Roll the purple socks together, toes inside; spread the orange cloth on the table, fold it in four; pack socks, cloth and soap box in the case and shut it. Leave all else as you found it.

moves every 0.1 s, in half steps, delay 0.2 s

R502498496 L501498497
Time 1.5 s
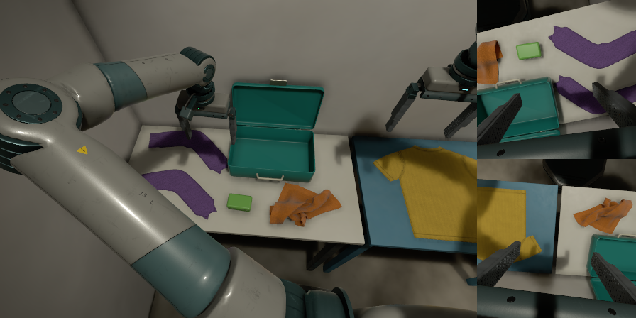C558 R610633357500600500401500516128e684582319 L474660373500600500401500516128e433561305

hold
L498496497
L493492492501502502500
L485490490503502501500
L477486488503504501500
R501498497 L470484485504506500500
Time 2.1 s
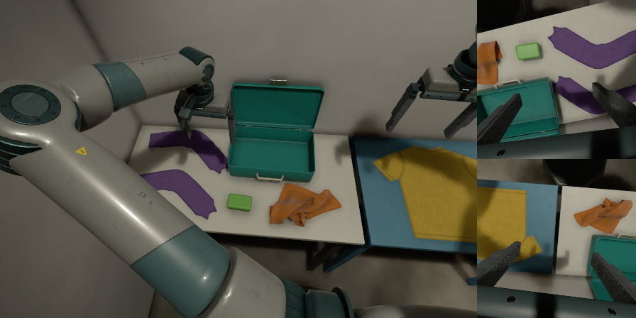C558 R610633357500600500401500516128e684582319 L473660373500600500401500516128e433561304

L464484482503508501500
L460484479504508500500
L456484477504510500500
L456484472504510500500
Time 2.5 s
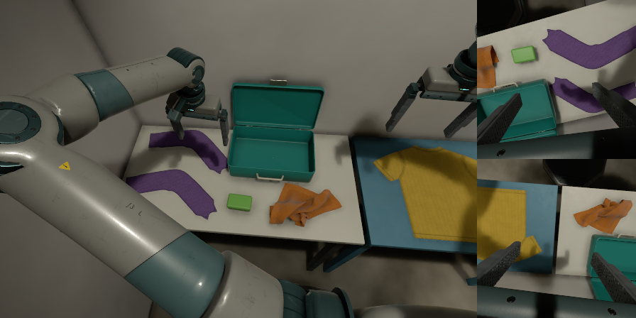C558 R610633357500600500401500516128e684582319 L467658370500600502402500520128e428562299

L455486471504512500500
L456490468504514500500
L458494467504518500500
L462498467506520499500
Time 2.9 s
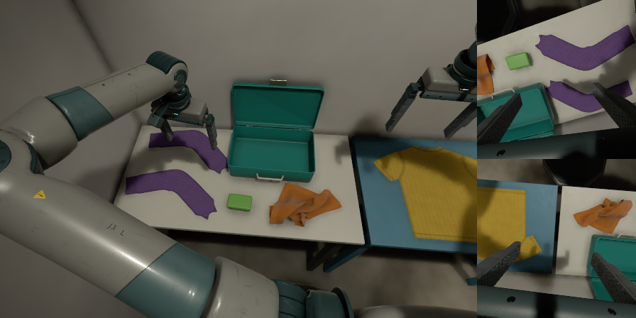C558 R610633357500600500401500516128e684582319 L460655366501600505403500526128e421567290

L467500468506522499500
L476506470506522499500
L484510472506524499500
L493514476508526498500
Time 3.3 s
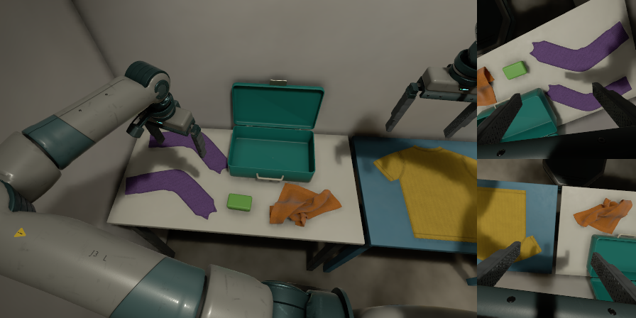C558 R610633357500600500401500516128e684582319 L454655362503600508407500536128e414577280

L501516481507530496500
L510516485508532498500e482582485
L518516492508534498500e487584494
L527516496511536498500e492590507
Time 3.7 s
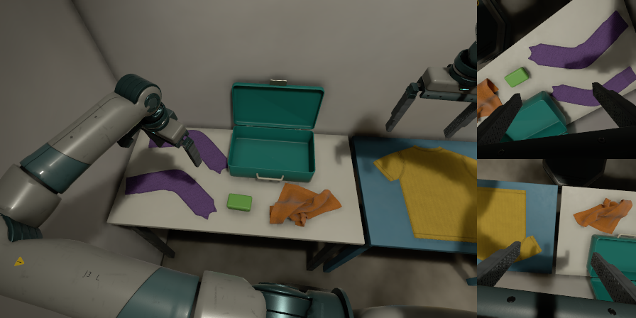C558 R610633357500600500401500516128e684582319 L452658358507599512415500552128e408591274

L533514501511536498500e498590513
L542510508512538500500e502590524
L548508511513538502500e508594530
L554502517515538503500e514590540
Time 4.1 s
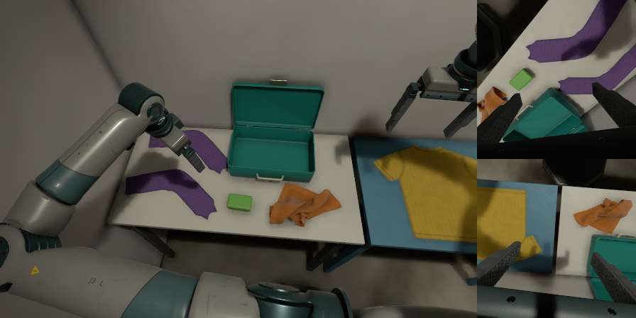C558 R610633357500600500401500516128e684582319 L456661359511598517428497569128e407606274

L558498520515536503500e521586548
L560492523515536503500e526580552
L561488525514536504500e529568557
L561486525515534505500
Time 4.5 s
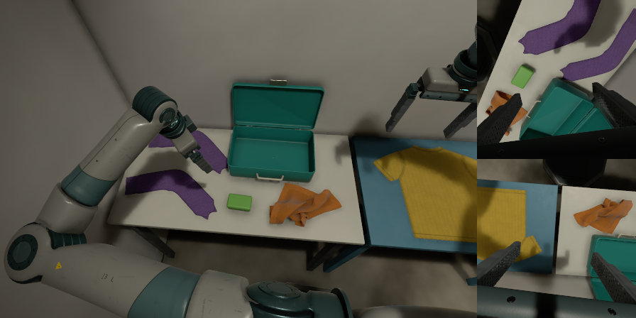C558 R610633357500600500401500516128e684582319 L465662362514597522445489583128e408620279

L558482524515532505500
L557478522515530505500
L552478521515526505500
L548478518513524506500
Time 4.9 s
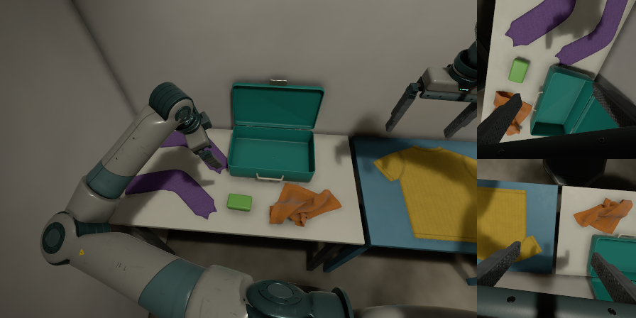C558 R610633357500600500401500516128e684582319 L475659367517595527464481591128e413630289

L541478515512520505500
L538480513510518506500
L531482510507514505500
L525486506506510503500
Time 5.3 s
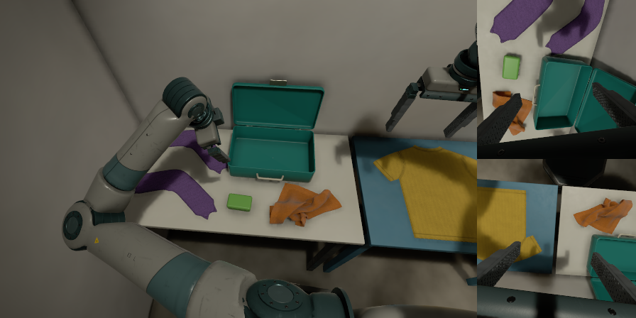C558 R610633357500600500401500516128e684582319 L483656370518593531477473594128e418634297

L515490503505508501500
L509494499503504501500
hold
hold
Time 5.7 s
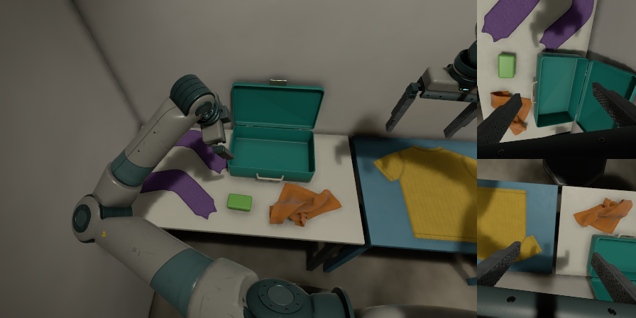C558 R610633357500600500401500516128e684581319 L487654372518592534484469594128e420636301

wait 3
L502496496
L501494495
hold
L502496496
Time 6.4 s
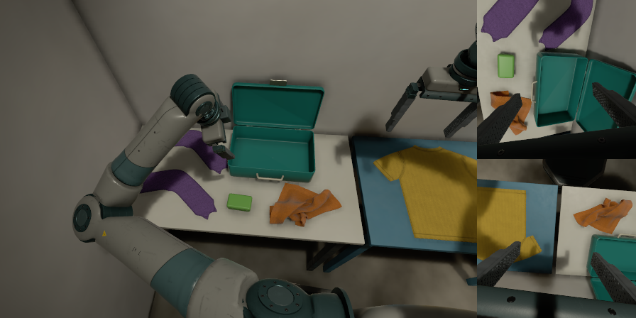C558 R610633357500600500401500516128e684581319 L487654372518592534484469594128e421636301

hold
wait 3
L504498500501502502500
L512500505501506502500
L519502512502512503500e512502521
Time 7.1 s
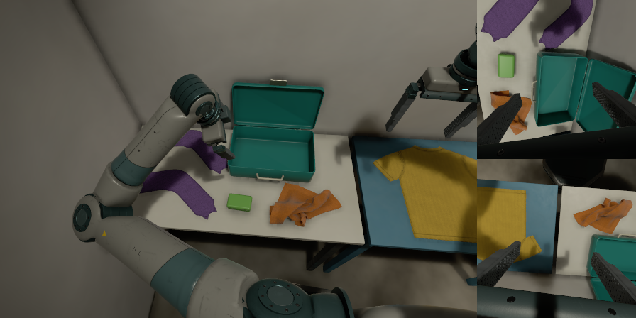C558 R610633357500600500401500516128e684582319 L487654372518592534484469594128e421636301

L527504519503518505500e516500528
L533506525502524508500e520498535
L542506529503528510500e528498544
L550506534504532511500e535496552
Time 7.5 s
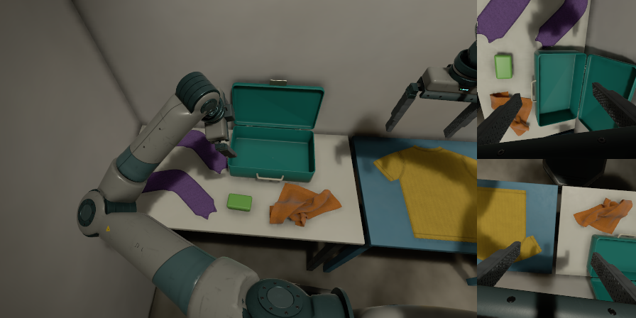C558 R610633357500600500401500516128e684582319 L490654374518593533492468594128e422636304

L554506538505536513500e537490555
L559504542507542517500e541484559
L564504546509544520500e542478561
L568500549510548522500e550472566
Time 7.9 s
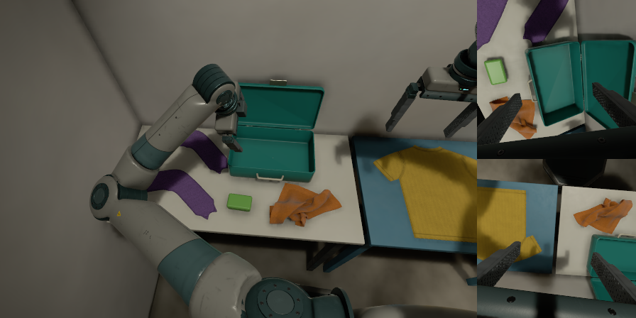C558 R610633357500600500401500516128e684582319 L497656380518593532510466594128e427635312

L566498550510548524500e553466567
L563492549512548528500e554456566
L561490550513548530500e555448563
L557484550515548533500e556440560
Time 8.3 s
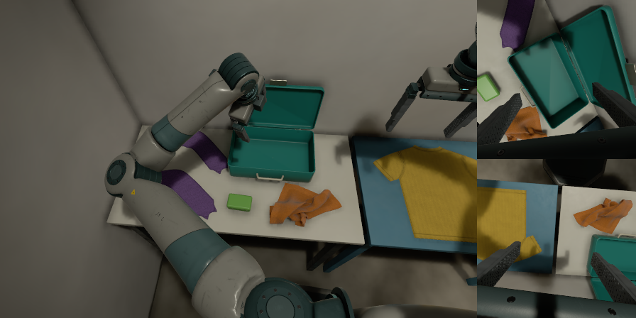C558 R610633357500600500401500516128e684581319 L509657389514594531543465583128e435630323

L550482550513548534500e558438556
L542478548512546537500e554436549
L535474544512542537500e550432542
L528472544511538535500e548434539
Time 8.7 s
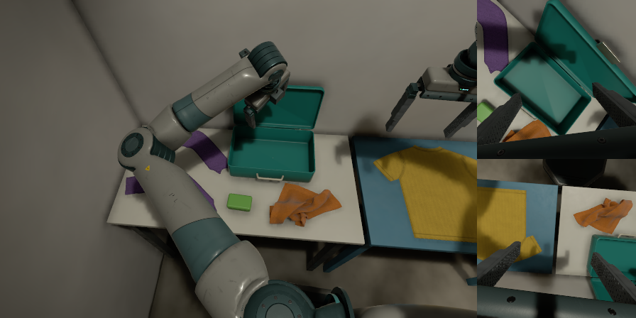C558 R610633357500600500401500516128e684582319 L519655399505593535571472564128e444620333

Re498502501 L521470541511534535500e545436529
L514470536509530532500e543442526
L509472532510524529500e537448520
L504472527508520525500e526456513
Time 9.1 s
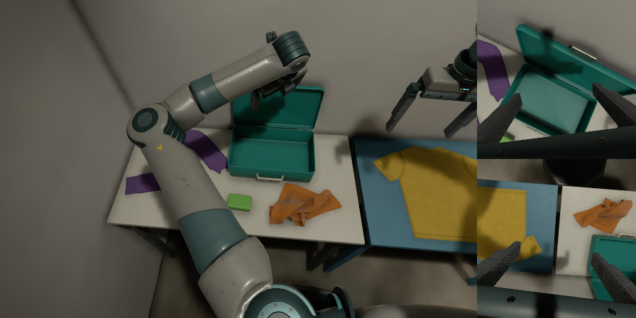C558 R610633357500600500401500516128e684581319 L523650406494591541589486544128e453608340

L503476521507516519500e525464511
L500480516504512514500e518474508
L501486509503506510500e516484507
hold
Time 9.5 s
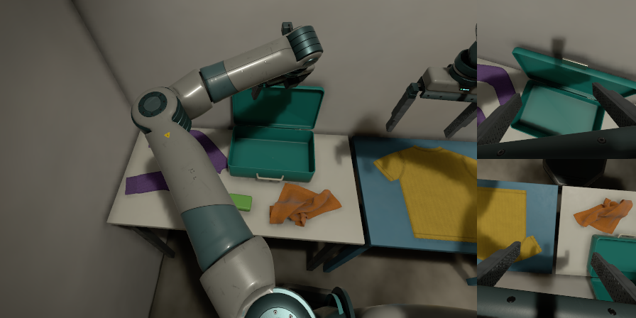C558 R610633357500600500401500516128e684581319 L524646411486588546594498533128e458600342

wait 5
L500498496
hold
hold
L501498497
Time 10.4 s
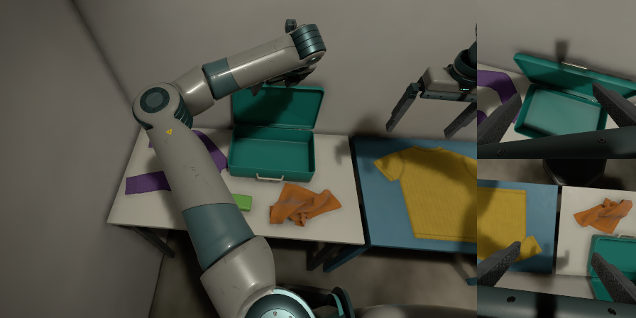C558 R610633357500600500401500516128e684581319 L524645412484587547595500531128e459598343

hold
B500500501
B500502508
B500505522
B501509538
B501513551
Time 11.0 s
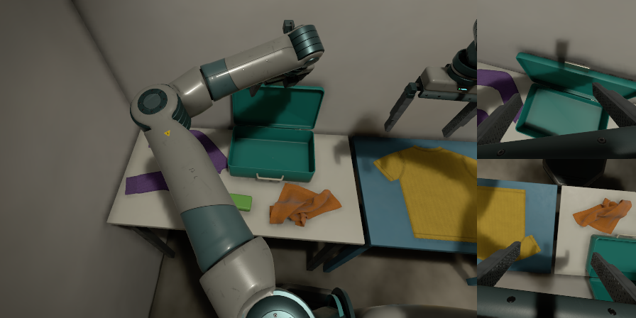C558 R608633357500600500401500514128e683581320 L521645412483587547594501533128e458598342

B501516561
B500518569
B500518572
B500517571
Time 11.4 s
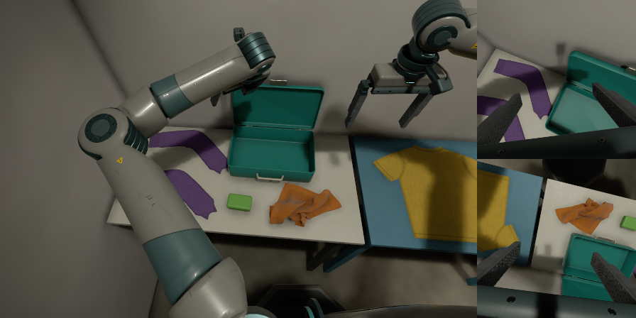C558 R580633363500600500400500498128e664581336 L485646403476587544588501547128e437598326

B501516567
B501514559
B500512548
B500508534
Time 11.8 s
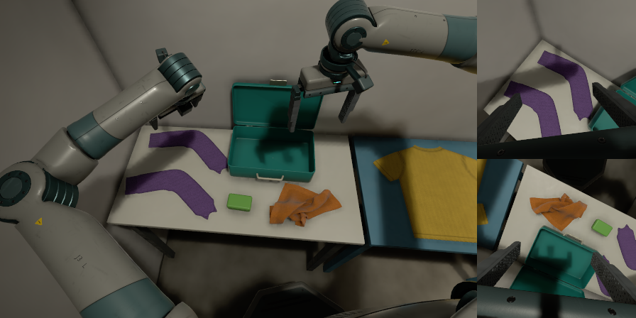C558 R543633363500600500402500478128e631581354 L443645383468587538577500564128e411598298

B500504518
hold
hold
hold
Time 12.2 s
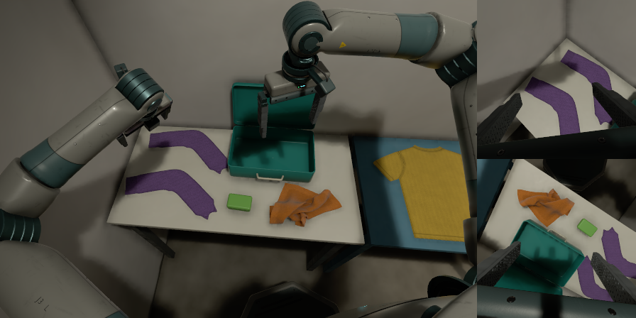C558 R528633361501600500405501470128e613581361 L426645372465587535571500570128e400598281

hold
hold
hold
hold
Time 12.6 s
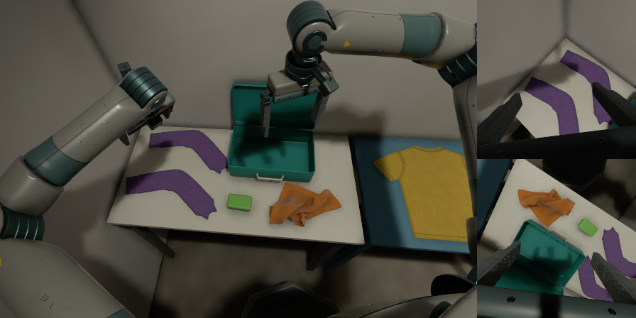C558 R530633362500600500405500470128e613581361 L428645373465587535571500570128e401598281

hold
R503500498 L503498498
R502508499e498514501 L502508499e503512505
R501524497e497530502 L501524497e503528505
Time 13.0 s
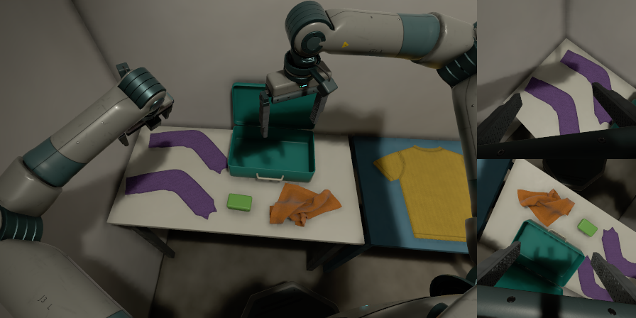C558 R529633362500600500405500470128e613581361 L427645373465587535571500570128e400598281

R502544499e498546501 L501544497e502546503
R502558499e499558503 L502558499e502558503
R502560499e499560503 L502558499e502558503
R503552498e498556501 L503552498e502554503
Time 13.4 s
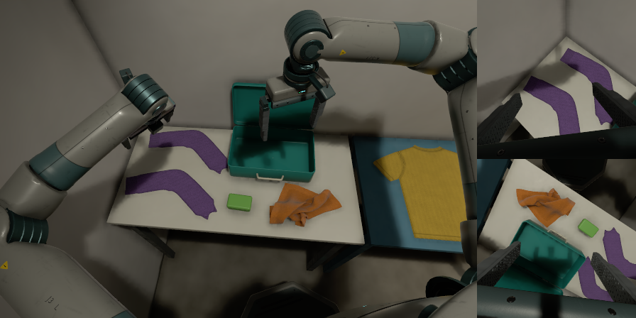C558 R529638362500600500405500470128e613585361 L427651373465587535571500570128e400601281

R502552496e498556501 L502550496e502554503
R502550496e498556501 L502548496e502554503
R502548496e497554502 L501546497e503554505
R502536499e496546500 L502536499e503546505
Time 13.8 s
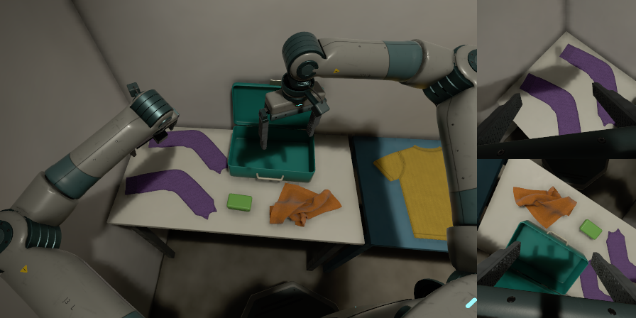C558 R529648362500600500405500470128e613594361 L427661373465587535571500570128e400611281

Re496530498 Le505530504
hold
hold
hold
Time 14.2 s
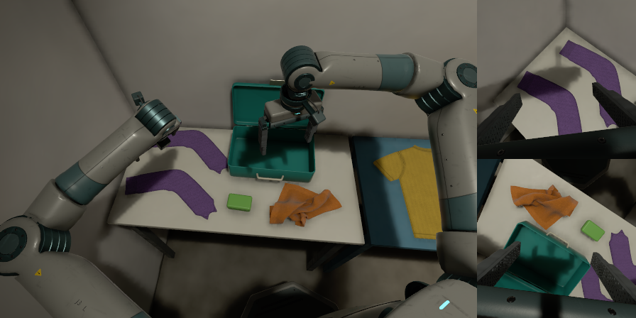C558 R529654362500600500405500470128e613602361 L427667373465587535571500570128e400619281

hold
hold
R501502497
R489506497503494501500
R460518498507482505500
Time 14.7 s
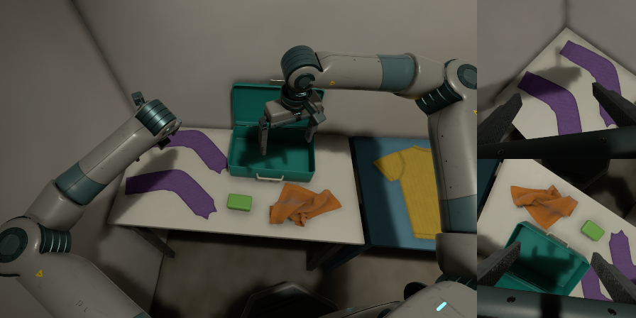C558 R529654362500600500405500470128e613602361 L427666373465587535571500570128e401619281

R418536495515464510500
R377550488520448514500
R351558478526436517500e398534508
R348554470526434517500
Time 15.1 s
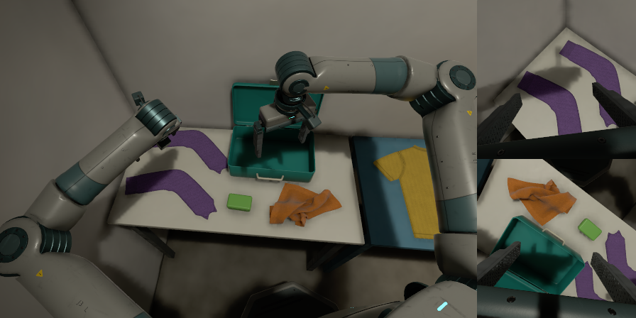C558 R523657362498600503408499461128e608604362 L427666373465587535571500570128e401619281

R370542464523442516500
R411528471517460513500
R455512482510478508500
hold
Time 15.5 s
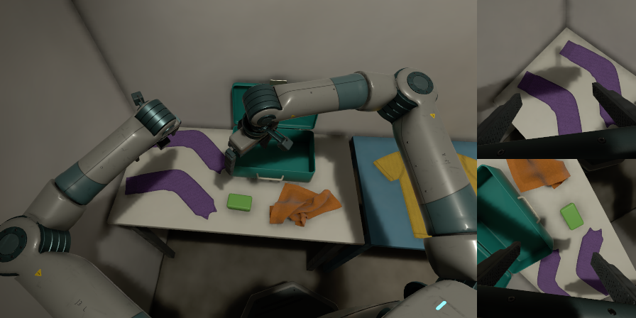C558 R498666358486598514428500430128e591609362 L427667373465587535571500570128e401619281

hold
hold
hold
hold
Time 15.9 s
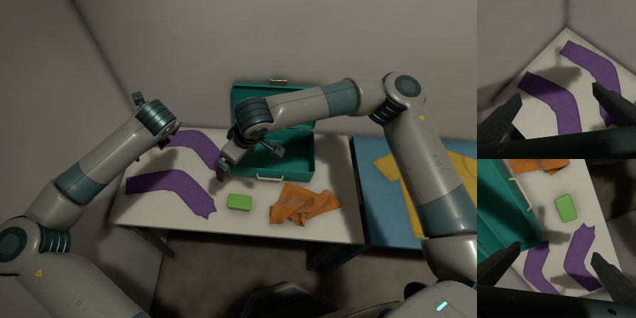C558 R492668356481597517435500424128e588611362 L427667373465587535571500570128e401619281

hold
R503498498
R505498497
hold
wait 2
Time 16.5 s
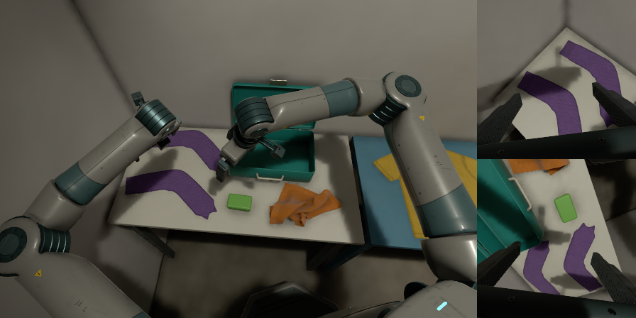C558 R492668355481597517435500424128e588611362 L427667373465587535571500570128e401619281

R498506504500502500496 L499508505501500502496
R493516511500502500485 L493520516501500502486
R482536524499506498500 L484540532504500502500
R470554536499508498486 L476558546504500502487
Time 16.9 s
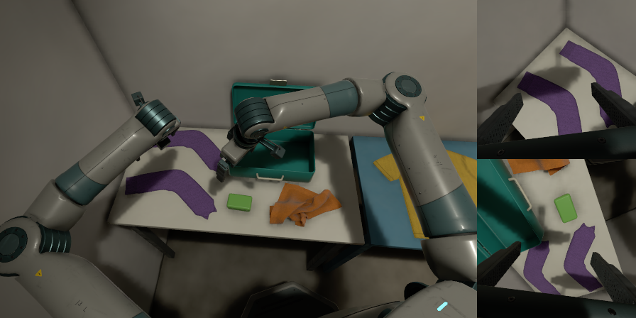C558 R492669356481597517435500424114e588611362 L427667373465587535571500570114e401619281

R462570545496510498500 L470574559505500504500
R458578550498510497486 L465584567505498504487
R458580555498512497500 L462588571507498505500
R455582554499512498486 L462588571507498505487
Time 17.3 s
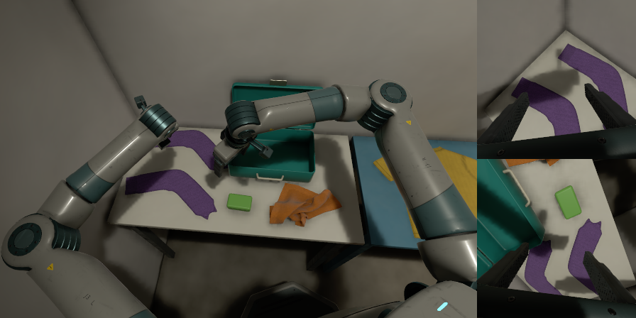C558 R487678362483597516431500427086e583616362 L422678382463586537571500571089e402624284

R455582554499512498500 L462588571508500507500
R455582554499512498486 L462588571508500507487
R456582556499512498500 L462588571508500507500
R455580554499512498489 L462588571507500505490
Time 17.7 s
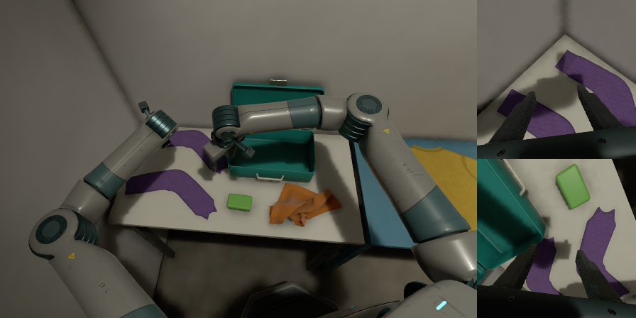C558 R479693372487598515426500432058e574625361 L415694394460583539570500572063e406633289

R457576553501510497500 L465582567507500505500
R461570548501510497496 L468574560507500505496
R470554536501508497500 L474556547
R481536523500506500500 L484538532505500504500
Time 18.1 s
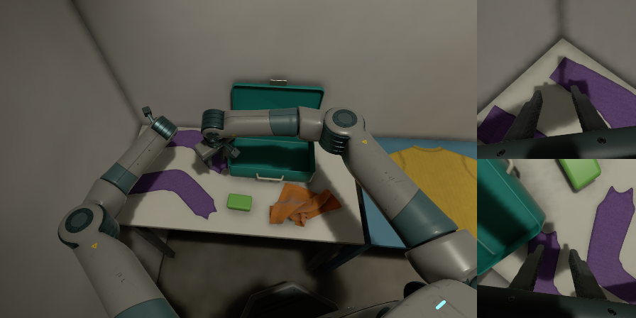C558 R471707382490598515422501438042e563633358 L408709406458581542570499572048e412642296

R491518512 L492518518504500502500
hold
hold
hold
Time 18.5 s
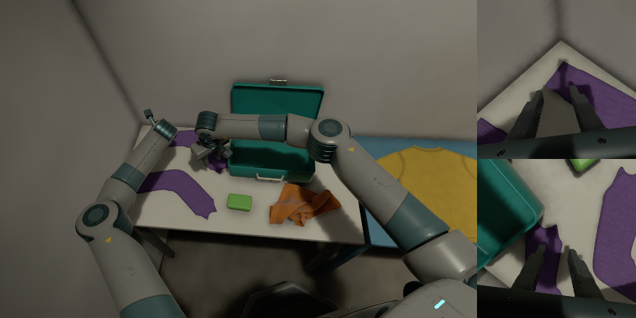C558 R467714386491599514420502440042e556638354 L405716412457579543570499572048e417647300

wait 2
R501516502 L494512506
R500538504 L486530515
R500562507500498500500 L477550525
R498572508 L473558530
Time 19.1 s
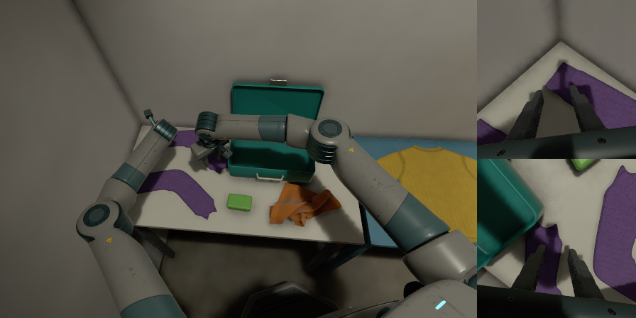C558 R467714386491598515420502440042e555639354 L405717412457579544570498572048e417648300

R497568506 L476554526
R498554504 L482542520
R499538503 L486528513
R501524502 L492516510
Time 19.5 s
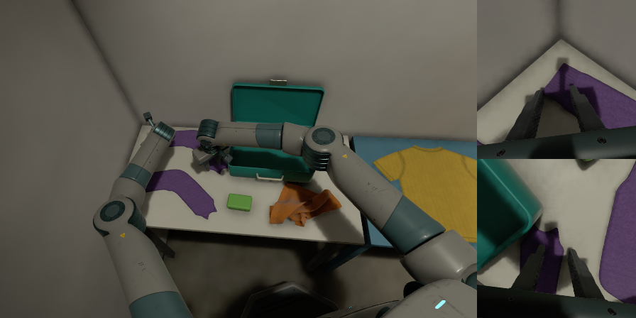C558 R466726388491599514420502439042e553646352 L400726417457579543570498572048e424653304

L495514503500498500500
hold
L499514498498498501500
hold
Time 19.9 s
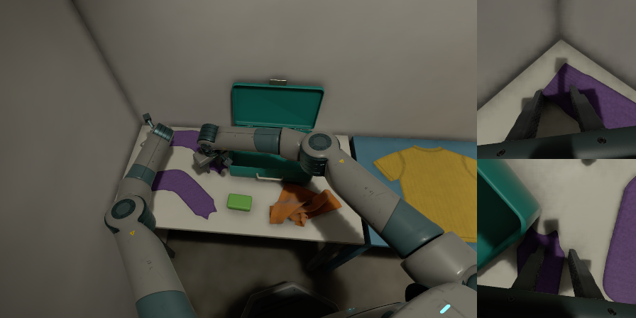C558 R466730388491598515421502439042e551648350 L398729420457579544570497572048e428655307

hold
R506508503 L505510501
R511504507498500501484 L508506507497500502482
R516504512 L514506513
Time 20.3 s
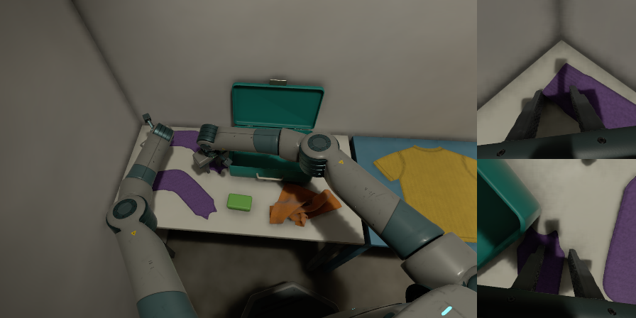C558 R466730388491598515421503439042e550648350 L398729420457578545569497572048e429656307

R518504511498500501482 L517506513498500501468
R518504511 L517506509
R516504507499500503494 L516506507497500499493
R513504506501500502494 L513506506497500499493
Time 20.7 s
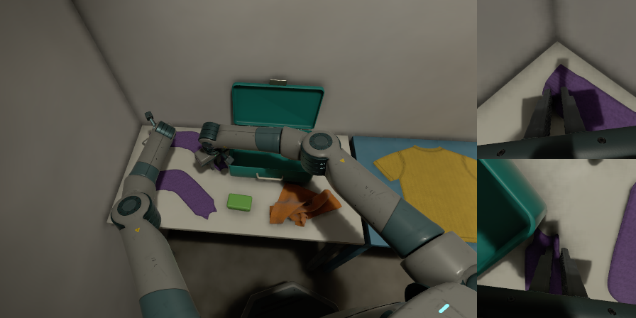C558 R468730390492598515420502439013e552648351 L400729422457578544569498572014e431656309

R509506504500500500495 L510508501497500499495
hold
hold
L505508497
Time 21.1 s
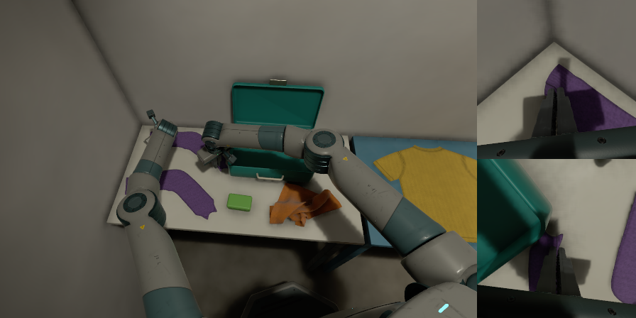C558 R469730391491598515421502439003e554648352 L401729423456579544569498572003e434656311

hold
hold
R503490494 L504492491
R502470487502500499500 L502472483501500497500e468480484
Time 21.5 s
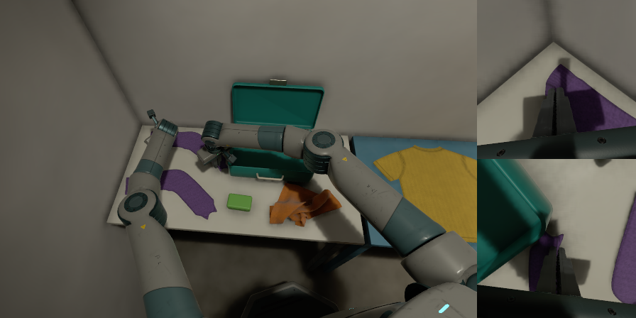C558 R469730391491598515421502439003e554648352 L401729424456579544569498572003e435656311

R498436476502498496500 L496438470504498495500e436462466
R494404462504498495500 L493404456506498494500e417446453
R490388448504498495500 L490386439506498494500
R491390436504496495500 L487388426504496495500
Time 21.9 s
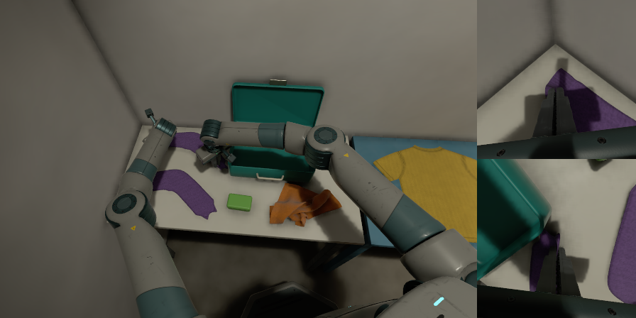C558 R469724389492598516421504439003e555646353 L401724421457579545569496573002e429653308

R487402426503496494500 L482400413504496495500
R485418419501494495500 L479416404502494496500
R482450409501494497500 L476446391
R480482403500494500500 L476480387499494498500
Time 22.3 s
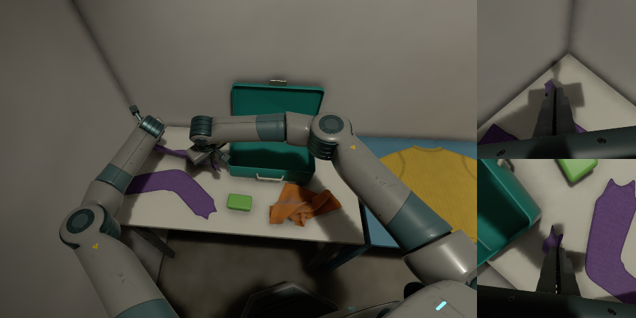C558 R466706378495598519422508438003e555634354 L398705409458578547567492574002e412643296

R482522406498494501500 L476520391497494499500
R483550415497494502500 L478550402497494502500
R485570423495496503500 L480570410495496503500e468526442
R485578427496496505500 L481578416495496503500e475528450
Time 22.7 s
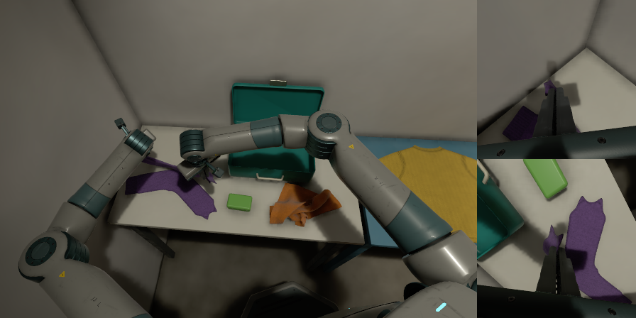C558 R463704362495598519425508435003e552630352 L393703390457578545565491576002e399640280

R487578431496496505500 L483576420495496503500e478526450
R487574431496494505500 L484574421495496503500
R489566437 L486566429497496502500
R491556445498496504500 L487558438497496502500
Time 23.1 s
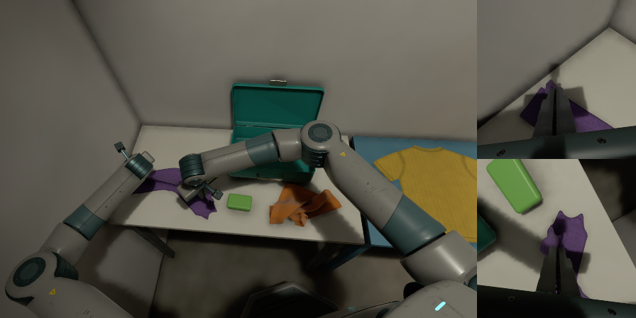C558 R460717350492598516426505433003e549638351 L390716376455579542563495577002e394645270

R492542458 L490542450
R496528473498498501510 L494528466498498504510
R500514484498498501506 L498512480498498501507
R502504492 L501504490498500501500
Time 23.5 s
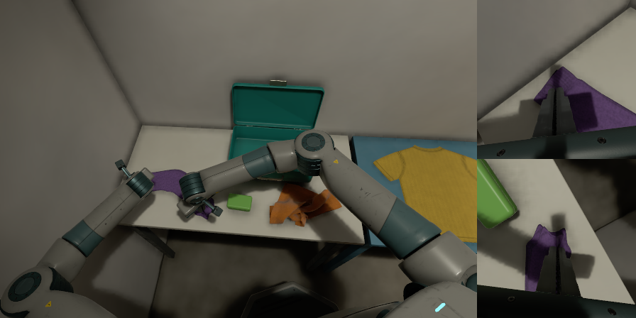C558 R458727341490598515427503431005e547645348 L387726366453579540562497579002e391649263

L501496497500500500497
hold
L502496499500500500506
hold
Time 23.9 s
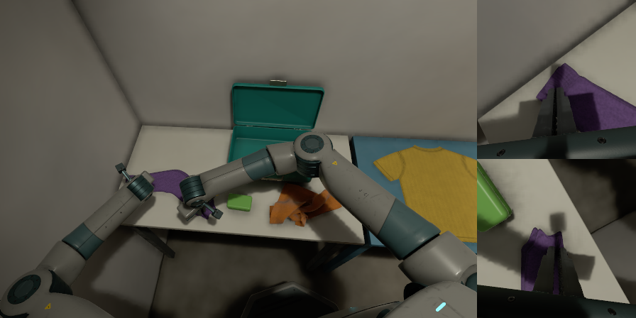C558 R458728340490598514428503431008e546646348 L387728364453579539562498579003e391649261

hold
R502496499500500500515 L503496498500500500515
R502494499 L503494498
R502488496500500500521 L507488496500500500506
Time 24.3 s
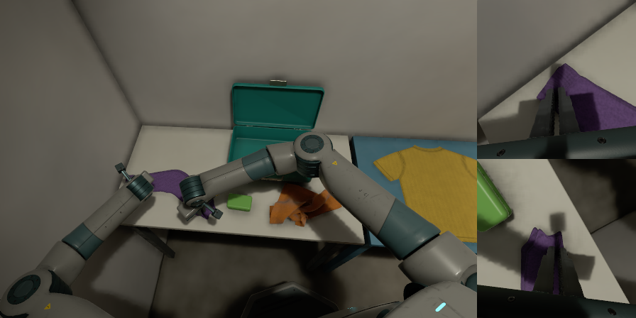C558 R458728340490599514428502431008e546646348 L387727364453579539562498579021e391649261

R504468495 L515472489
R507448492 L524456481
R508440490 L526450478
R511444491 L526454478500498500503
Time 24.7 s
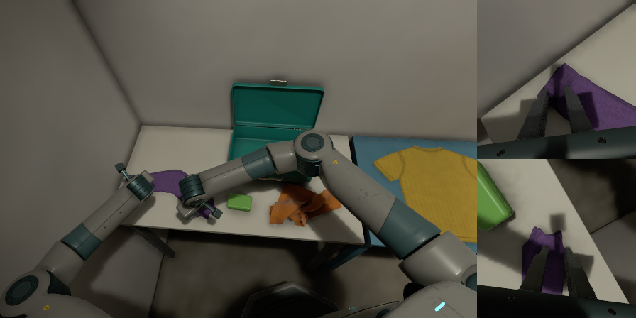C558 R458725340490599514428503431029e546645348 L388725364453579539562497579029e391649261

R520456498501502502500 L527464482498494497500
R533464504501506502500 L534470487494486490503
R559460510501510502500e552484530 L549466485488474479500
R582448514502512503500 L570454480482464469504e519476552
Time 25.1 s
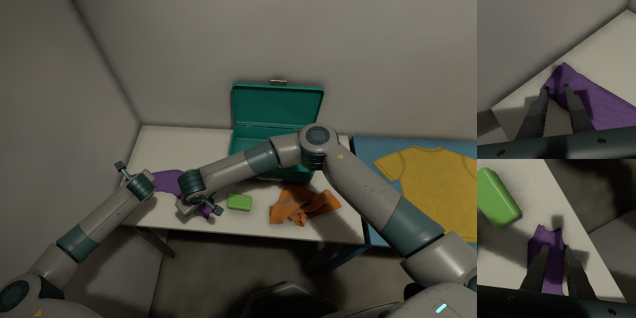C558 R460717339490598514427502431029e548639350 L392718360453580538560497580035e389646259

R602436519502514503500 L587442475478454462500e523470559
R612428521502516503500 L599438472479450459500e526472561
R615428519502518503500 L606446471484446461500e527480558
R615426519502518503500 L611460472491444464505e526488552
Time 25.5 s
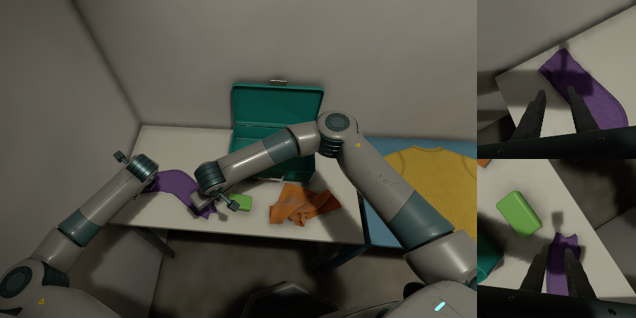C558 R473708342488598517423502437029e559635356 L404710357462590521541496591039e392642266

R615428519502516503500 L618476475498440469500e522500542
R618430519501518502503 L624486479504436472500e521512536
R621440517498520501500 L629492478509434476500
R625452515496524500500 L631498479510432478504
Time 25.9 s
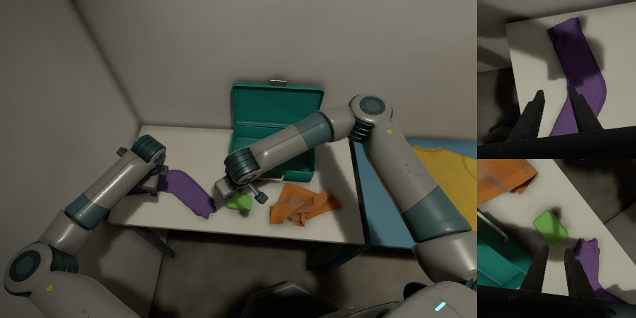C558 R493696345487597519417500445030e578627362 L423704353478597506507495600044e395639274

R630466512491526501500 L630500480512432477500
R634478512488528500500 L629498483512432477500
R638484510485530502500 L626498482512434477500
R638488510485530502504 L620498483511440480500
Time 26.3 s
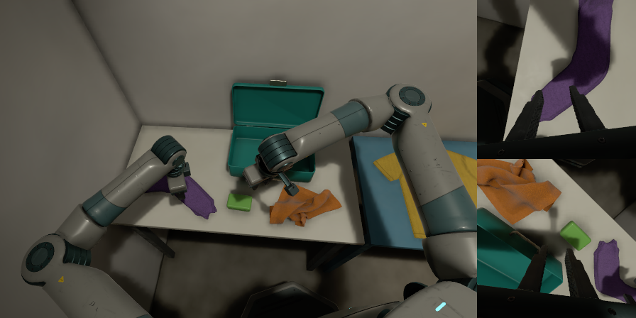C558 R514688348489598518410498457032e598622365 L445704350489599506466490594048e399643279

R638490507484532500500 L596498486509452483500
R637488508484532500504e640502469 L568498490505464488503
R635488509484532500500e644502460 L536498495502480492500
R635488509486530499500e643500451
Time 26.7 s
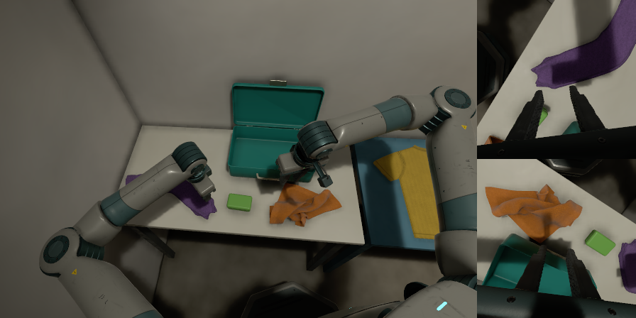C558 R537686350490599511403493475037e623623363 L464704347497599511436490576048e403647284

R634488508486530499500
R634486508486530499503 L501498497
R634486508484532500500
R634488508484530500500
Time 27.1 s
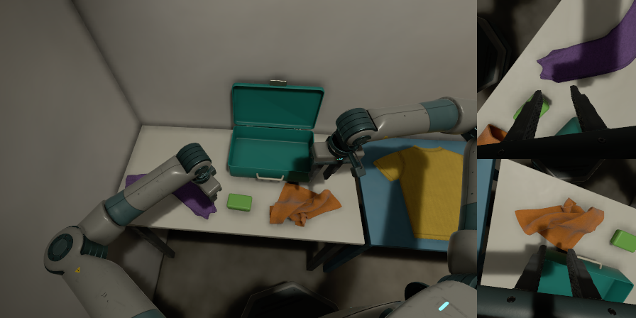C558 R561684352491600504401491494040e648623355 L467704347499599511431491572051e404648285

R630488508485530502500
R620488507487528501500e600508418
R595490505490524499500e571500435
R568492502493516500500
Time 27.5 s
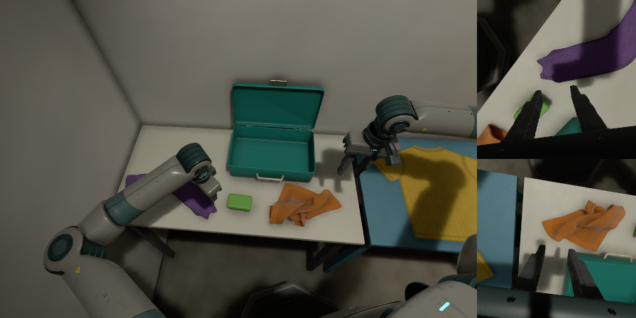C558 R583682354490599497401490513040e671625341 L467704347499599511432492572051e404648285

R537496499
hold
hold
hold
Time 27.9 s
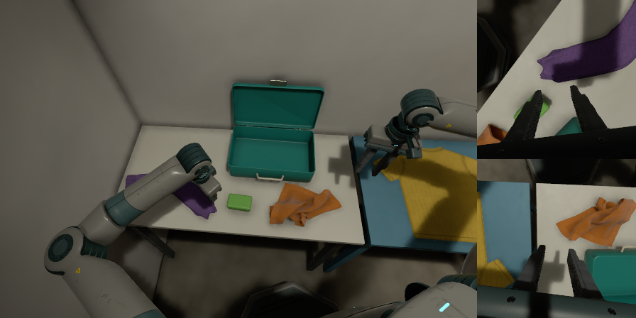C558 R595681354489599493403490522040e682626331 L467704347499599511432492572051e404649285

R499498498
hold
R497498499
R495498499 L496498498
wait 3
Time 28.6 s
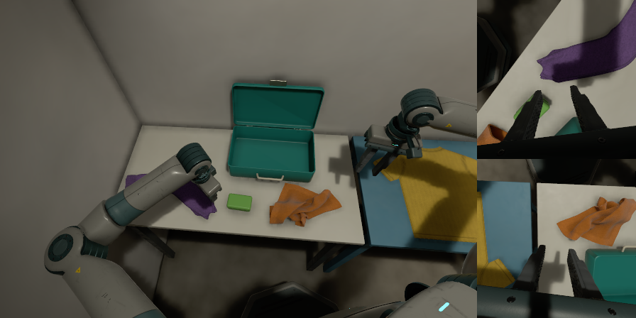C558 R595681355489599493403491522040e682626331 L467704347499599511432491572051e404649285

hold
L499522491498498504500
L497548483493496508506
L493584472488494512500
L488604468486492515500
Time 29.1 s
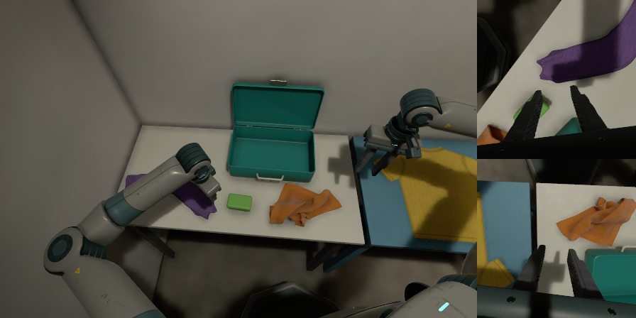C558 R595681355489599493403491522040e681626331 L467704347499599511431491572051e404649285

L488608468486492515500e521546508
L489596474488494512500
L491570484
L493548492499500503500
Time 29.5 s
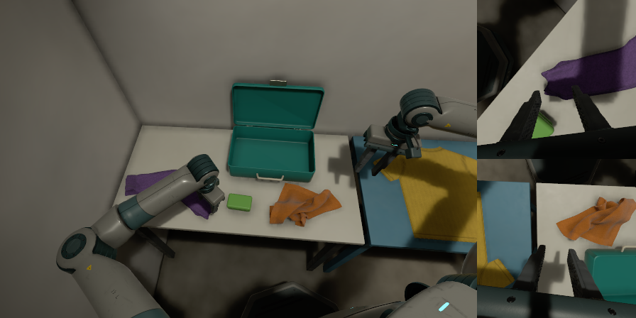C558 R594681355489599493403491522040e681625331 L466721342491600502429492570057e407656286

L489524502505500504500
L487508510507500508479
L481508516513500514500
L475508521518500519471
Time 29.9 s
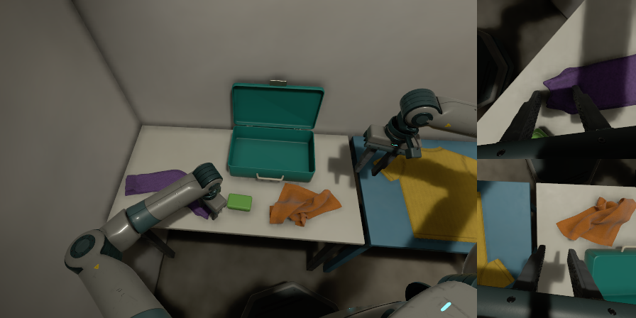C558 R595681354489599494403491522040e681625331 L465730340488599500429491570057e408660286

L470510524517498518500
L471512522512498512490
R497498499 L473512518506498506490
L483512510505498504494
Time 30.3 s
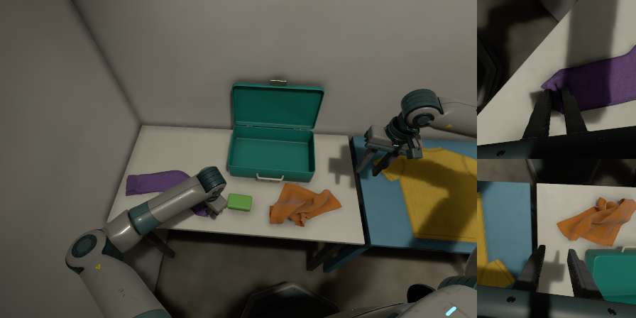C558 R595681354489599494403491522040e681625332 L463730342481598507430481569021e408660286

L484512509505498504494
hold
hold
hold
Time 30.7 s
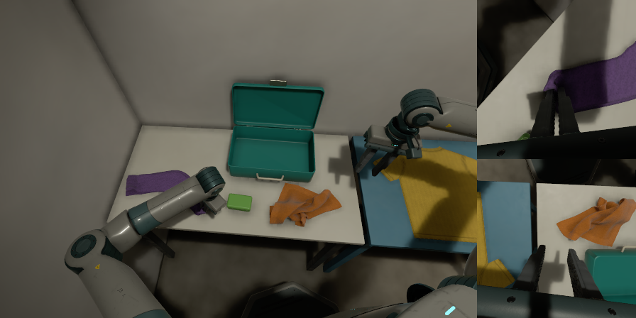C558 R595681354489599494403491522040e681625332 L461730344479597509430479568007e408660286

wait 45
L502504503
L511494503501498502500
L521482504496498493500
L526468505488498479500
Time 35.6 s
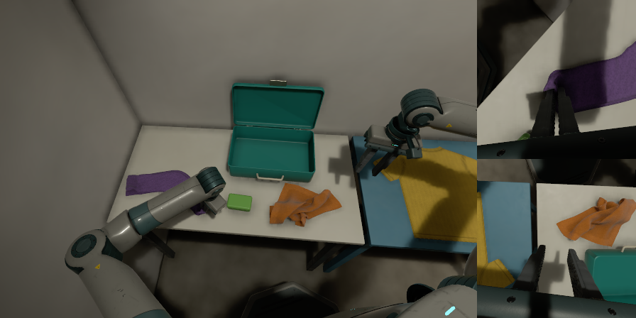C558 R595681354489599494403491522040e681625332 L461730344479597509430478568006e408660286

L516458507481498463500
L498456513473496449500
L480462521469494439500
L469468530469492435500
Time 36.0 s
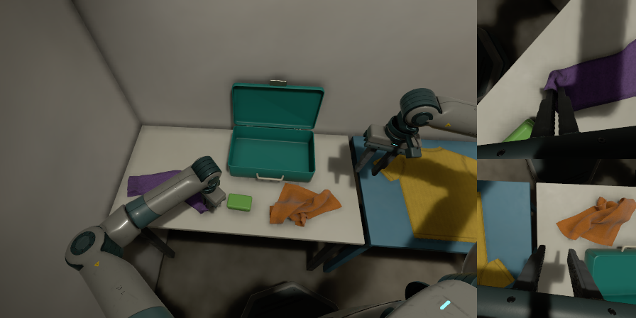C558 R595681355489599493403491522040e681625331 L464725346492600500427494568006e408659287

L463478536473490437500
L460488539476488440500
L463504536480486449490
L467518531482488457500
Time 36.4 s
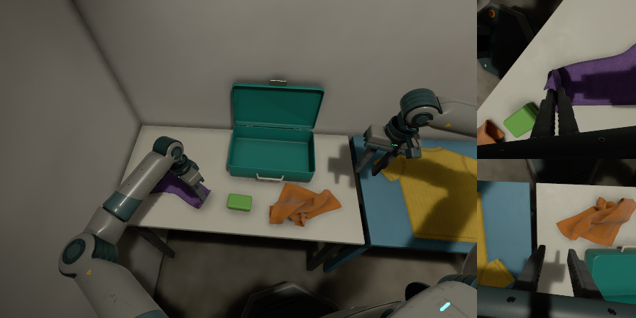C558 R594681355489599494403491522040e681625331 L460721350525596484428529564006e406658284

L471528526486488464500
L474532522486490469500
L479526519489490474500
L486520513492494482504
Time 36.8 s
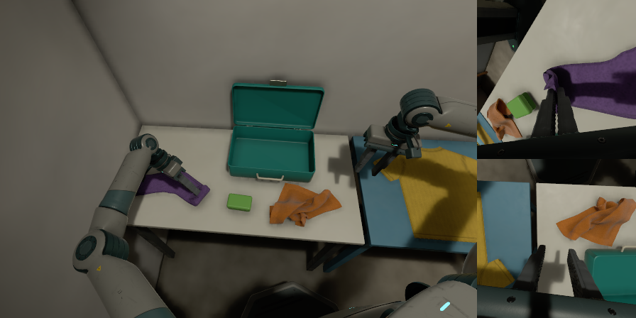C558 R595681355489599494403491522040e682625331 L453723357554581476437558552005e410663287

L492510507496496489500
L497502502498498497514
L497494499
L495494499501500502507
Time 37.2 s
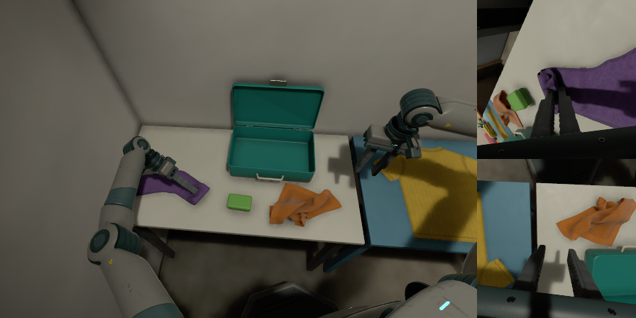C558 R595681355489599494403491522040e682625331 L451726359564572474443567547019e416666292

L481478504
L470464508502500503505
L474450511507502512500
L488446507513502522505e470456488
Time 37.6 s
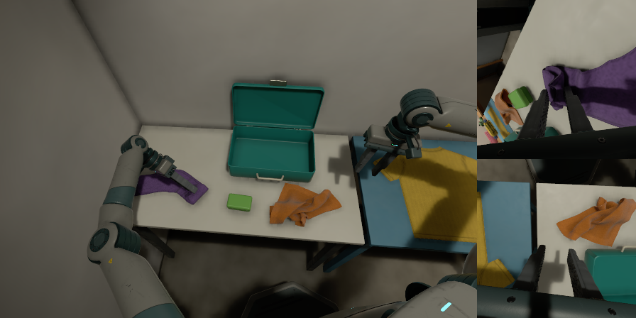C558 R595681355489599493403491522040e682625331 L449724360564572474443567547033e416665293

L509452499521504536500
L522458494526504545505
L537462492531504549500
L542460492533506553504
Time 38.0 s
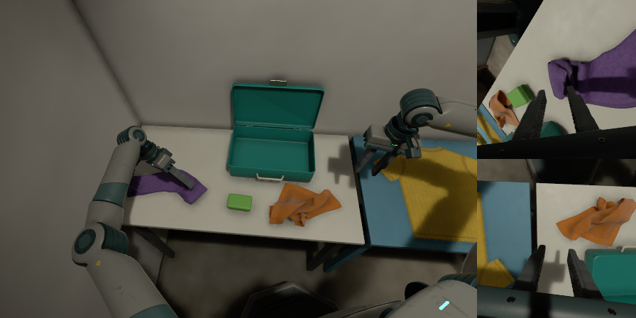C558 R595681355489599493403491522040e682625331 L447716361552583480434554553043e411659290

L544458493535506556500
L544454493535506556503
L538458494531504549500
L532464495525504539500
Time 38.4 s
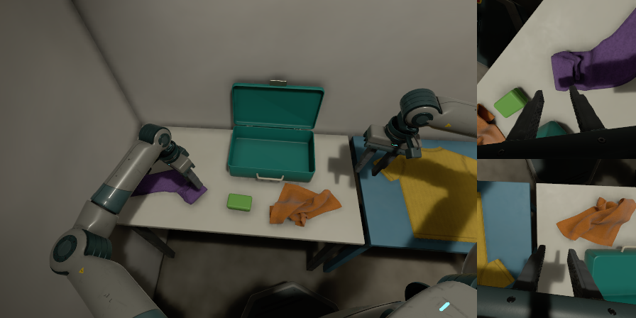C558 R595681354489599493403491522040e682625331 L454709361521598497424518563050e405652285

L519476496515504526500
hold
hold
L501498497500500500500
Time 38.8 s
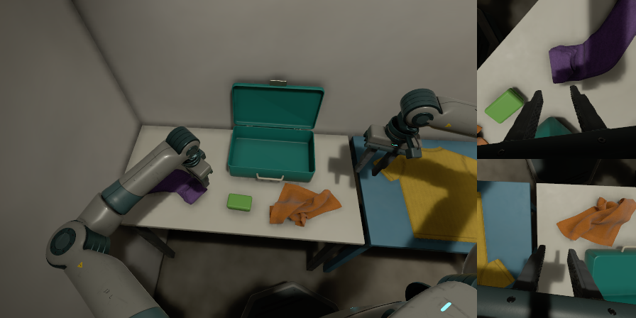C558 R595681355489599493403491522040e681625331 L459704360499599511424492565050e405646288

hold
hold
L493520495498500504500
L483546491494498510496
L472582484492498518500
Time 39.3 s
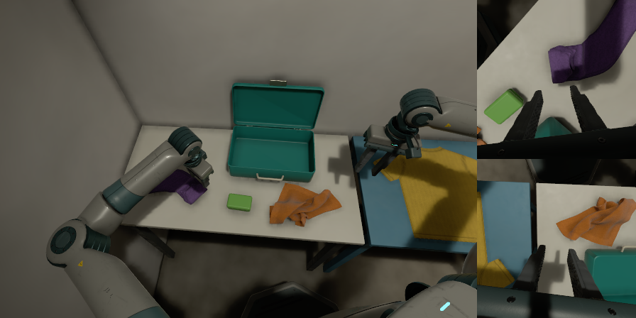C558 R595681355489599493403491522040e681625331 L459704360498599511425491565050e406646288

L464602482490498522500
L464604482492498521500e516538507
L470592488493498516500e515536505
L480566493e507524500
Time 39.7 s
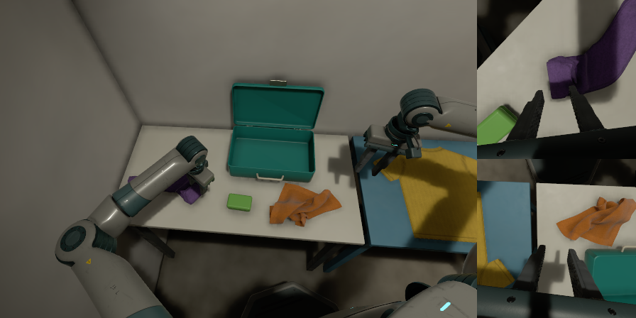C558 R595681355489599493403491522040e681625331 L455718358488599506425487565046e407650289

L488544495
L489522502
L487510505500500500482
L484504509
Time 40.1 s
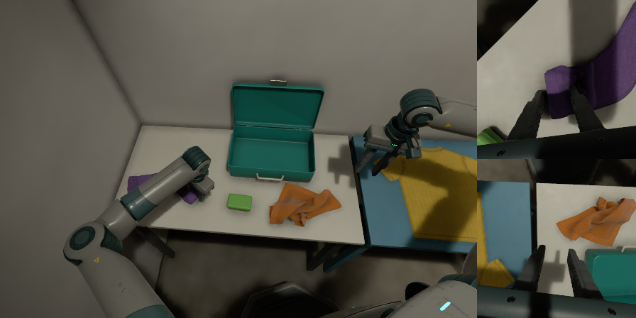C558 R595681355489599493403491522040e681625331 L452729357483598503425485565046e409655289

L484504512500500500478
L484504512
L487506510500500500493
L488506507500500500493
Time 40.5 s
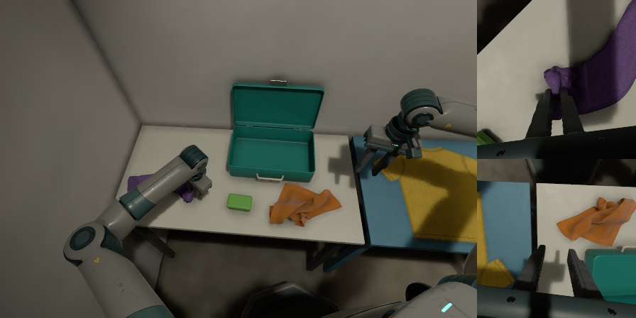C558 R595681354489599494403491522040e681625331 L449729359483598503425484565014e409655289

hold
hold
hold
hold
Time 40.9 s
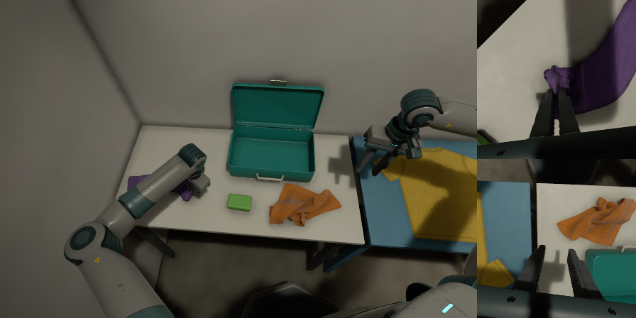C558 R595681354489599494403491522040e681625331 L448729360482598504425484565008e409655289

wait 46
L508504493
L522500487
L545494478
L564486472
L574478468499500498500
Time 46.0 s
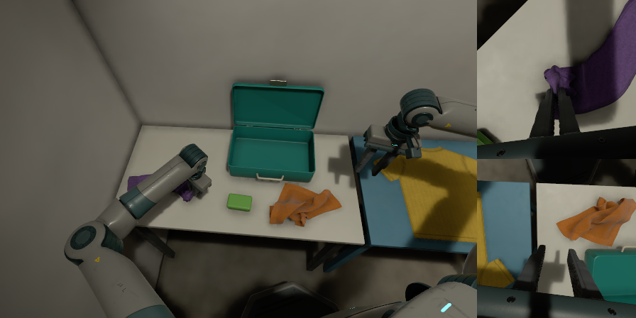C558 R595681355489599493403491522040e681625331 L450729359482598504425484565008e409655290

L572472469497498495500
L551466480492492482500
L524460493485486470500
L491456508479480457500
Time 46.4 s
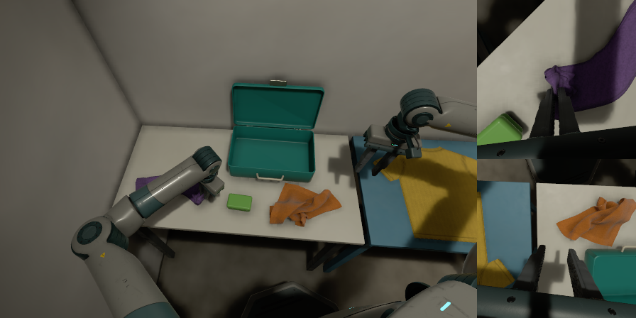C558 R595681355489599493403491522040e681625331 L462726355484599503425486564007e412656292

L472458519476476447500
L458464527477472441500
L454474529479470440500
L454488529483472447500
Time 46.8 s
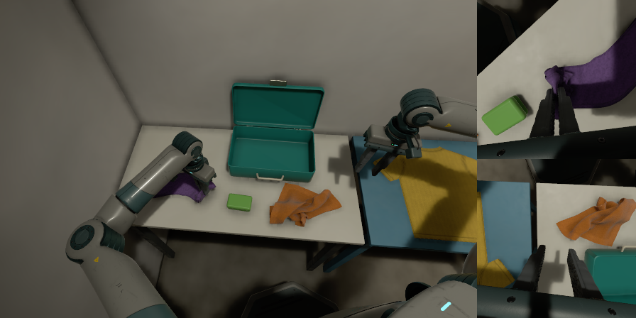C558 R595681355489599494403491522040e681625331 L461719356510599490417514555007e410655291

L458504527486476452500
L465518523488480460500
L467528519492482466500
L471532517493484467500
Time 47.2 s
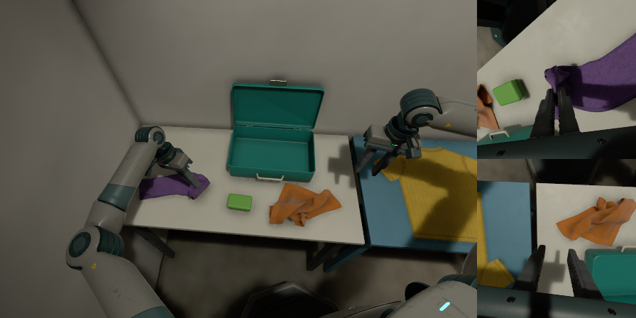C558 R595681355489599494403491522040e682625331 L453717362542589484419545538007e409658288

L471532517494484469500
L479526515495488475500
L483520510497490483505
hold
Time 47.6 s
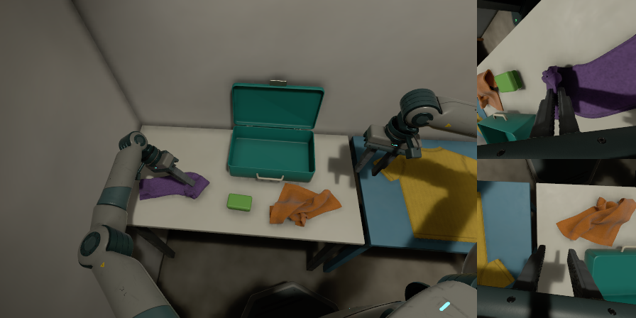C558 R595681355489599494403491522040e682625331 L448723365561578485427562528007e412663290

L496502500500498496511
L497494499
L495488499500500500506
L482472501
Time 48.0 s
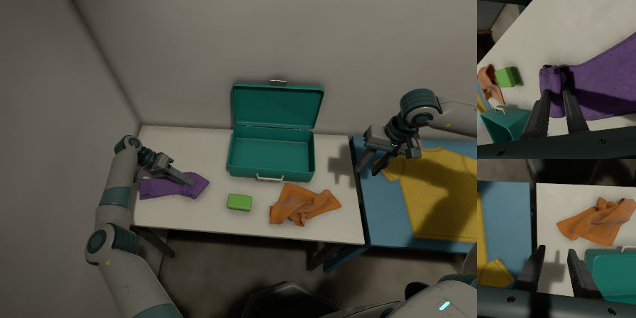C558 R595681354489599494403491522040e682625331 L446725366566574486430567525023e415665292

L471458503501500502504
L473448504504502511500e489460504
L487448505510504524505e475456489
L509454504515506542500
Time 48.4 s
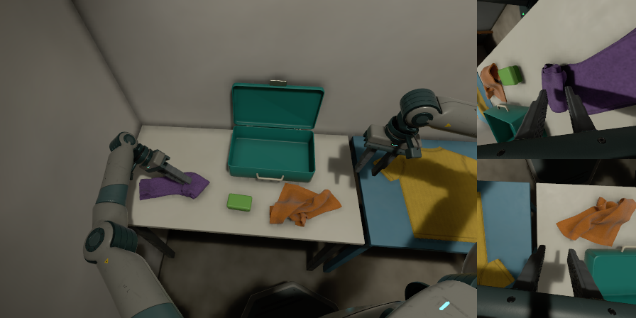C558 R595681355489599493403491522040e682625331 L443720367565574486430567525033e415663293

L529460502521506552505
L540462502525508559500
L542464501526508561505
L543462503526510561500
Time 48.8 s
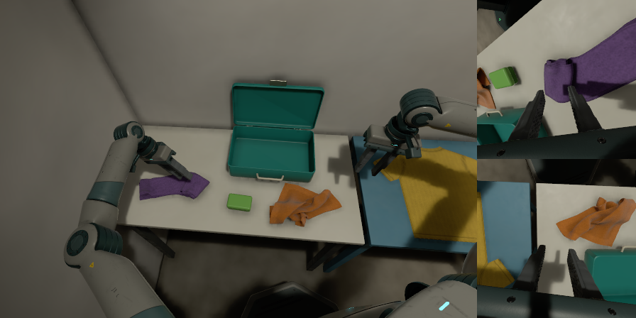C558 R594681354489599493403491522040e682625331 L444713368548587490419549532043e409655289

L540462502524508560500
L536464502520508551500
L527470503516506539500
L516482500509504523500
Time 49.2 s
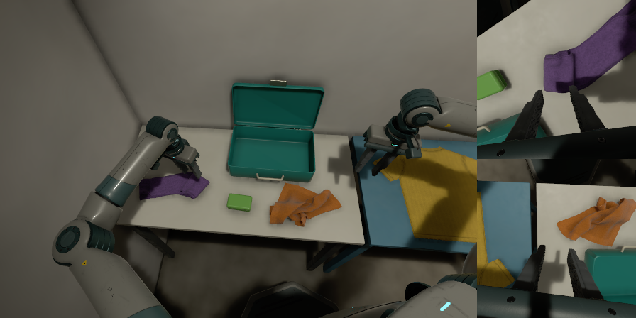C558 R595681354489599493403491522040e682625331 L451707369513599503409511541048e407648289

L506492499503502510503
hold
L499498498
hold
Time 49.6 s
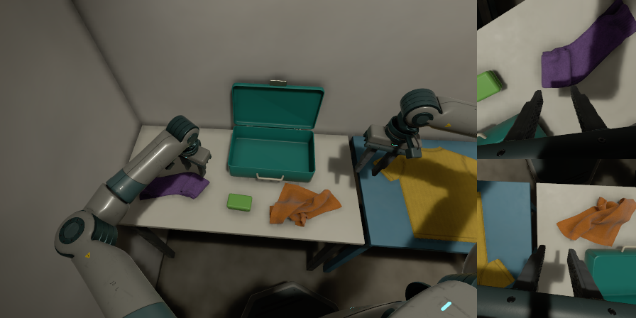C558 R595681355489599493403491522040e681625331 L455704369495599510410491543051e409644293

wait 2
L499520491498500504500
L500546484494502510500
L501580474489504518500e523528519
L500600468485504522500e530536524
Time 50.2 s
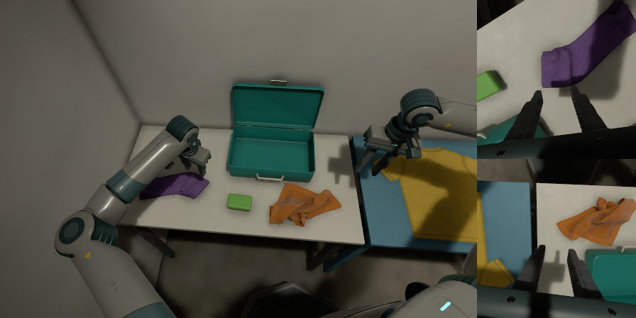C558 R595681355489599493403491522040e682625331 L455704369495599510410491543051e410644293

L497602471486504520500e527538519
L492590479490502515500
L492564486
L492544493
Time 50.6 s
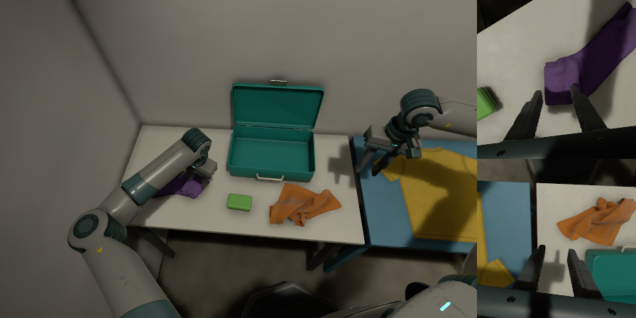C558 R595681355489599493403491522040e682625331 L455720365484599503413484546051e413650296

L488522500
L484510505500500500480
L481504507
L479506508499500498490
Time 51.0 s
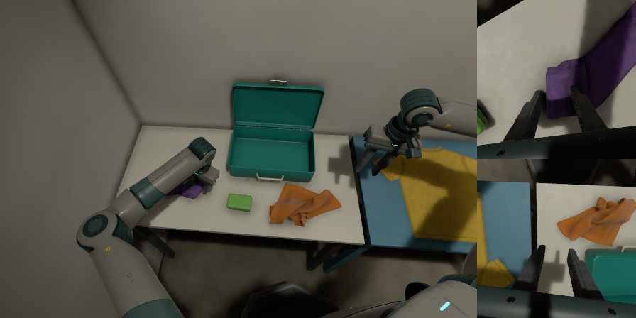C558 R595681355489599494403491522040e681625331 L453729364480598501414482547051e415654296

L479506508499500498490
L479508508499500498490
L484508505500500500490
L489508502500500500493
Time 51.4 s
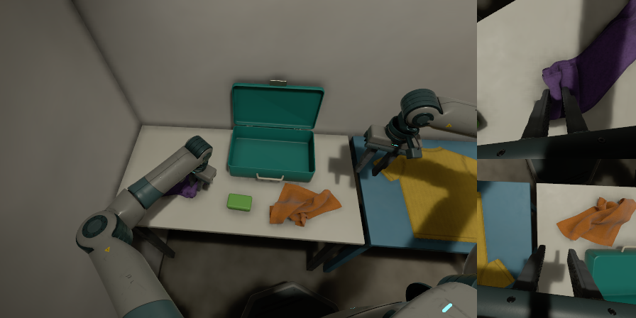C558 R595681354489599494403491522040e681625331 L450729365480598501414482547021e415654296

L495510499500500500494
L495510496499500498495
hold
hold
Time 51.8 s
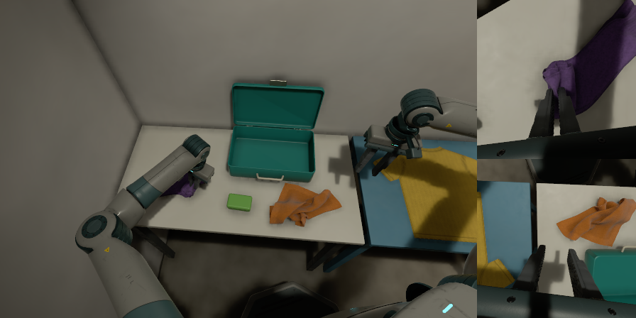C558 R595681354489599494403491522040e681625331 L449729367480598501414482547009e414654296

hold
L507506492
L521504488
L543498479
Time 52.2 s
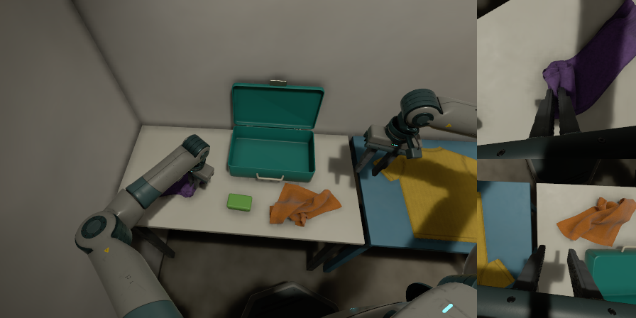C558 R595681354489599494403491522040e681625331 L449729366481598501414482547008e414654296

L563492470
L578486464
L581482464
L570476469497496495500
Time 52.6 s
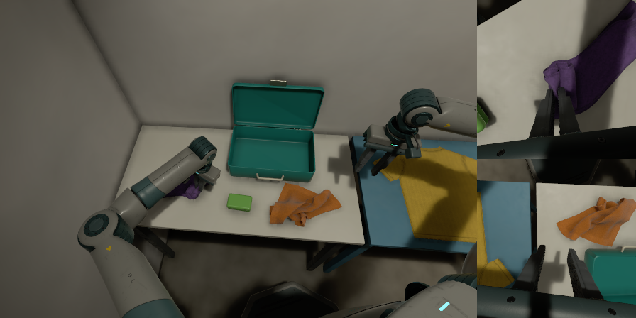C558 R594681355489599493403491522040e681625331 L456728363480598501414482547008e415654296

L552472474495492487500e507494508
L522464482488482472500
L495460491484474461500
L468460498481466451500
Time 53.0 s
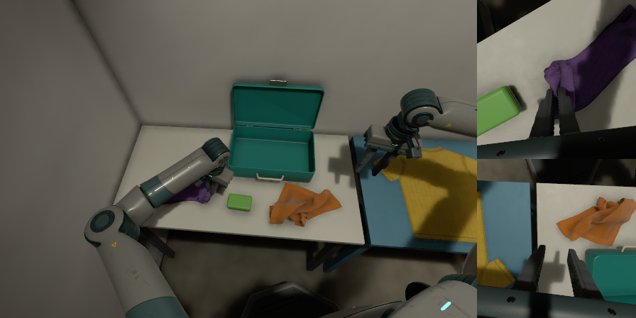C558 R595681355489599493403491522040e681625331 L468724359484599499412487545008e418654299

L454466501483462447500
L449472504487462445500
L446478506489462446500
L447492505492466451500
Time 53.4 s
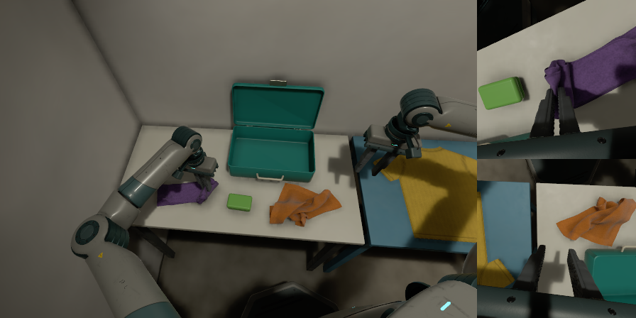C558 R595681355489599493403491522040e681625331 L463718358514598488405517526008e412654293

L452504505495470456500
L457518502497476463500
L462524502498480464500
L463526501499480466500
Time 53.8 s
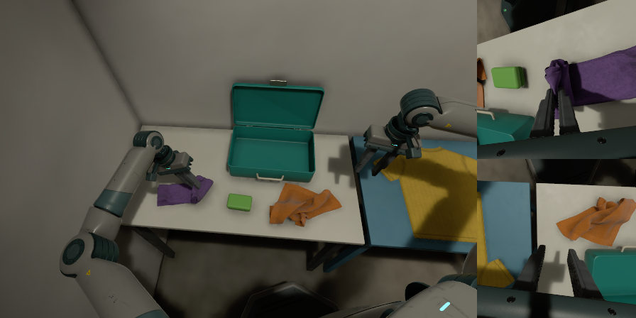C558 R595681354489599494403491522040e682625331 L454717360544589489411545507008e406658285

L466526501500482468500
L471522503501484474500
L480516502501490481510
L488508500501494490500
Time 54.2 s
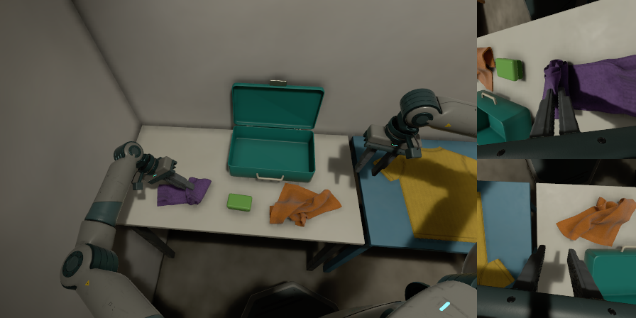C558 R594681355489599494403491522040e682625331 L448721360562578494422562497008e405665279

L496502498500498496506
L499494498
L495488499500500500506
L481472499
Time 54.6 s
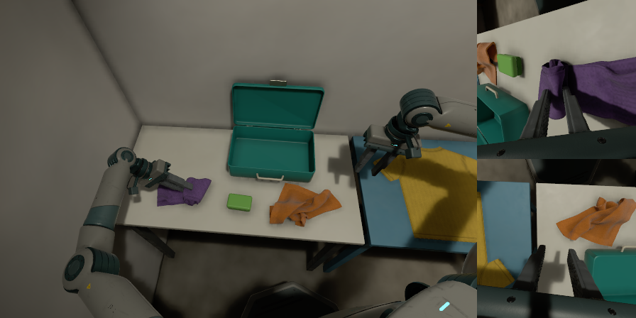C558 R594681355489599493403491522040e682625331 L446723361567574496426567494023e405667278

L469458499501500502504
L471448503503500512500e488460507
L486450504506504526504e485452502
L508456509509506543500
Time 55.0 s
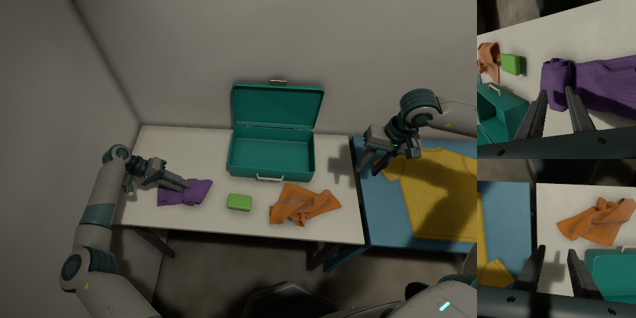C558 R594681355489599493403491522040e681625331 L442719361567574497426567494033e404665278

L527464510512508556505
L536468514512508565500
L538468513513508566505
L539466515512508567500
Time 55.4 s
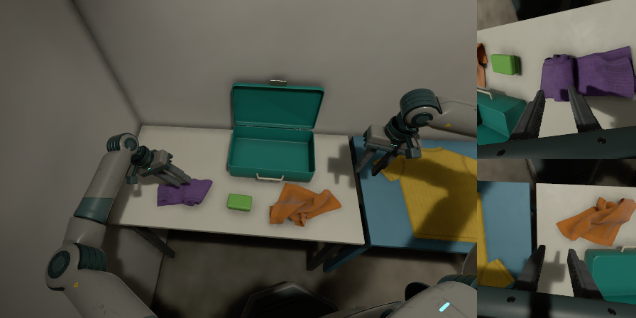C558 R594681354489599493403491522040e681625331 L444712363545589499411545500042e401657278

L538466513512508565503
L530468512512508556500
L524474509509506543500
L514484504505504525500
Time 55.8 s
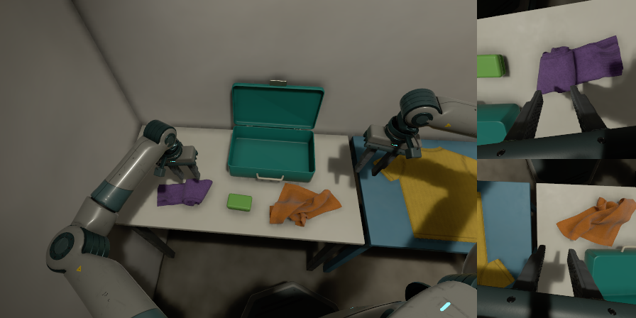C558 R595681355489599493403491522040e681625331 L450706365507600505400507506050e405648286

hold
hold
L498498497500500500500
hold
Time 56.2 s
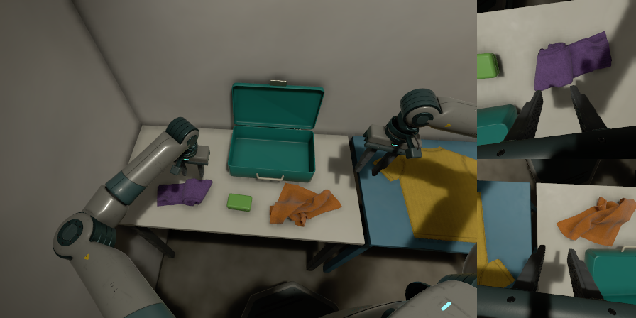C558 R595681355489599493403491522040e681625331 L453704366492599508401491508050e409645292

L501502497
L507518492495504503500
L513542483491508508500e516512516
L521574472484512512500e529526525
L525598464481514516500e535538528
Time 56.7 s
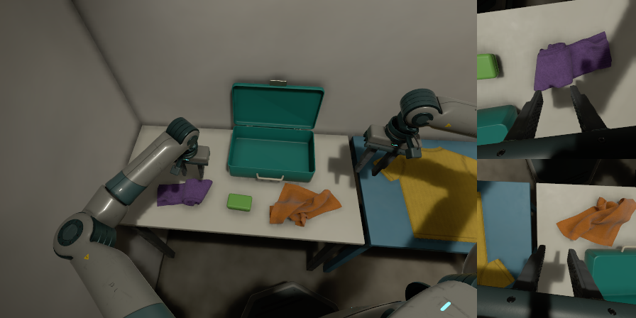C558 R595681355489599493403491522040e682625331 L453705366492599507401491509050e409645292

L522602466481514516500
L513590474485512511500
L502566483
L495544491
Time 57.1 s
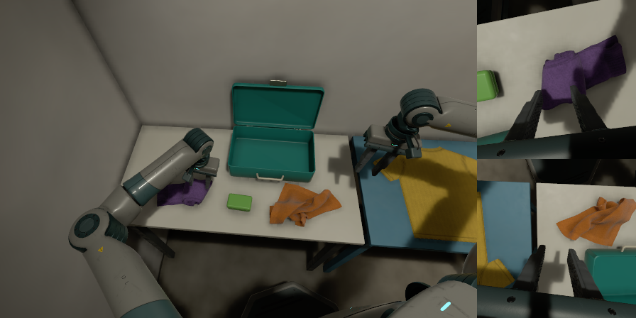C558 R595681355489599493403491522040e682625331 L457719361484599498403484518050e414650296

L488524495
L483510498500500500481
L479506500
L478506501500500500490
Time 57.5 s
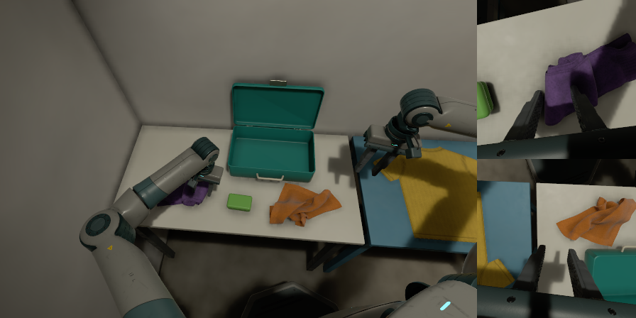C558 R595681355489599493403491522040e681625331 L457729360481598495404483521050e416655297

L476508502500500500490
L478508501502500499490
L482508501502500499490
L488508500499498498492
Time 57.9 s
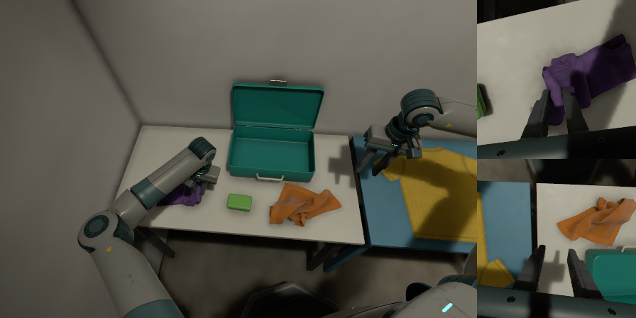C558 R595681354489599494403491522040e681625331 L454729360481598495404482521022e415655296

L492510498499498498493
hold
hold
hold
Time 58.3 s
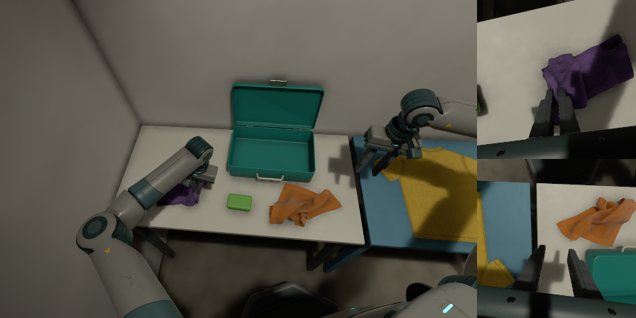C558 R595681354489599494403491522040e681625331 L452728361481598495404482521008e414654296

L495508496500500500500
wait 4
L507506496
L522502494
L544494493
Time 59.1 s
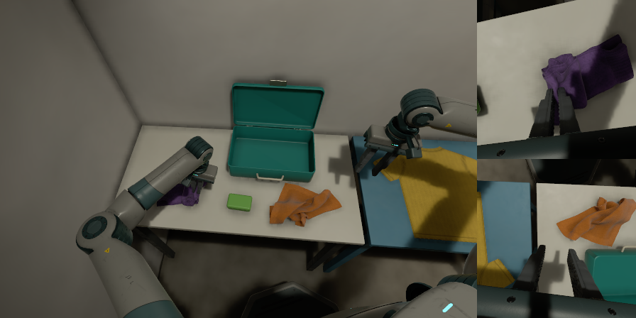C558 R595681354489599493403491522040e681625331 L452728361481598495404482521008e414654295

L567486491
L580480490e536496534
L583474491501500497500
L565466492498496489500
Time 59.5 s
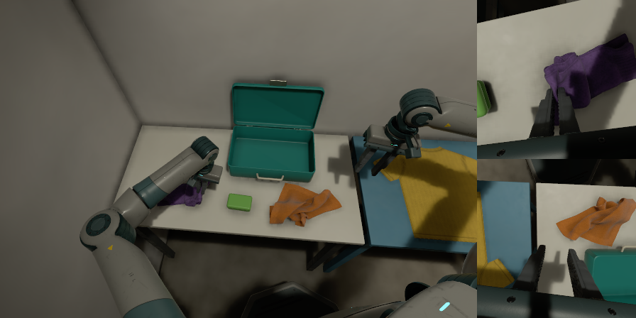C558 R594681355489599493403491522040e681625331 L458728360481598495404482521008e417655298

L541462490496492477500
L506454494494486462500
L476452495494482450500
L454454497494478446500
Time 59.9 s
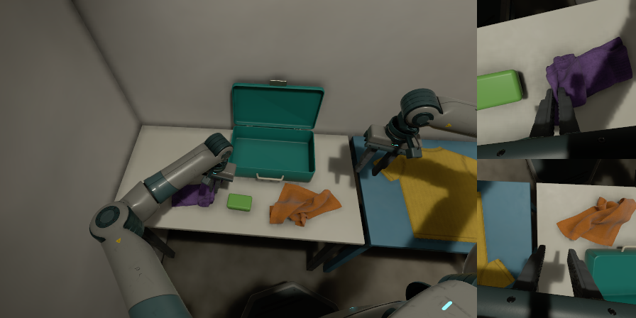C558 R595681355489599493403491522040e681625331 L470723359486599494403487519008e420654301

L442462497495478443500
L439472499497478444500
L439484499499478447500
L446500499501482453500
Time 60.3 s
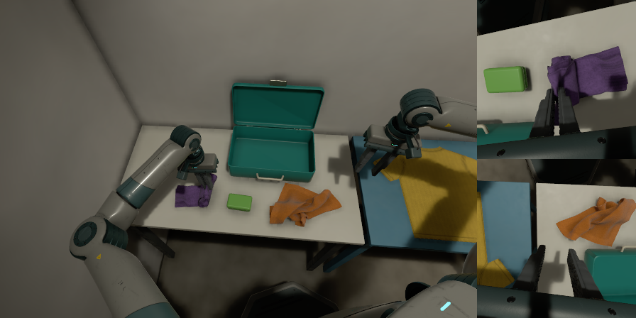C558 R594681354489599493403491522040e681625331 L464715359517598490402517508008e411654291

L453514499500484461500
L460524498501488467500
L464528498502490468500
L464530498503490470500
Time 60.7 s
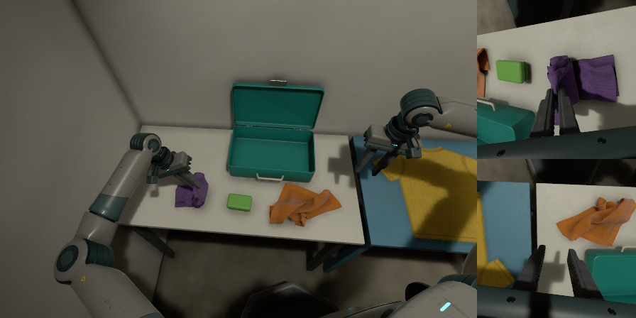C558 R594681354489599494403491522040e682625331 L455714359545589493411545497008e404659280

L467530499503490470500
L471526498503492477500
L480518498502494483504
L489508497
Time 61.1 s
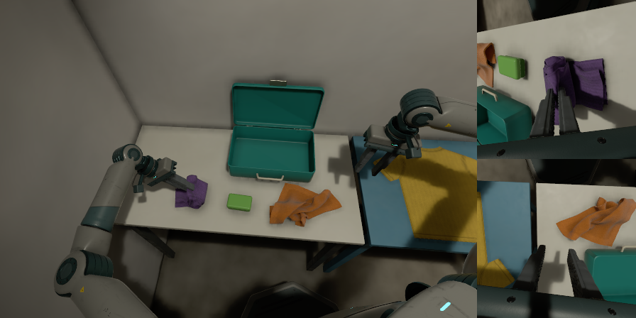C558 R594681355489599494403491522040e682625331 L448720359561579498421561492008e402665275

L496502498500498496513
L496496498
L495488499500500500506
L483472498e495480507
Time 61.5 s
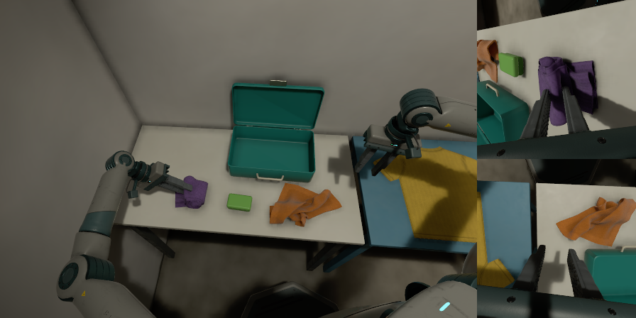C558 R594681355489599493403491522040e682625331 L446722359567574500426567491023e402668273

L471456498501500502504
L472450500503500512500
L484450505503502526505
L506460510505502544500
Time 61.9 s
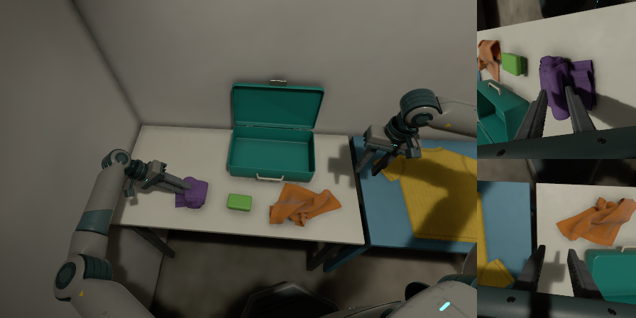C558 R594681355489599493403491522040e681625331 L443719359567574500426567491033e401665273

L522466515505502557505
L535470517506504566500
L538470517507504568505
L538470517508504569500
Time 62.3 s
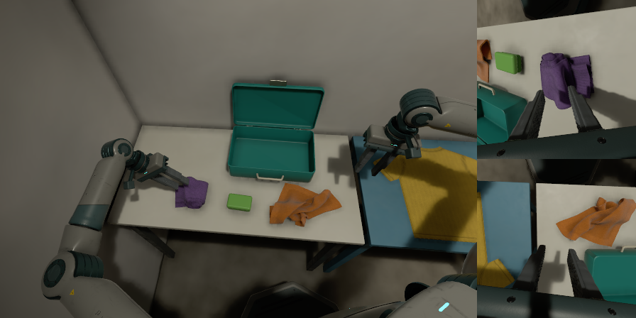C558 R594681354489599493403491522040e681625331 L442712360550587501413550493043e400658275

L534468515509504567500
L529470513507502556500e540454565
L520474511506502543500
L513484506503500526500
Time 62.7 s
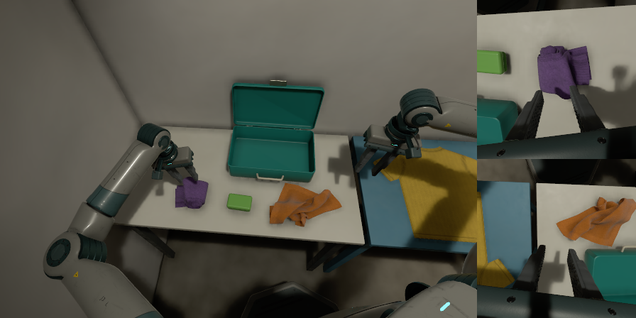C558 R595681355489599493403491522040e681625331 L449707363511599504401511496048e404649285

L505492501503500512503
hold
hold
hold
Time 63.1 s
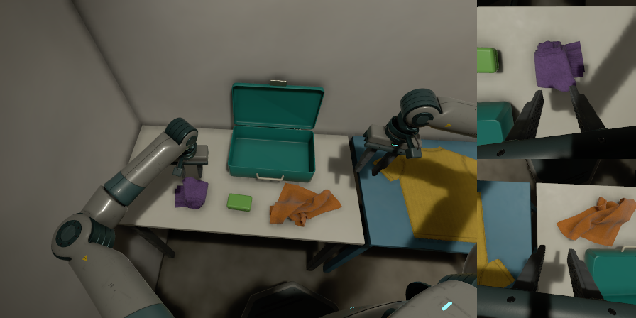C558 R595681355489599493403491522040e681625331 L452704365491599507400491497049e408644291

hold
hold
L506520490494504501500
L513544479489506504500
L525576467481508511500
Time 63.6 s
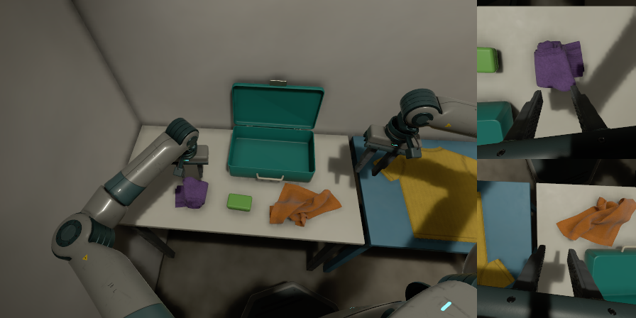C558 R595681355489599493403491522040e682625331 L452704365491599507400491497051e408644291

L530596460478510513500
L526600462479508512500
L514588469486506508500
L505566481493504504500
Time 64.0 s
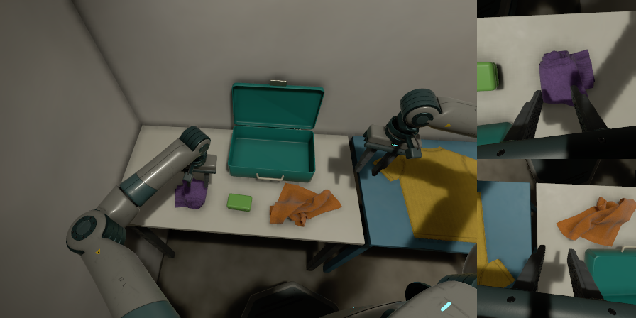C558 R595681355489599493403491522040e682625331 L456717360485599497401485503051e412649295

L496544489
L488524495
L482512497500500500480
L478508499
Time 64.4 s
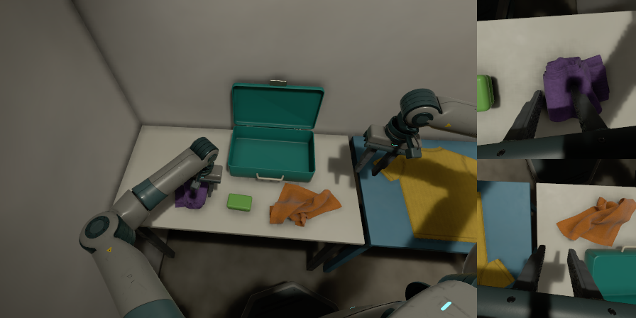C558 R595681355489599493403491522040e682625331 L457728357482598493402483506051e415656296

L476508498500500500466
L477510497
L477512497499500498491
L480512498499498498491
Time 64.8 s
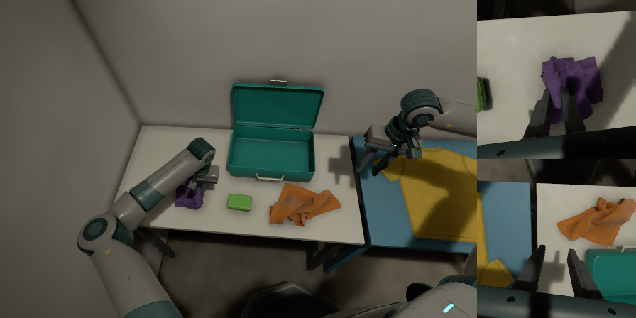C558 R595681354489599494403491522040e681625331 L454728357481598493402482506018e415656295

L486512496499498498494e496498498
L491512496500500500494
L493512495500500500494
L494512497500500500495
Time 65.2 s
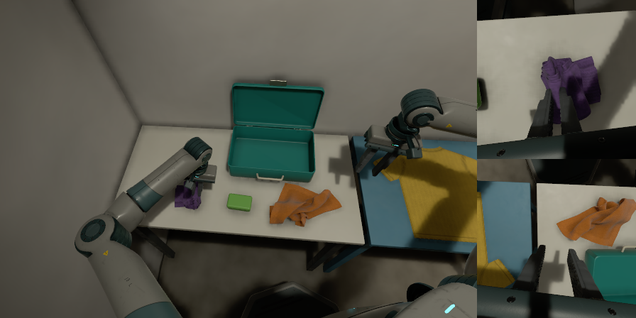C558 R595681354489599494403491522040e681625331 L452728358482598493402483506011e414655294

L494512497499500498495
hold
hold
hold
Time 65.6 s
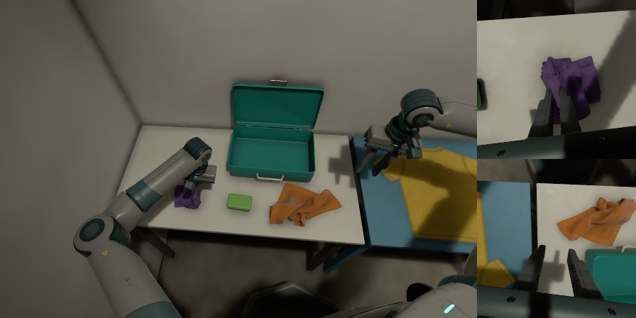C558 R595681354489599494403491522040e681625331 L452728358482598493402483506010e413655294

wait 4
L508510493
L524504493
L548496491
L572488488
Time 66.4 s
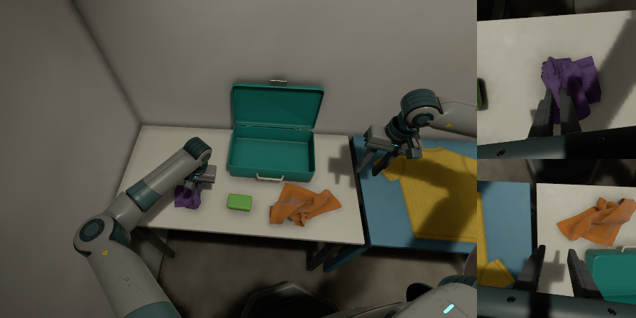C558 R595681354489599494403491522040e681625332 L452728358482598493402483506010e413655294

L584480488
L582472489499500494500
L556462493498498480500
L523452496498500464500
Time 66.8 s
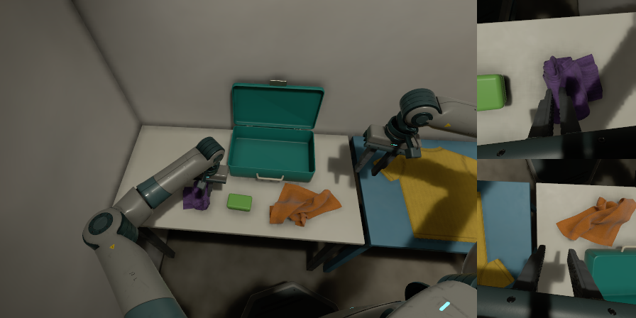C558 R595681355489599493403491522040e681625331 L464726356482598493402483506010e417655298

L485448497497500451500
L461450500496500442500
L444458500497498439500
L437470502497498439500
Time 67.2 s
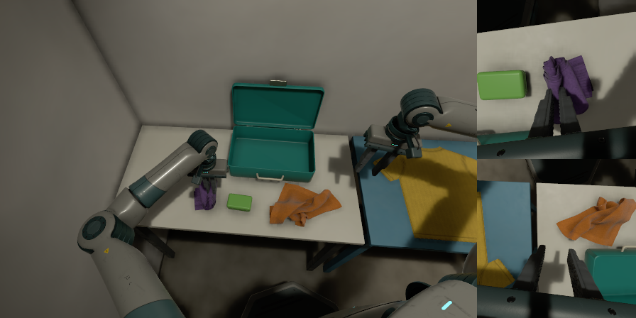C558 R595681355489599493403491522040e681625331 L467718356502600491400503507010e415655296

L439486503497500444500
L444500503499500450500
L452516500498500457500
L456526500499500463500
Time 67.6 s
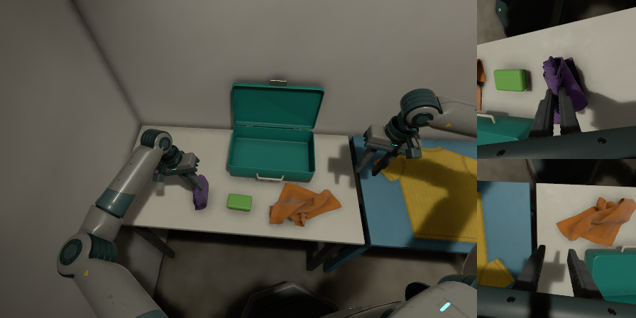C558 R595681354489599494403491522040e682625331 L457713357537592488408538506009e406657284

L461532500499500466500
L463532501500500468500
L469526499498500473500
L478518499500500479508
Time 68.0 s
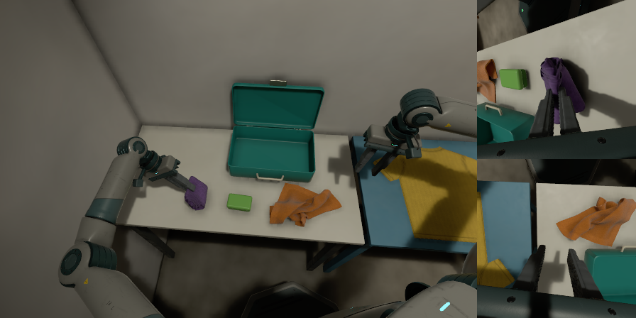C558 R595681355489599494403491522040e682625331 L449718357557581488419558505009e405662280

L487508498
L495502499500500496512e504496507
L497496499
L495488499501500502506
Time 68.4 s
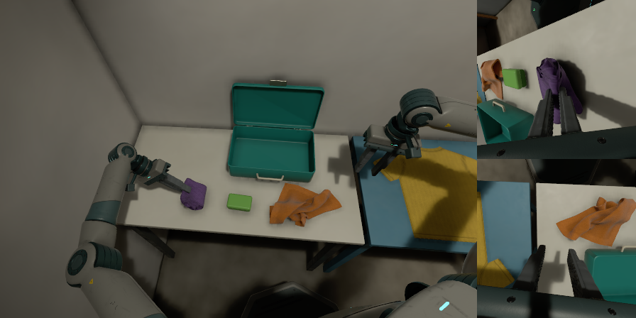C558 R594681355489599493403491522040e682625331 L445721357566574487426567505022e406666280

L482472501
L471458503499500503504
L472450507503498512500
L484452509506498526505
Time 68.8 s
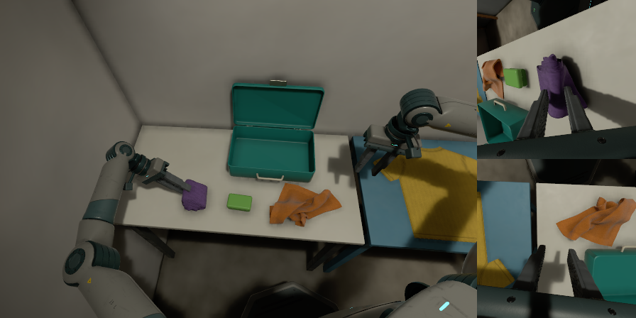C558 R594681355489599493403491522040e681625331 L444719358566574487426567505033e406664281

L506462510511496542500
L525468511513496555505
L537474511516496563500
L539472512518496566505
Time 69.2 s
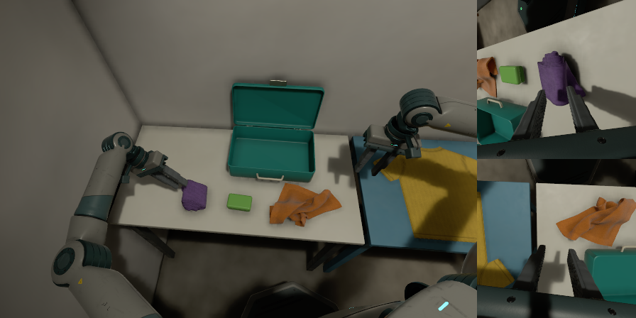C558 R594681355489599493403491522040e681625331 L442711359553585491415553506043e403658280

L539472512518496566500
L537470511518496563500
L531474510515498554500
L523478507511498542500e527466542
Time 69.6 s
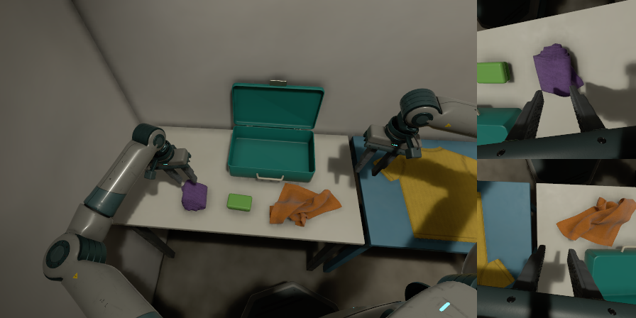C558 R595681354489599493403491522040e681625331 L448707362516599501401516507048e403651282

L513486502505498525500e520476530
L504492500503498512503e511492515
L501498497501500502500e506504506
L499498498e500500500
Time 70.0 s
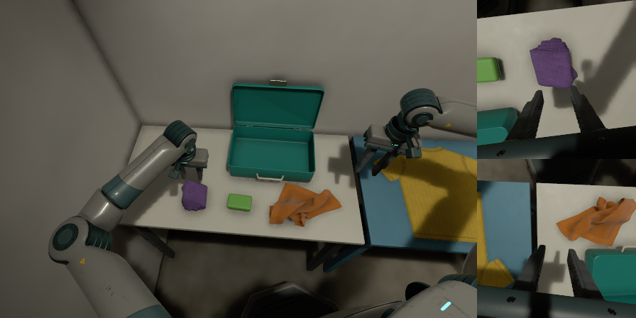C558 R595681355489599493403491522040e681625331 L452704363492599507401491506048e407645289

Le500500500
L498498497500500500500
hold
hold
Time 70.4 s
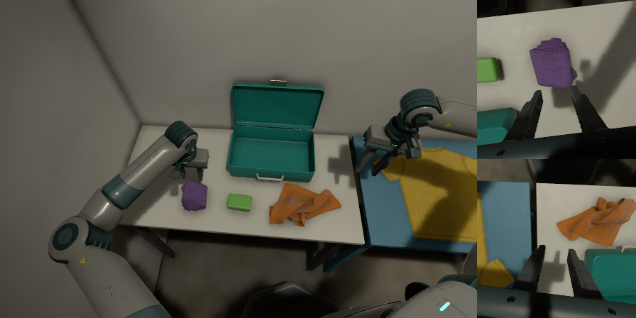C558 R595681355489599493403491522040e681625331 L452704363492599508401491506051e407645290

L495516484504500495495
L492534470508500490489
L484558453514500487500
L482570450516502484500
L487576461
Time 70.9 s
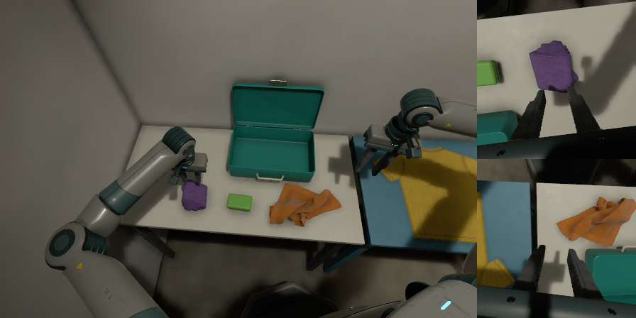C558 R595681355489599493403491522040e681625331 L451707360495599510400494506040e405647287

L492570479508500493500
L499558494
L500542500502500499500
L503524512502500499500
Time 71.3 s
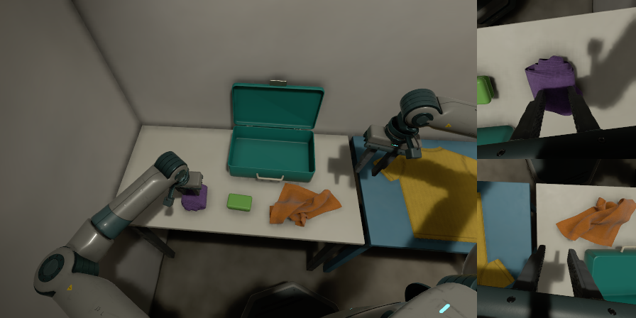C558 R594681354489599494403491522040e682625331 L449720355501599517400500506040e399654275

L503510529504500500500
L504502558509500499500
L505500585512502500500
L508500604515502498500e537500555
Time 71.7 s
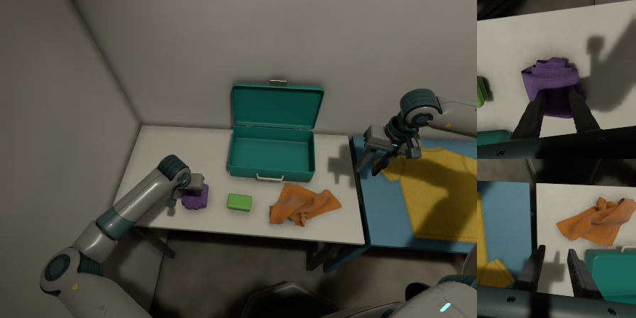C558 R594681354489599494403491522040e681625331 L450724358501598519400500506040e400658275

L508498613516502500500e543504558
L507498616518500499500e546504559
L507498616518500499500
L506498617518500499500
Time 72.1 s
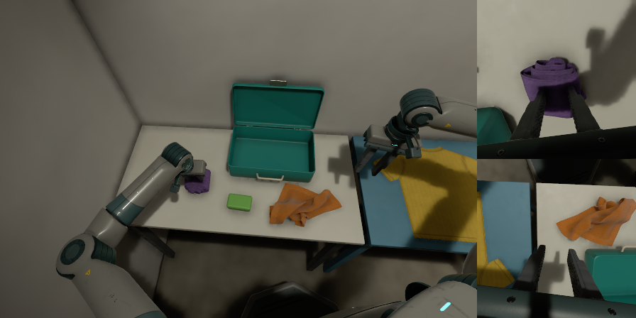C558 R595681355489599494403491522040e681625331 L451724376502597526400500507040e405658283

L507498619518502499500
L507498619518502499500
L508498618518502499500
L506498614519500501500
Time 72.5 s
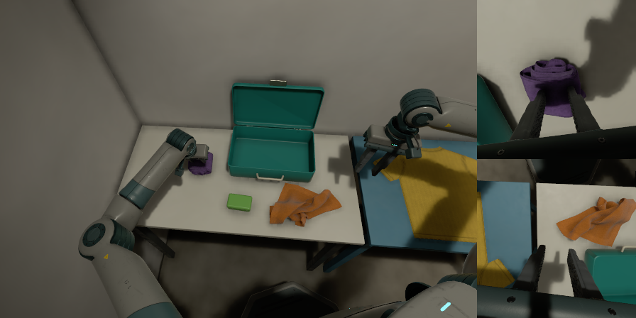C558 R595681355489599494403491522040e681625331 L452724396503594535400501508040e414659293

L507498607519500501500
L505498585514500501500e559496546
L502494559512500500500
L500484523
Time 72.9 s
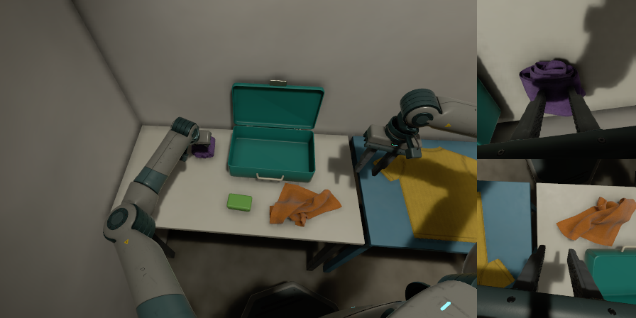C558 R595681355489599494403491522040e681625331 L453724416504590544400500508040e425660303

L498468497
L496440470
L497416451
L505406430
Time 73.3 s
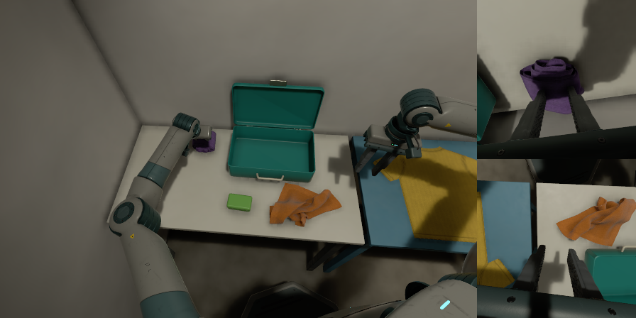C558 R595681355489599493403491522040e681625331 L453721420504588547400500508040e429659307

L515414415
L528432398e440474452
L540448386
L548458380
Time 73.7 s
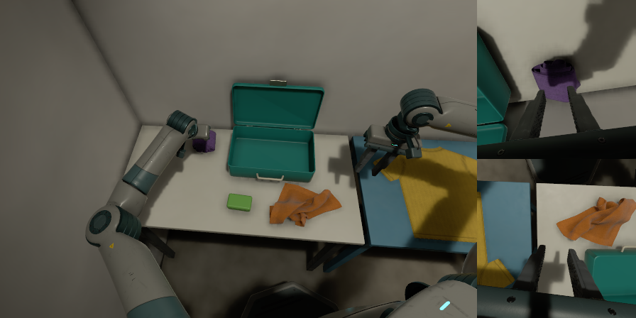C558 R595681354489599493403491522040e682625331 L455707409503588548400499508040e419654300

L550462376
L551464377
L554466378
L566470390497504499500e483490482
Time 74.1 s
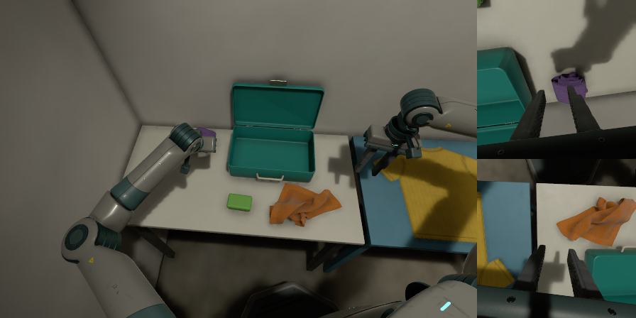C558 R595681355489599493403491522040e682625331 L463699389503588548400499508040e409651291

L581478404497508499500e498490501
L602486424497512499500
L617496443497516499500
L629500455497518499500
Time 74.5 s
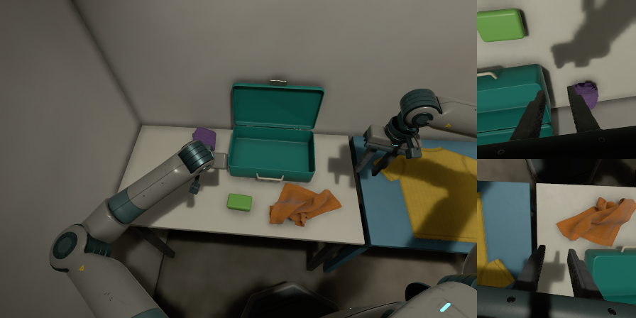C558 R595681354489599493403491522040e682625331 L474694371504588548401499511040e405650287

R499500498499502498500 L632502460499518498500
R497510495499504498500 L634502459499518498500
R492524491497510499500 L634502459499518498503
R486550485495518499500 L632504460500518500500e580506567
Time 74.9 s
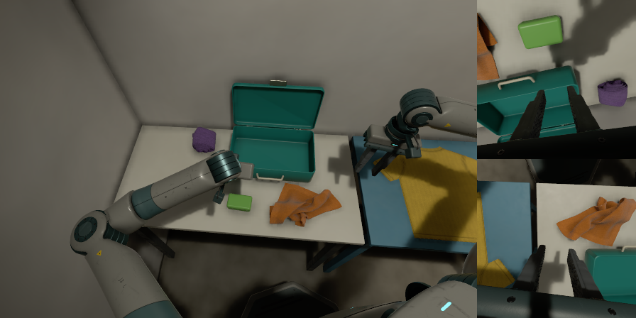C558 R595681355490599493403491523040e681625331 L496694364509588546402500520040e413651295

R480574482492526498500 L628510462500518500500
R475594477492534498500 L615528467500516500500
R471604475492538498500 L599552472499512498500
R470604473492538498500 L580576479498506497500
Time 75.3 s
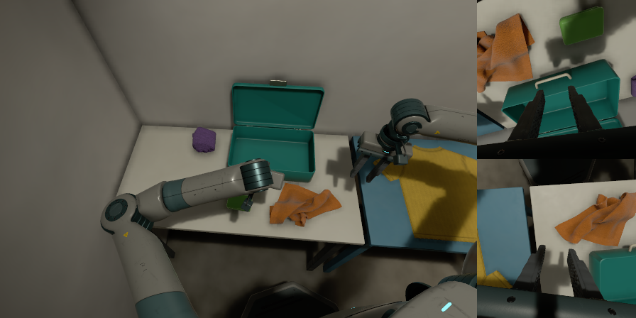C558 R592691353490599491406493534040e680628333 L519696357514588545405499531043e427653307

R473596474492534498500 L564590486
R479574480493528500500 L545580490
R486550485495520499500 L531560494501502497500
R492526491 L516532495
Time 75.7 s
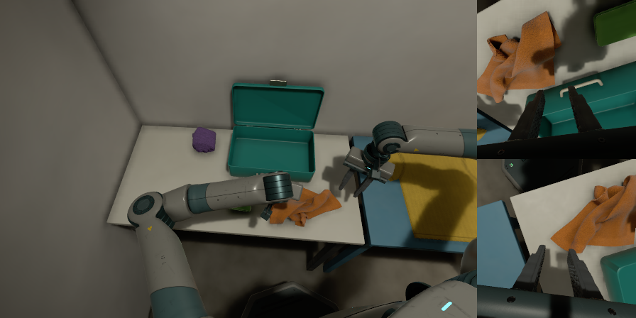C558 R588708349489599488415497553040e677635336 L533709354517589543406501534043e438661311

R494510494500504500500
hold
hold
hold
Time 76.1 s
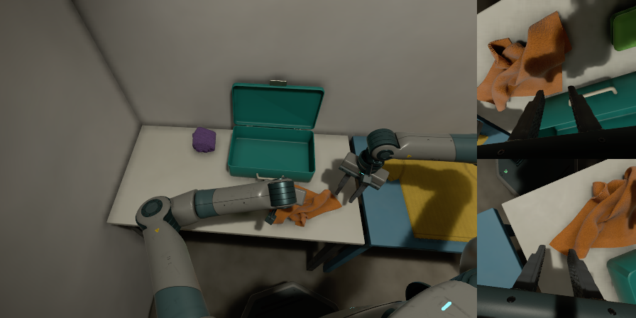C558 R586714347489598487419499559040e676639336 L536715354518588544406502535043e441667311

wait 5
R498514497 L503512505500498500500
R496532493500502500500e491510505 L508528514500496500500
R494554490e490520506 L514548524500494500500
R494566490e490526506 L518560531500492500500
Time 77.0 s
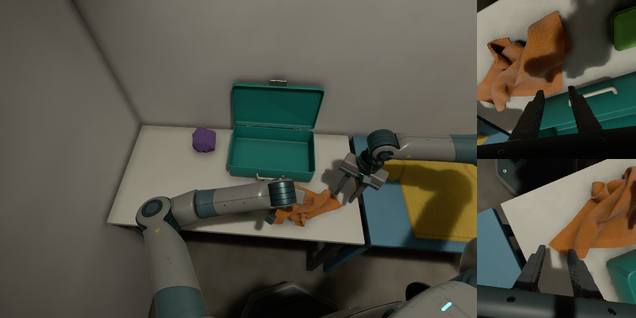C558 R586715347488598487419498559040e676639336 L536716355517588544406502534043e441668311

R492566491500502500500 L515558530
R494556490 L512550525
R493540492 L507536517
R494526494 L504524511
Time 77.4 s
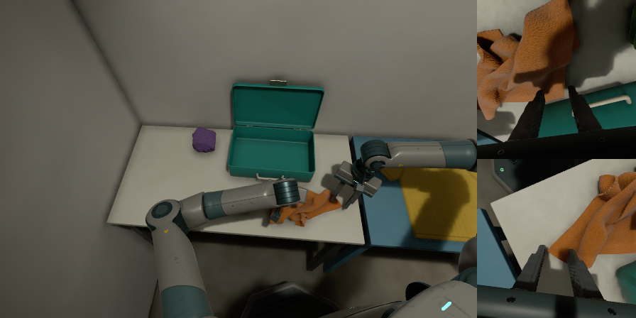C558 R585726346488598487420499560040e675643337 L539726360516589544405502531043e446673311

R490514499 L506512503502500499497e508502502
R489506504500500500490 L511508498500500500490
R486506508500500500490 L514508496500500500490
R487506510499500498490 L515508494498500501490
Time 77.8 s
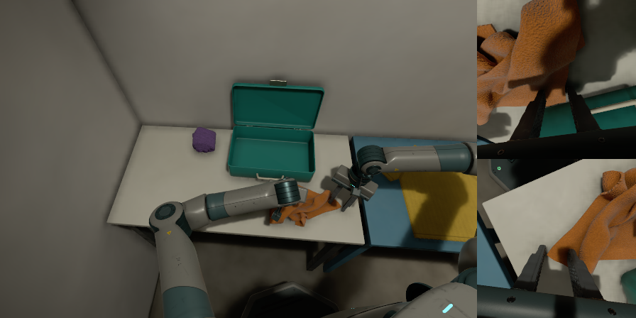C558 R584730345488598487420498560039e674646338 L541729362516588544405502531033e448675310

R485506511499500498490 L518508492498500501490
R486506508499500498490 L517508493498500501490
R490506506500500500491 L512508493500500500491
R494506501500500500494 L506508494500500500494
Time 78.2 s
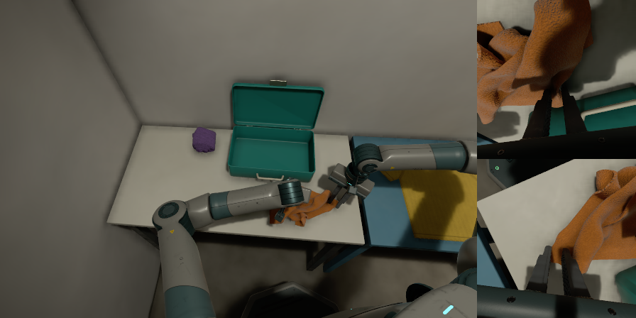C558 R582730347488598487420498560012e671646340 L543729361516588544405502531012e450675311

R496506500500500500494 L502510496500500500495
R499508498500500500495 L500510496
L500510496498500501500
hold
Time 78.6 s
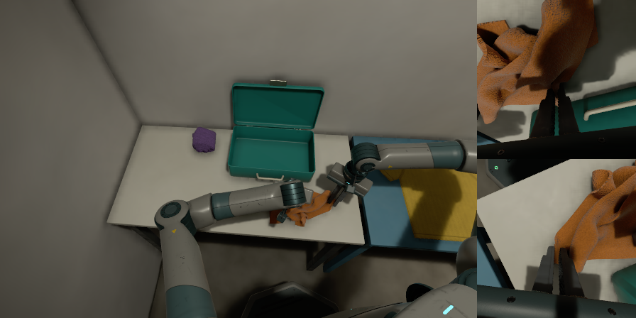C558 R581730348488598487420498560009e670646341 L544729361516588545405502531007e451675312

hold
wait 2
R501496495499496498500 L498496489
R505478488499488498500 L495480484498498501500
R507448477499478498500 L491450473498494501490
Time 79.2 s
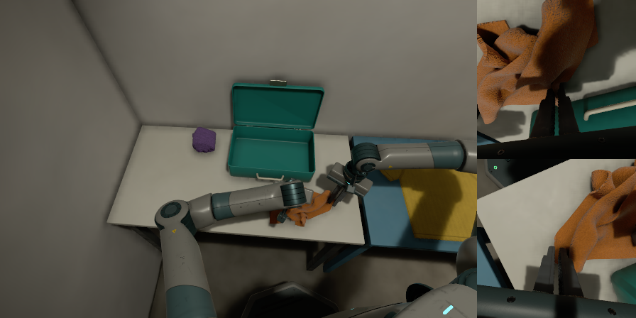C558 R581729348488598488420498560007e670646340 L544729361516588545405502530007e451675312

R508420465500468500500 L485420462500492500500
R506394462500460500500e504448502 L480396454500490500500e487450517
R503384461500456500500 L474386455500490500500
R496378473499454498490 L464382463500490500500
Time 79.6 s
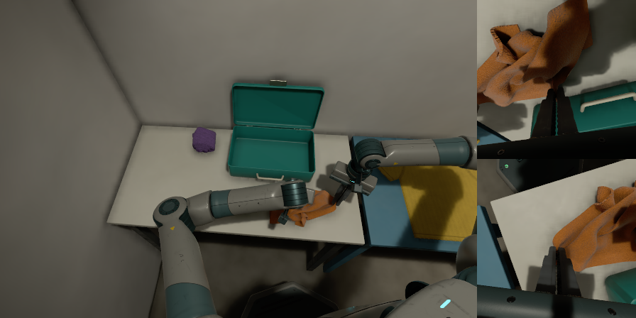C558 R582720345490598486413498549004e671643340 L543720357515588545404502527005e450673313

R487376482499454498500 L453380472498490501500
R479376492499452498500 L446376478498488501500e464402514
R474374495499452498500 L442374483498488501500e460380512
R472374496499452498500 L442372483500488500500e449360504
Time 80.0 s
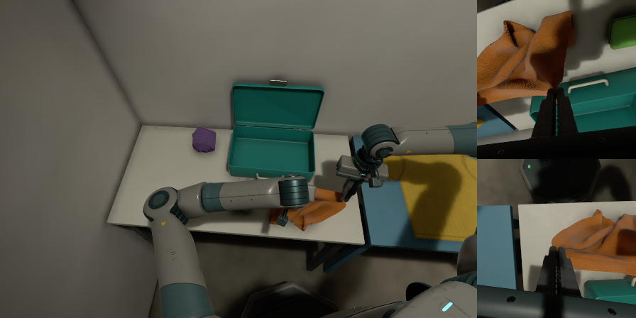C558 R581700340494599484403498524003e670634342 L537700351512588546402502522005e447663316

R473374497500452500500e450434529 L441374481500490500500e450360494
R470378497500454500500e451434526 L438376481500490500500e448370486
R462384494499456503500 L433382481498490501500e441372470
R443400489501464506500 L417398481496490500500e431390452
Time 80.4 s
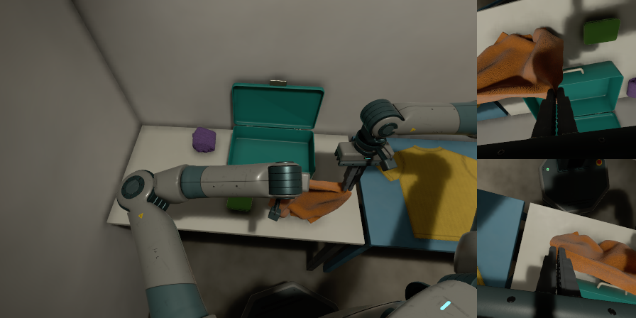C558 R576678340499599483400498495003e662623347 L527679348509588547401502516005e439641317

R422416485502472511500 L403416480494492501500
R401434481502482515500 L386434476491494501500
R387442480502486520500 L376444475489496502500
R380450477501490522500e421474527 L369450474488498503500
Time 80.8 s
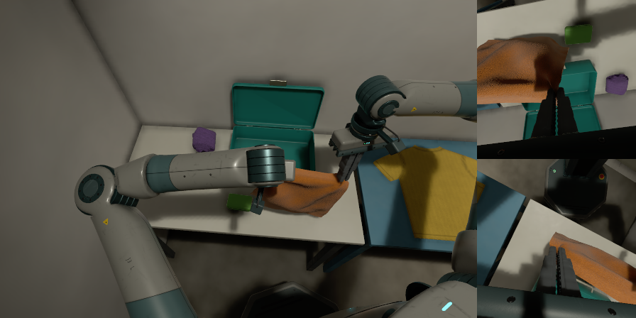C558 R566661339498599484403494475003e652613352 L513662345507589545401502511005e428621310

R377454477501492522500e420476526 L368454473489498504500
R376464475501494522500e415482524 L367462471489498504500
R374476474500496521500e407490524 L366474472490496503500
R370490472501498518500e400496523 L363490471490498503500
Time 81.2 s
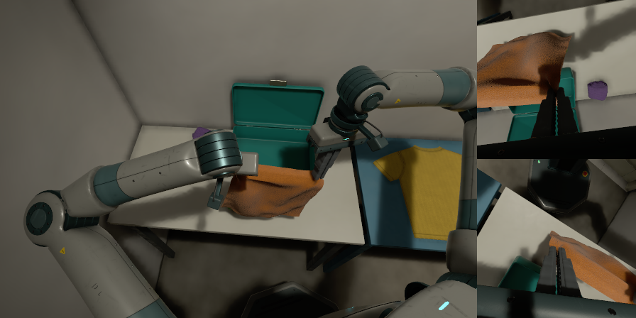C558 R546653336487598484407482469004e638607357 L491653341506592539401503510005e412617295

R367500471500500516500e396500521 L361502472492498502500
R366508469500502516500e394504518 L360508470492498502500
R366512469500502516500e395510515 L360512470493498504500
R366512469500502516500e395512510 L362512469493498504500
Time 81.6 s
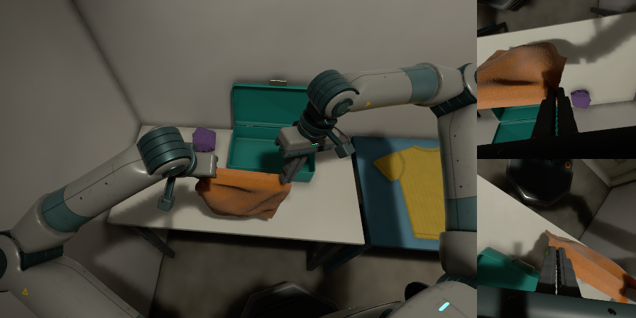C558 R523651331477596484409473467003e621605361 L468651336506594534400503509005e398619277

R366512469500502516500e395514506 L365510470493500504500
R367512471500502516500e396514500 L364510468492500502500
R369512470500502516500e399514497 L365510470493500504500
R372516471498502517500 L369514470495498503500
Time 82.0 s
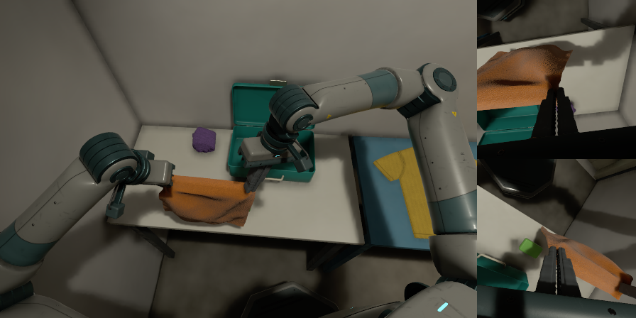C558 R500652326469594484412465468003e602606362 L445653331505595530400503509005e388623258

R378524469498502517500 L376520470495498503500
R390536469497502515500 L387532469
R400546471497502515500 L397544470
R410558473496502514500 L409554472
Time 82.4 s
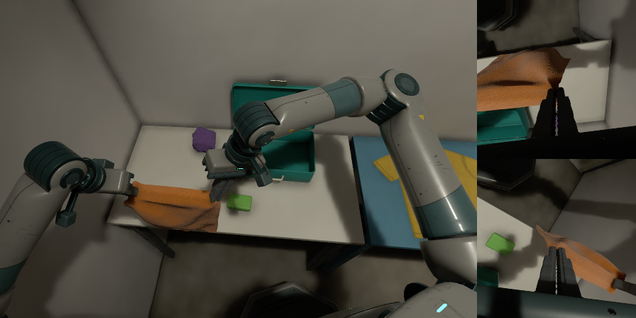C558 R477655321460590484415457468003e584608361 L422656326505596526400503509005e384627242

R423560475497502511500 L423556475
R450544485498502508500 L449540484
R477524493 L476520491
L495504496
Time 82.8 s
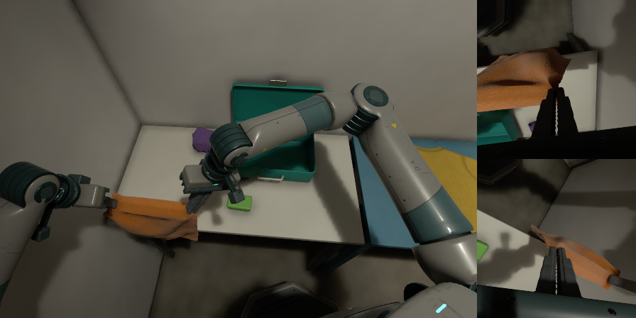C558 R463664317455587483418452470003e572616360 L408664322505596526400503509005e382630229

hold
R504500500
hold
hold
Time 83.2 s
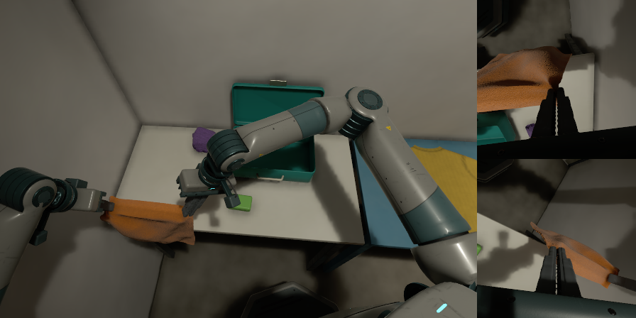C558 R460667316453586483419450470003e570618359 L405667321504596526400502509005e382631226

hold
hold
hold
hold
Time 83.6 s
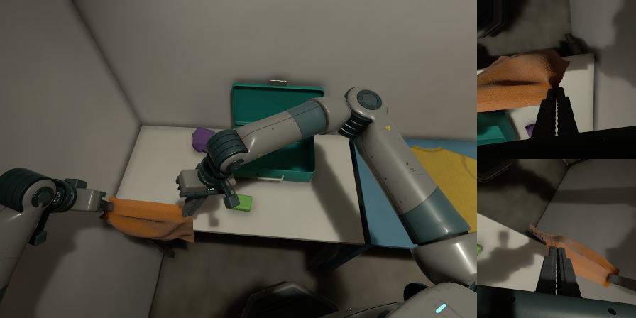C558 R460667316453586483419450470003e570618359 L404667321505596526400502509005e382631226

hold
hold
hold
hold
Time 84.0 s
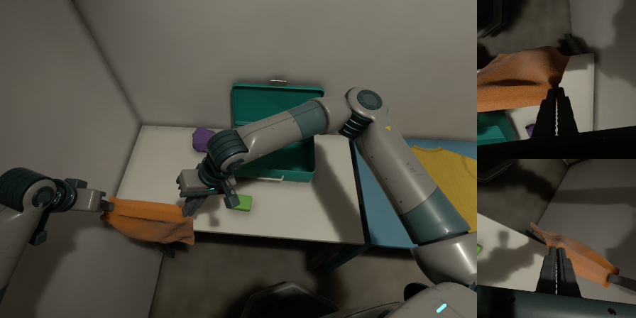C558 R460667316453586483419450471003e570618359 L404667321505596526400502509005e382631226

hold
hold
hold
hold
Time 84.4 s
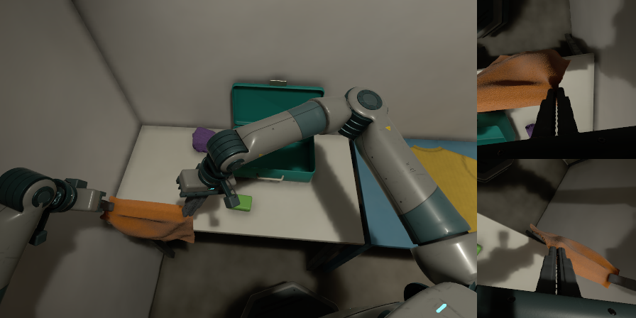C558 R460667316453586483419450471003e570618359 L404667321505596526400502509005e382631226

hold
hold
R496530500 L494530501
R488562507 L488562507
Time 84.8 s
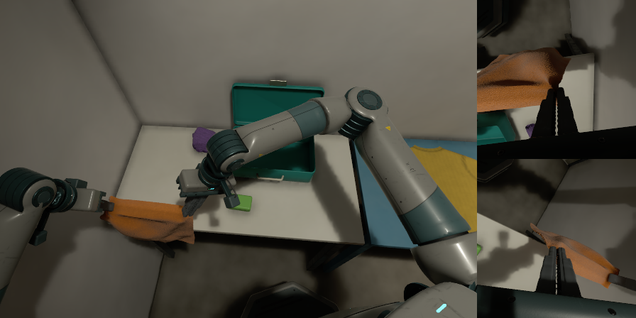C558 R460667316453586483419450471003e570618359 L404667321505596526400502509005e382631226

R490592519502500496500 L488590519
R497600534503500494500 L495598535
R506600554507502492500e503548505 L503598556e503526540
R511598575509502492500e505540504 L508596574504500502500
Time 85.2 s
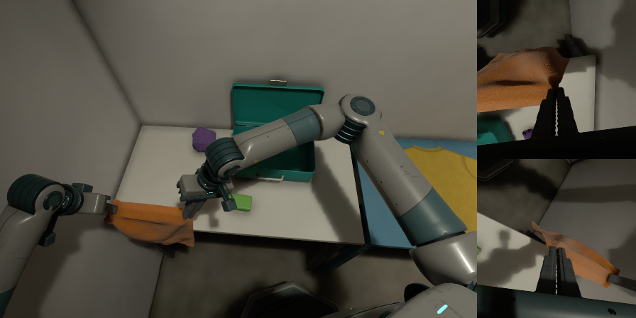C558 R458677318454587483418451470003e569624359 L403678323505597526400503509005e382633225

R513596590511504491500 L510592589
R514594599511504491500 L510590596
R513592601512504488500 L509588599505498501500
R514590603514504487500 L510588601
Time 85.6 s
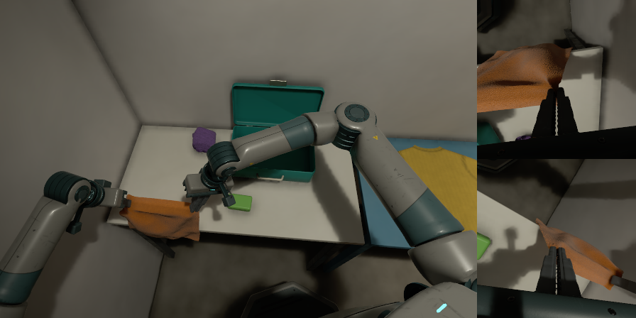C558 R459694331458590488416456469003e569631360 L404695336505596527400502509005e383639233

R515584605515504486500 L511580602505498501500
R514574608516504484500 L510570605505498501500
R515564609518502480500 L510560608505500501500
R514556612520502479500 L511552610505500501500
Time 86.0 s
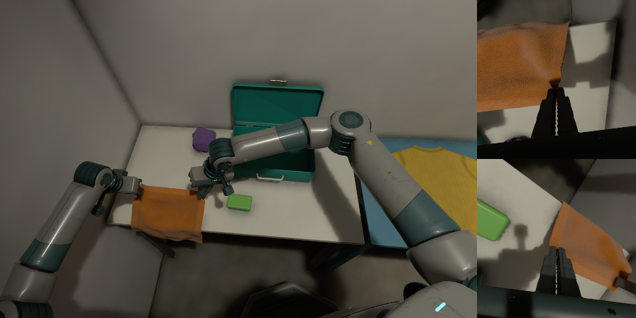C558 R460710348464593495412464468003e569637360 L405710354505596528400503509005e386646248

R514550612520502479500 L511548610505498501500
R515546609520504479500 L511544607506498503500e552526597
R517540604517504481500 L510540601506498503500e553520592
R514534596516502484500 L508532593
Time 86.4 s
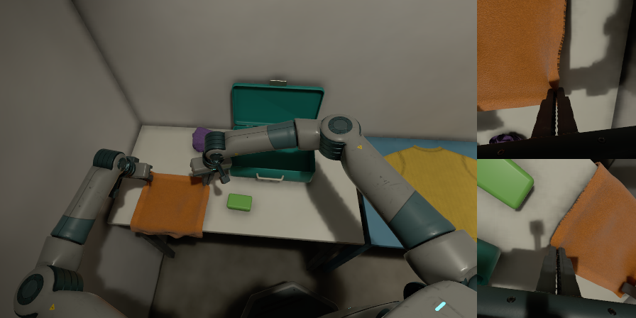C558 R462720367475597505409478466003e564640357 L407720373506595530400503509005e393653265

R514528587514502487500 L507526584505500501500
R512524576513502490500 L508522574
R512520560509502492500 L505516557
R512516544508500493510 L504510539504498502510
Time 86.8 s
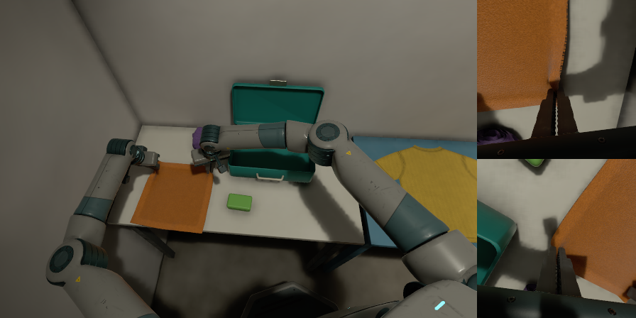C558 R463726383483598513407489466003e556642354 L408727389506594532400503509005e402656280

R512510525504500495506 L499502522501498502505
R513502514503500498525 L494498510501498502514
R516496507 L490494503
R520488507502500499521 L486490499501500502510
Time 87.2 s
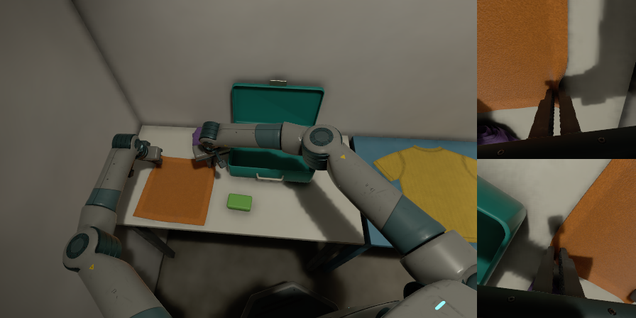C558 R464729391486598516406493466009e553644352 L408729396505594533400502509014e408658287

R521472504 L487470498
R517450502500502500503 L489450497500500500504
R512432497498506501500 L494432494500504500500
R511426498497514502500 L500428493498510504500
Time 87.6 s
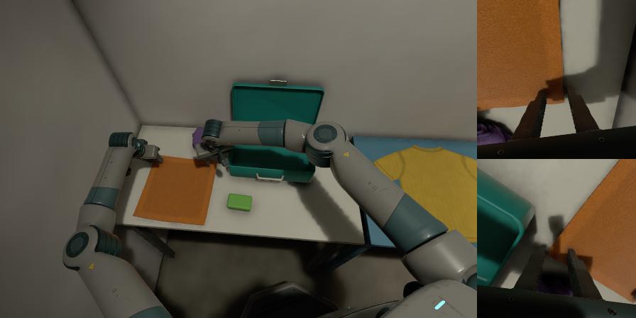C558 R467726392487598517406494466041e555643353 L406726396504594534400501509042e408657288

R507442496491532505500 L506442494493526508500
R507464496488552507500 L511464496487540514500
R507484496484566509500 L515484498485552518500
R508492498482572508500 L517492497483556519500
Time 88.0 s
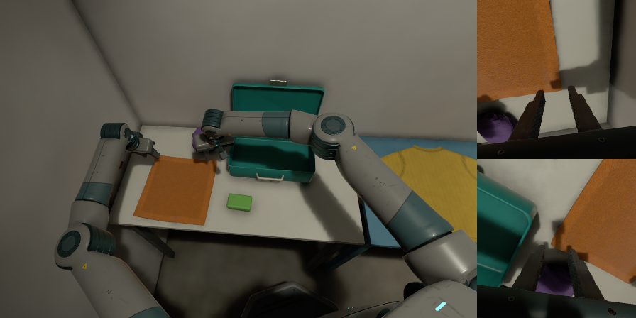C558 R468715392487598516403491477041e558636355 L405716395505595531402499518042e407652288

R505494497482574508500 L515492498484558521500e541474550
R504492495482574508500 L514492496484558521500
R504492495483576510500 L514492496483558522500
R504494495483576510500 L514492496483558522500
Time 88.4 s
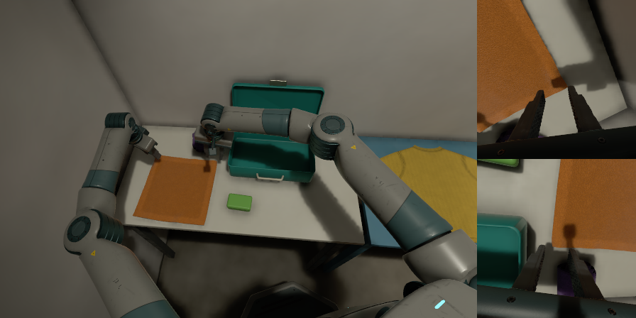C558 R469714392488599511403486521041e557636355 L407715395503598521413492549042e412648295

R505494497483576510500 L515492498483558522500
R505492497482574508500 L513490499484558521500
R505492497482574508500 L513492499483558519500
R505492497482574508500 L512492497482560520500
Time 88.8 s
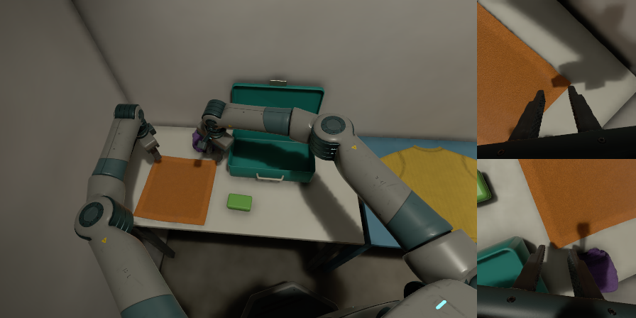C558 R469713391486599506423486563041e557636355 L409714395496599511437489577042e418644301

R505492497483576510500 L512490500483560522500
R503492498483576510500 L513490499483558522500
R503492498483576510500 L512490500484558521500
R502492496483574510500 L512492500483556519500
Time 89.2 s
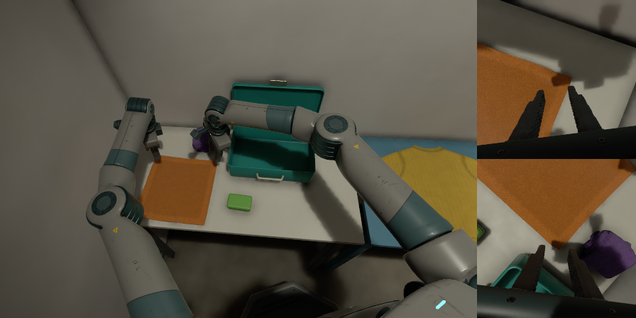C558 R470712391483599502459491591041e559637356 L411713396487599504470492595042e424642307

R502494496484562509500 L509492499487548517500
R503494498488548507500 L509492499489538513500e521490516
R503496498493528504500
R502496499497514502500 L503496498498510504500
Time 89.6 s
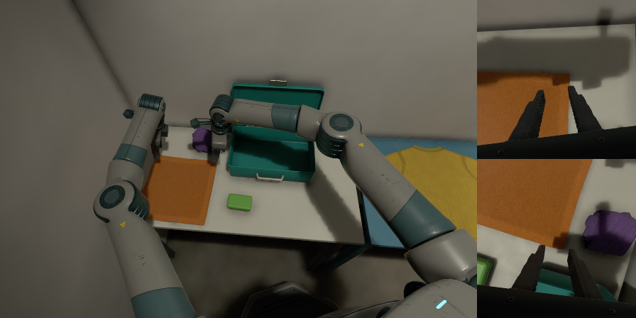C558 R470711391478598500499499600041e562637357 L412712396476597501501500600042e428641310

L502498496
hold
hold
hold
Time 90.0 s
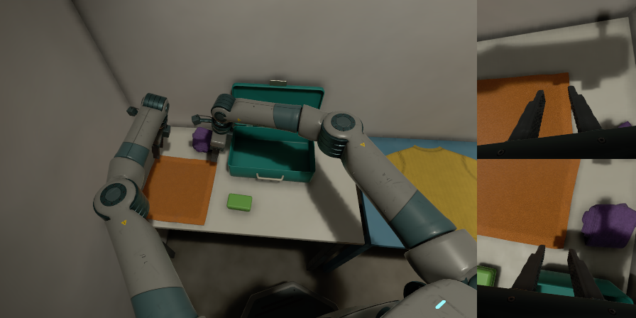C558 R470711391477597500509502600041e564637358 L413712396474597500508502600042e428639310

hold
R505498497 L505496497
R507498496 L507496496
hold
L505496497
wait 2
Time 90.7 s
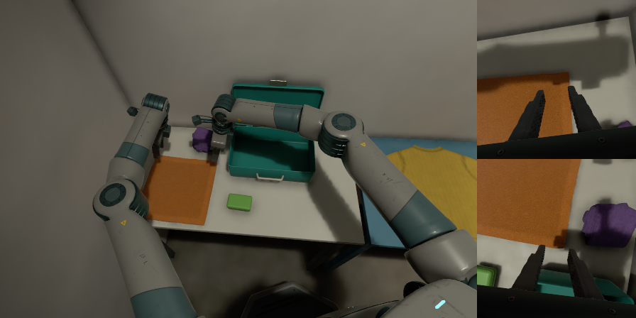C558 R470711391477597500509502600041e564637358 L413711396474597500508502600042e428639310

R498514501500502504500 L499514503500502504500
R490534503501504509500 L496534509502504511500
R483560507502506515500 L489560518502508515500
R477576511504508519500 L485574522502508520500
R477574509503506517500 L483572519503506517500
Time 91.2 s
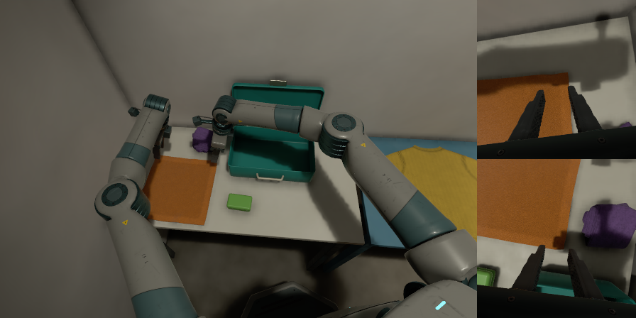C558 R469713391475597500509502600041e565639358 L413714397472596501509502600042e429640311

R480562505502504511500 L484560512502504511500
R487544501 L486542504501502506500
R490530499 L490528499
R495516491 L495514491
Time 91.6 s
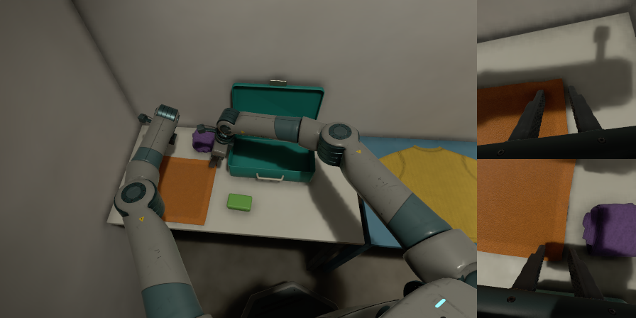C558 R465726393467594502513502599041e565648357 L410726401464593503513502599042e436648314

R496506486501500502485 L498506485501500502484
R498506480 L497508479
R499506482502500499490 L500506479502500499490
R500506479500500500490 L499508478499500498490
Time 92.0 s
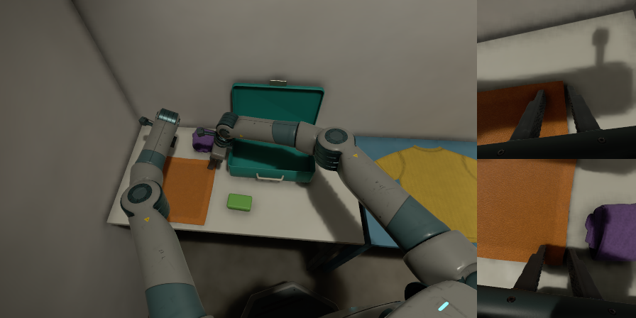C558 R464729392466594502513502599027e563651356 L408729400462593503513502599027e437650314

R500508479499500498492 L497508479499500498491
R502508483499500498492 L499506482499500498492
hold
hold
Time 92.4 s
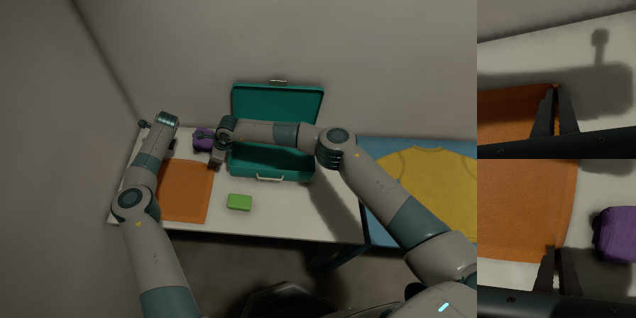C558 R463729390465594503513502599008e564651356 L408729397462593503513502599007e432650311

hold
hold
hold
hold
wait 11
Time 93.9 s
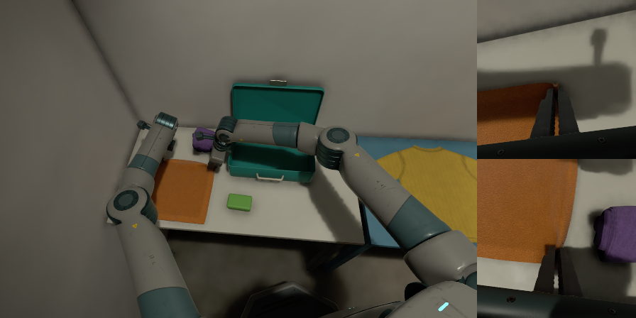C558 R463729389466594503513501599007e564651356 L408729397463593504513501599007e431650310

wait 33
R502496487500500500500 L499496487
R500480477499500503500 L498480476
R498454464500500504500 L495454464499500498500e455472471
R496430454501500506500 L493430453500500496500e441458463
R496412442502500508495e526446517 L494412441501500495500
R497412435504500507500e527446514 L494410434501500495500
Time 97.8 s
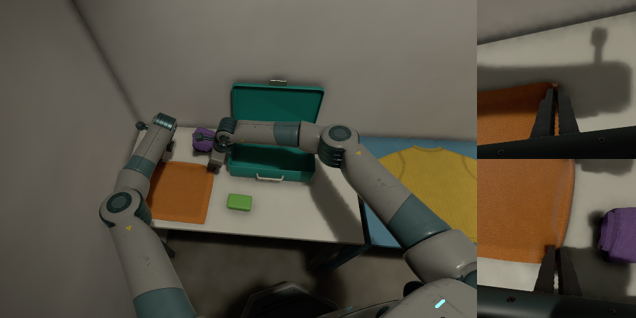C558 R463727386465594503513502599007e567649357 L407727394463593503513502599007e426648307

R495412431507500508500 L494412430505500493500
R493418425510500508500 L492416426508500493500
R493432421517498509500 L488432419516500491500
R492452414527498507500 L487448415524500490500
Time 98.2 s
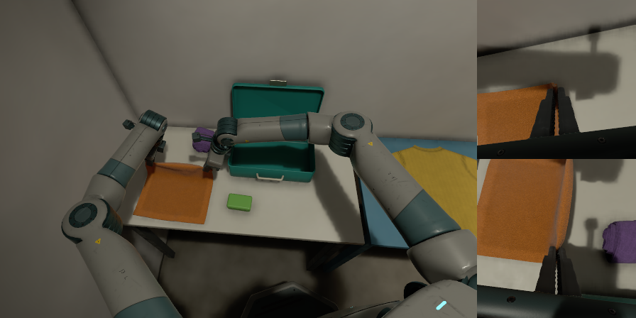C558 R461712376461592506514499599004e572639360 L406712384466594505514499599007e412639297

R493480412535498505500 L488478412532500488500
R492506414541498504500 L488506412539500487500
R494532422540496505500 L489532421539500487500
R496548433537496504500 L490548432535502489500
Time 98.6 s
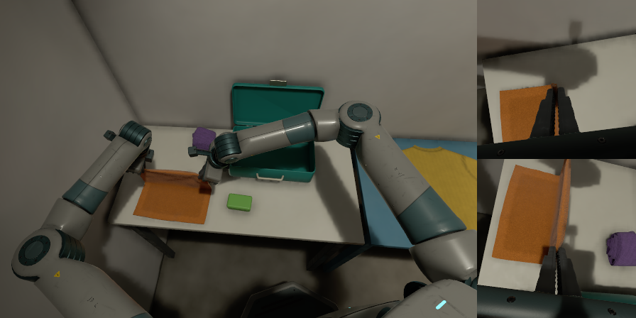C558 R460703362457588519513486598004e572631361 L403703370470594518514486598007e397636277

R497558439533498504500 L493556440532502491500
R496562442532498502500 L495560443530502492500
R495560443530498503500 L495560443527502491500
R496558445527496503500e442552469 L494560446525502492500
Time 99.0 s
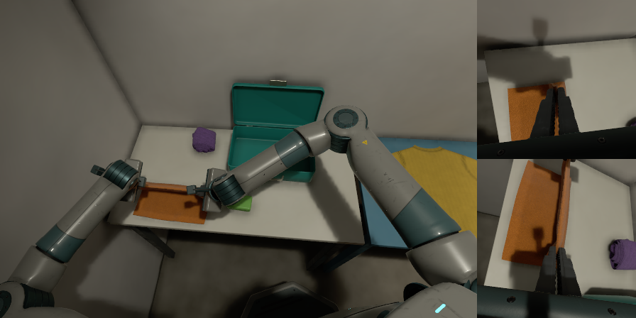C558 R458710350454581537512465593004e565634358 L401710358477590538513464593007e387642253

R497552451521496504500e453548472 L495554452519502493500
R499548459515498503500e459542473 L496548458516502495500
R501536469511498503500 L498536469511500496500
R501526478508500502510 L499526478508500498500
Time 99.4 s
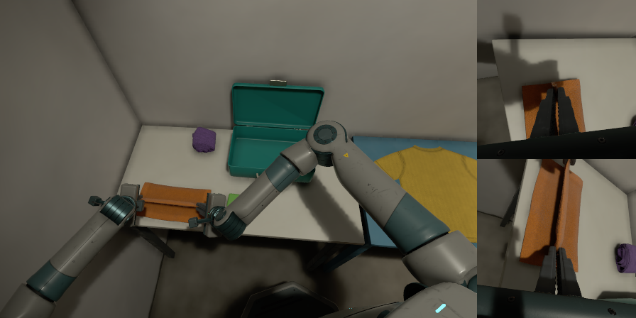C558 R457721340452573548511450586004e556643353 L400721348481584551512450586006e384646236

R502512487505500501504 L499512487
R503504494502500499508 L500504493502500499512
R502494496 L502494496500500500500
R506486494500500500514 L503486494500500500504
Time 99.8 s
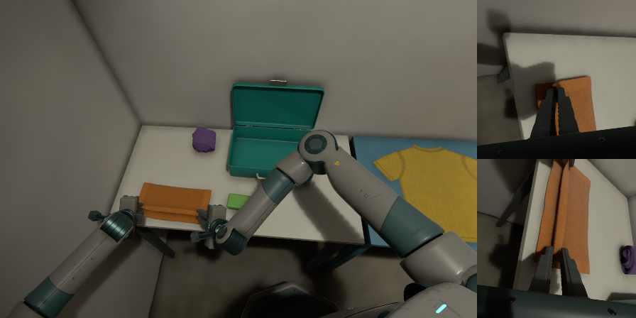C558 R457726336451570552512446583013e552648351 L399726344483581556511446583006e383648230

R517474481 L506468483
R528458472 L511450471
R530452468 L513444467
R530454471499500498500 L512448470
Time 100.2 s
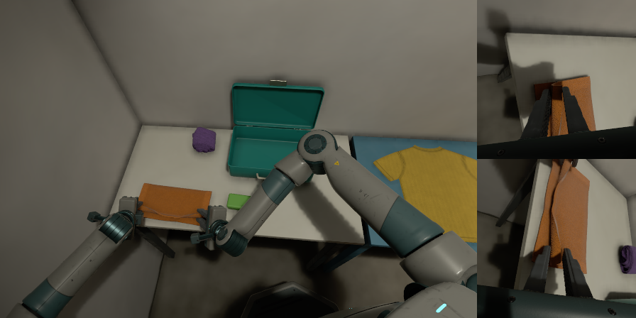C558 R457725336451570552511446583023e552647351 L400725343483581556511445583022e383647228

R532460484495496496500 L507462484495492496500
R539460496490490487500 L504474495492480491503
R561446506481484479500e565418536 L502476508485462483500e503492556
R582428510473478469500 L504470514479448475500
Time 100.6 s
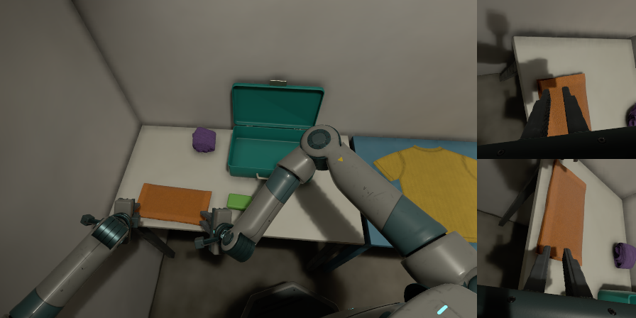C558 R462717330451570551510446584023e553643352 L401716338483582555510446583022e382643223

R599414512468472465500 L503462517474438471500
R607410509467468464505 L505460516473434469500
R611414512471464466500 L505464516473432469500
R617424518477458469509 L502472515475430468506
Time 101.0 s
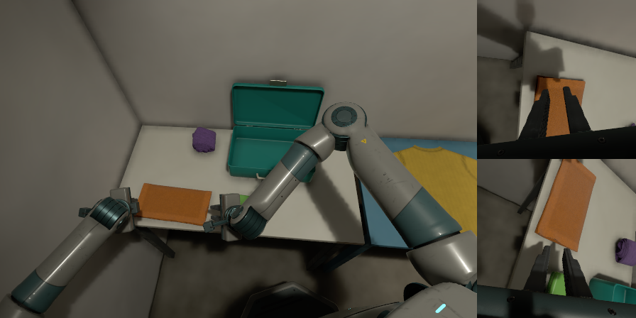C558 R475707332458583536493457590023e567627359 L401712340481589541480456587025e383642234

R624440525487450473500e634438512 L496486514476428470500
R630454533491442477507e640454506 L490500515479428473505
R633464538496438481500 L487508514482428473500
R637466540499438482508 L485512514482428473505
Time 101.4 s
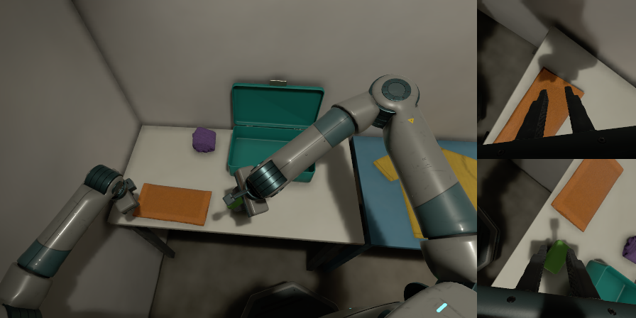C558 R494693335469594515464474590035e589611363 L401707343487597519439477575031e385641248

R637468540499438482500 L486512513484428472500
R637466540498438480507 L486512513483432475500
R637468540498438480500e612494478 L490510511486444480500
R632468539499440482503e601494476 L494506510491458484500
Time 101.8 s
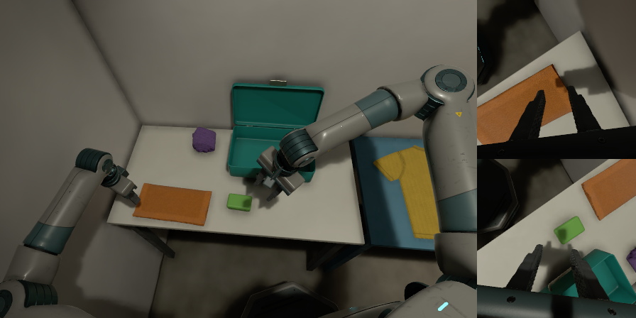C558 R517687342475597504432480571050e614607362 L398709346498600505410497544041e388642258

R610474533501450486500e577496478 L498502504496476493500
R583480523500462488500e555500484 L500500500498490497503
R548488514500478493500 L502498499500498500500
R523494507
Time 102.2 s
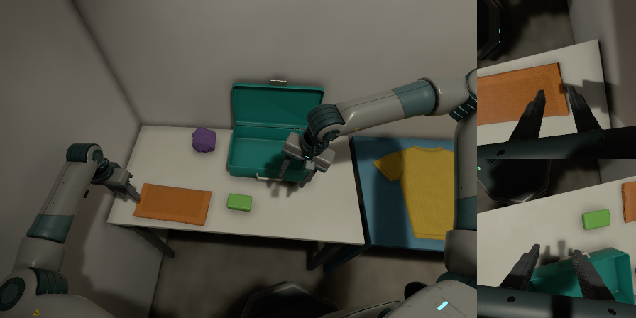C558 R536683349484599497412487546060e633606358 L397711347508600499402508518041e391644263

hold
hold
hold
hold
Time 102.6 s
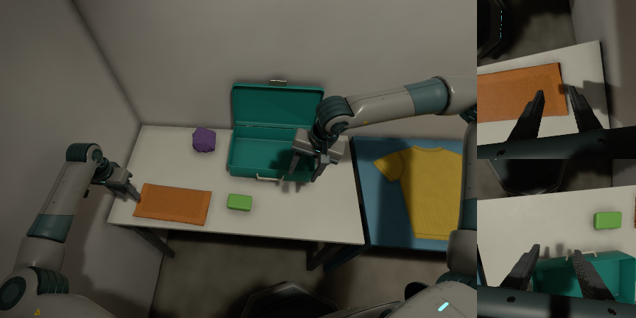C558 R544681351488599495406491534060e637606357 L397711348509600499402509515044e391644263

hold
hold
hold
R502500499 L500498500
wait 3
L503514501492500502500e513500530
L504534502481500504500e527508558
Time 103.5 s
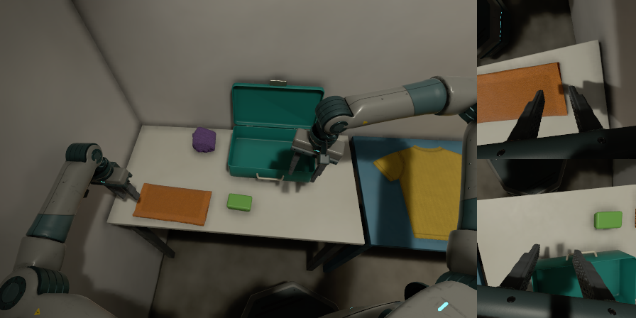C558 R544681351489599495406491534060e637606357 L396711348509600499402509515044e391644263

L507560505468502505500e548518590
L508574507462502506500e564530606
L508574502469502506500e558532587
R502498499 L506562494480500505500
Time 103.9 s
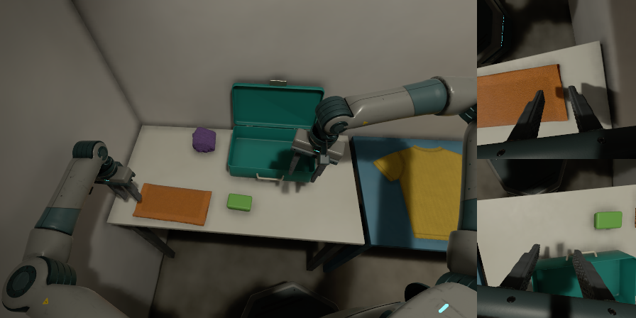C558 R544681351489599495406491534060e637606357 L397716348508599490402509515044e394645270

L503544489
L503530489
L508516493
L515508494501500502482
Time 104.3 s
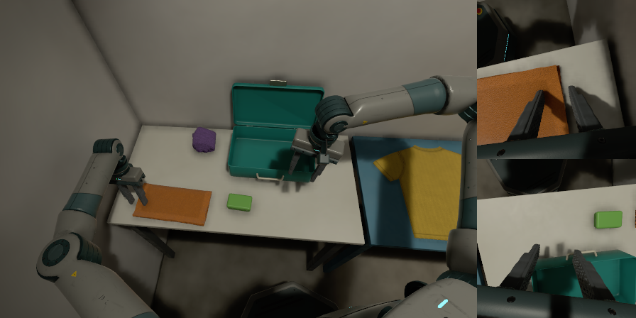C558 R544681352489599495406491534060e637606357 L398728348505597475401509514044e401650281

L519506493
L520506495500500500476
L519508493
L518508494500500500493
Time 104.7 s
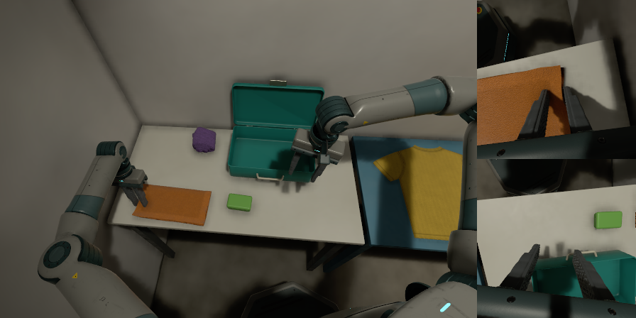C558 R544681351488599495406491534060e637606357 L399729348505597475401509514027e401651280

L515508494500500500494
hold
hold
hold
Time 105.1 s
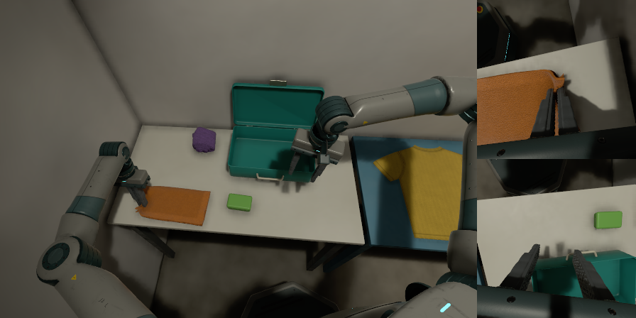C558 R544681351489599495406491534060e637606357 L402729347505597475401509514006e401651279

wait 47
L498506497
L492504498498502501510
L487504498
L483504498498500501516
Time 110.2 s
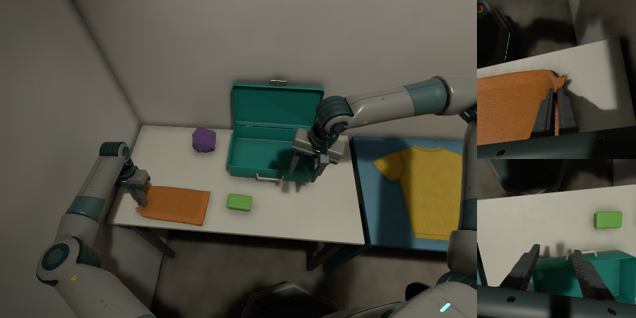C558 R544681351489599495406491534060e637606357 L402729347505597475401509514007e401651279

L481504499
L484502500500500500513
L486502499
L495500499
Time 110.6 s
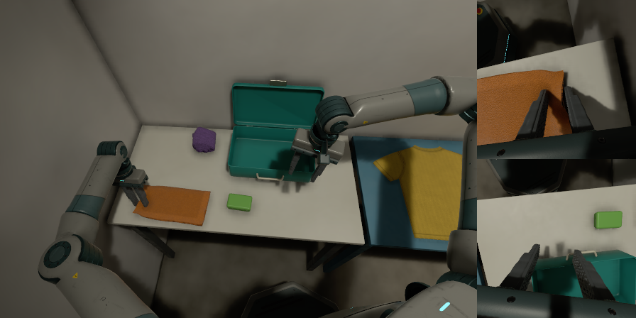C558 R544681351489599495406491534060e637606357 L399729348505597475401509514042e401651280

L496494498
L499486498503500501503
L500468500511498498500
L501452502520498495503
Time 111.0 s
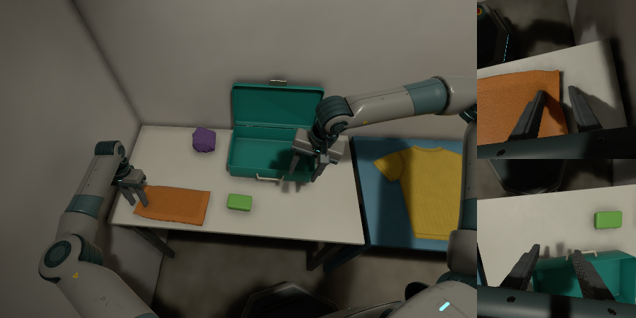C558 R544681351489599495406491534060e637606357 L398729348505597475401509514047e401651281

L501446502526496494500
L500452500526498494500e466482446
L500470500519498496500e478484466
Le491490489
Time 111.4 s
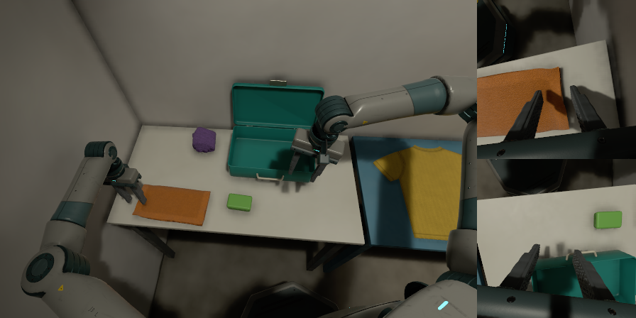C558 R544681351489599495406491534060e637606357 L397722348508599486401510514050e397648274

L503494501
hold
hold
L504514495
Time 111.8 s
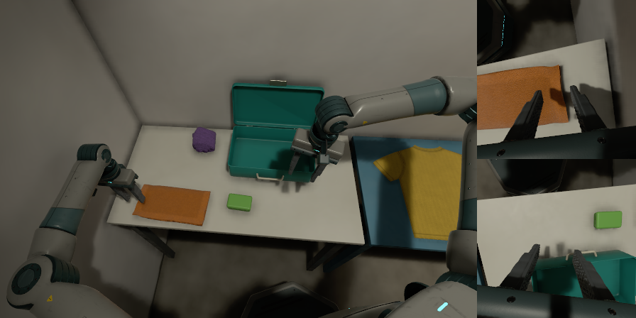C558 R544681352489599495406491534060e637606357 L397719349509599492402510514050e394646269

L507530496
L509546495500502500500
L507550496
L506544494
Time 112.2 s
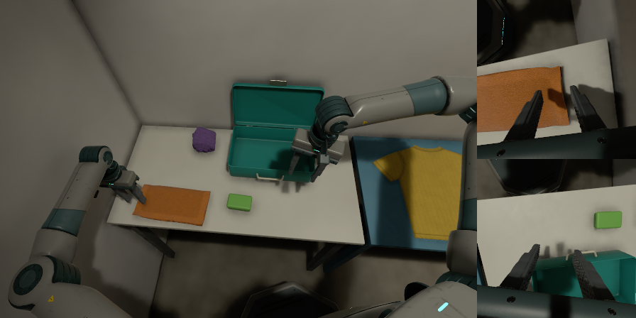C558 R544681351489599495406491534060e637606357 L398723348509599492402510514050e394647268

L506532494
L511516496500500496500
L518506494498500489481
L523504496497500483500
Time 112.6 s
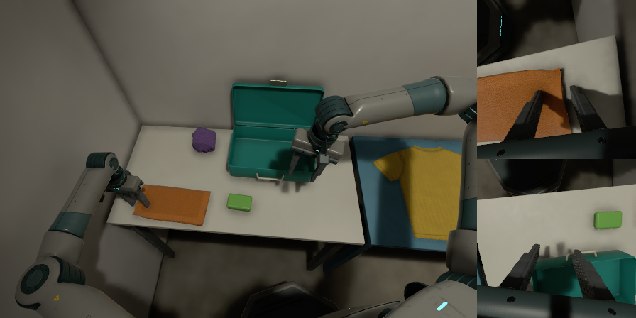C558 R544681351489599495406491534060e637606357 L399730348509599492402510515050e394651268

L525506495497500483472
L527506496497500488500
L524508493499500494492
L520508495498500497492
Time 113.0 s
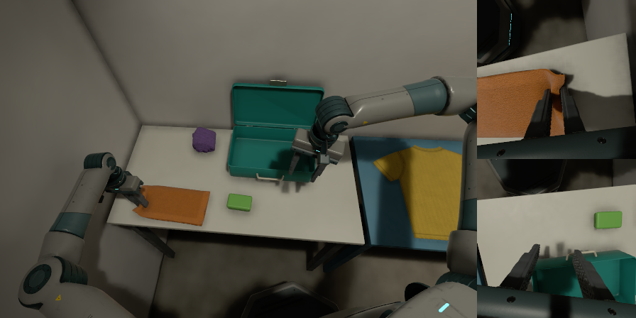C558 R544681351489599495406491534060e637606357 L402730347518598491403519515016e395652269

L513508495499500498493
L509508495497502499493
L507508496500502500493
hold
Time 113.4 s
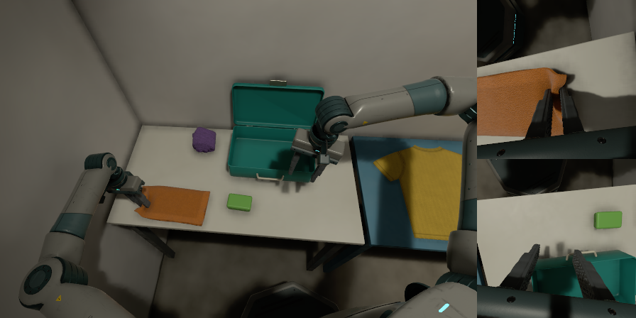C558 R544681351489599495406491534060e637606357 L404730347519598491403521514014e395653269

hold
hold
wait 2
L513496495499500503500
L522480494499500505500
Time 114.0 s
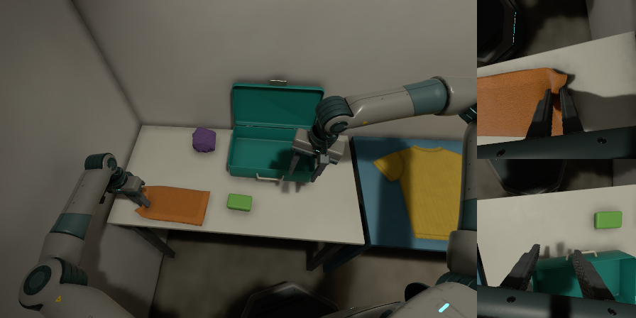C558 R544681351489599495406491534060e637606357 L404730347519598491403520515014e395653268

L536454491502500511500
L548428491504500514500
L560410488505500516500
L564410486504500514500e494460501
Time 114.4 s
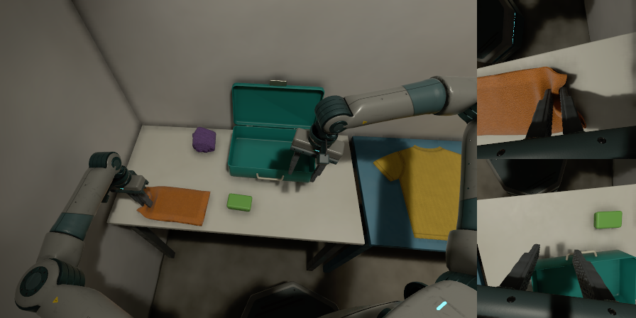C558 R544681352489599495406491534060e637606357 L408726346515598491402516515014e394652267

L547438489503500510500
L524468493
L508490498
hold
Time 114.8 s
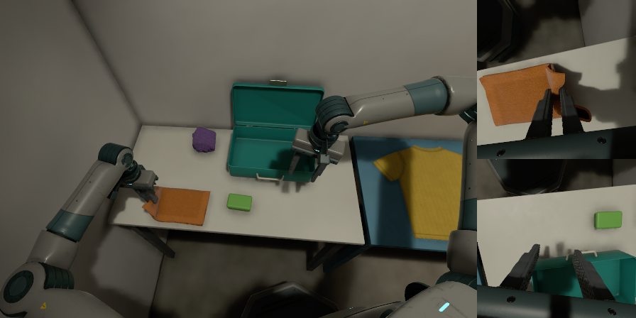C558 R544681351489599495406491534060e637606357 L417713344507600494401508515014e392645265

hold
hold
hold
R513498499500498500500 L529472495501500506500
R531498501500496500504 L557450487504500514500
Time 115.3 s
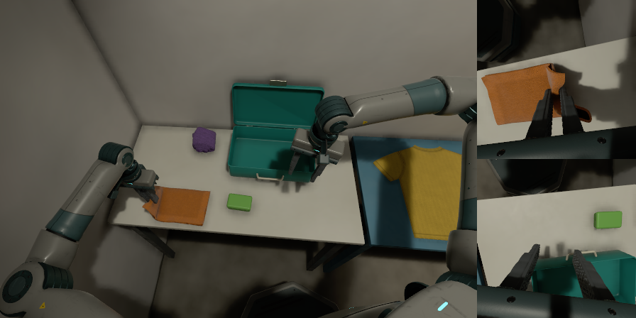C558 R544681351489599495406491534060e637606357 L417712344507600494401508515014e392645265

R560498504500492500500 L583446484507502528500
R589498506501490502505 L591464482509502539500
R611500507500486504500e607522454 L588496484510500545500
R622500507500484504504e619526442 L581520485509500548500
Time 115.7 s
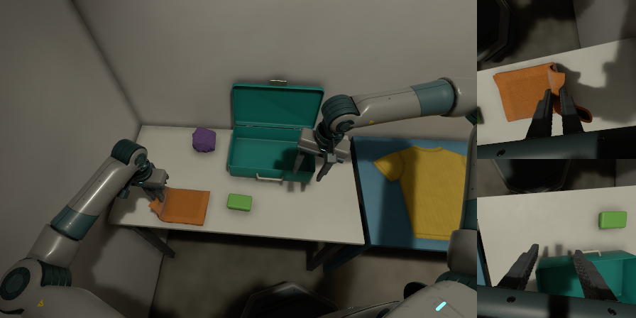C558 R550681352489599495405491531068e641607356 L426706343497600497401497515014e392642267

R628500509499484503500e618526433 L573544485510500545500e551514579
R628500509501484502503e615530428 L566556487508502542500e554502584
R628500509501484502500e608532423 L562560487508502537500e560490588
R627498507501484502504e600534418 L558560489507500533494e569482590
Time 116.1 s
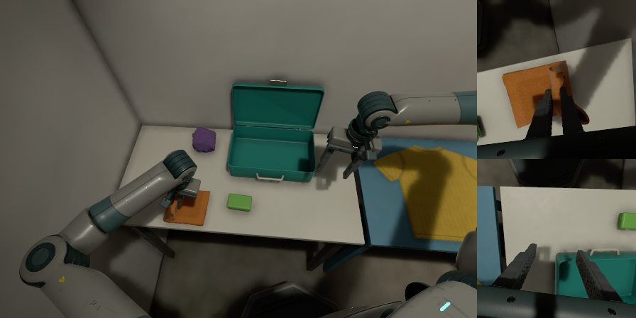C558 R571681354487599494403488522075e661611346 L440710340469595503406469514014e398643278

R622498507501484502500e590532420 L551556489506500526500e570486584
R611498507501486502500 L545550490506500522500e567486575
R584498504500490500500 L534538492504502514500e553490555
R557498502500492500500 L522526494503502510500e538494538
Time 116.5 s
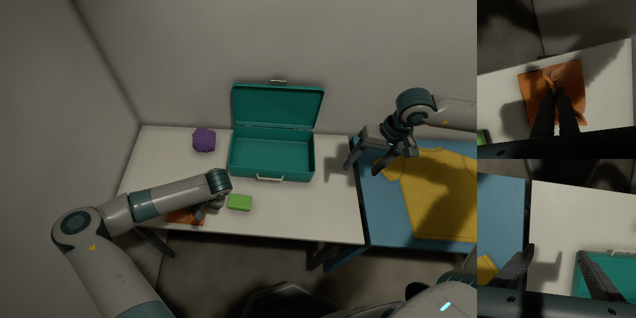C558 R593681356485599493402486513079e680617332 L450720339451587507414451513008e409641293

R530498499 L509514495500500504504e521496520
L502506496499500503514e511500510
L502496496
L505486497500500500505
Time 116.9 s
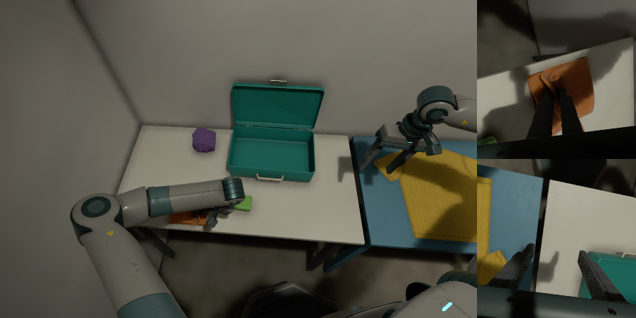C558 R602681356485599492401485508079e688620323 L454725338446584508417445513021e416639300

R499498498 L516468495e510462513
L526450494e519442521
L531442494e523440524
L528448493501500497509e518444515
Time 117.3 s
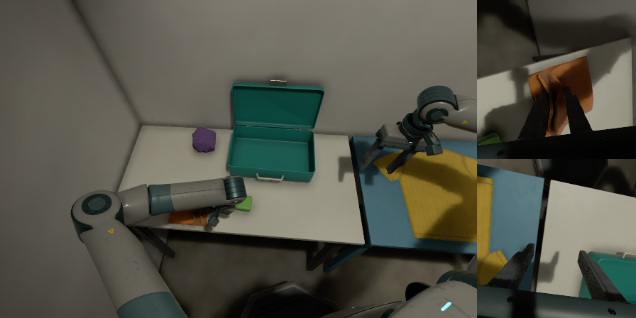C558 R603681356485599492401486508079e688620323 L455722338446584508417445513027e417638302

L518456503504500491500
L509460516508500482518
L503450537515502466500
L500438556521504453516
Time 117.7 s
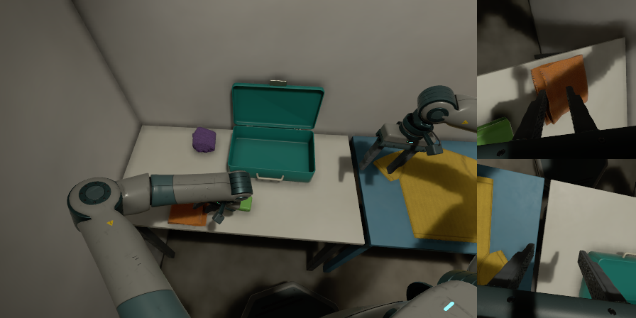C558 R603681357485599492401486508079e688620323 L460713338448585510416447512049e420627304

L496440581526504450500
L491452600525504455512
L487476621524504465500e472512468
L485492634521504472512e494520494
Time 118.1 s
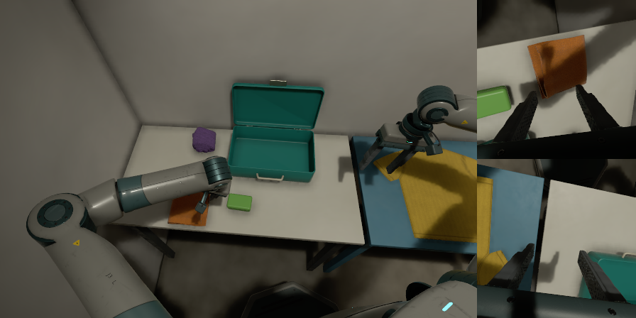C558 R603681356485599492401486508079e688620323 L460705346468593519406466509070e409623293

L482504640519502477500e505526509
L480506641518502480513e518526522
L479508639519502482500
L479508639520502483511
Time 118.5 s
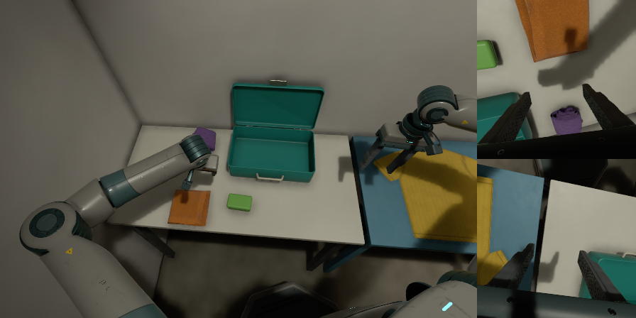C558 R603681357485599492401486508079e688620323 L458702372488594532401485508106e406625290

L482506636519502482500
L482506628519502484505
L487506600515502486500e533532532
L490504571511502491500e527522526
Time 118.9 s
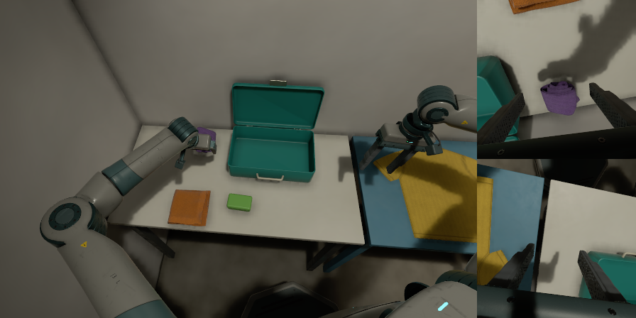C558 R603681357485599492401486508079e688621323 L454704396499591541400495508123e410631295

L495500540e520508518
hold
hold
hold
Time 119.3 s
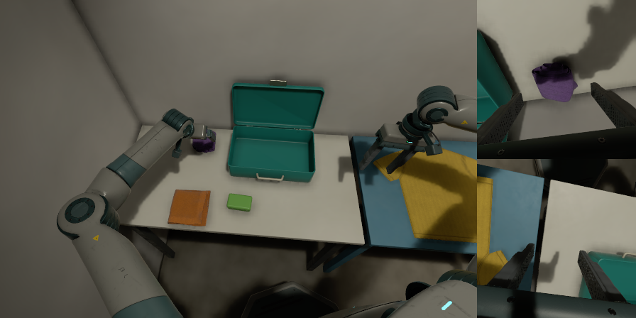C558 R603681356485599492401486508079e688620323 L452705408504589546400500509123e414634299

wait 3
R496496498 L498500497
L497500495
hold
hold
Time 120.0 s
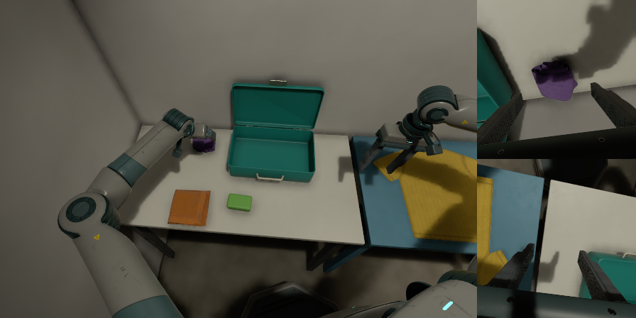C558 R603681357485599492401486508079e688619323 L453705408504588547400500509123e415634299

L499498498
hold
L500502500
L499516505
L499534514
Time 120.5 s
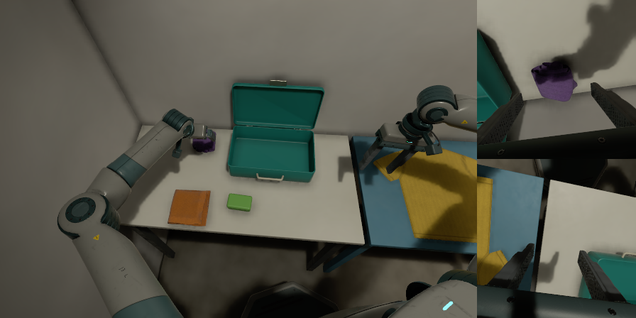C558 R602681357485599492401486508079e688619323 L452705408504588547400500509123e415634299

L499556526
L501570534
L502572536
L503566533
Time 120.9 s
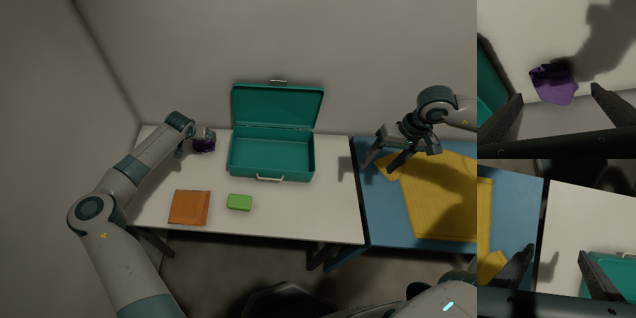C558 R602681356485599492401486508079e688619323 L452712411504589546400500509123e417638301

L501560530
L500556528
L500546523
R498498497 L501536518
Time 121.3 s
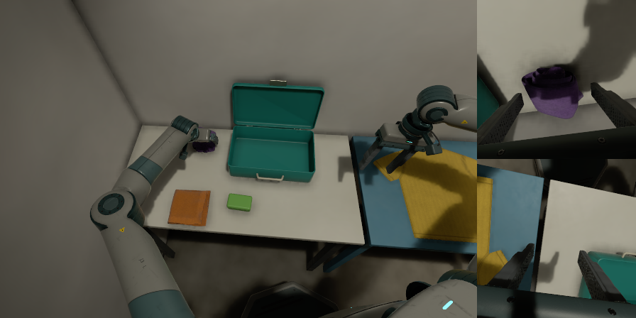C558 R602681357485599492401486508079e688619323 L453723417504589546400500509123e424646306

L501520509
hold
L499500498
L499500498500500500463
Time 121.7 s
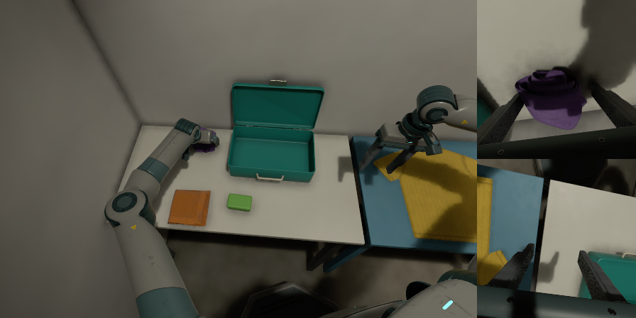C558 R602681356485599492401486508079e688619323 L453729421504589546400500509123e429651308

Le507494508
hold
hold
hold
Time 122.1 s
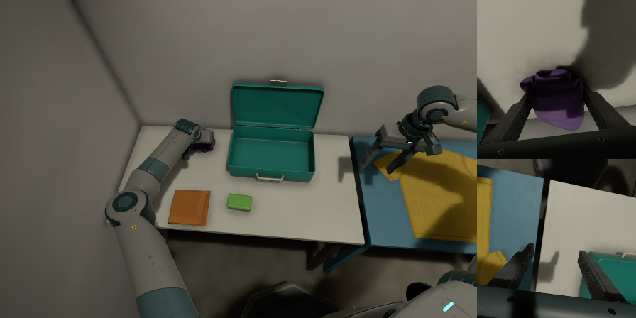C558 R602681356485599492401486508079e688619323 L453730421504589546400500509086e429650309

hold
L499500498502500499490
L499500498502500499490
L499500498500500500490
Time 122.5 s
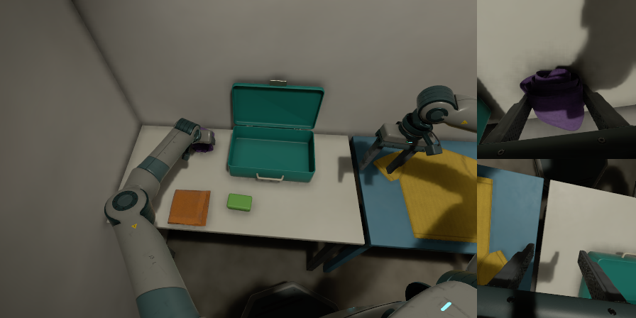C558 R602681356485599492401486508079e688620323 L453730421504589546400500509083e429649309

L499500498500500500490
L501500497500500500490
L501500497500500500490
L499500498500500500490
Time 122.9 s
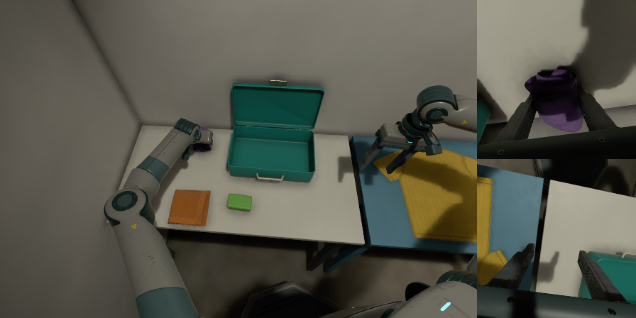C558 R602681356485599492401486508079e688620323 L453730421504588546400500509057e429649309

L499500498500500500490
L499500498500500500490
L499500498500500500490
L499500498500500500490
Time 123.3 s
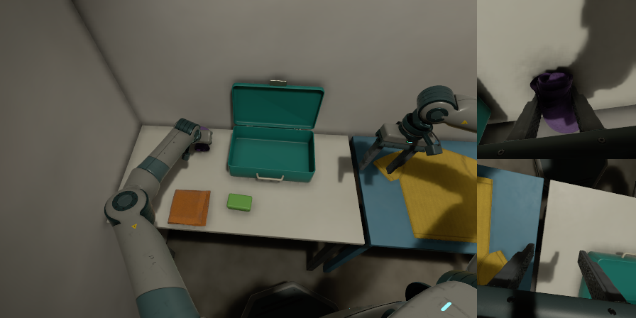C558 R602681356485599492401486508079e688620323 L453730421504588546400500509038e429649309

L498500497502500499490
L498500497502500499490
L498500497500500500490
L499500498500500500490
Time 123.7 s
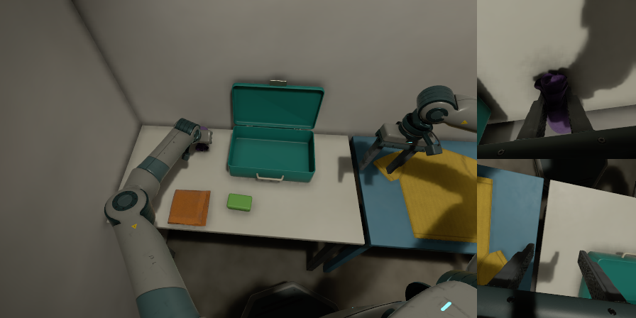C558 R602681356485599492401486508079e688620323 L453730421504588547400500509023e429649309

L501500497500500500490
L501500497500500500490
L501500497500500500490
L501500497500500500490
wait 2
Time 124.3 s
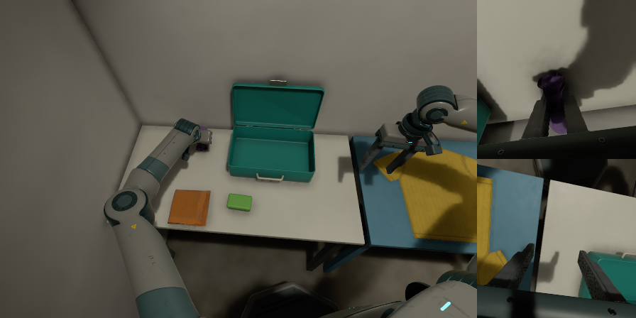C558 R602681356485599492401486508079e688620323 L453730421504588547400500509020e429650309

L500482496
L499460491
L496422486
L501392481
L511382475
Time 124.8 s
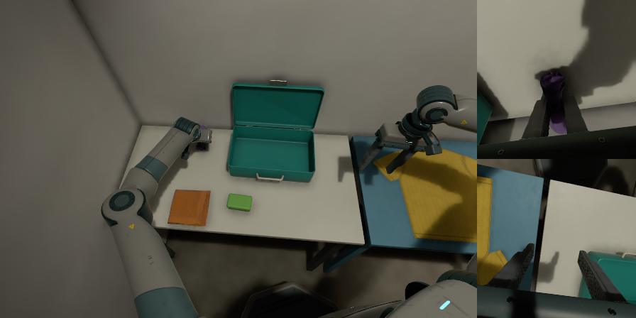C558 R602681357485599492401486508079e688620323 L453726420504588547400500509020e428648308

L532388472e483436494
L563408470500502500500
L590426468
L610440466500504500500
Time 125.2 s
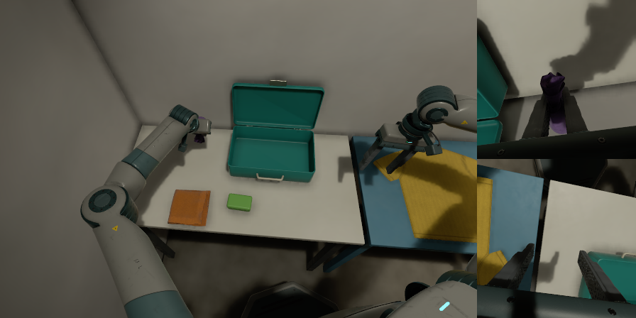C558 R602681356485599492401486508079e688620323 L456707417504588547400500509020e422638306

L617450462
L619464458500504500500e533472525
L618484457
L617506455
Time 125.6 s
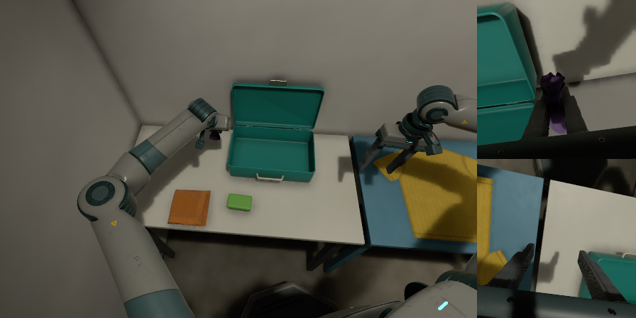C558 R602681356485599492401486508079e688620323 L475697411505588547401500510020e424631307

L610532454
L589560462
L562582471499502498500
L532604484e523560512
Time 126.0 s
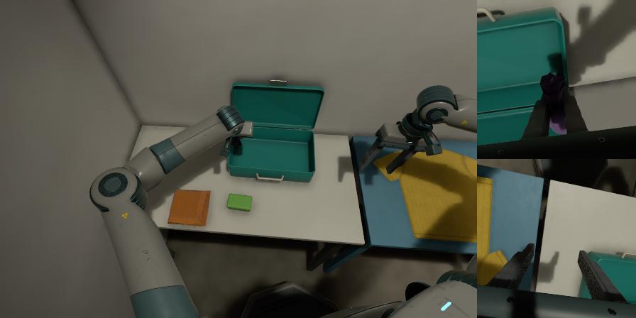C558 R602681356485599492401486508079e688620323 L495699404505588547401499511020e430629312

L513612490
L501604495
L498586497
L499560498
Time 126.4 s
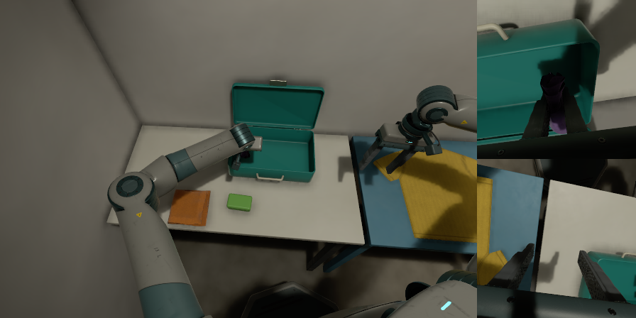C558 R602681356485599492401486508079e688620323 L501717401505588546401500512020e434639314

L499538498
L502518496
L505506497500500500524
L511500496
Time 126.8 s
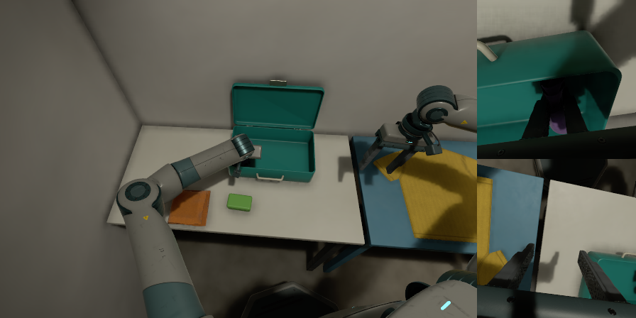C558 R602681356485599492401486508079e688620323 L501727401506588547401500512020e436647314

L516498495500500500540
L518492492500500500526
L516482488500500500517e508486507
L510458478
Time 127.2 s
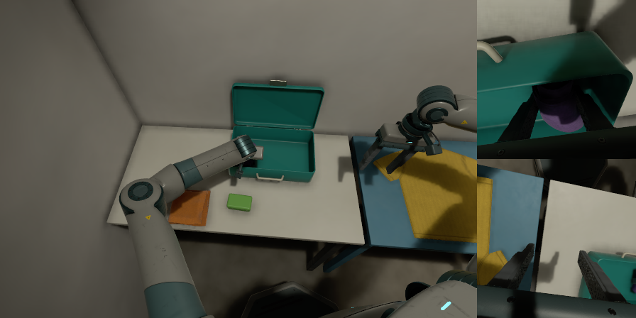C558 R602681356485599492401486508079e688620323 L503728401506588546401500512070e437648314

L503436466
L496418454
L493408448500500500503
L488400447e465436483
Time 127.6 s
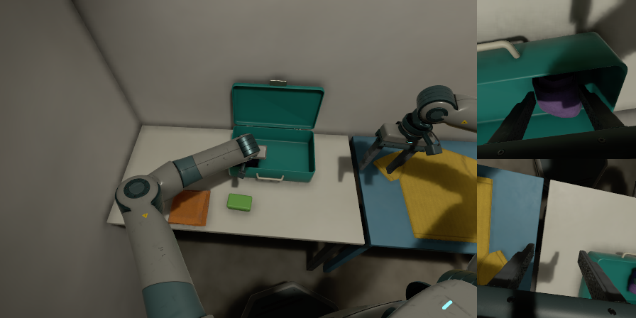C558 R602681356485599492401486508079e688620323 L505721397505588547401500511077e436644314

L482396446
L469394444
L457398442497500499496
L435420441495500499500
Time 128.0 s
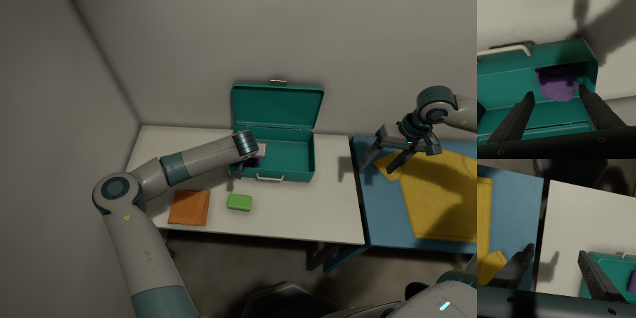C558 R602681356485599492401486508079e688620323 L503704388505588547401500511080e429634311

L414446439492500498496e425462435
L396472440488498495500
L382490441485498495495
L378498442485498495500
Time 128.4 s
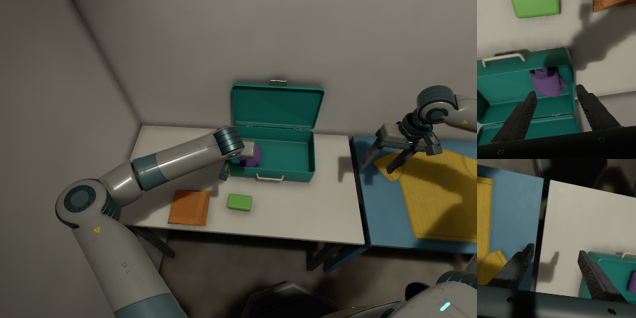C558 R602681356485599492401486508079e688620323 L491691378506589545401501511072e418625302

L377502440485498495495
L377502440485498495500e429504407
L377504440485498495497e437502407
L381510440488500495500e446504411
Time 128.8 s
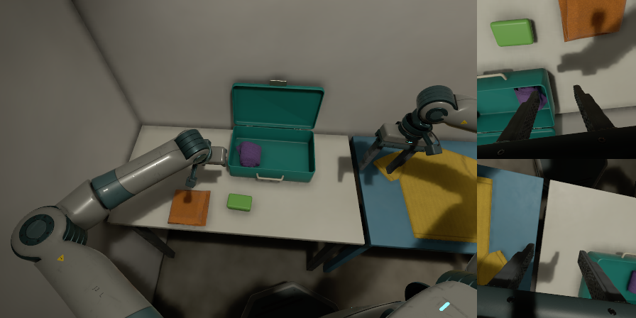C558 R602681356485599492401486508079e688620323 L470691369509592537401505510062e404624287

L388524435488502495497e451512413
L396540433490506494500
L401554430492508493497
L405562428492510493500
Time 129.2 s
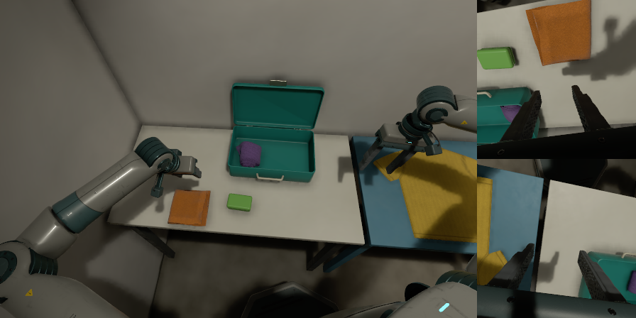C558 R602681356485599492401486508079e688620323 L450694358512595530401509510056e394625271

L411562431493508492500
L427552443494508494500
L447538457
L471520475497504499500
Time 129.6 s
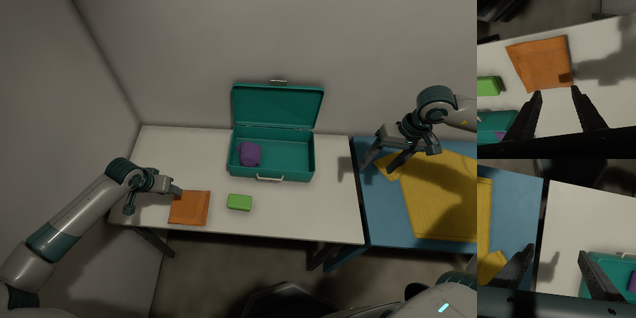C558 R602681356485599492401486508079e688620323 L434704347518595525402514514053e387631255

hold
hold
hold
hold
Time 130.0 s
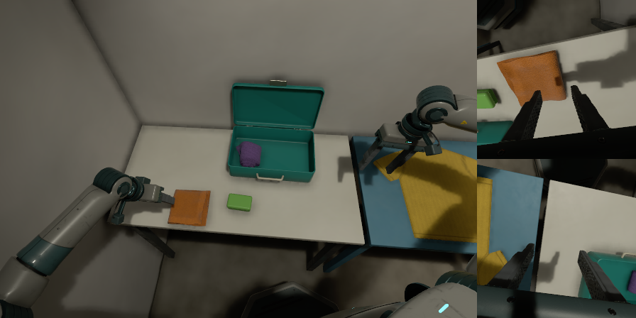C558 R602681356485599492401486508079e688620323 L429708343519595523403516517053e385633248

hold
hold
L502498499
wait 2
L505516501500498500500
L509538504500494500500e505510516
L514568508500492500500e508520525
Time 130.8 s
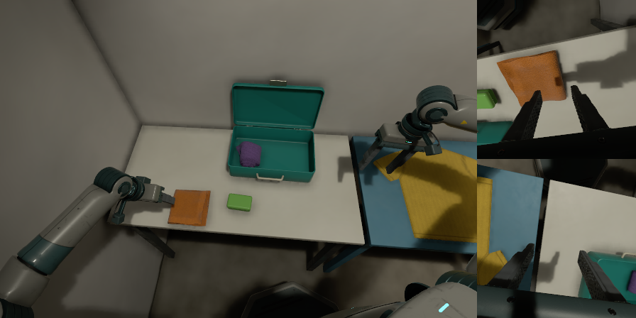C558 R602681356485599492401486508079e688620323 L429708343519595523403515516053e385633248

L515584510500490500500
L516586512500492500500
L513572511
L510552508
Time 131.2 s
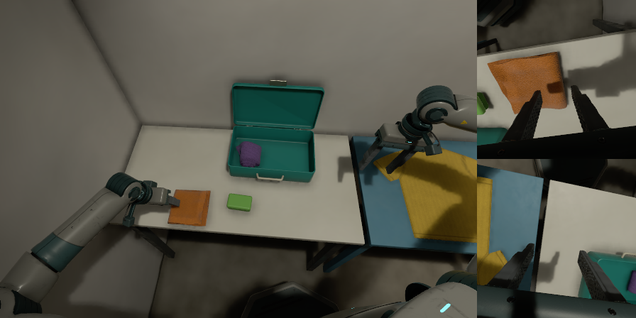C558 R602681356485599492401486508079e688620323 L431720344518596523402516512053e386636251

L508534507502498499500
L513518502500500493500
L518508499500500484479
L521506497497500474500
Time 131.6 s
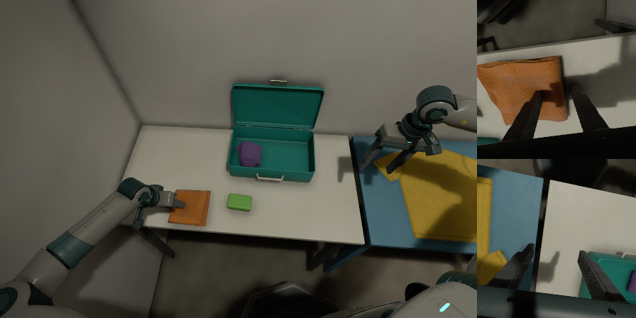C558 R602681356485599492401486508079e688620323 L433729346518595524402516510053e387641255

L520506495496500470479
L523508496498500476500
L520512495499500487490
L518512494500500496490
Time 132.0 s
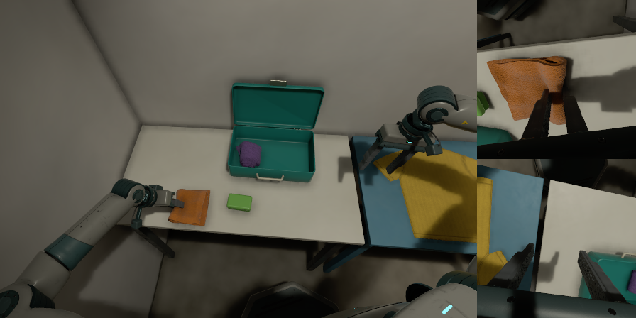C558 R602681356485599492401486508079e688620323 L437728346532592523405530510021e387643254

L511512496499500498491
L509512495500500500491
L505512497500500500491
hold
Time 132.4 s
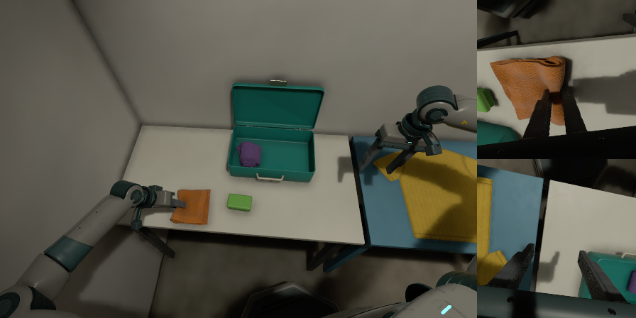C558 R602681356485599492401486508079e688620323 L438728346535591523407534510019e387644253

L504512495
hold
L504512495498500501500
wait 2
L511494496
L518470494e499484503
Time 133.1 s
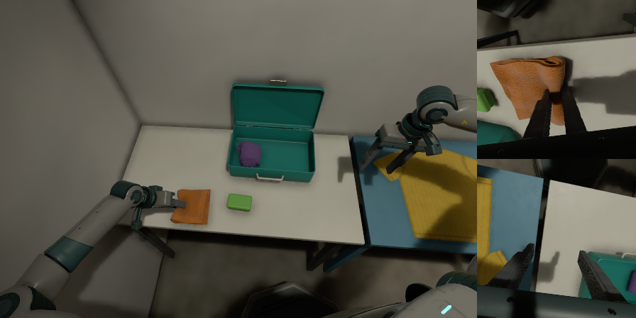C558 R602681356485599492401486508079e688620323 L439728346535591523407534510018e387644253

L527432496e498466504
L534396499e498452508
L547376505499500498500
L555372512
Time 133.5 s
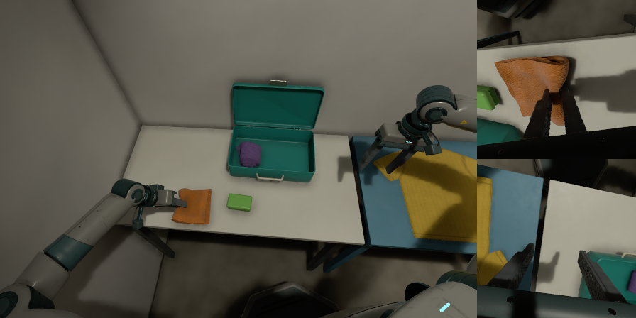C558 R602681357485599492401486508079e688620323 L441725346535591522406534510018e387642253

L563372521500500496500
L569376527500500496500
L571382530500500496500e523452559
Re498498504 L577390534500500496500e527450563
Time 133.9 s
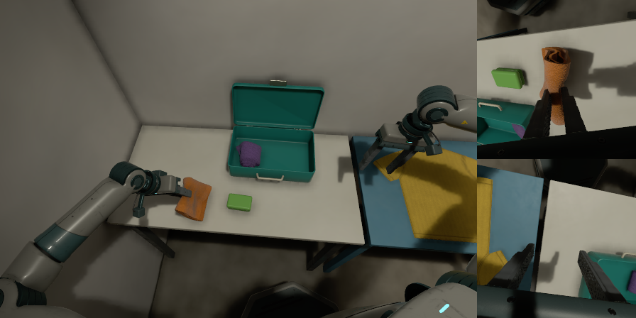C558 R602681356485599492401486508079e688620323 L450703348536591522407535509018e388634257

L587412542500502496500e535458577
L599438551e543472586
L610460561500500496500e555480598
L617478566e566484605
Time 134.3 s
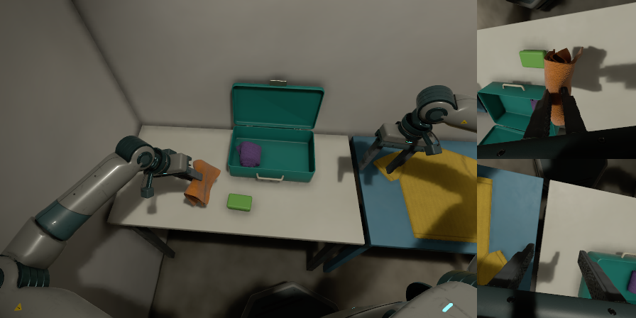C558 R602681356485599492401486508079e688620323 L462685354538590522407537509018e392626267

L621484568501500497500e572488604
L624484569502502496500e578492603
L622486570e586490600
L622486570501500495500
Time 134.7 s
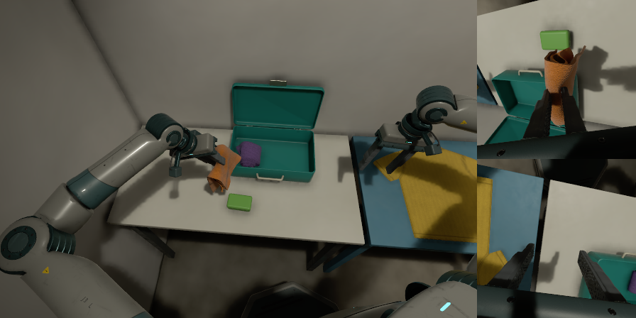C558 R602681356485599492401486508079e688620323 L482679365540589521408538509018e402622284

L621486568
L621484568
L621486568501500497500e605498580
L622490566e612496576
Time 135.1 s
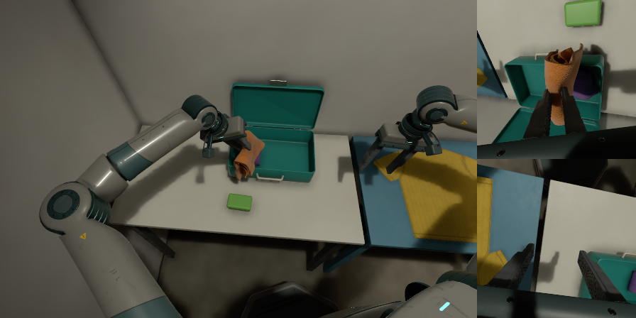C558 R602681356485599492401486508079e688620323 L503677378542589521409540510018e417620301

L625500555501500497500e611498567
L628512541
L630522528
L626528521
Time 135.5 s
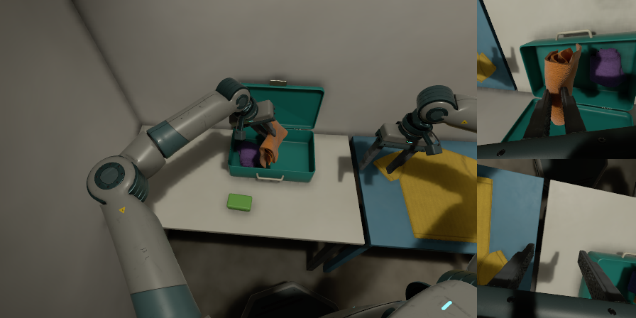C558 R602681356485599492401486508079e688620323 L525676390543588520410542510018e436619315

L609544515
L583562512e573534527
L547582505
L515594503502500496500
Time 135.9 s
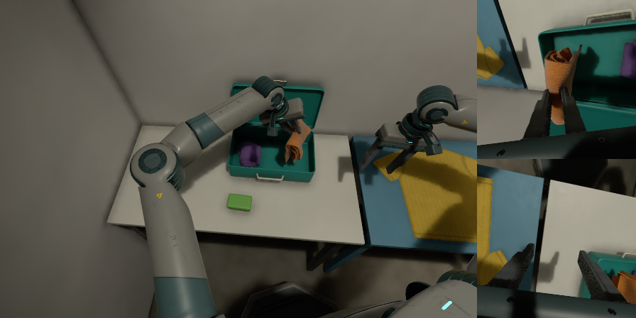C558 R602681356485599492401486508079e688620323 L547681394543588520410542510018e454622323

L486596499500500493500
L466592501499500491500
L453586502499500491500
L446582503499500491500e464568482
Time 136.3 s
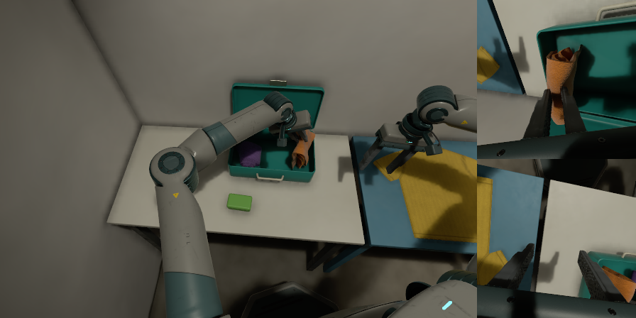C558 R602681356485599492401486508079e688620323 L552696396544587521410543510018e458631325

L442576504499498491500e463562480
L439572503500498493500e465556479
L438564504e469552479
L436556505501500497500e472544479
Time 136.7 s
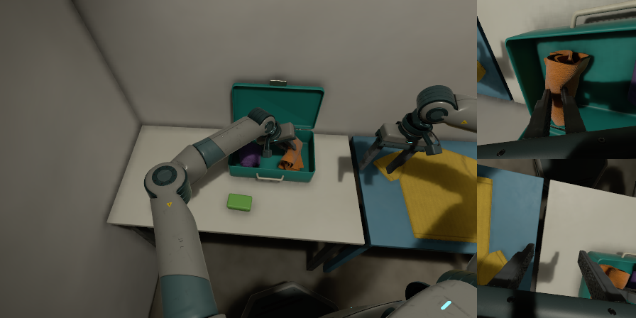C558 R602681356485599492401486508079e688620323 L544711397549585520413548510018e452643322

L436542505e477536484
L436532505e478526485
L448520502e481518488
L459514501e489512493
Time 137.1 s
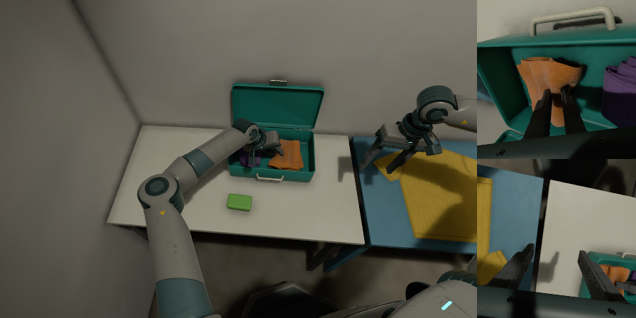C558 R602681356485599492401486508079e688620323 L533722398551584520414550510018e446651318

hold
L490500499500500500510
L496496498
L496490498500500500514
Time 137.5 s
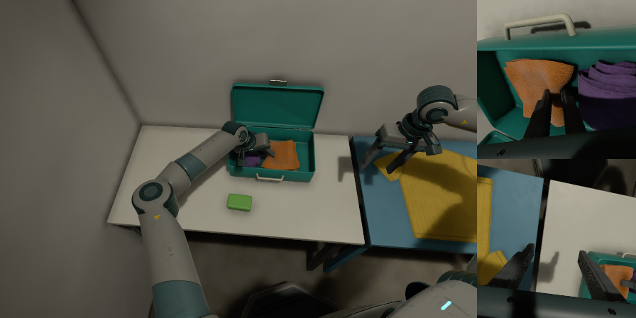C558 R602681356485599492401486508079e688620323 L525725399551584520414550510018e442653316

L490478494
R496498498500500500503 L482462489
R484498496502500499500 L471446487
R466498494501502497503 L463436484500500500503
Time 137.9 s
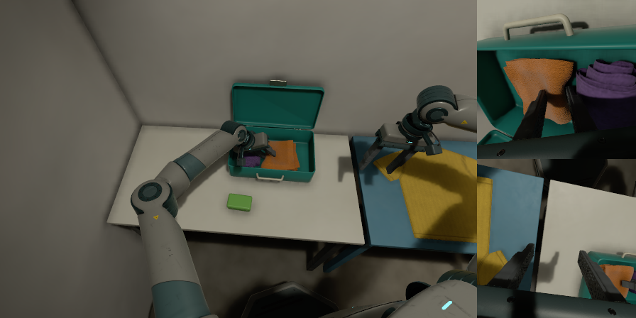C558 R602681356485599492401486508079e688620323 L525724398551584520414550510035e442652316

R435500492502502496500 L468440484
R407504492501502495504 L471450487
R385506489503502494500e407468587 L479458487500500504500e484464493
R375506487503504494504e389462592 L478456483503498512506
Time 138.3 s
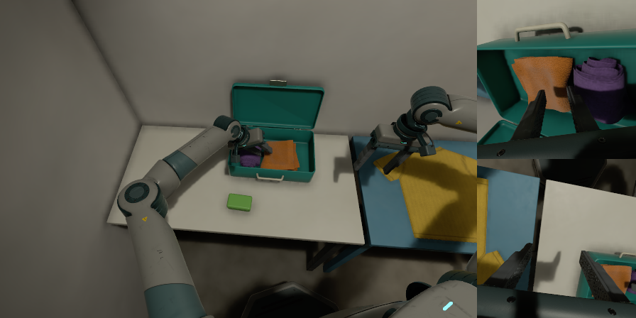C558 R597681356486599493401487509085e684619327 L519714396551584520414550510038e436647314

R372504487504504495500 L476434475507498524500
R372504487504504495504 L467410464508496534504
R374504486504502495500 L459392457510496541500
R372506487502502496504e362476569 L450390455509494543505
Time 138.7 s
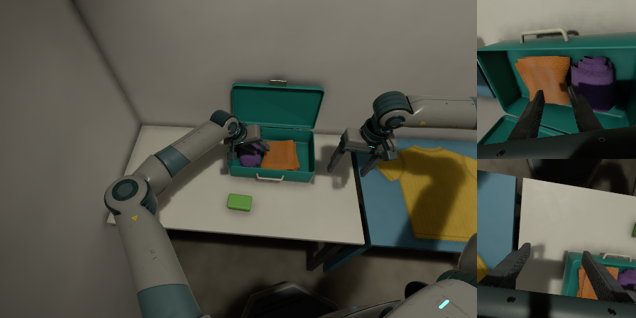C558 R577682355490599495401491511093e667612342 L516707394545586522411544510044e432638313

R372506487502502496500 L433406453506496538500
R370506488503504494503 L415426454502498531505
R370506488503504494500 L394454453497498523500e454448457
R367504487504504495504 L380474452495500515505e443468450
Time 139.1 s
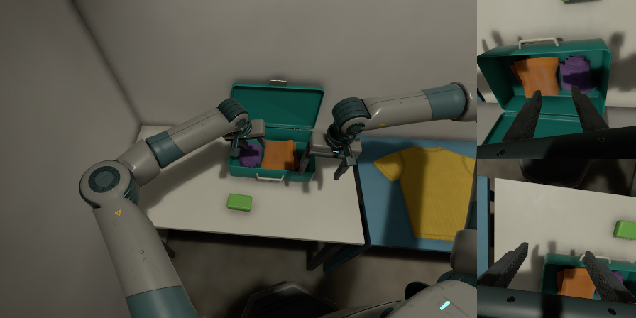C558 R555684353494600496401494512101e644608355 L508689387523593528403521509053e430618310

R370506488504504495500 L371488453493500511500
R372508487504502495503 L368494452492500510505
R379518487502502496500e362504509 L369494454492500510500
R385530489503502498500 L367494455492500510505
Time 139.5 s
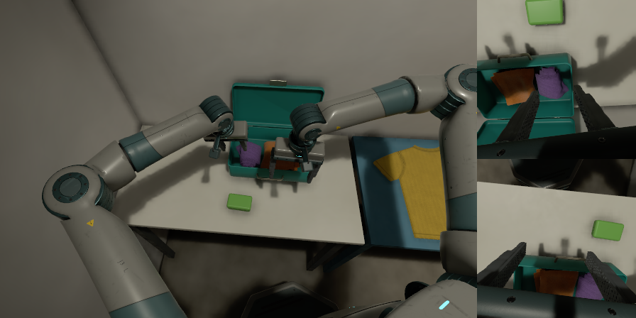C558 R536685351497600498401498514108e618606361 L491683380513595527401511508063e420611301

R394552490 L369492454492502510500e443496434
R400568491 L371492453492502510505
R409578491 L374492455493500508500
R416578491 L382494460493500508500
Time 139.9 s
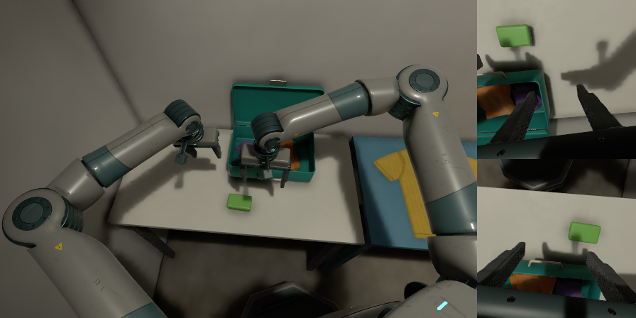C558 R512690349500600500401501516111e594607362 L465682372507597522400506508073e408611289

R433564493 L406496467495500507500
R453546495 L435496476496500505500
R477524497 L466496485498500504500
hold
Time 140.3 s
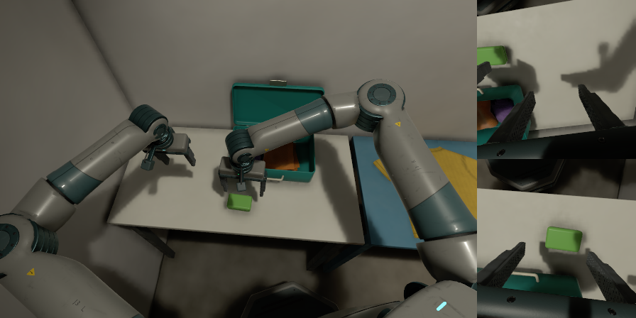C558 R498702348501600500401501516111e578616361 L446682365504598519400502509078e400611278

R500500500
hold
hold
hold
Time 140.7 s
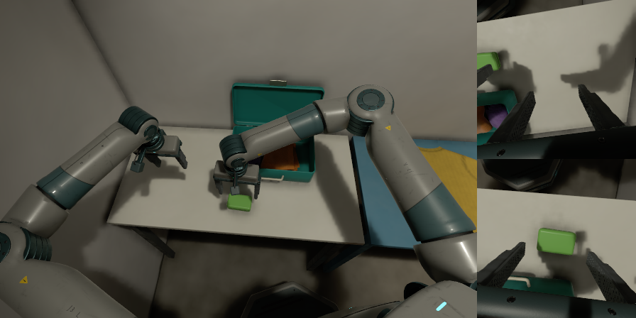C558 R494706348500600500401500516111e575619361 L440681363502598518400500509078e398612276

hold
R506498499 L504496500
hold
hold
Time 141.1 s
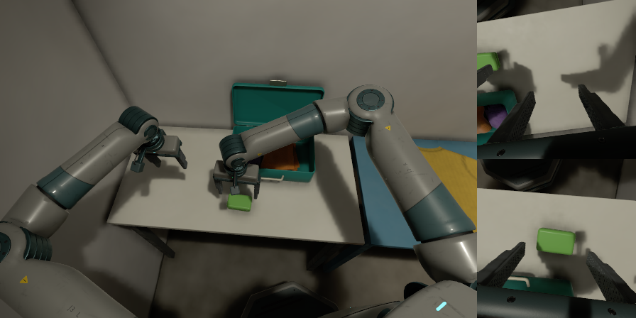C558 R493706348500600500401500516111e575619361 L439681363502598517400500509078e398612276

hold
L503498498
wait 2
R502520499
R502542499
R502570499
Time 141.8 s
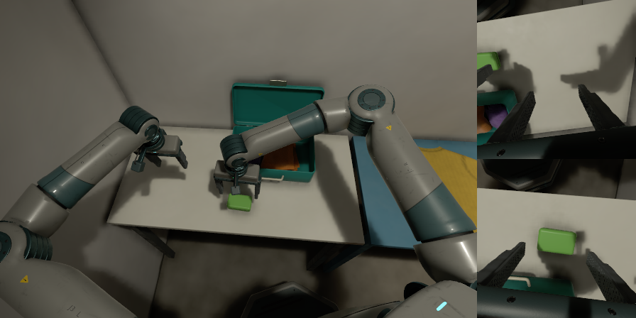C558 R494706348500600500401500516111e576619361 L440681363502598518400500509078e398611276

R503582501
R503582501
R502572499e487544498
R502556499
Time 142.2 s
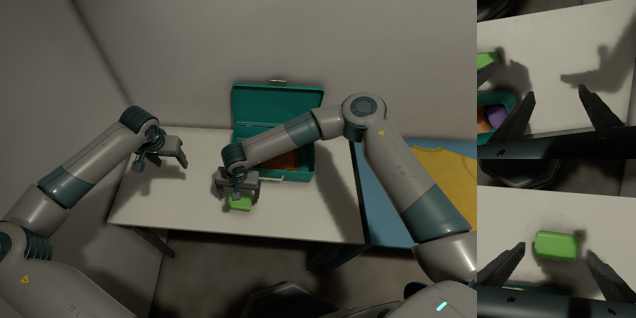C558 R494718348500600500401500516111e574625361 L440681363502598517400500509078e398611276

R502540499
R503524498
hold
hold
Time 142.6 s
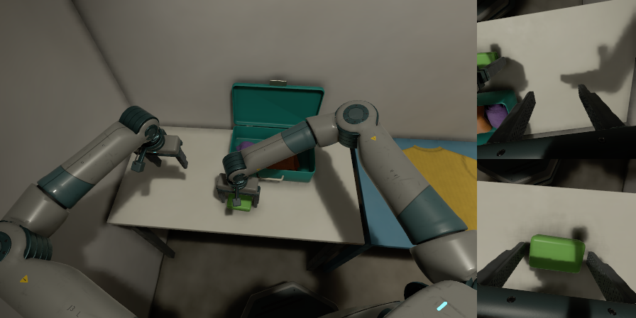C558 R494728348500600500401500516111e573632361 L440681363502598518400500509078e398611276

R502498499500500500493
hold
R502498499500500500493
hold
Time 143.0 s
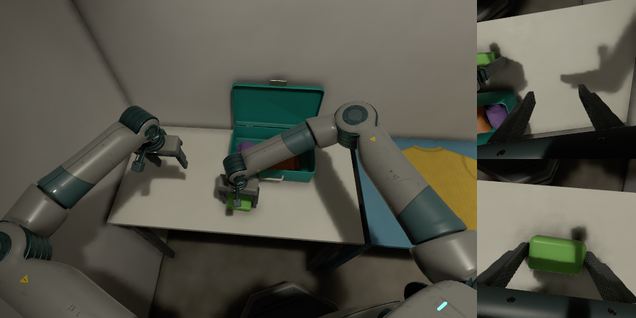C558 R494729348500600500401500516104e573632361 L440681363502598517400500509078e398611276

R502498499500500500493
hold
R502498499500500500493
hold
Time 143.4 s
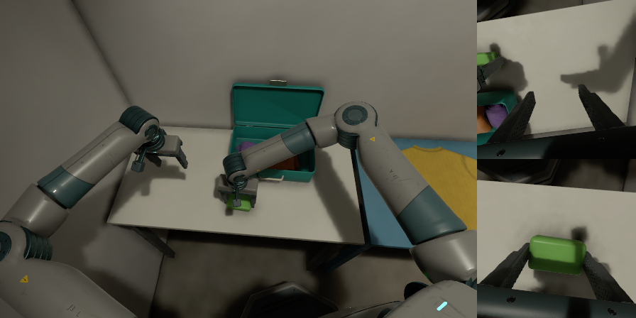C558 R494729348500600500401500516091e573633361 L440681363502598517400500509078e398611276

hold
R503498498500500500504
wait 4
R502480499
R502458499
R502422499
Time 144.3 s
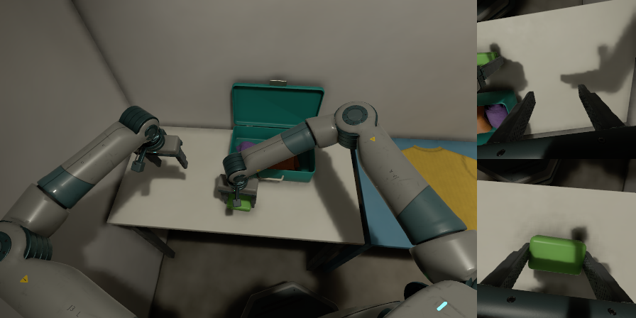C558 R494729348500600500401500516090e573633361 L440681363502598517400500509078e398611276

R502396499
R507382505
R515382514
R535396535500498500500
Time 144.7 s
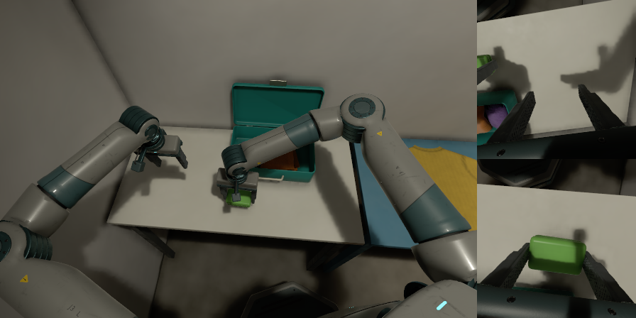C558 R494716348500600500401500516090e574626361 L440681363502598517400500509078e398611276

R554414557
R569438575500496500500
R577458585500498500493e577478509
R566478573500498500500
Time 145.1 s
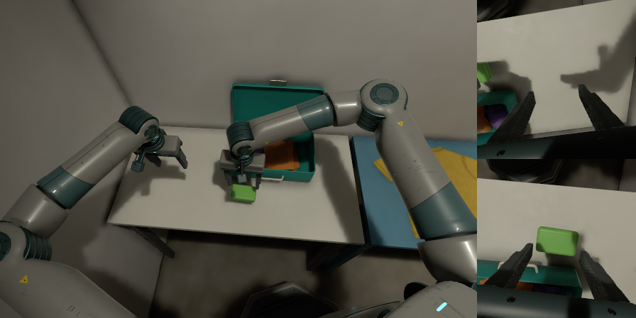C558 R500699355500600500401500515084e581615362 L440681363502598518400500509078e398611276

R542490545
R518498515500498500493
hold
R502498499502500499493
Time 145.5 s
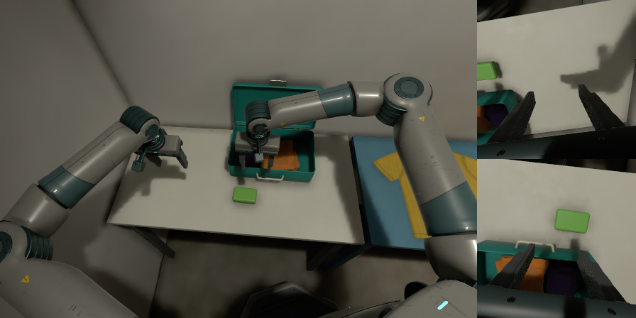C558 R509695366500600500401500514070e593613363 L440681363502598517400500509078e398612276

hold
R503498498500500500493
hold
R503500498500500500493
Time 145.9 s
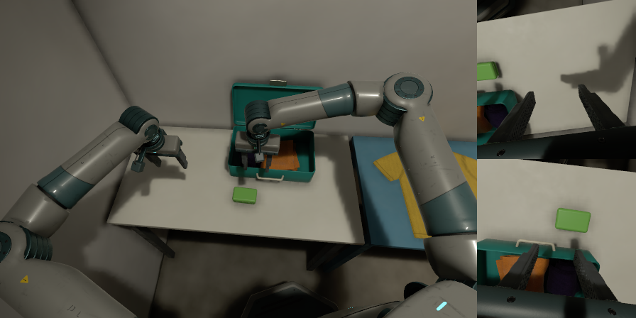C558 R509695366500600500401500513056e593612363 L440681363502598518400500509078e398612276

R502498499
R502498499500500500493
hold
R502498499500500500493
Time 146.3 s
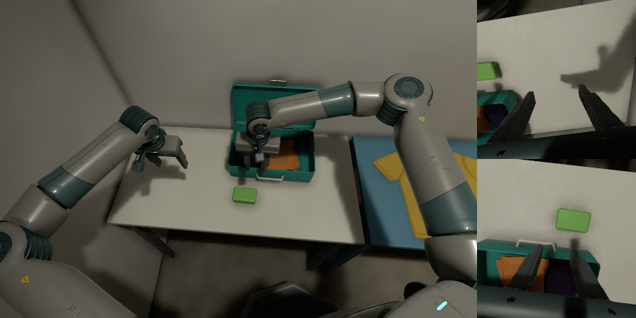C558 R510695366500600500401500513042e593613363 L440681363502598517400500509078e398612276

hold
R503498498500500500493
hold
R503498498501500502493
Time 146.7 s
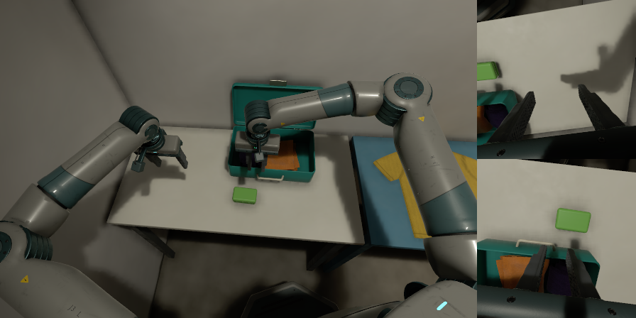C558 R509695366500600500401500513028e593613363 L440681363502598517400500509078e398612276

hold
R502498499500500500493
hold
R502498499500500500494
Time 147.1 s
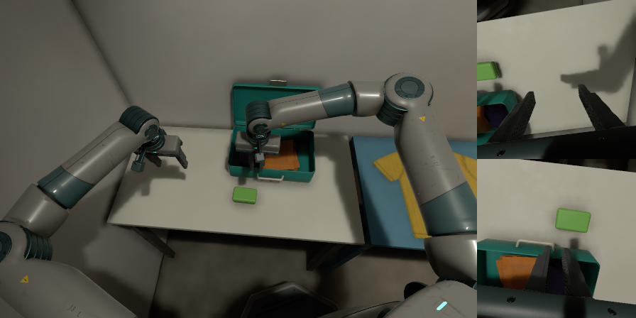C558 R510695366500600500401500513014e594613363 L440681363502598517400500509078e398612276

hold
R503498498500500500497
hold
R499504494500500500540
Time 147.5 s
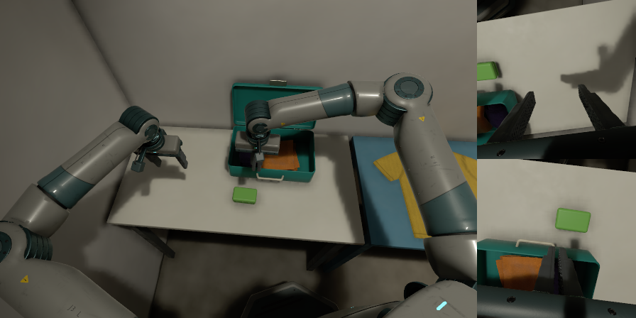C558 R509695366500600500401500513000e594613363 L440681363502598517400500509078e398612276

R488518484500500500540
R475536468500500500540
R458558452500500500540
R451568443501500502540
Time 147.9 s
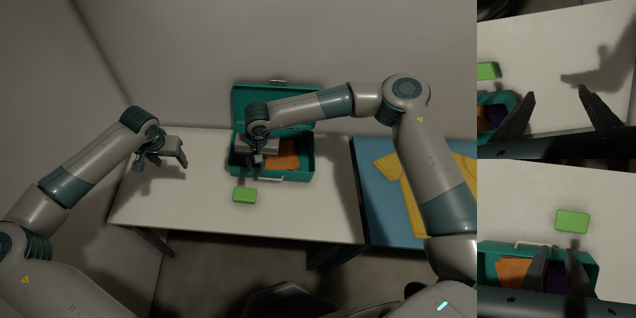C558 R508697365500600500401500513040e593613363 L440681363502598517400500509078e398612276

R453564447501498502540
R467554459500500500531
R482548478
R496552489
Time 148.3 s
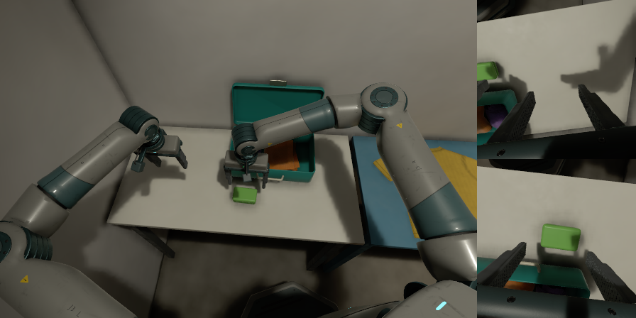C558 R500708357500600500401500513111e584619363 L440681363502598517400500509078e398612276

R501560497501500502500
R502566499
R502564499
R503556498e490534499
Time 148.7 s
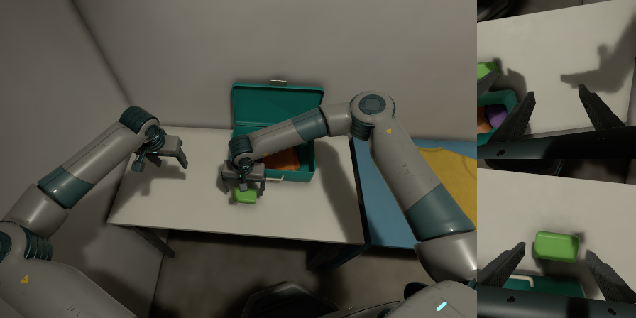C558 R499718355500600500401500513111e580625363 L440681363502598517400500509078e398612276

R502544499
R502532499
hold
hold
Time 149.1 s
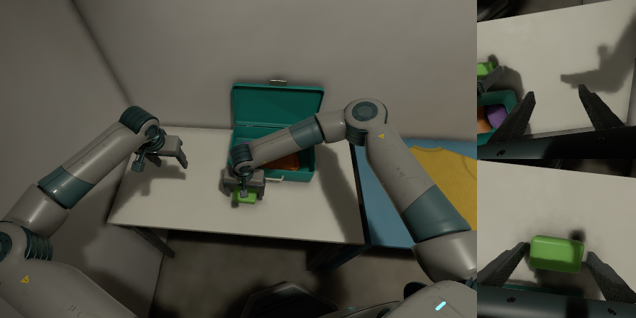C558 R499727355500600500401500513111e579631363 L440681363502598517400500509078e398612276

hold
R503498498500500500493
hold
R503498498500500500493
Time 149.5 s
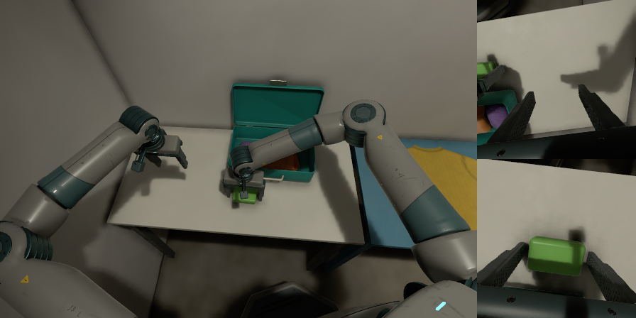C558 R498729355500600500401500513111e578633362 L440681363502598517400500509078e398612276

R502498499500500500493
R502498499500500500493
R502498499500500500493
R502498499500500500493
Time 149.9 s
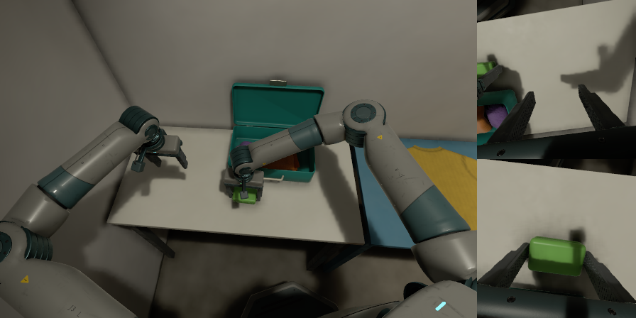C558 R499729355500600500401500513093e578633362 L440681363502598517400500509078e398612276

hold
hold
R502498499500500500493
R502498499500500500504
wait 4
R503480498
R503458498
R502420499
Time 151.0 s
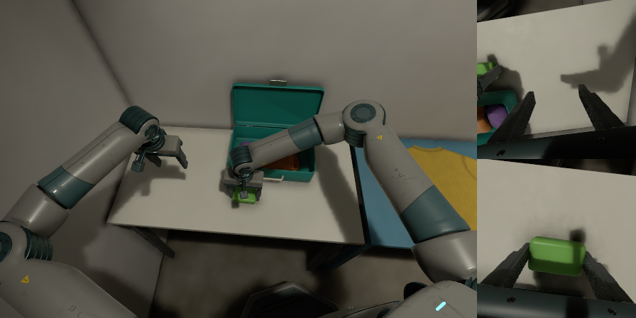C558 R499729355500600500401500513090e578633362 L440681363502598517400500509078e398612276

R504392500
R510378506
R518380515
R536396537
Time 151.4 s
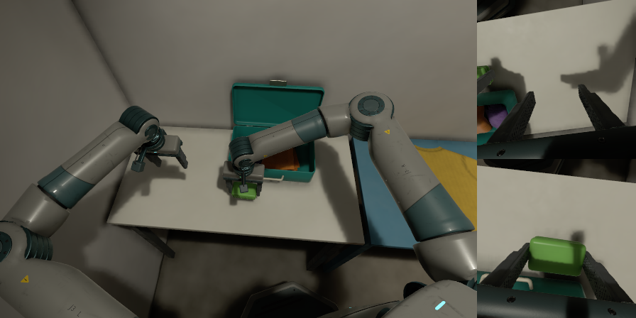C558 R499716355500600500401500513090e580626363 L440681363502598517400500509078e398612276

R555414558500498500500e560454504
R573440578e573470506
R581462587e577486506
R587484593500498500500e577502506
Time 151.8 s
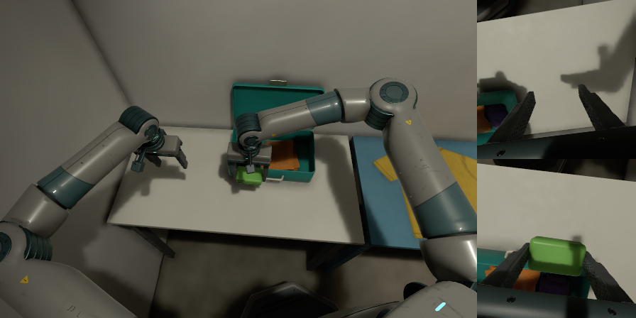C558 R505698362500600500401500512090e587616363 L440681363502598518400500509078e398612276

R589496596e572510504
R590504598e571514503
R590508598e561516501
R587512593
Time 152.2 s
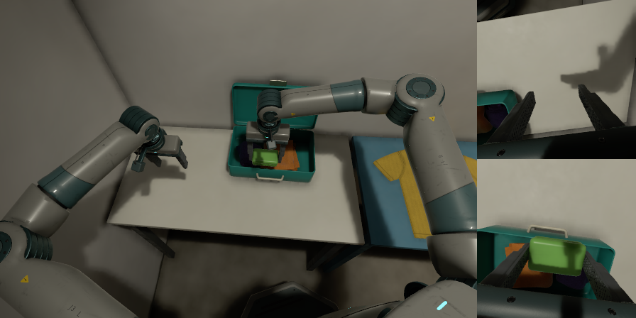C558 R519696378500600500401500511090e601614364 L440681363502598517400500509078e398612276

R576524583500498500500
R556552560
R535582535
R518600515
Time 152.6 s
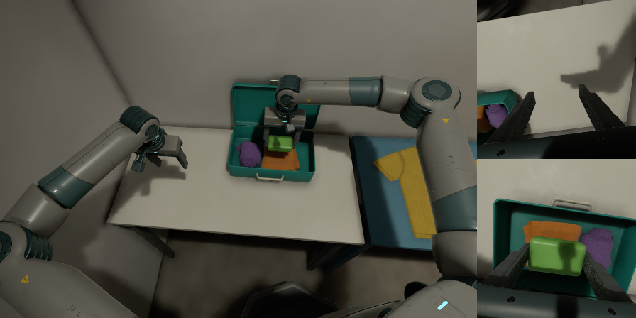C558 R533699394500600499401500511090e612617364 L440681363502598518400500509078e398612276

R507600505
R502582499
R501562497
R501540497
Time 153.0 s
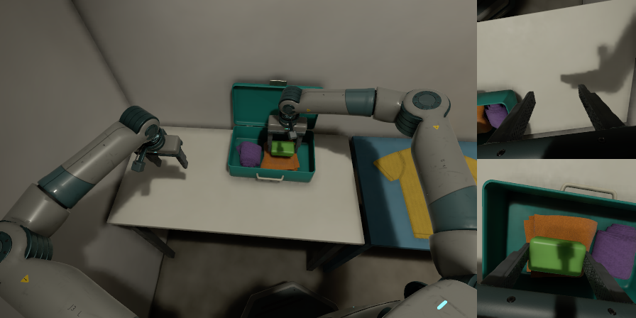C558 R536714398500600499401500510090e613626365 L440681363502598517400500509078e398612276

R501526497503500501520
hold
R502504499
R502500499500500500500
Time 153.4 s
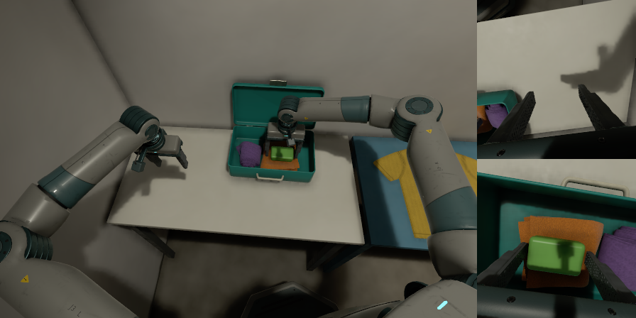C558 R536723397500600500401500510111e612632365 L440681363502598517400500509078e398611276

hold
hold
R502496499
R502484499
R502466499
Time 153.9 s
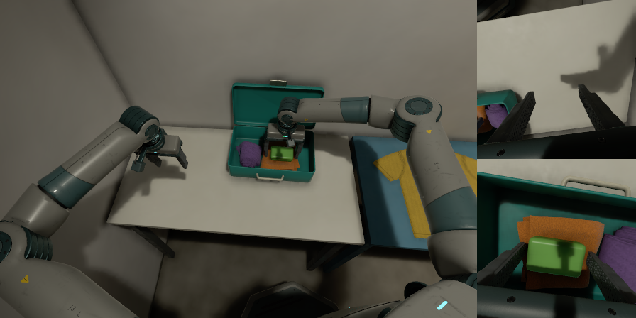C558 R536724397500600500401500510110e612632365 L440681363502598517400500509078e398612276

R503436498e500464500
R502412496502500499495e503450498
R500394496509500499500e507436496
R497384495515500498493e508430493
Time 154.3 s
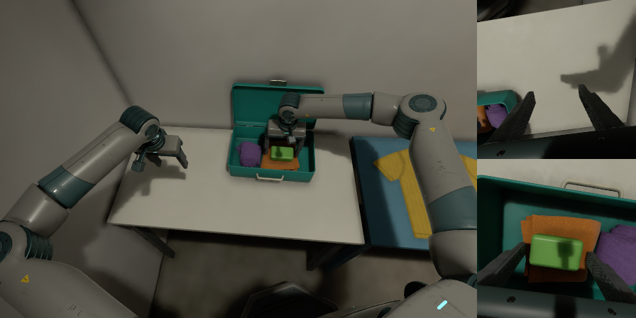C558 R536719398500600500401500510110e613629365 L440681363502598517400500509078e398612276

R493376492529500497500e506416490
R492370491536500495493
R490368492544500495500
R490368499544500495492
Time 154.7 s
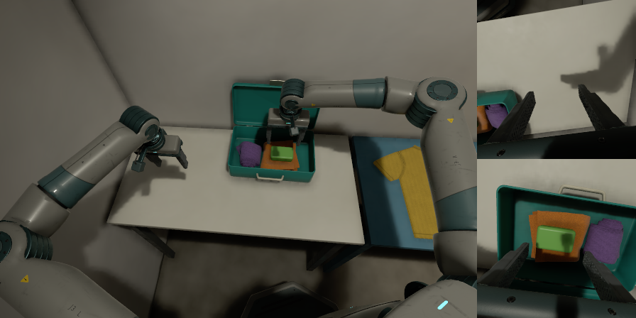C558 R535697397501599512401500510091e615617364 L440681363502598517400500509078e398611276

R487374521542500496500
R486380548541500495500
R485388569539500496500
R486390582539500496500e468448484
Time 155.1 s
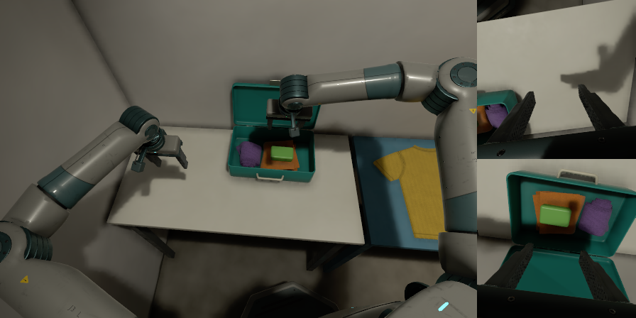C558 R533675398503593537401500510083e615601360 L440681363502598517400500509078e398611276

R487392589537500497500e468454484
R488396586535500496500
R490412571530500496500
R493436551522500499500
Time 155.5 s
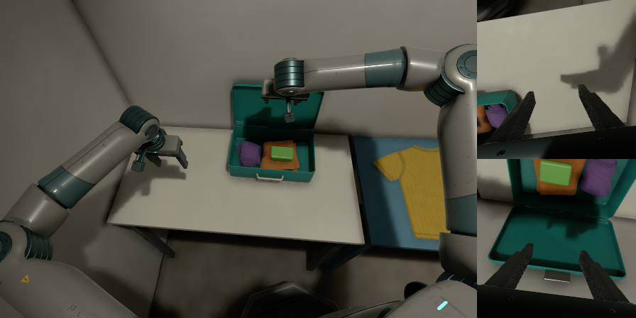C558 R530656413506582557401500510083e610591358 L440681363502598517400500509078e398612276

R497462530513500499500
hold
hold
hold
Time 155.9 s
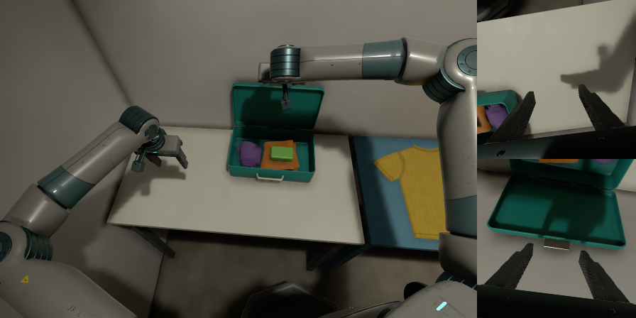C558 R529646421507575566401500510083e607587356 L440681363502598517400500509078e398612276

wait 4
R502500496
hold
hold
R503498498
hold
hold
R503506505
R504514514
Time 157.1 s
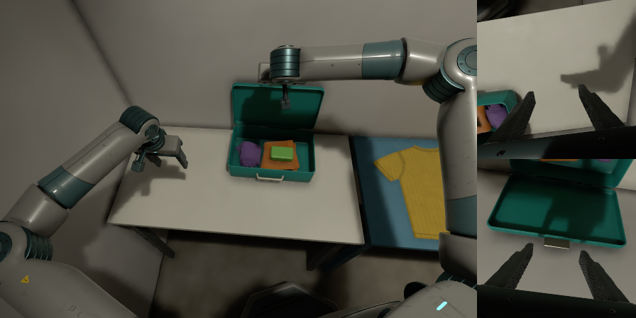C558 R529646421507575566401500510083e607587356 L440681363502598517400500509078e398612276

R505528525
R506536534
R506542538
R506544538
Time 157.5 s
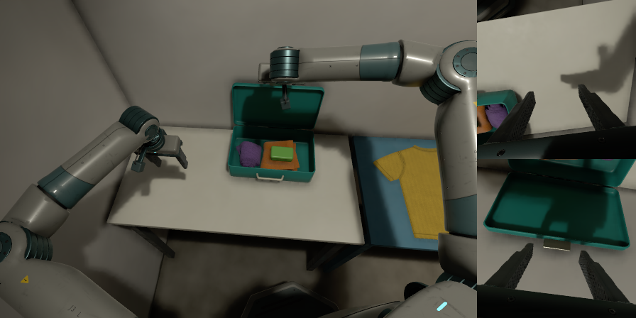C558 R529649424507575566401500510083e606589357 L440681363502598518400500509078e398612276

R505536532
R505528525
R504516514
R503506505503500501500
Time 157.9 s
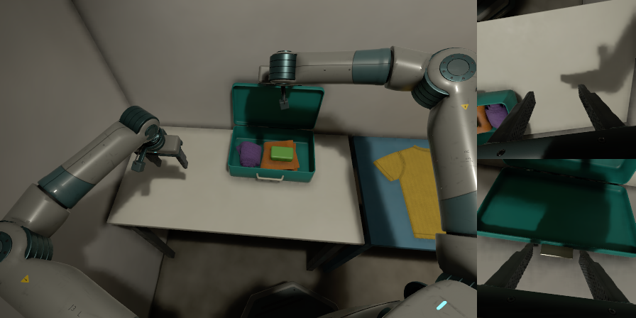C558 R530657431507575566401500510083e605594359 L440681363502598517400500509078e398612276

hold
R503500498500502500493
hold
R501500497500500500493
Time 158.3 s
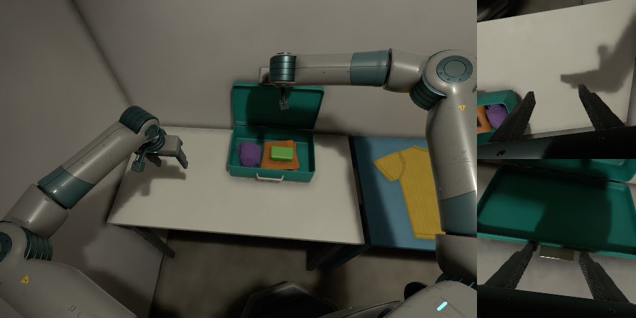C558 R530658432507574567401500510083e605595359 L440681363502598518400500509078e398612276

R501500497
R502500496500500500493
hold
R503500498498500501493
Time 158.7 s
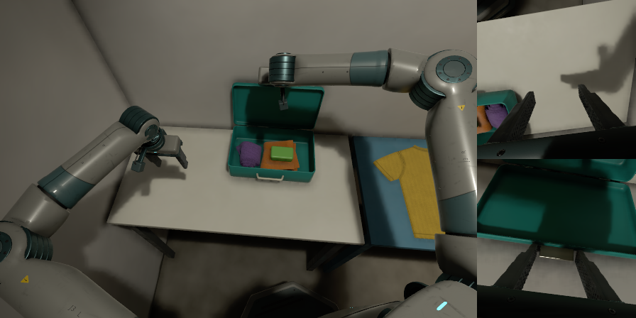C558 R530658432507574567401500511062e605595359 L440681363502598517400500509078e398612276

hold
R502500499500500500493
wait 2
R502500499500500500504
hold
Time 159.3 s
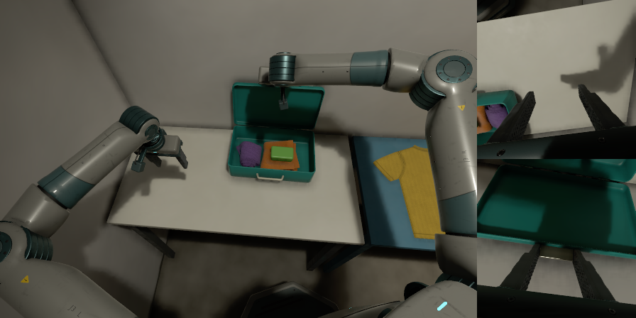C558 R530658432507574567401500511060e605595359 L440681363502598518400500509078e398612276

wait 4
R500500479
R497498455498500501500
R494500422496500500500
R492504398494500501500
R489514386492500502500
R489522382491500501500e495486496
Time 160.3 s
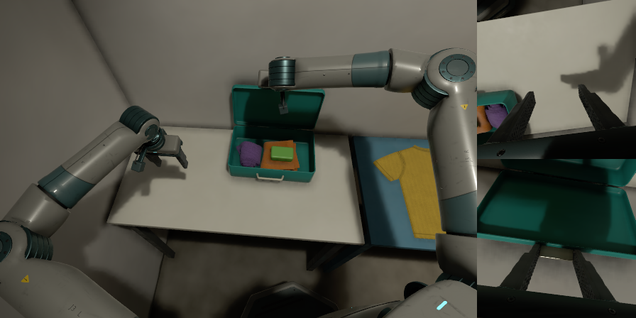C558 R529657427507574567401500511060e606594359 L440681363502598517400500509078e398612276

R490534383e489492497
R490542388492500502500e484500500
R490552392
R491560397492500502500
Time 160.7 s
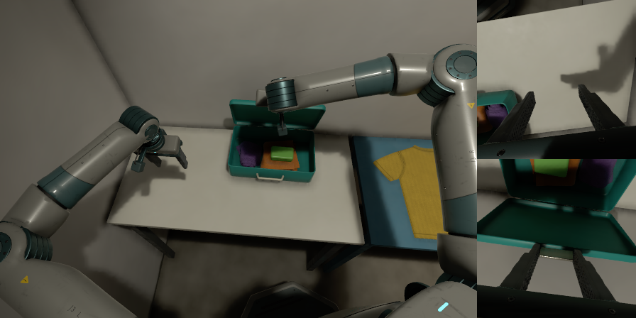C558 R527660407507576565401500511060e605591358 L440681363502598517400500509078e398611276

R492570403492500502500
R492578407
R493586416494500501500
R493592425494500501500
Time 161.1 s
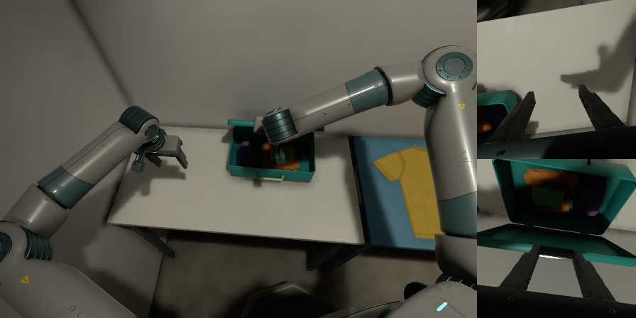C558 R525670390507578563401500511060e601593358 L440681363502598517400500509078e398612276

R495598436493500500500
R497600444494500501500
R497592455494500501500
R499582466e476552510
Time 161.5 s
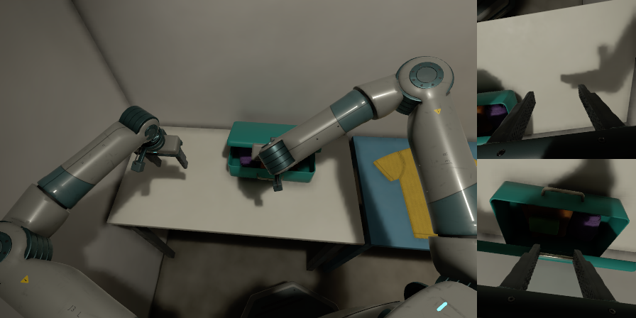C558 R524686377507579560401500511060e594601361 L440681363502598517400500509078e398612276

R500562477496500500500
R502546483
R503536489
R502536492
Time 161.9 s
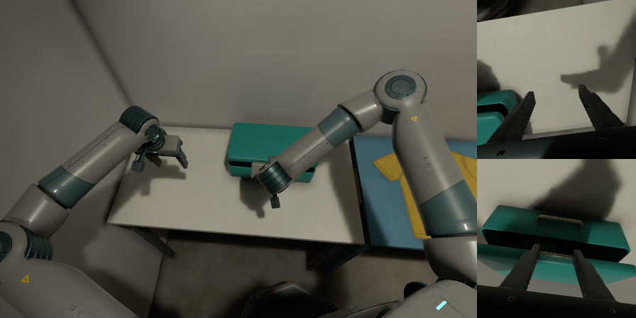C558 R523701371507581559401500511060e589610362 L440681363502598517400500509078e398612276

R501536495496500500500
R501534495
R502530496
R501526497498500501500
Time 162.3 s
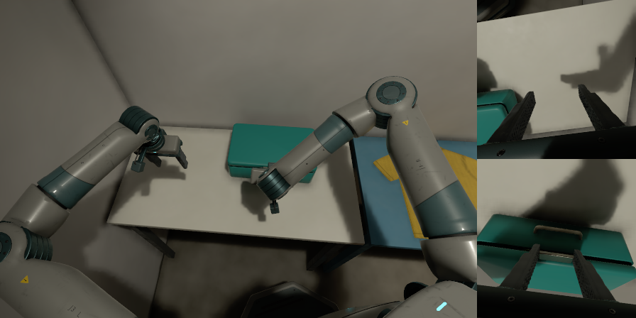C558 R523707369506581558401500511060e588615363 L440681363502598518400500509078e398612276

hold
R502520499
hold
R502512499
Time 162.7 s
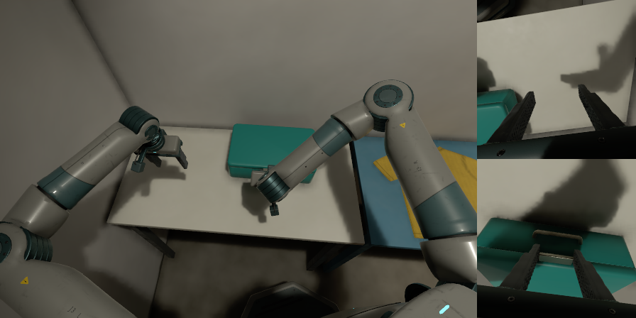C558 R523710369506581558401500511060e587617363 L440681363502598518400500509078e398612276

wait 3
R502510499498500501490
R502508499498500501510
R503504498498500501504
R502496496498500501521
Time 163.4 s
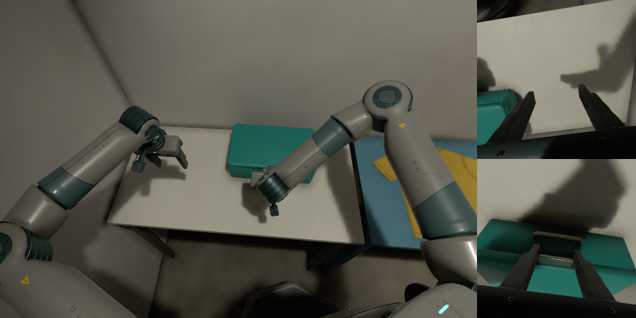C558 R523710369506581558401500511060e587618363 L440681363502598518400500509078e399612276

R502472492498500501500
R502452483
R501430478496500500500
R500412479491500501500
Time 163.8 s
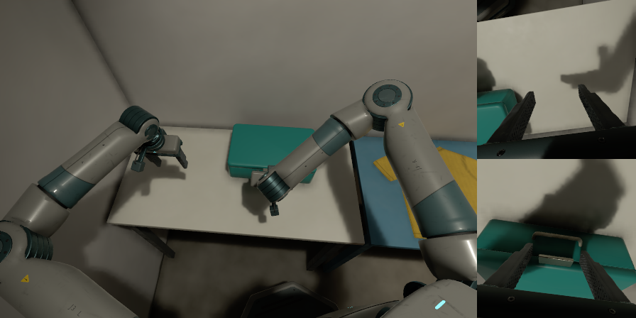C558 R523710369506582557401500511085e587617363 L440681363502598517400500509078e398612276

R502400487480500502500
R503392498470500504500
R503388505461500504500
R503388510459500505500
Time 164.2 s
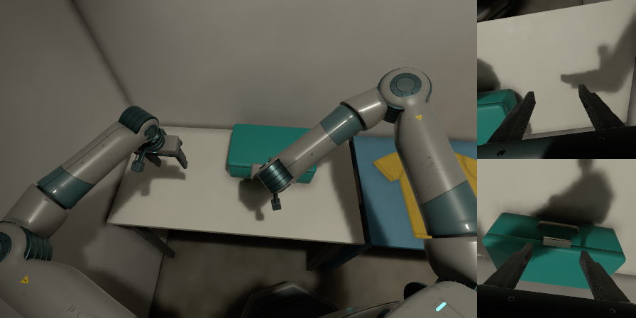C558 R523695365506586551401500511085e591608362 L440681363502598518400500509078e398612276

R501406509464500505500
R501430506473500504500
R501460502
R503482501494500501500
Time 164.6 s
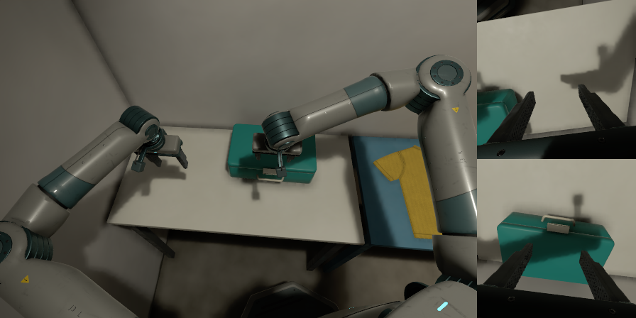C558 R523677367503595530401500511085e603599360 L440681363502598518400500509078e398612276

R502494499
hold
hold
hold
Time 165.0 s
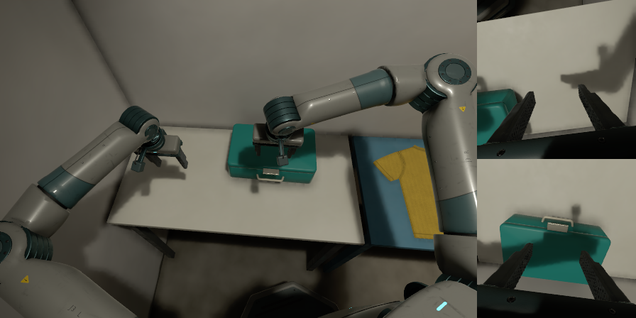C558 R523673367502597526401500511085e605598360 L440681363502598517400500509078e398612276

hold
hold
hold
hold
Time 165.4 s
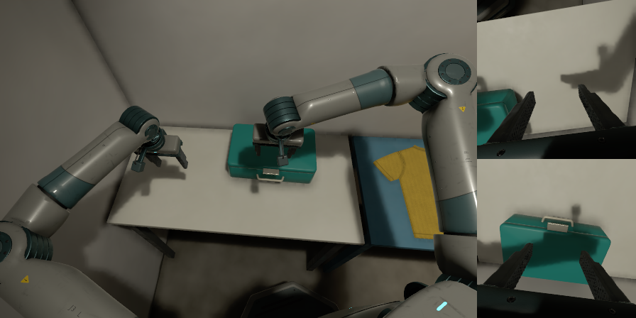C558 R523673367502597526401500511085e605598360 L440681363502598517400500509078e398612276

hold
hold
hold
hold
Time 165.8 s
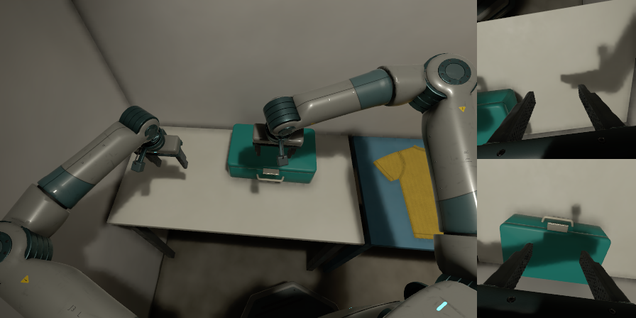C558 R523674367502597526401500511085e605598360 L440681363502598517400500509078e398612276

done
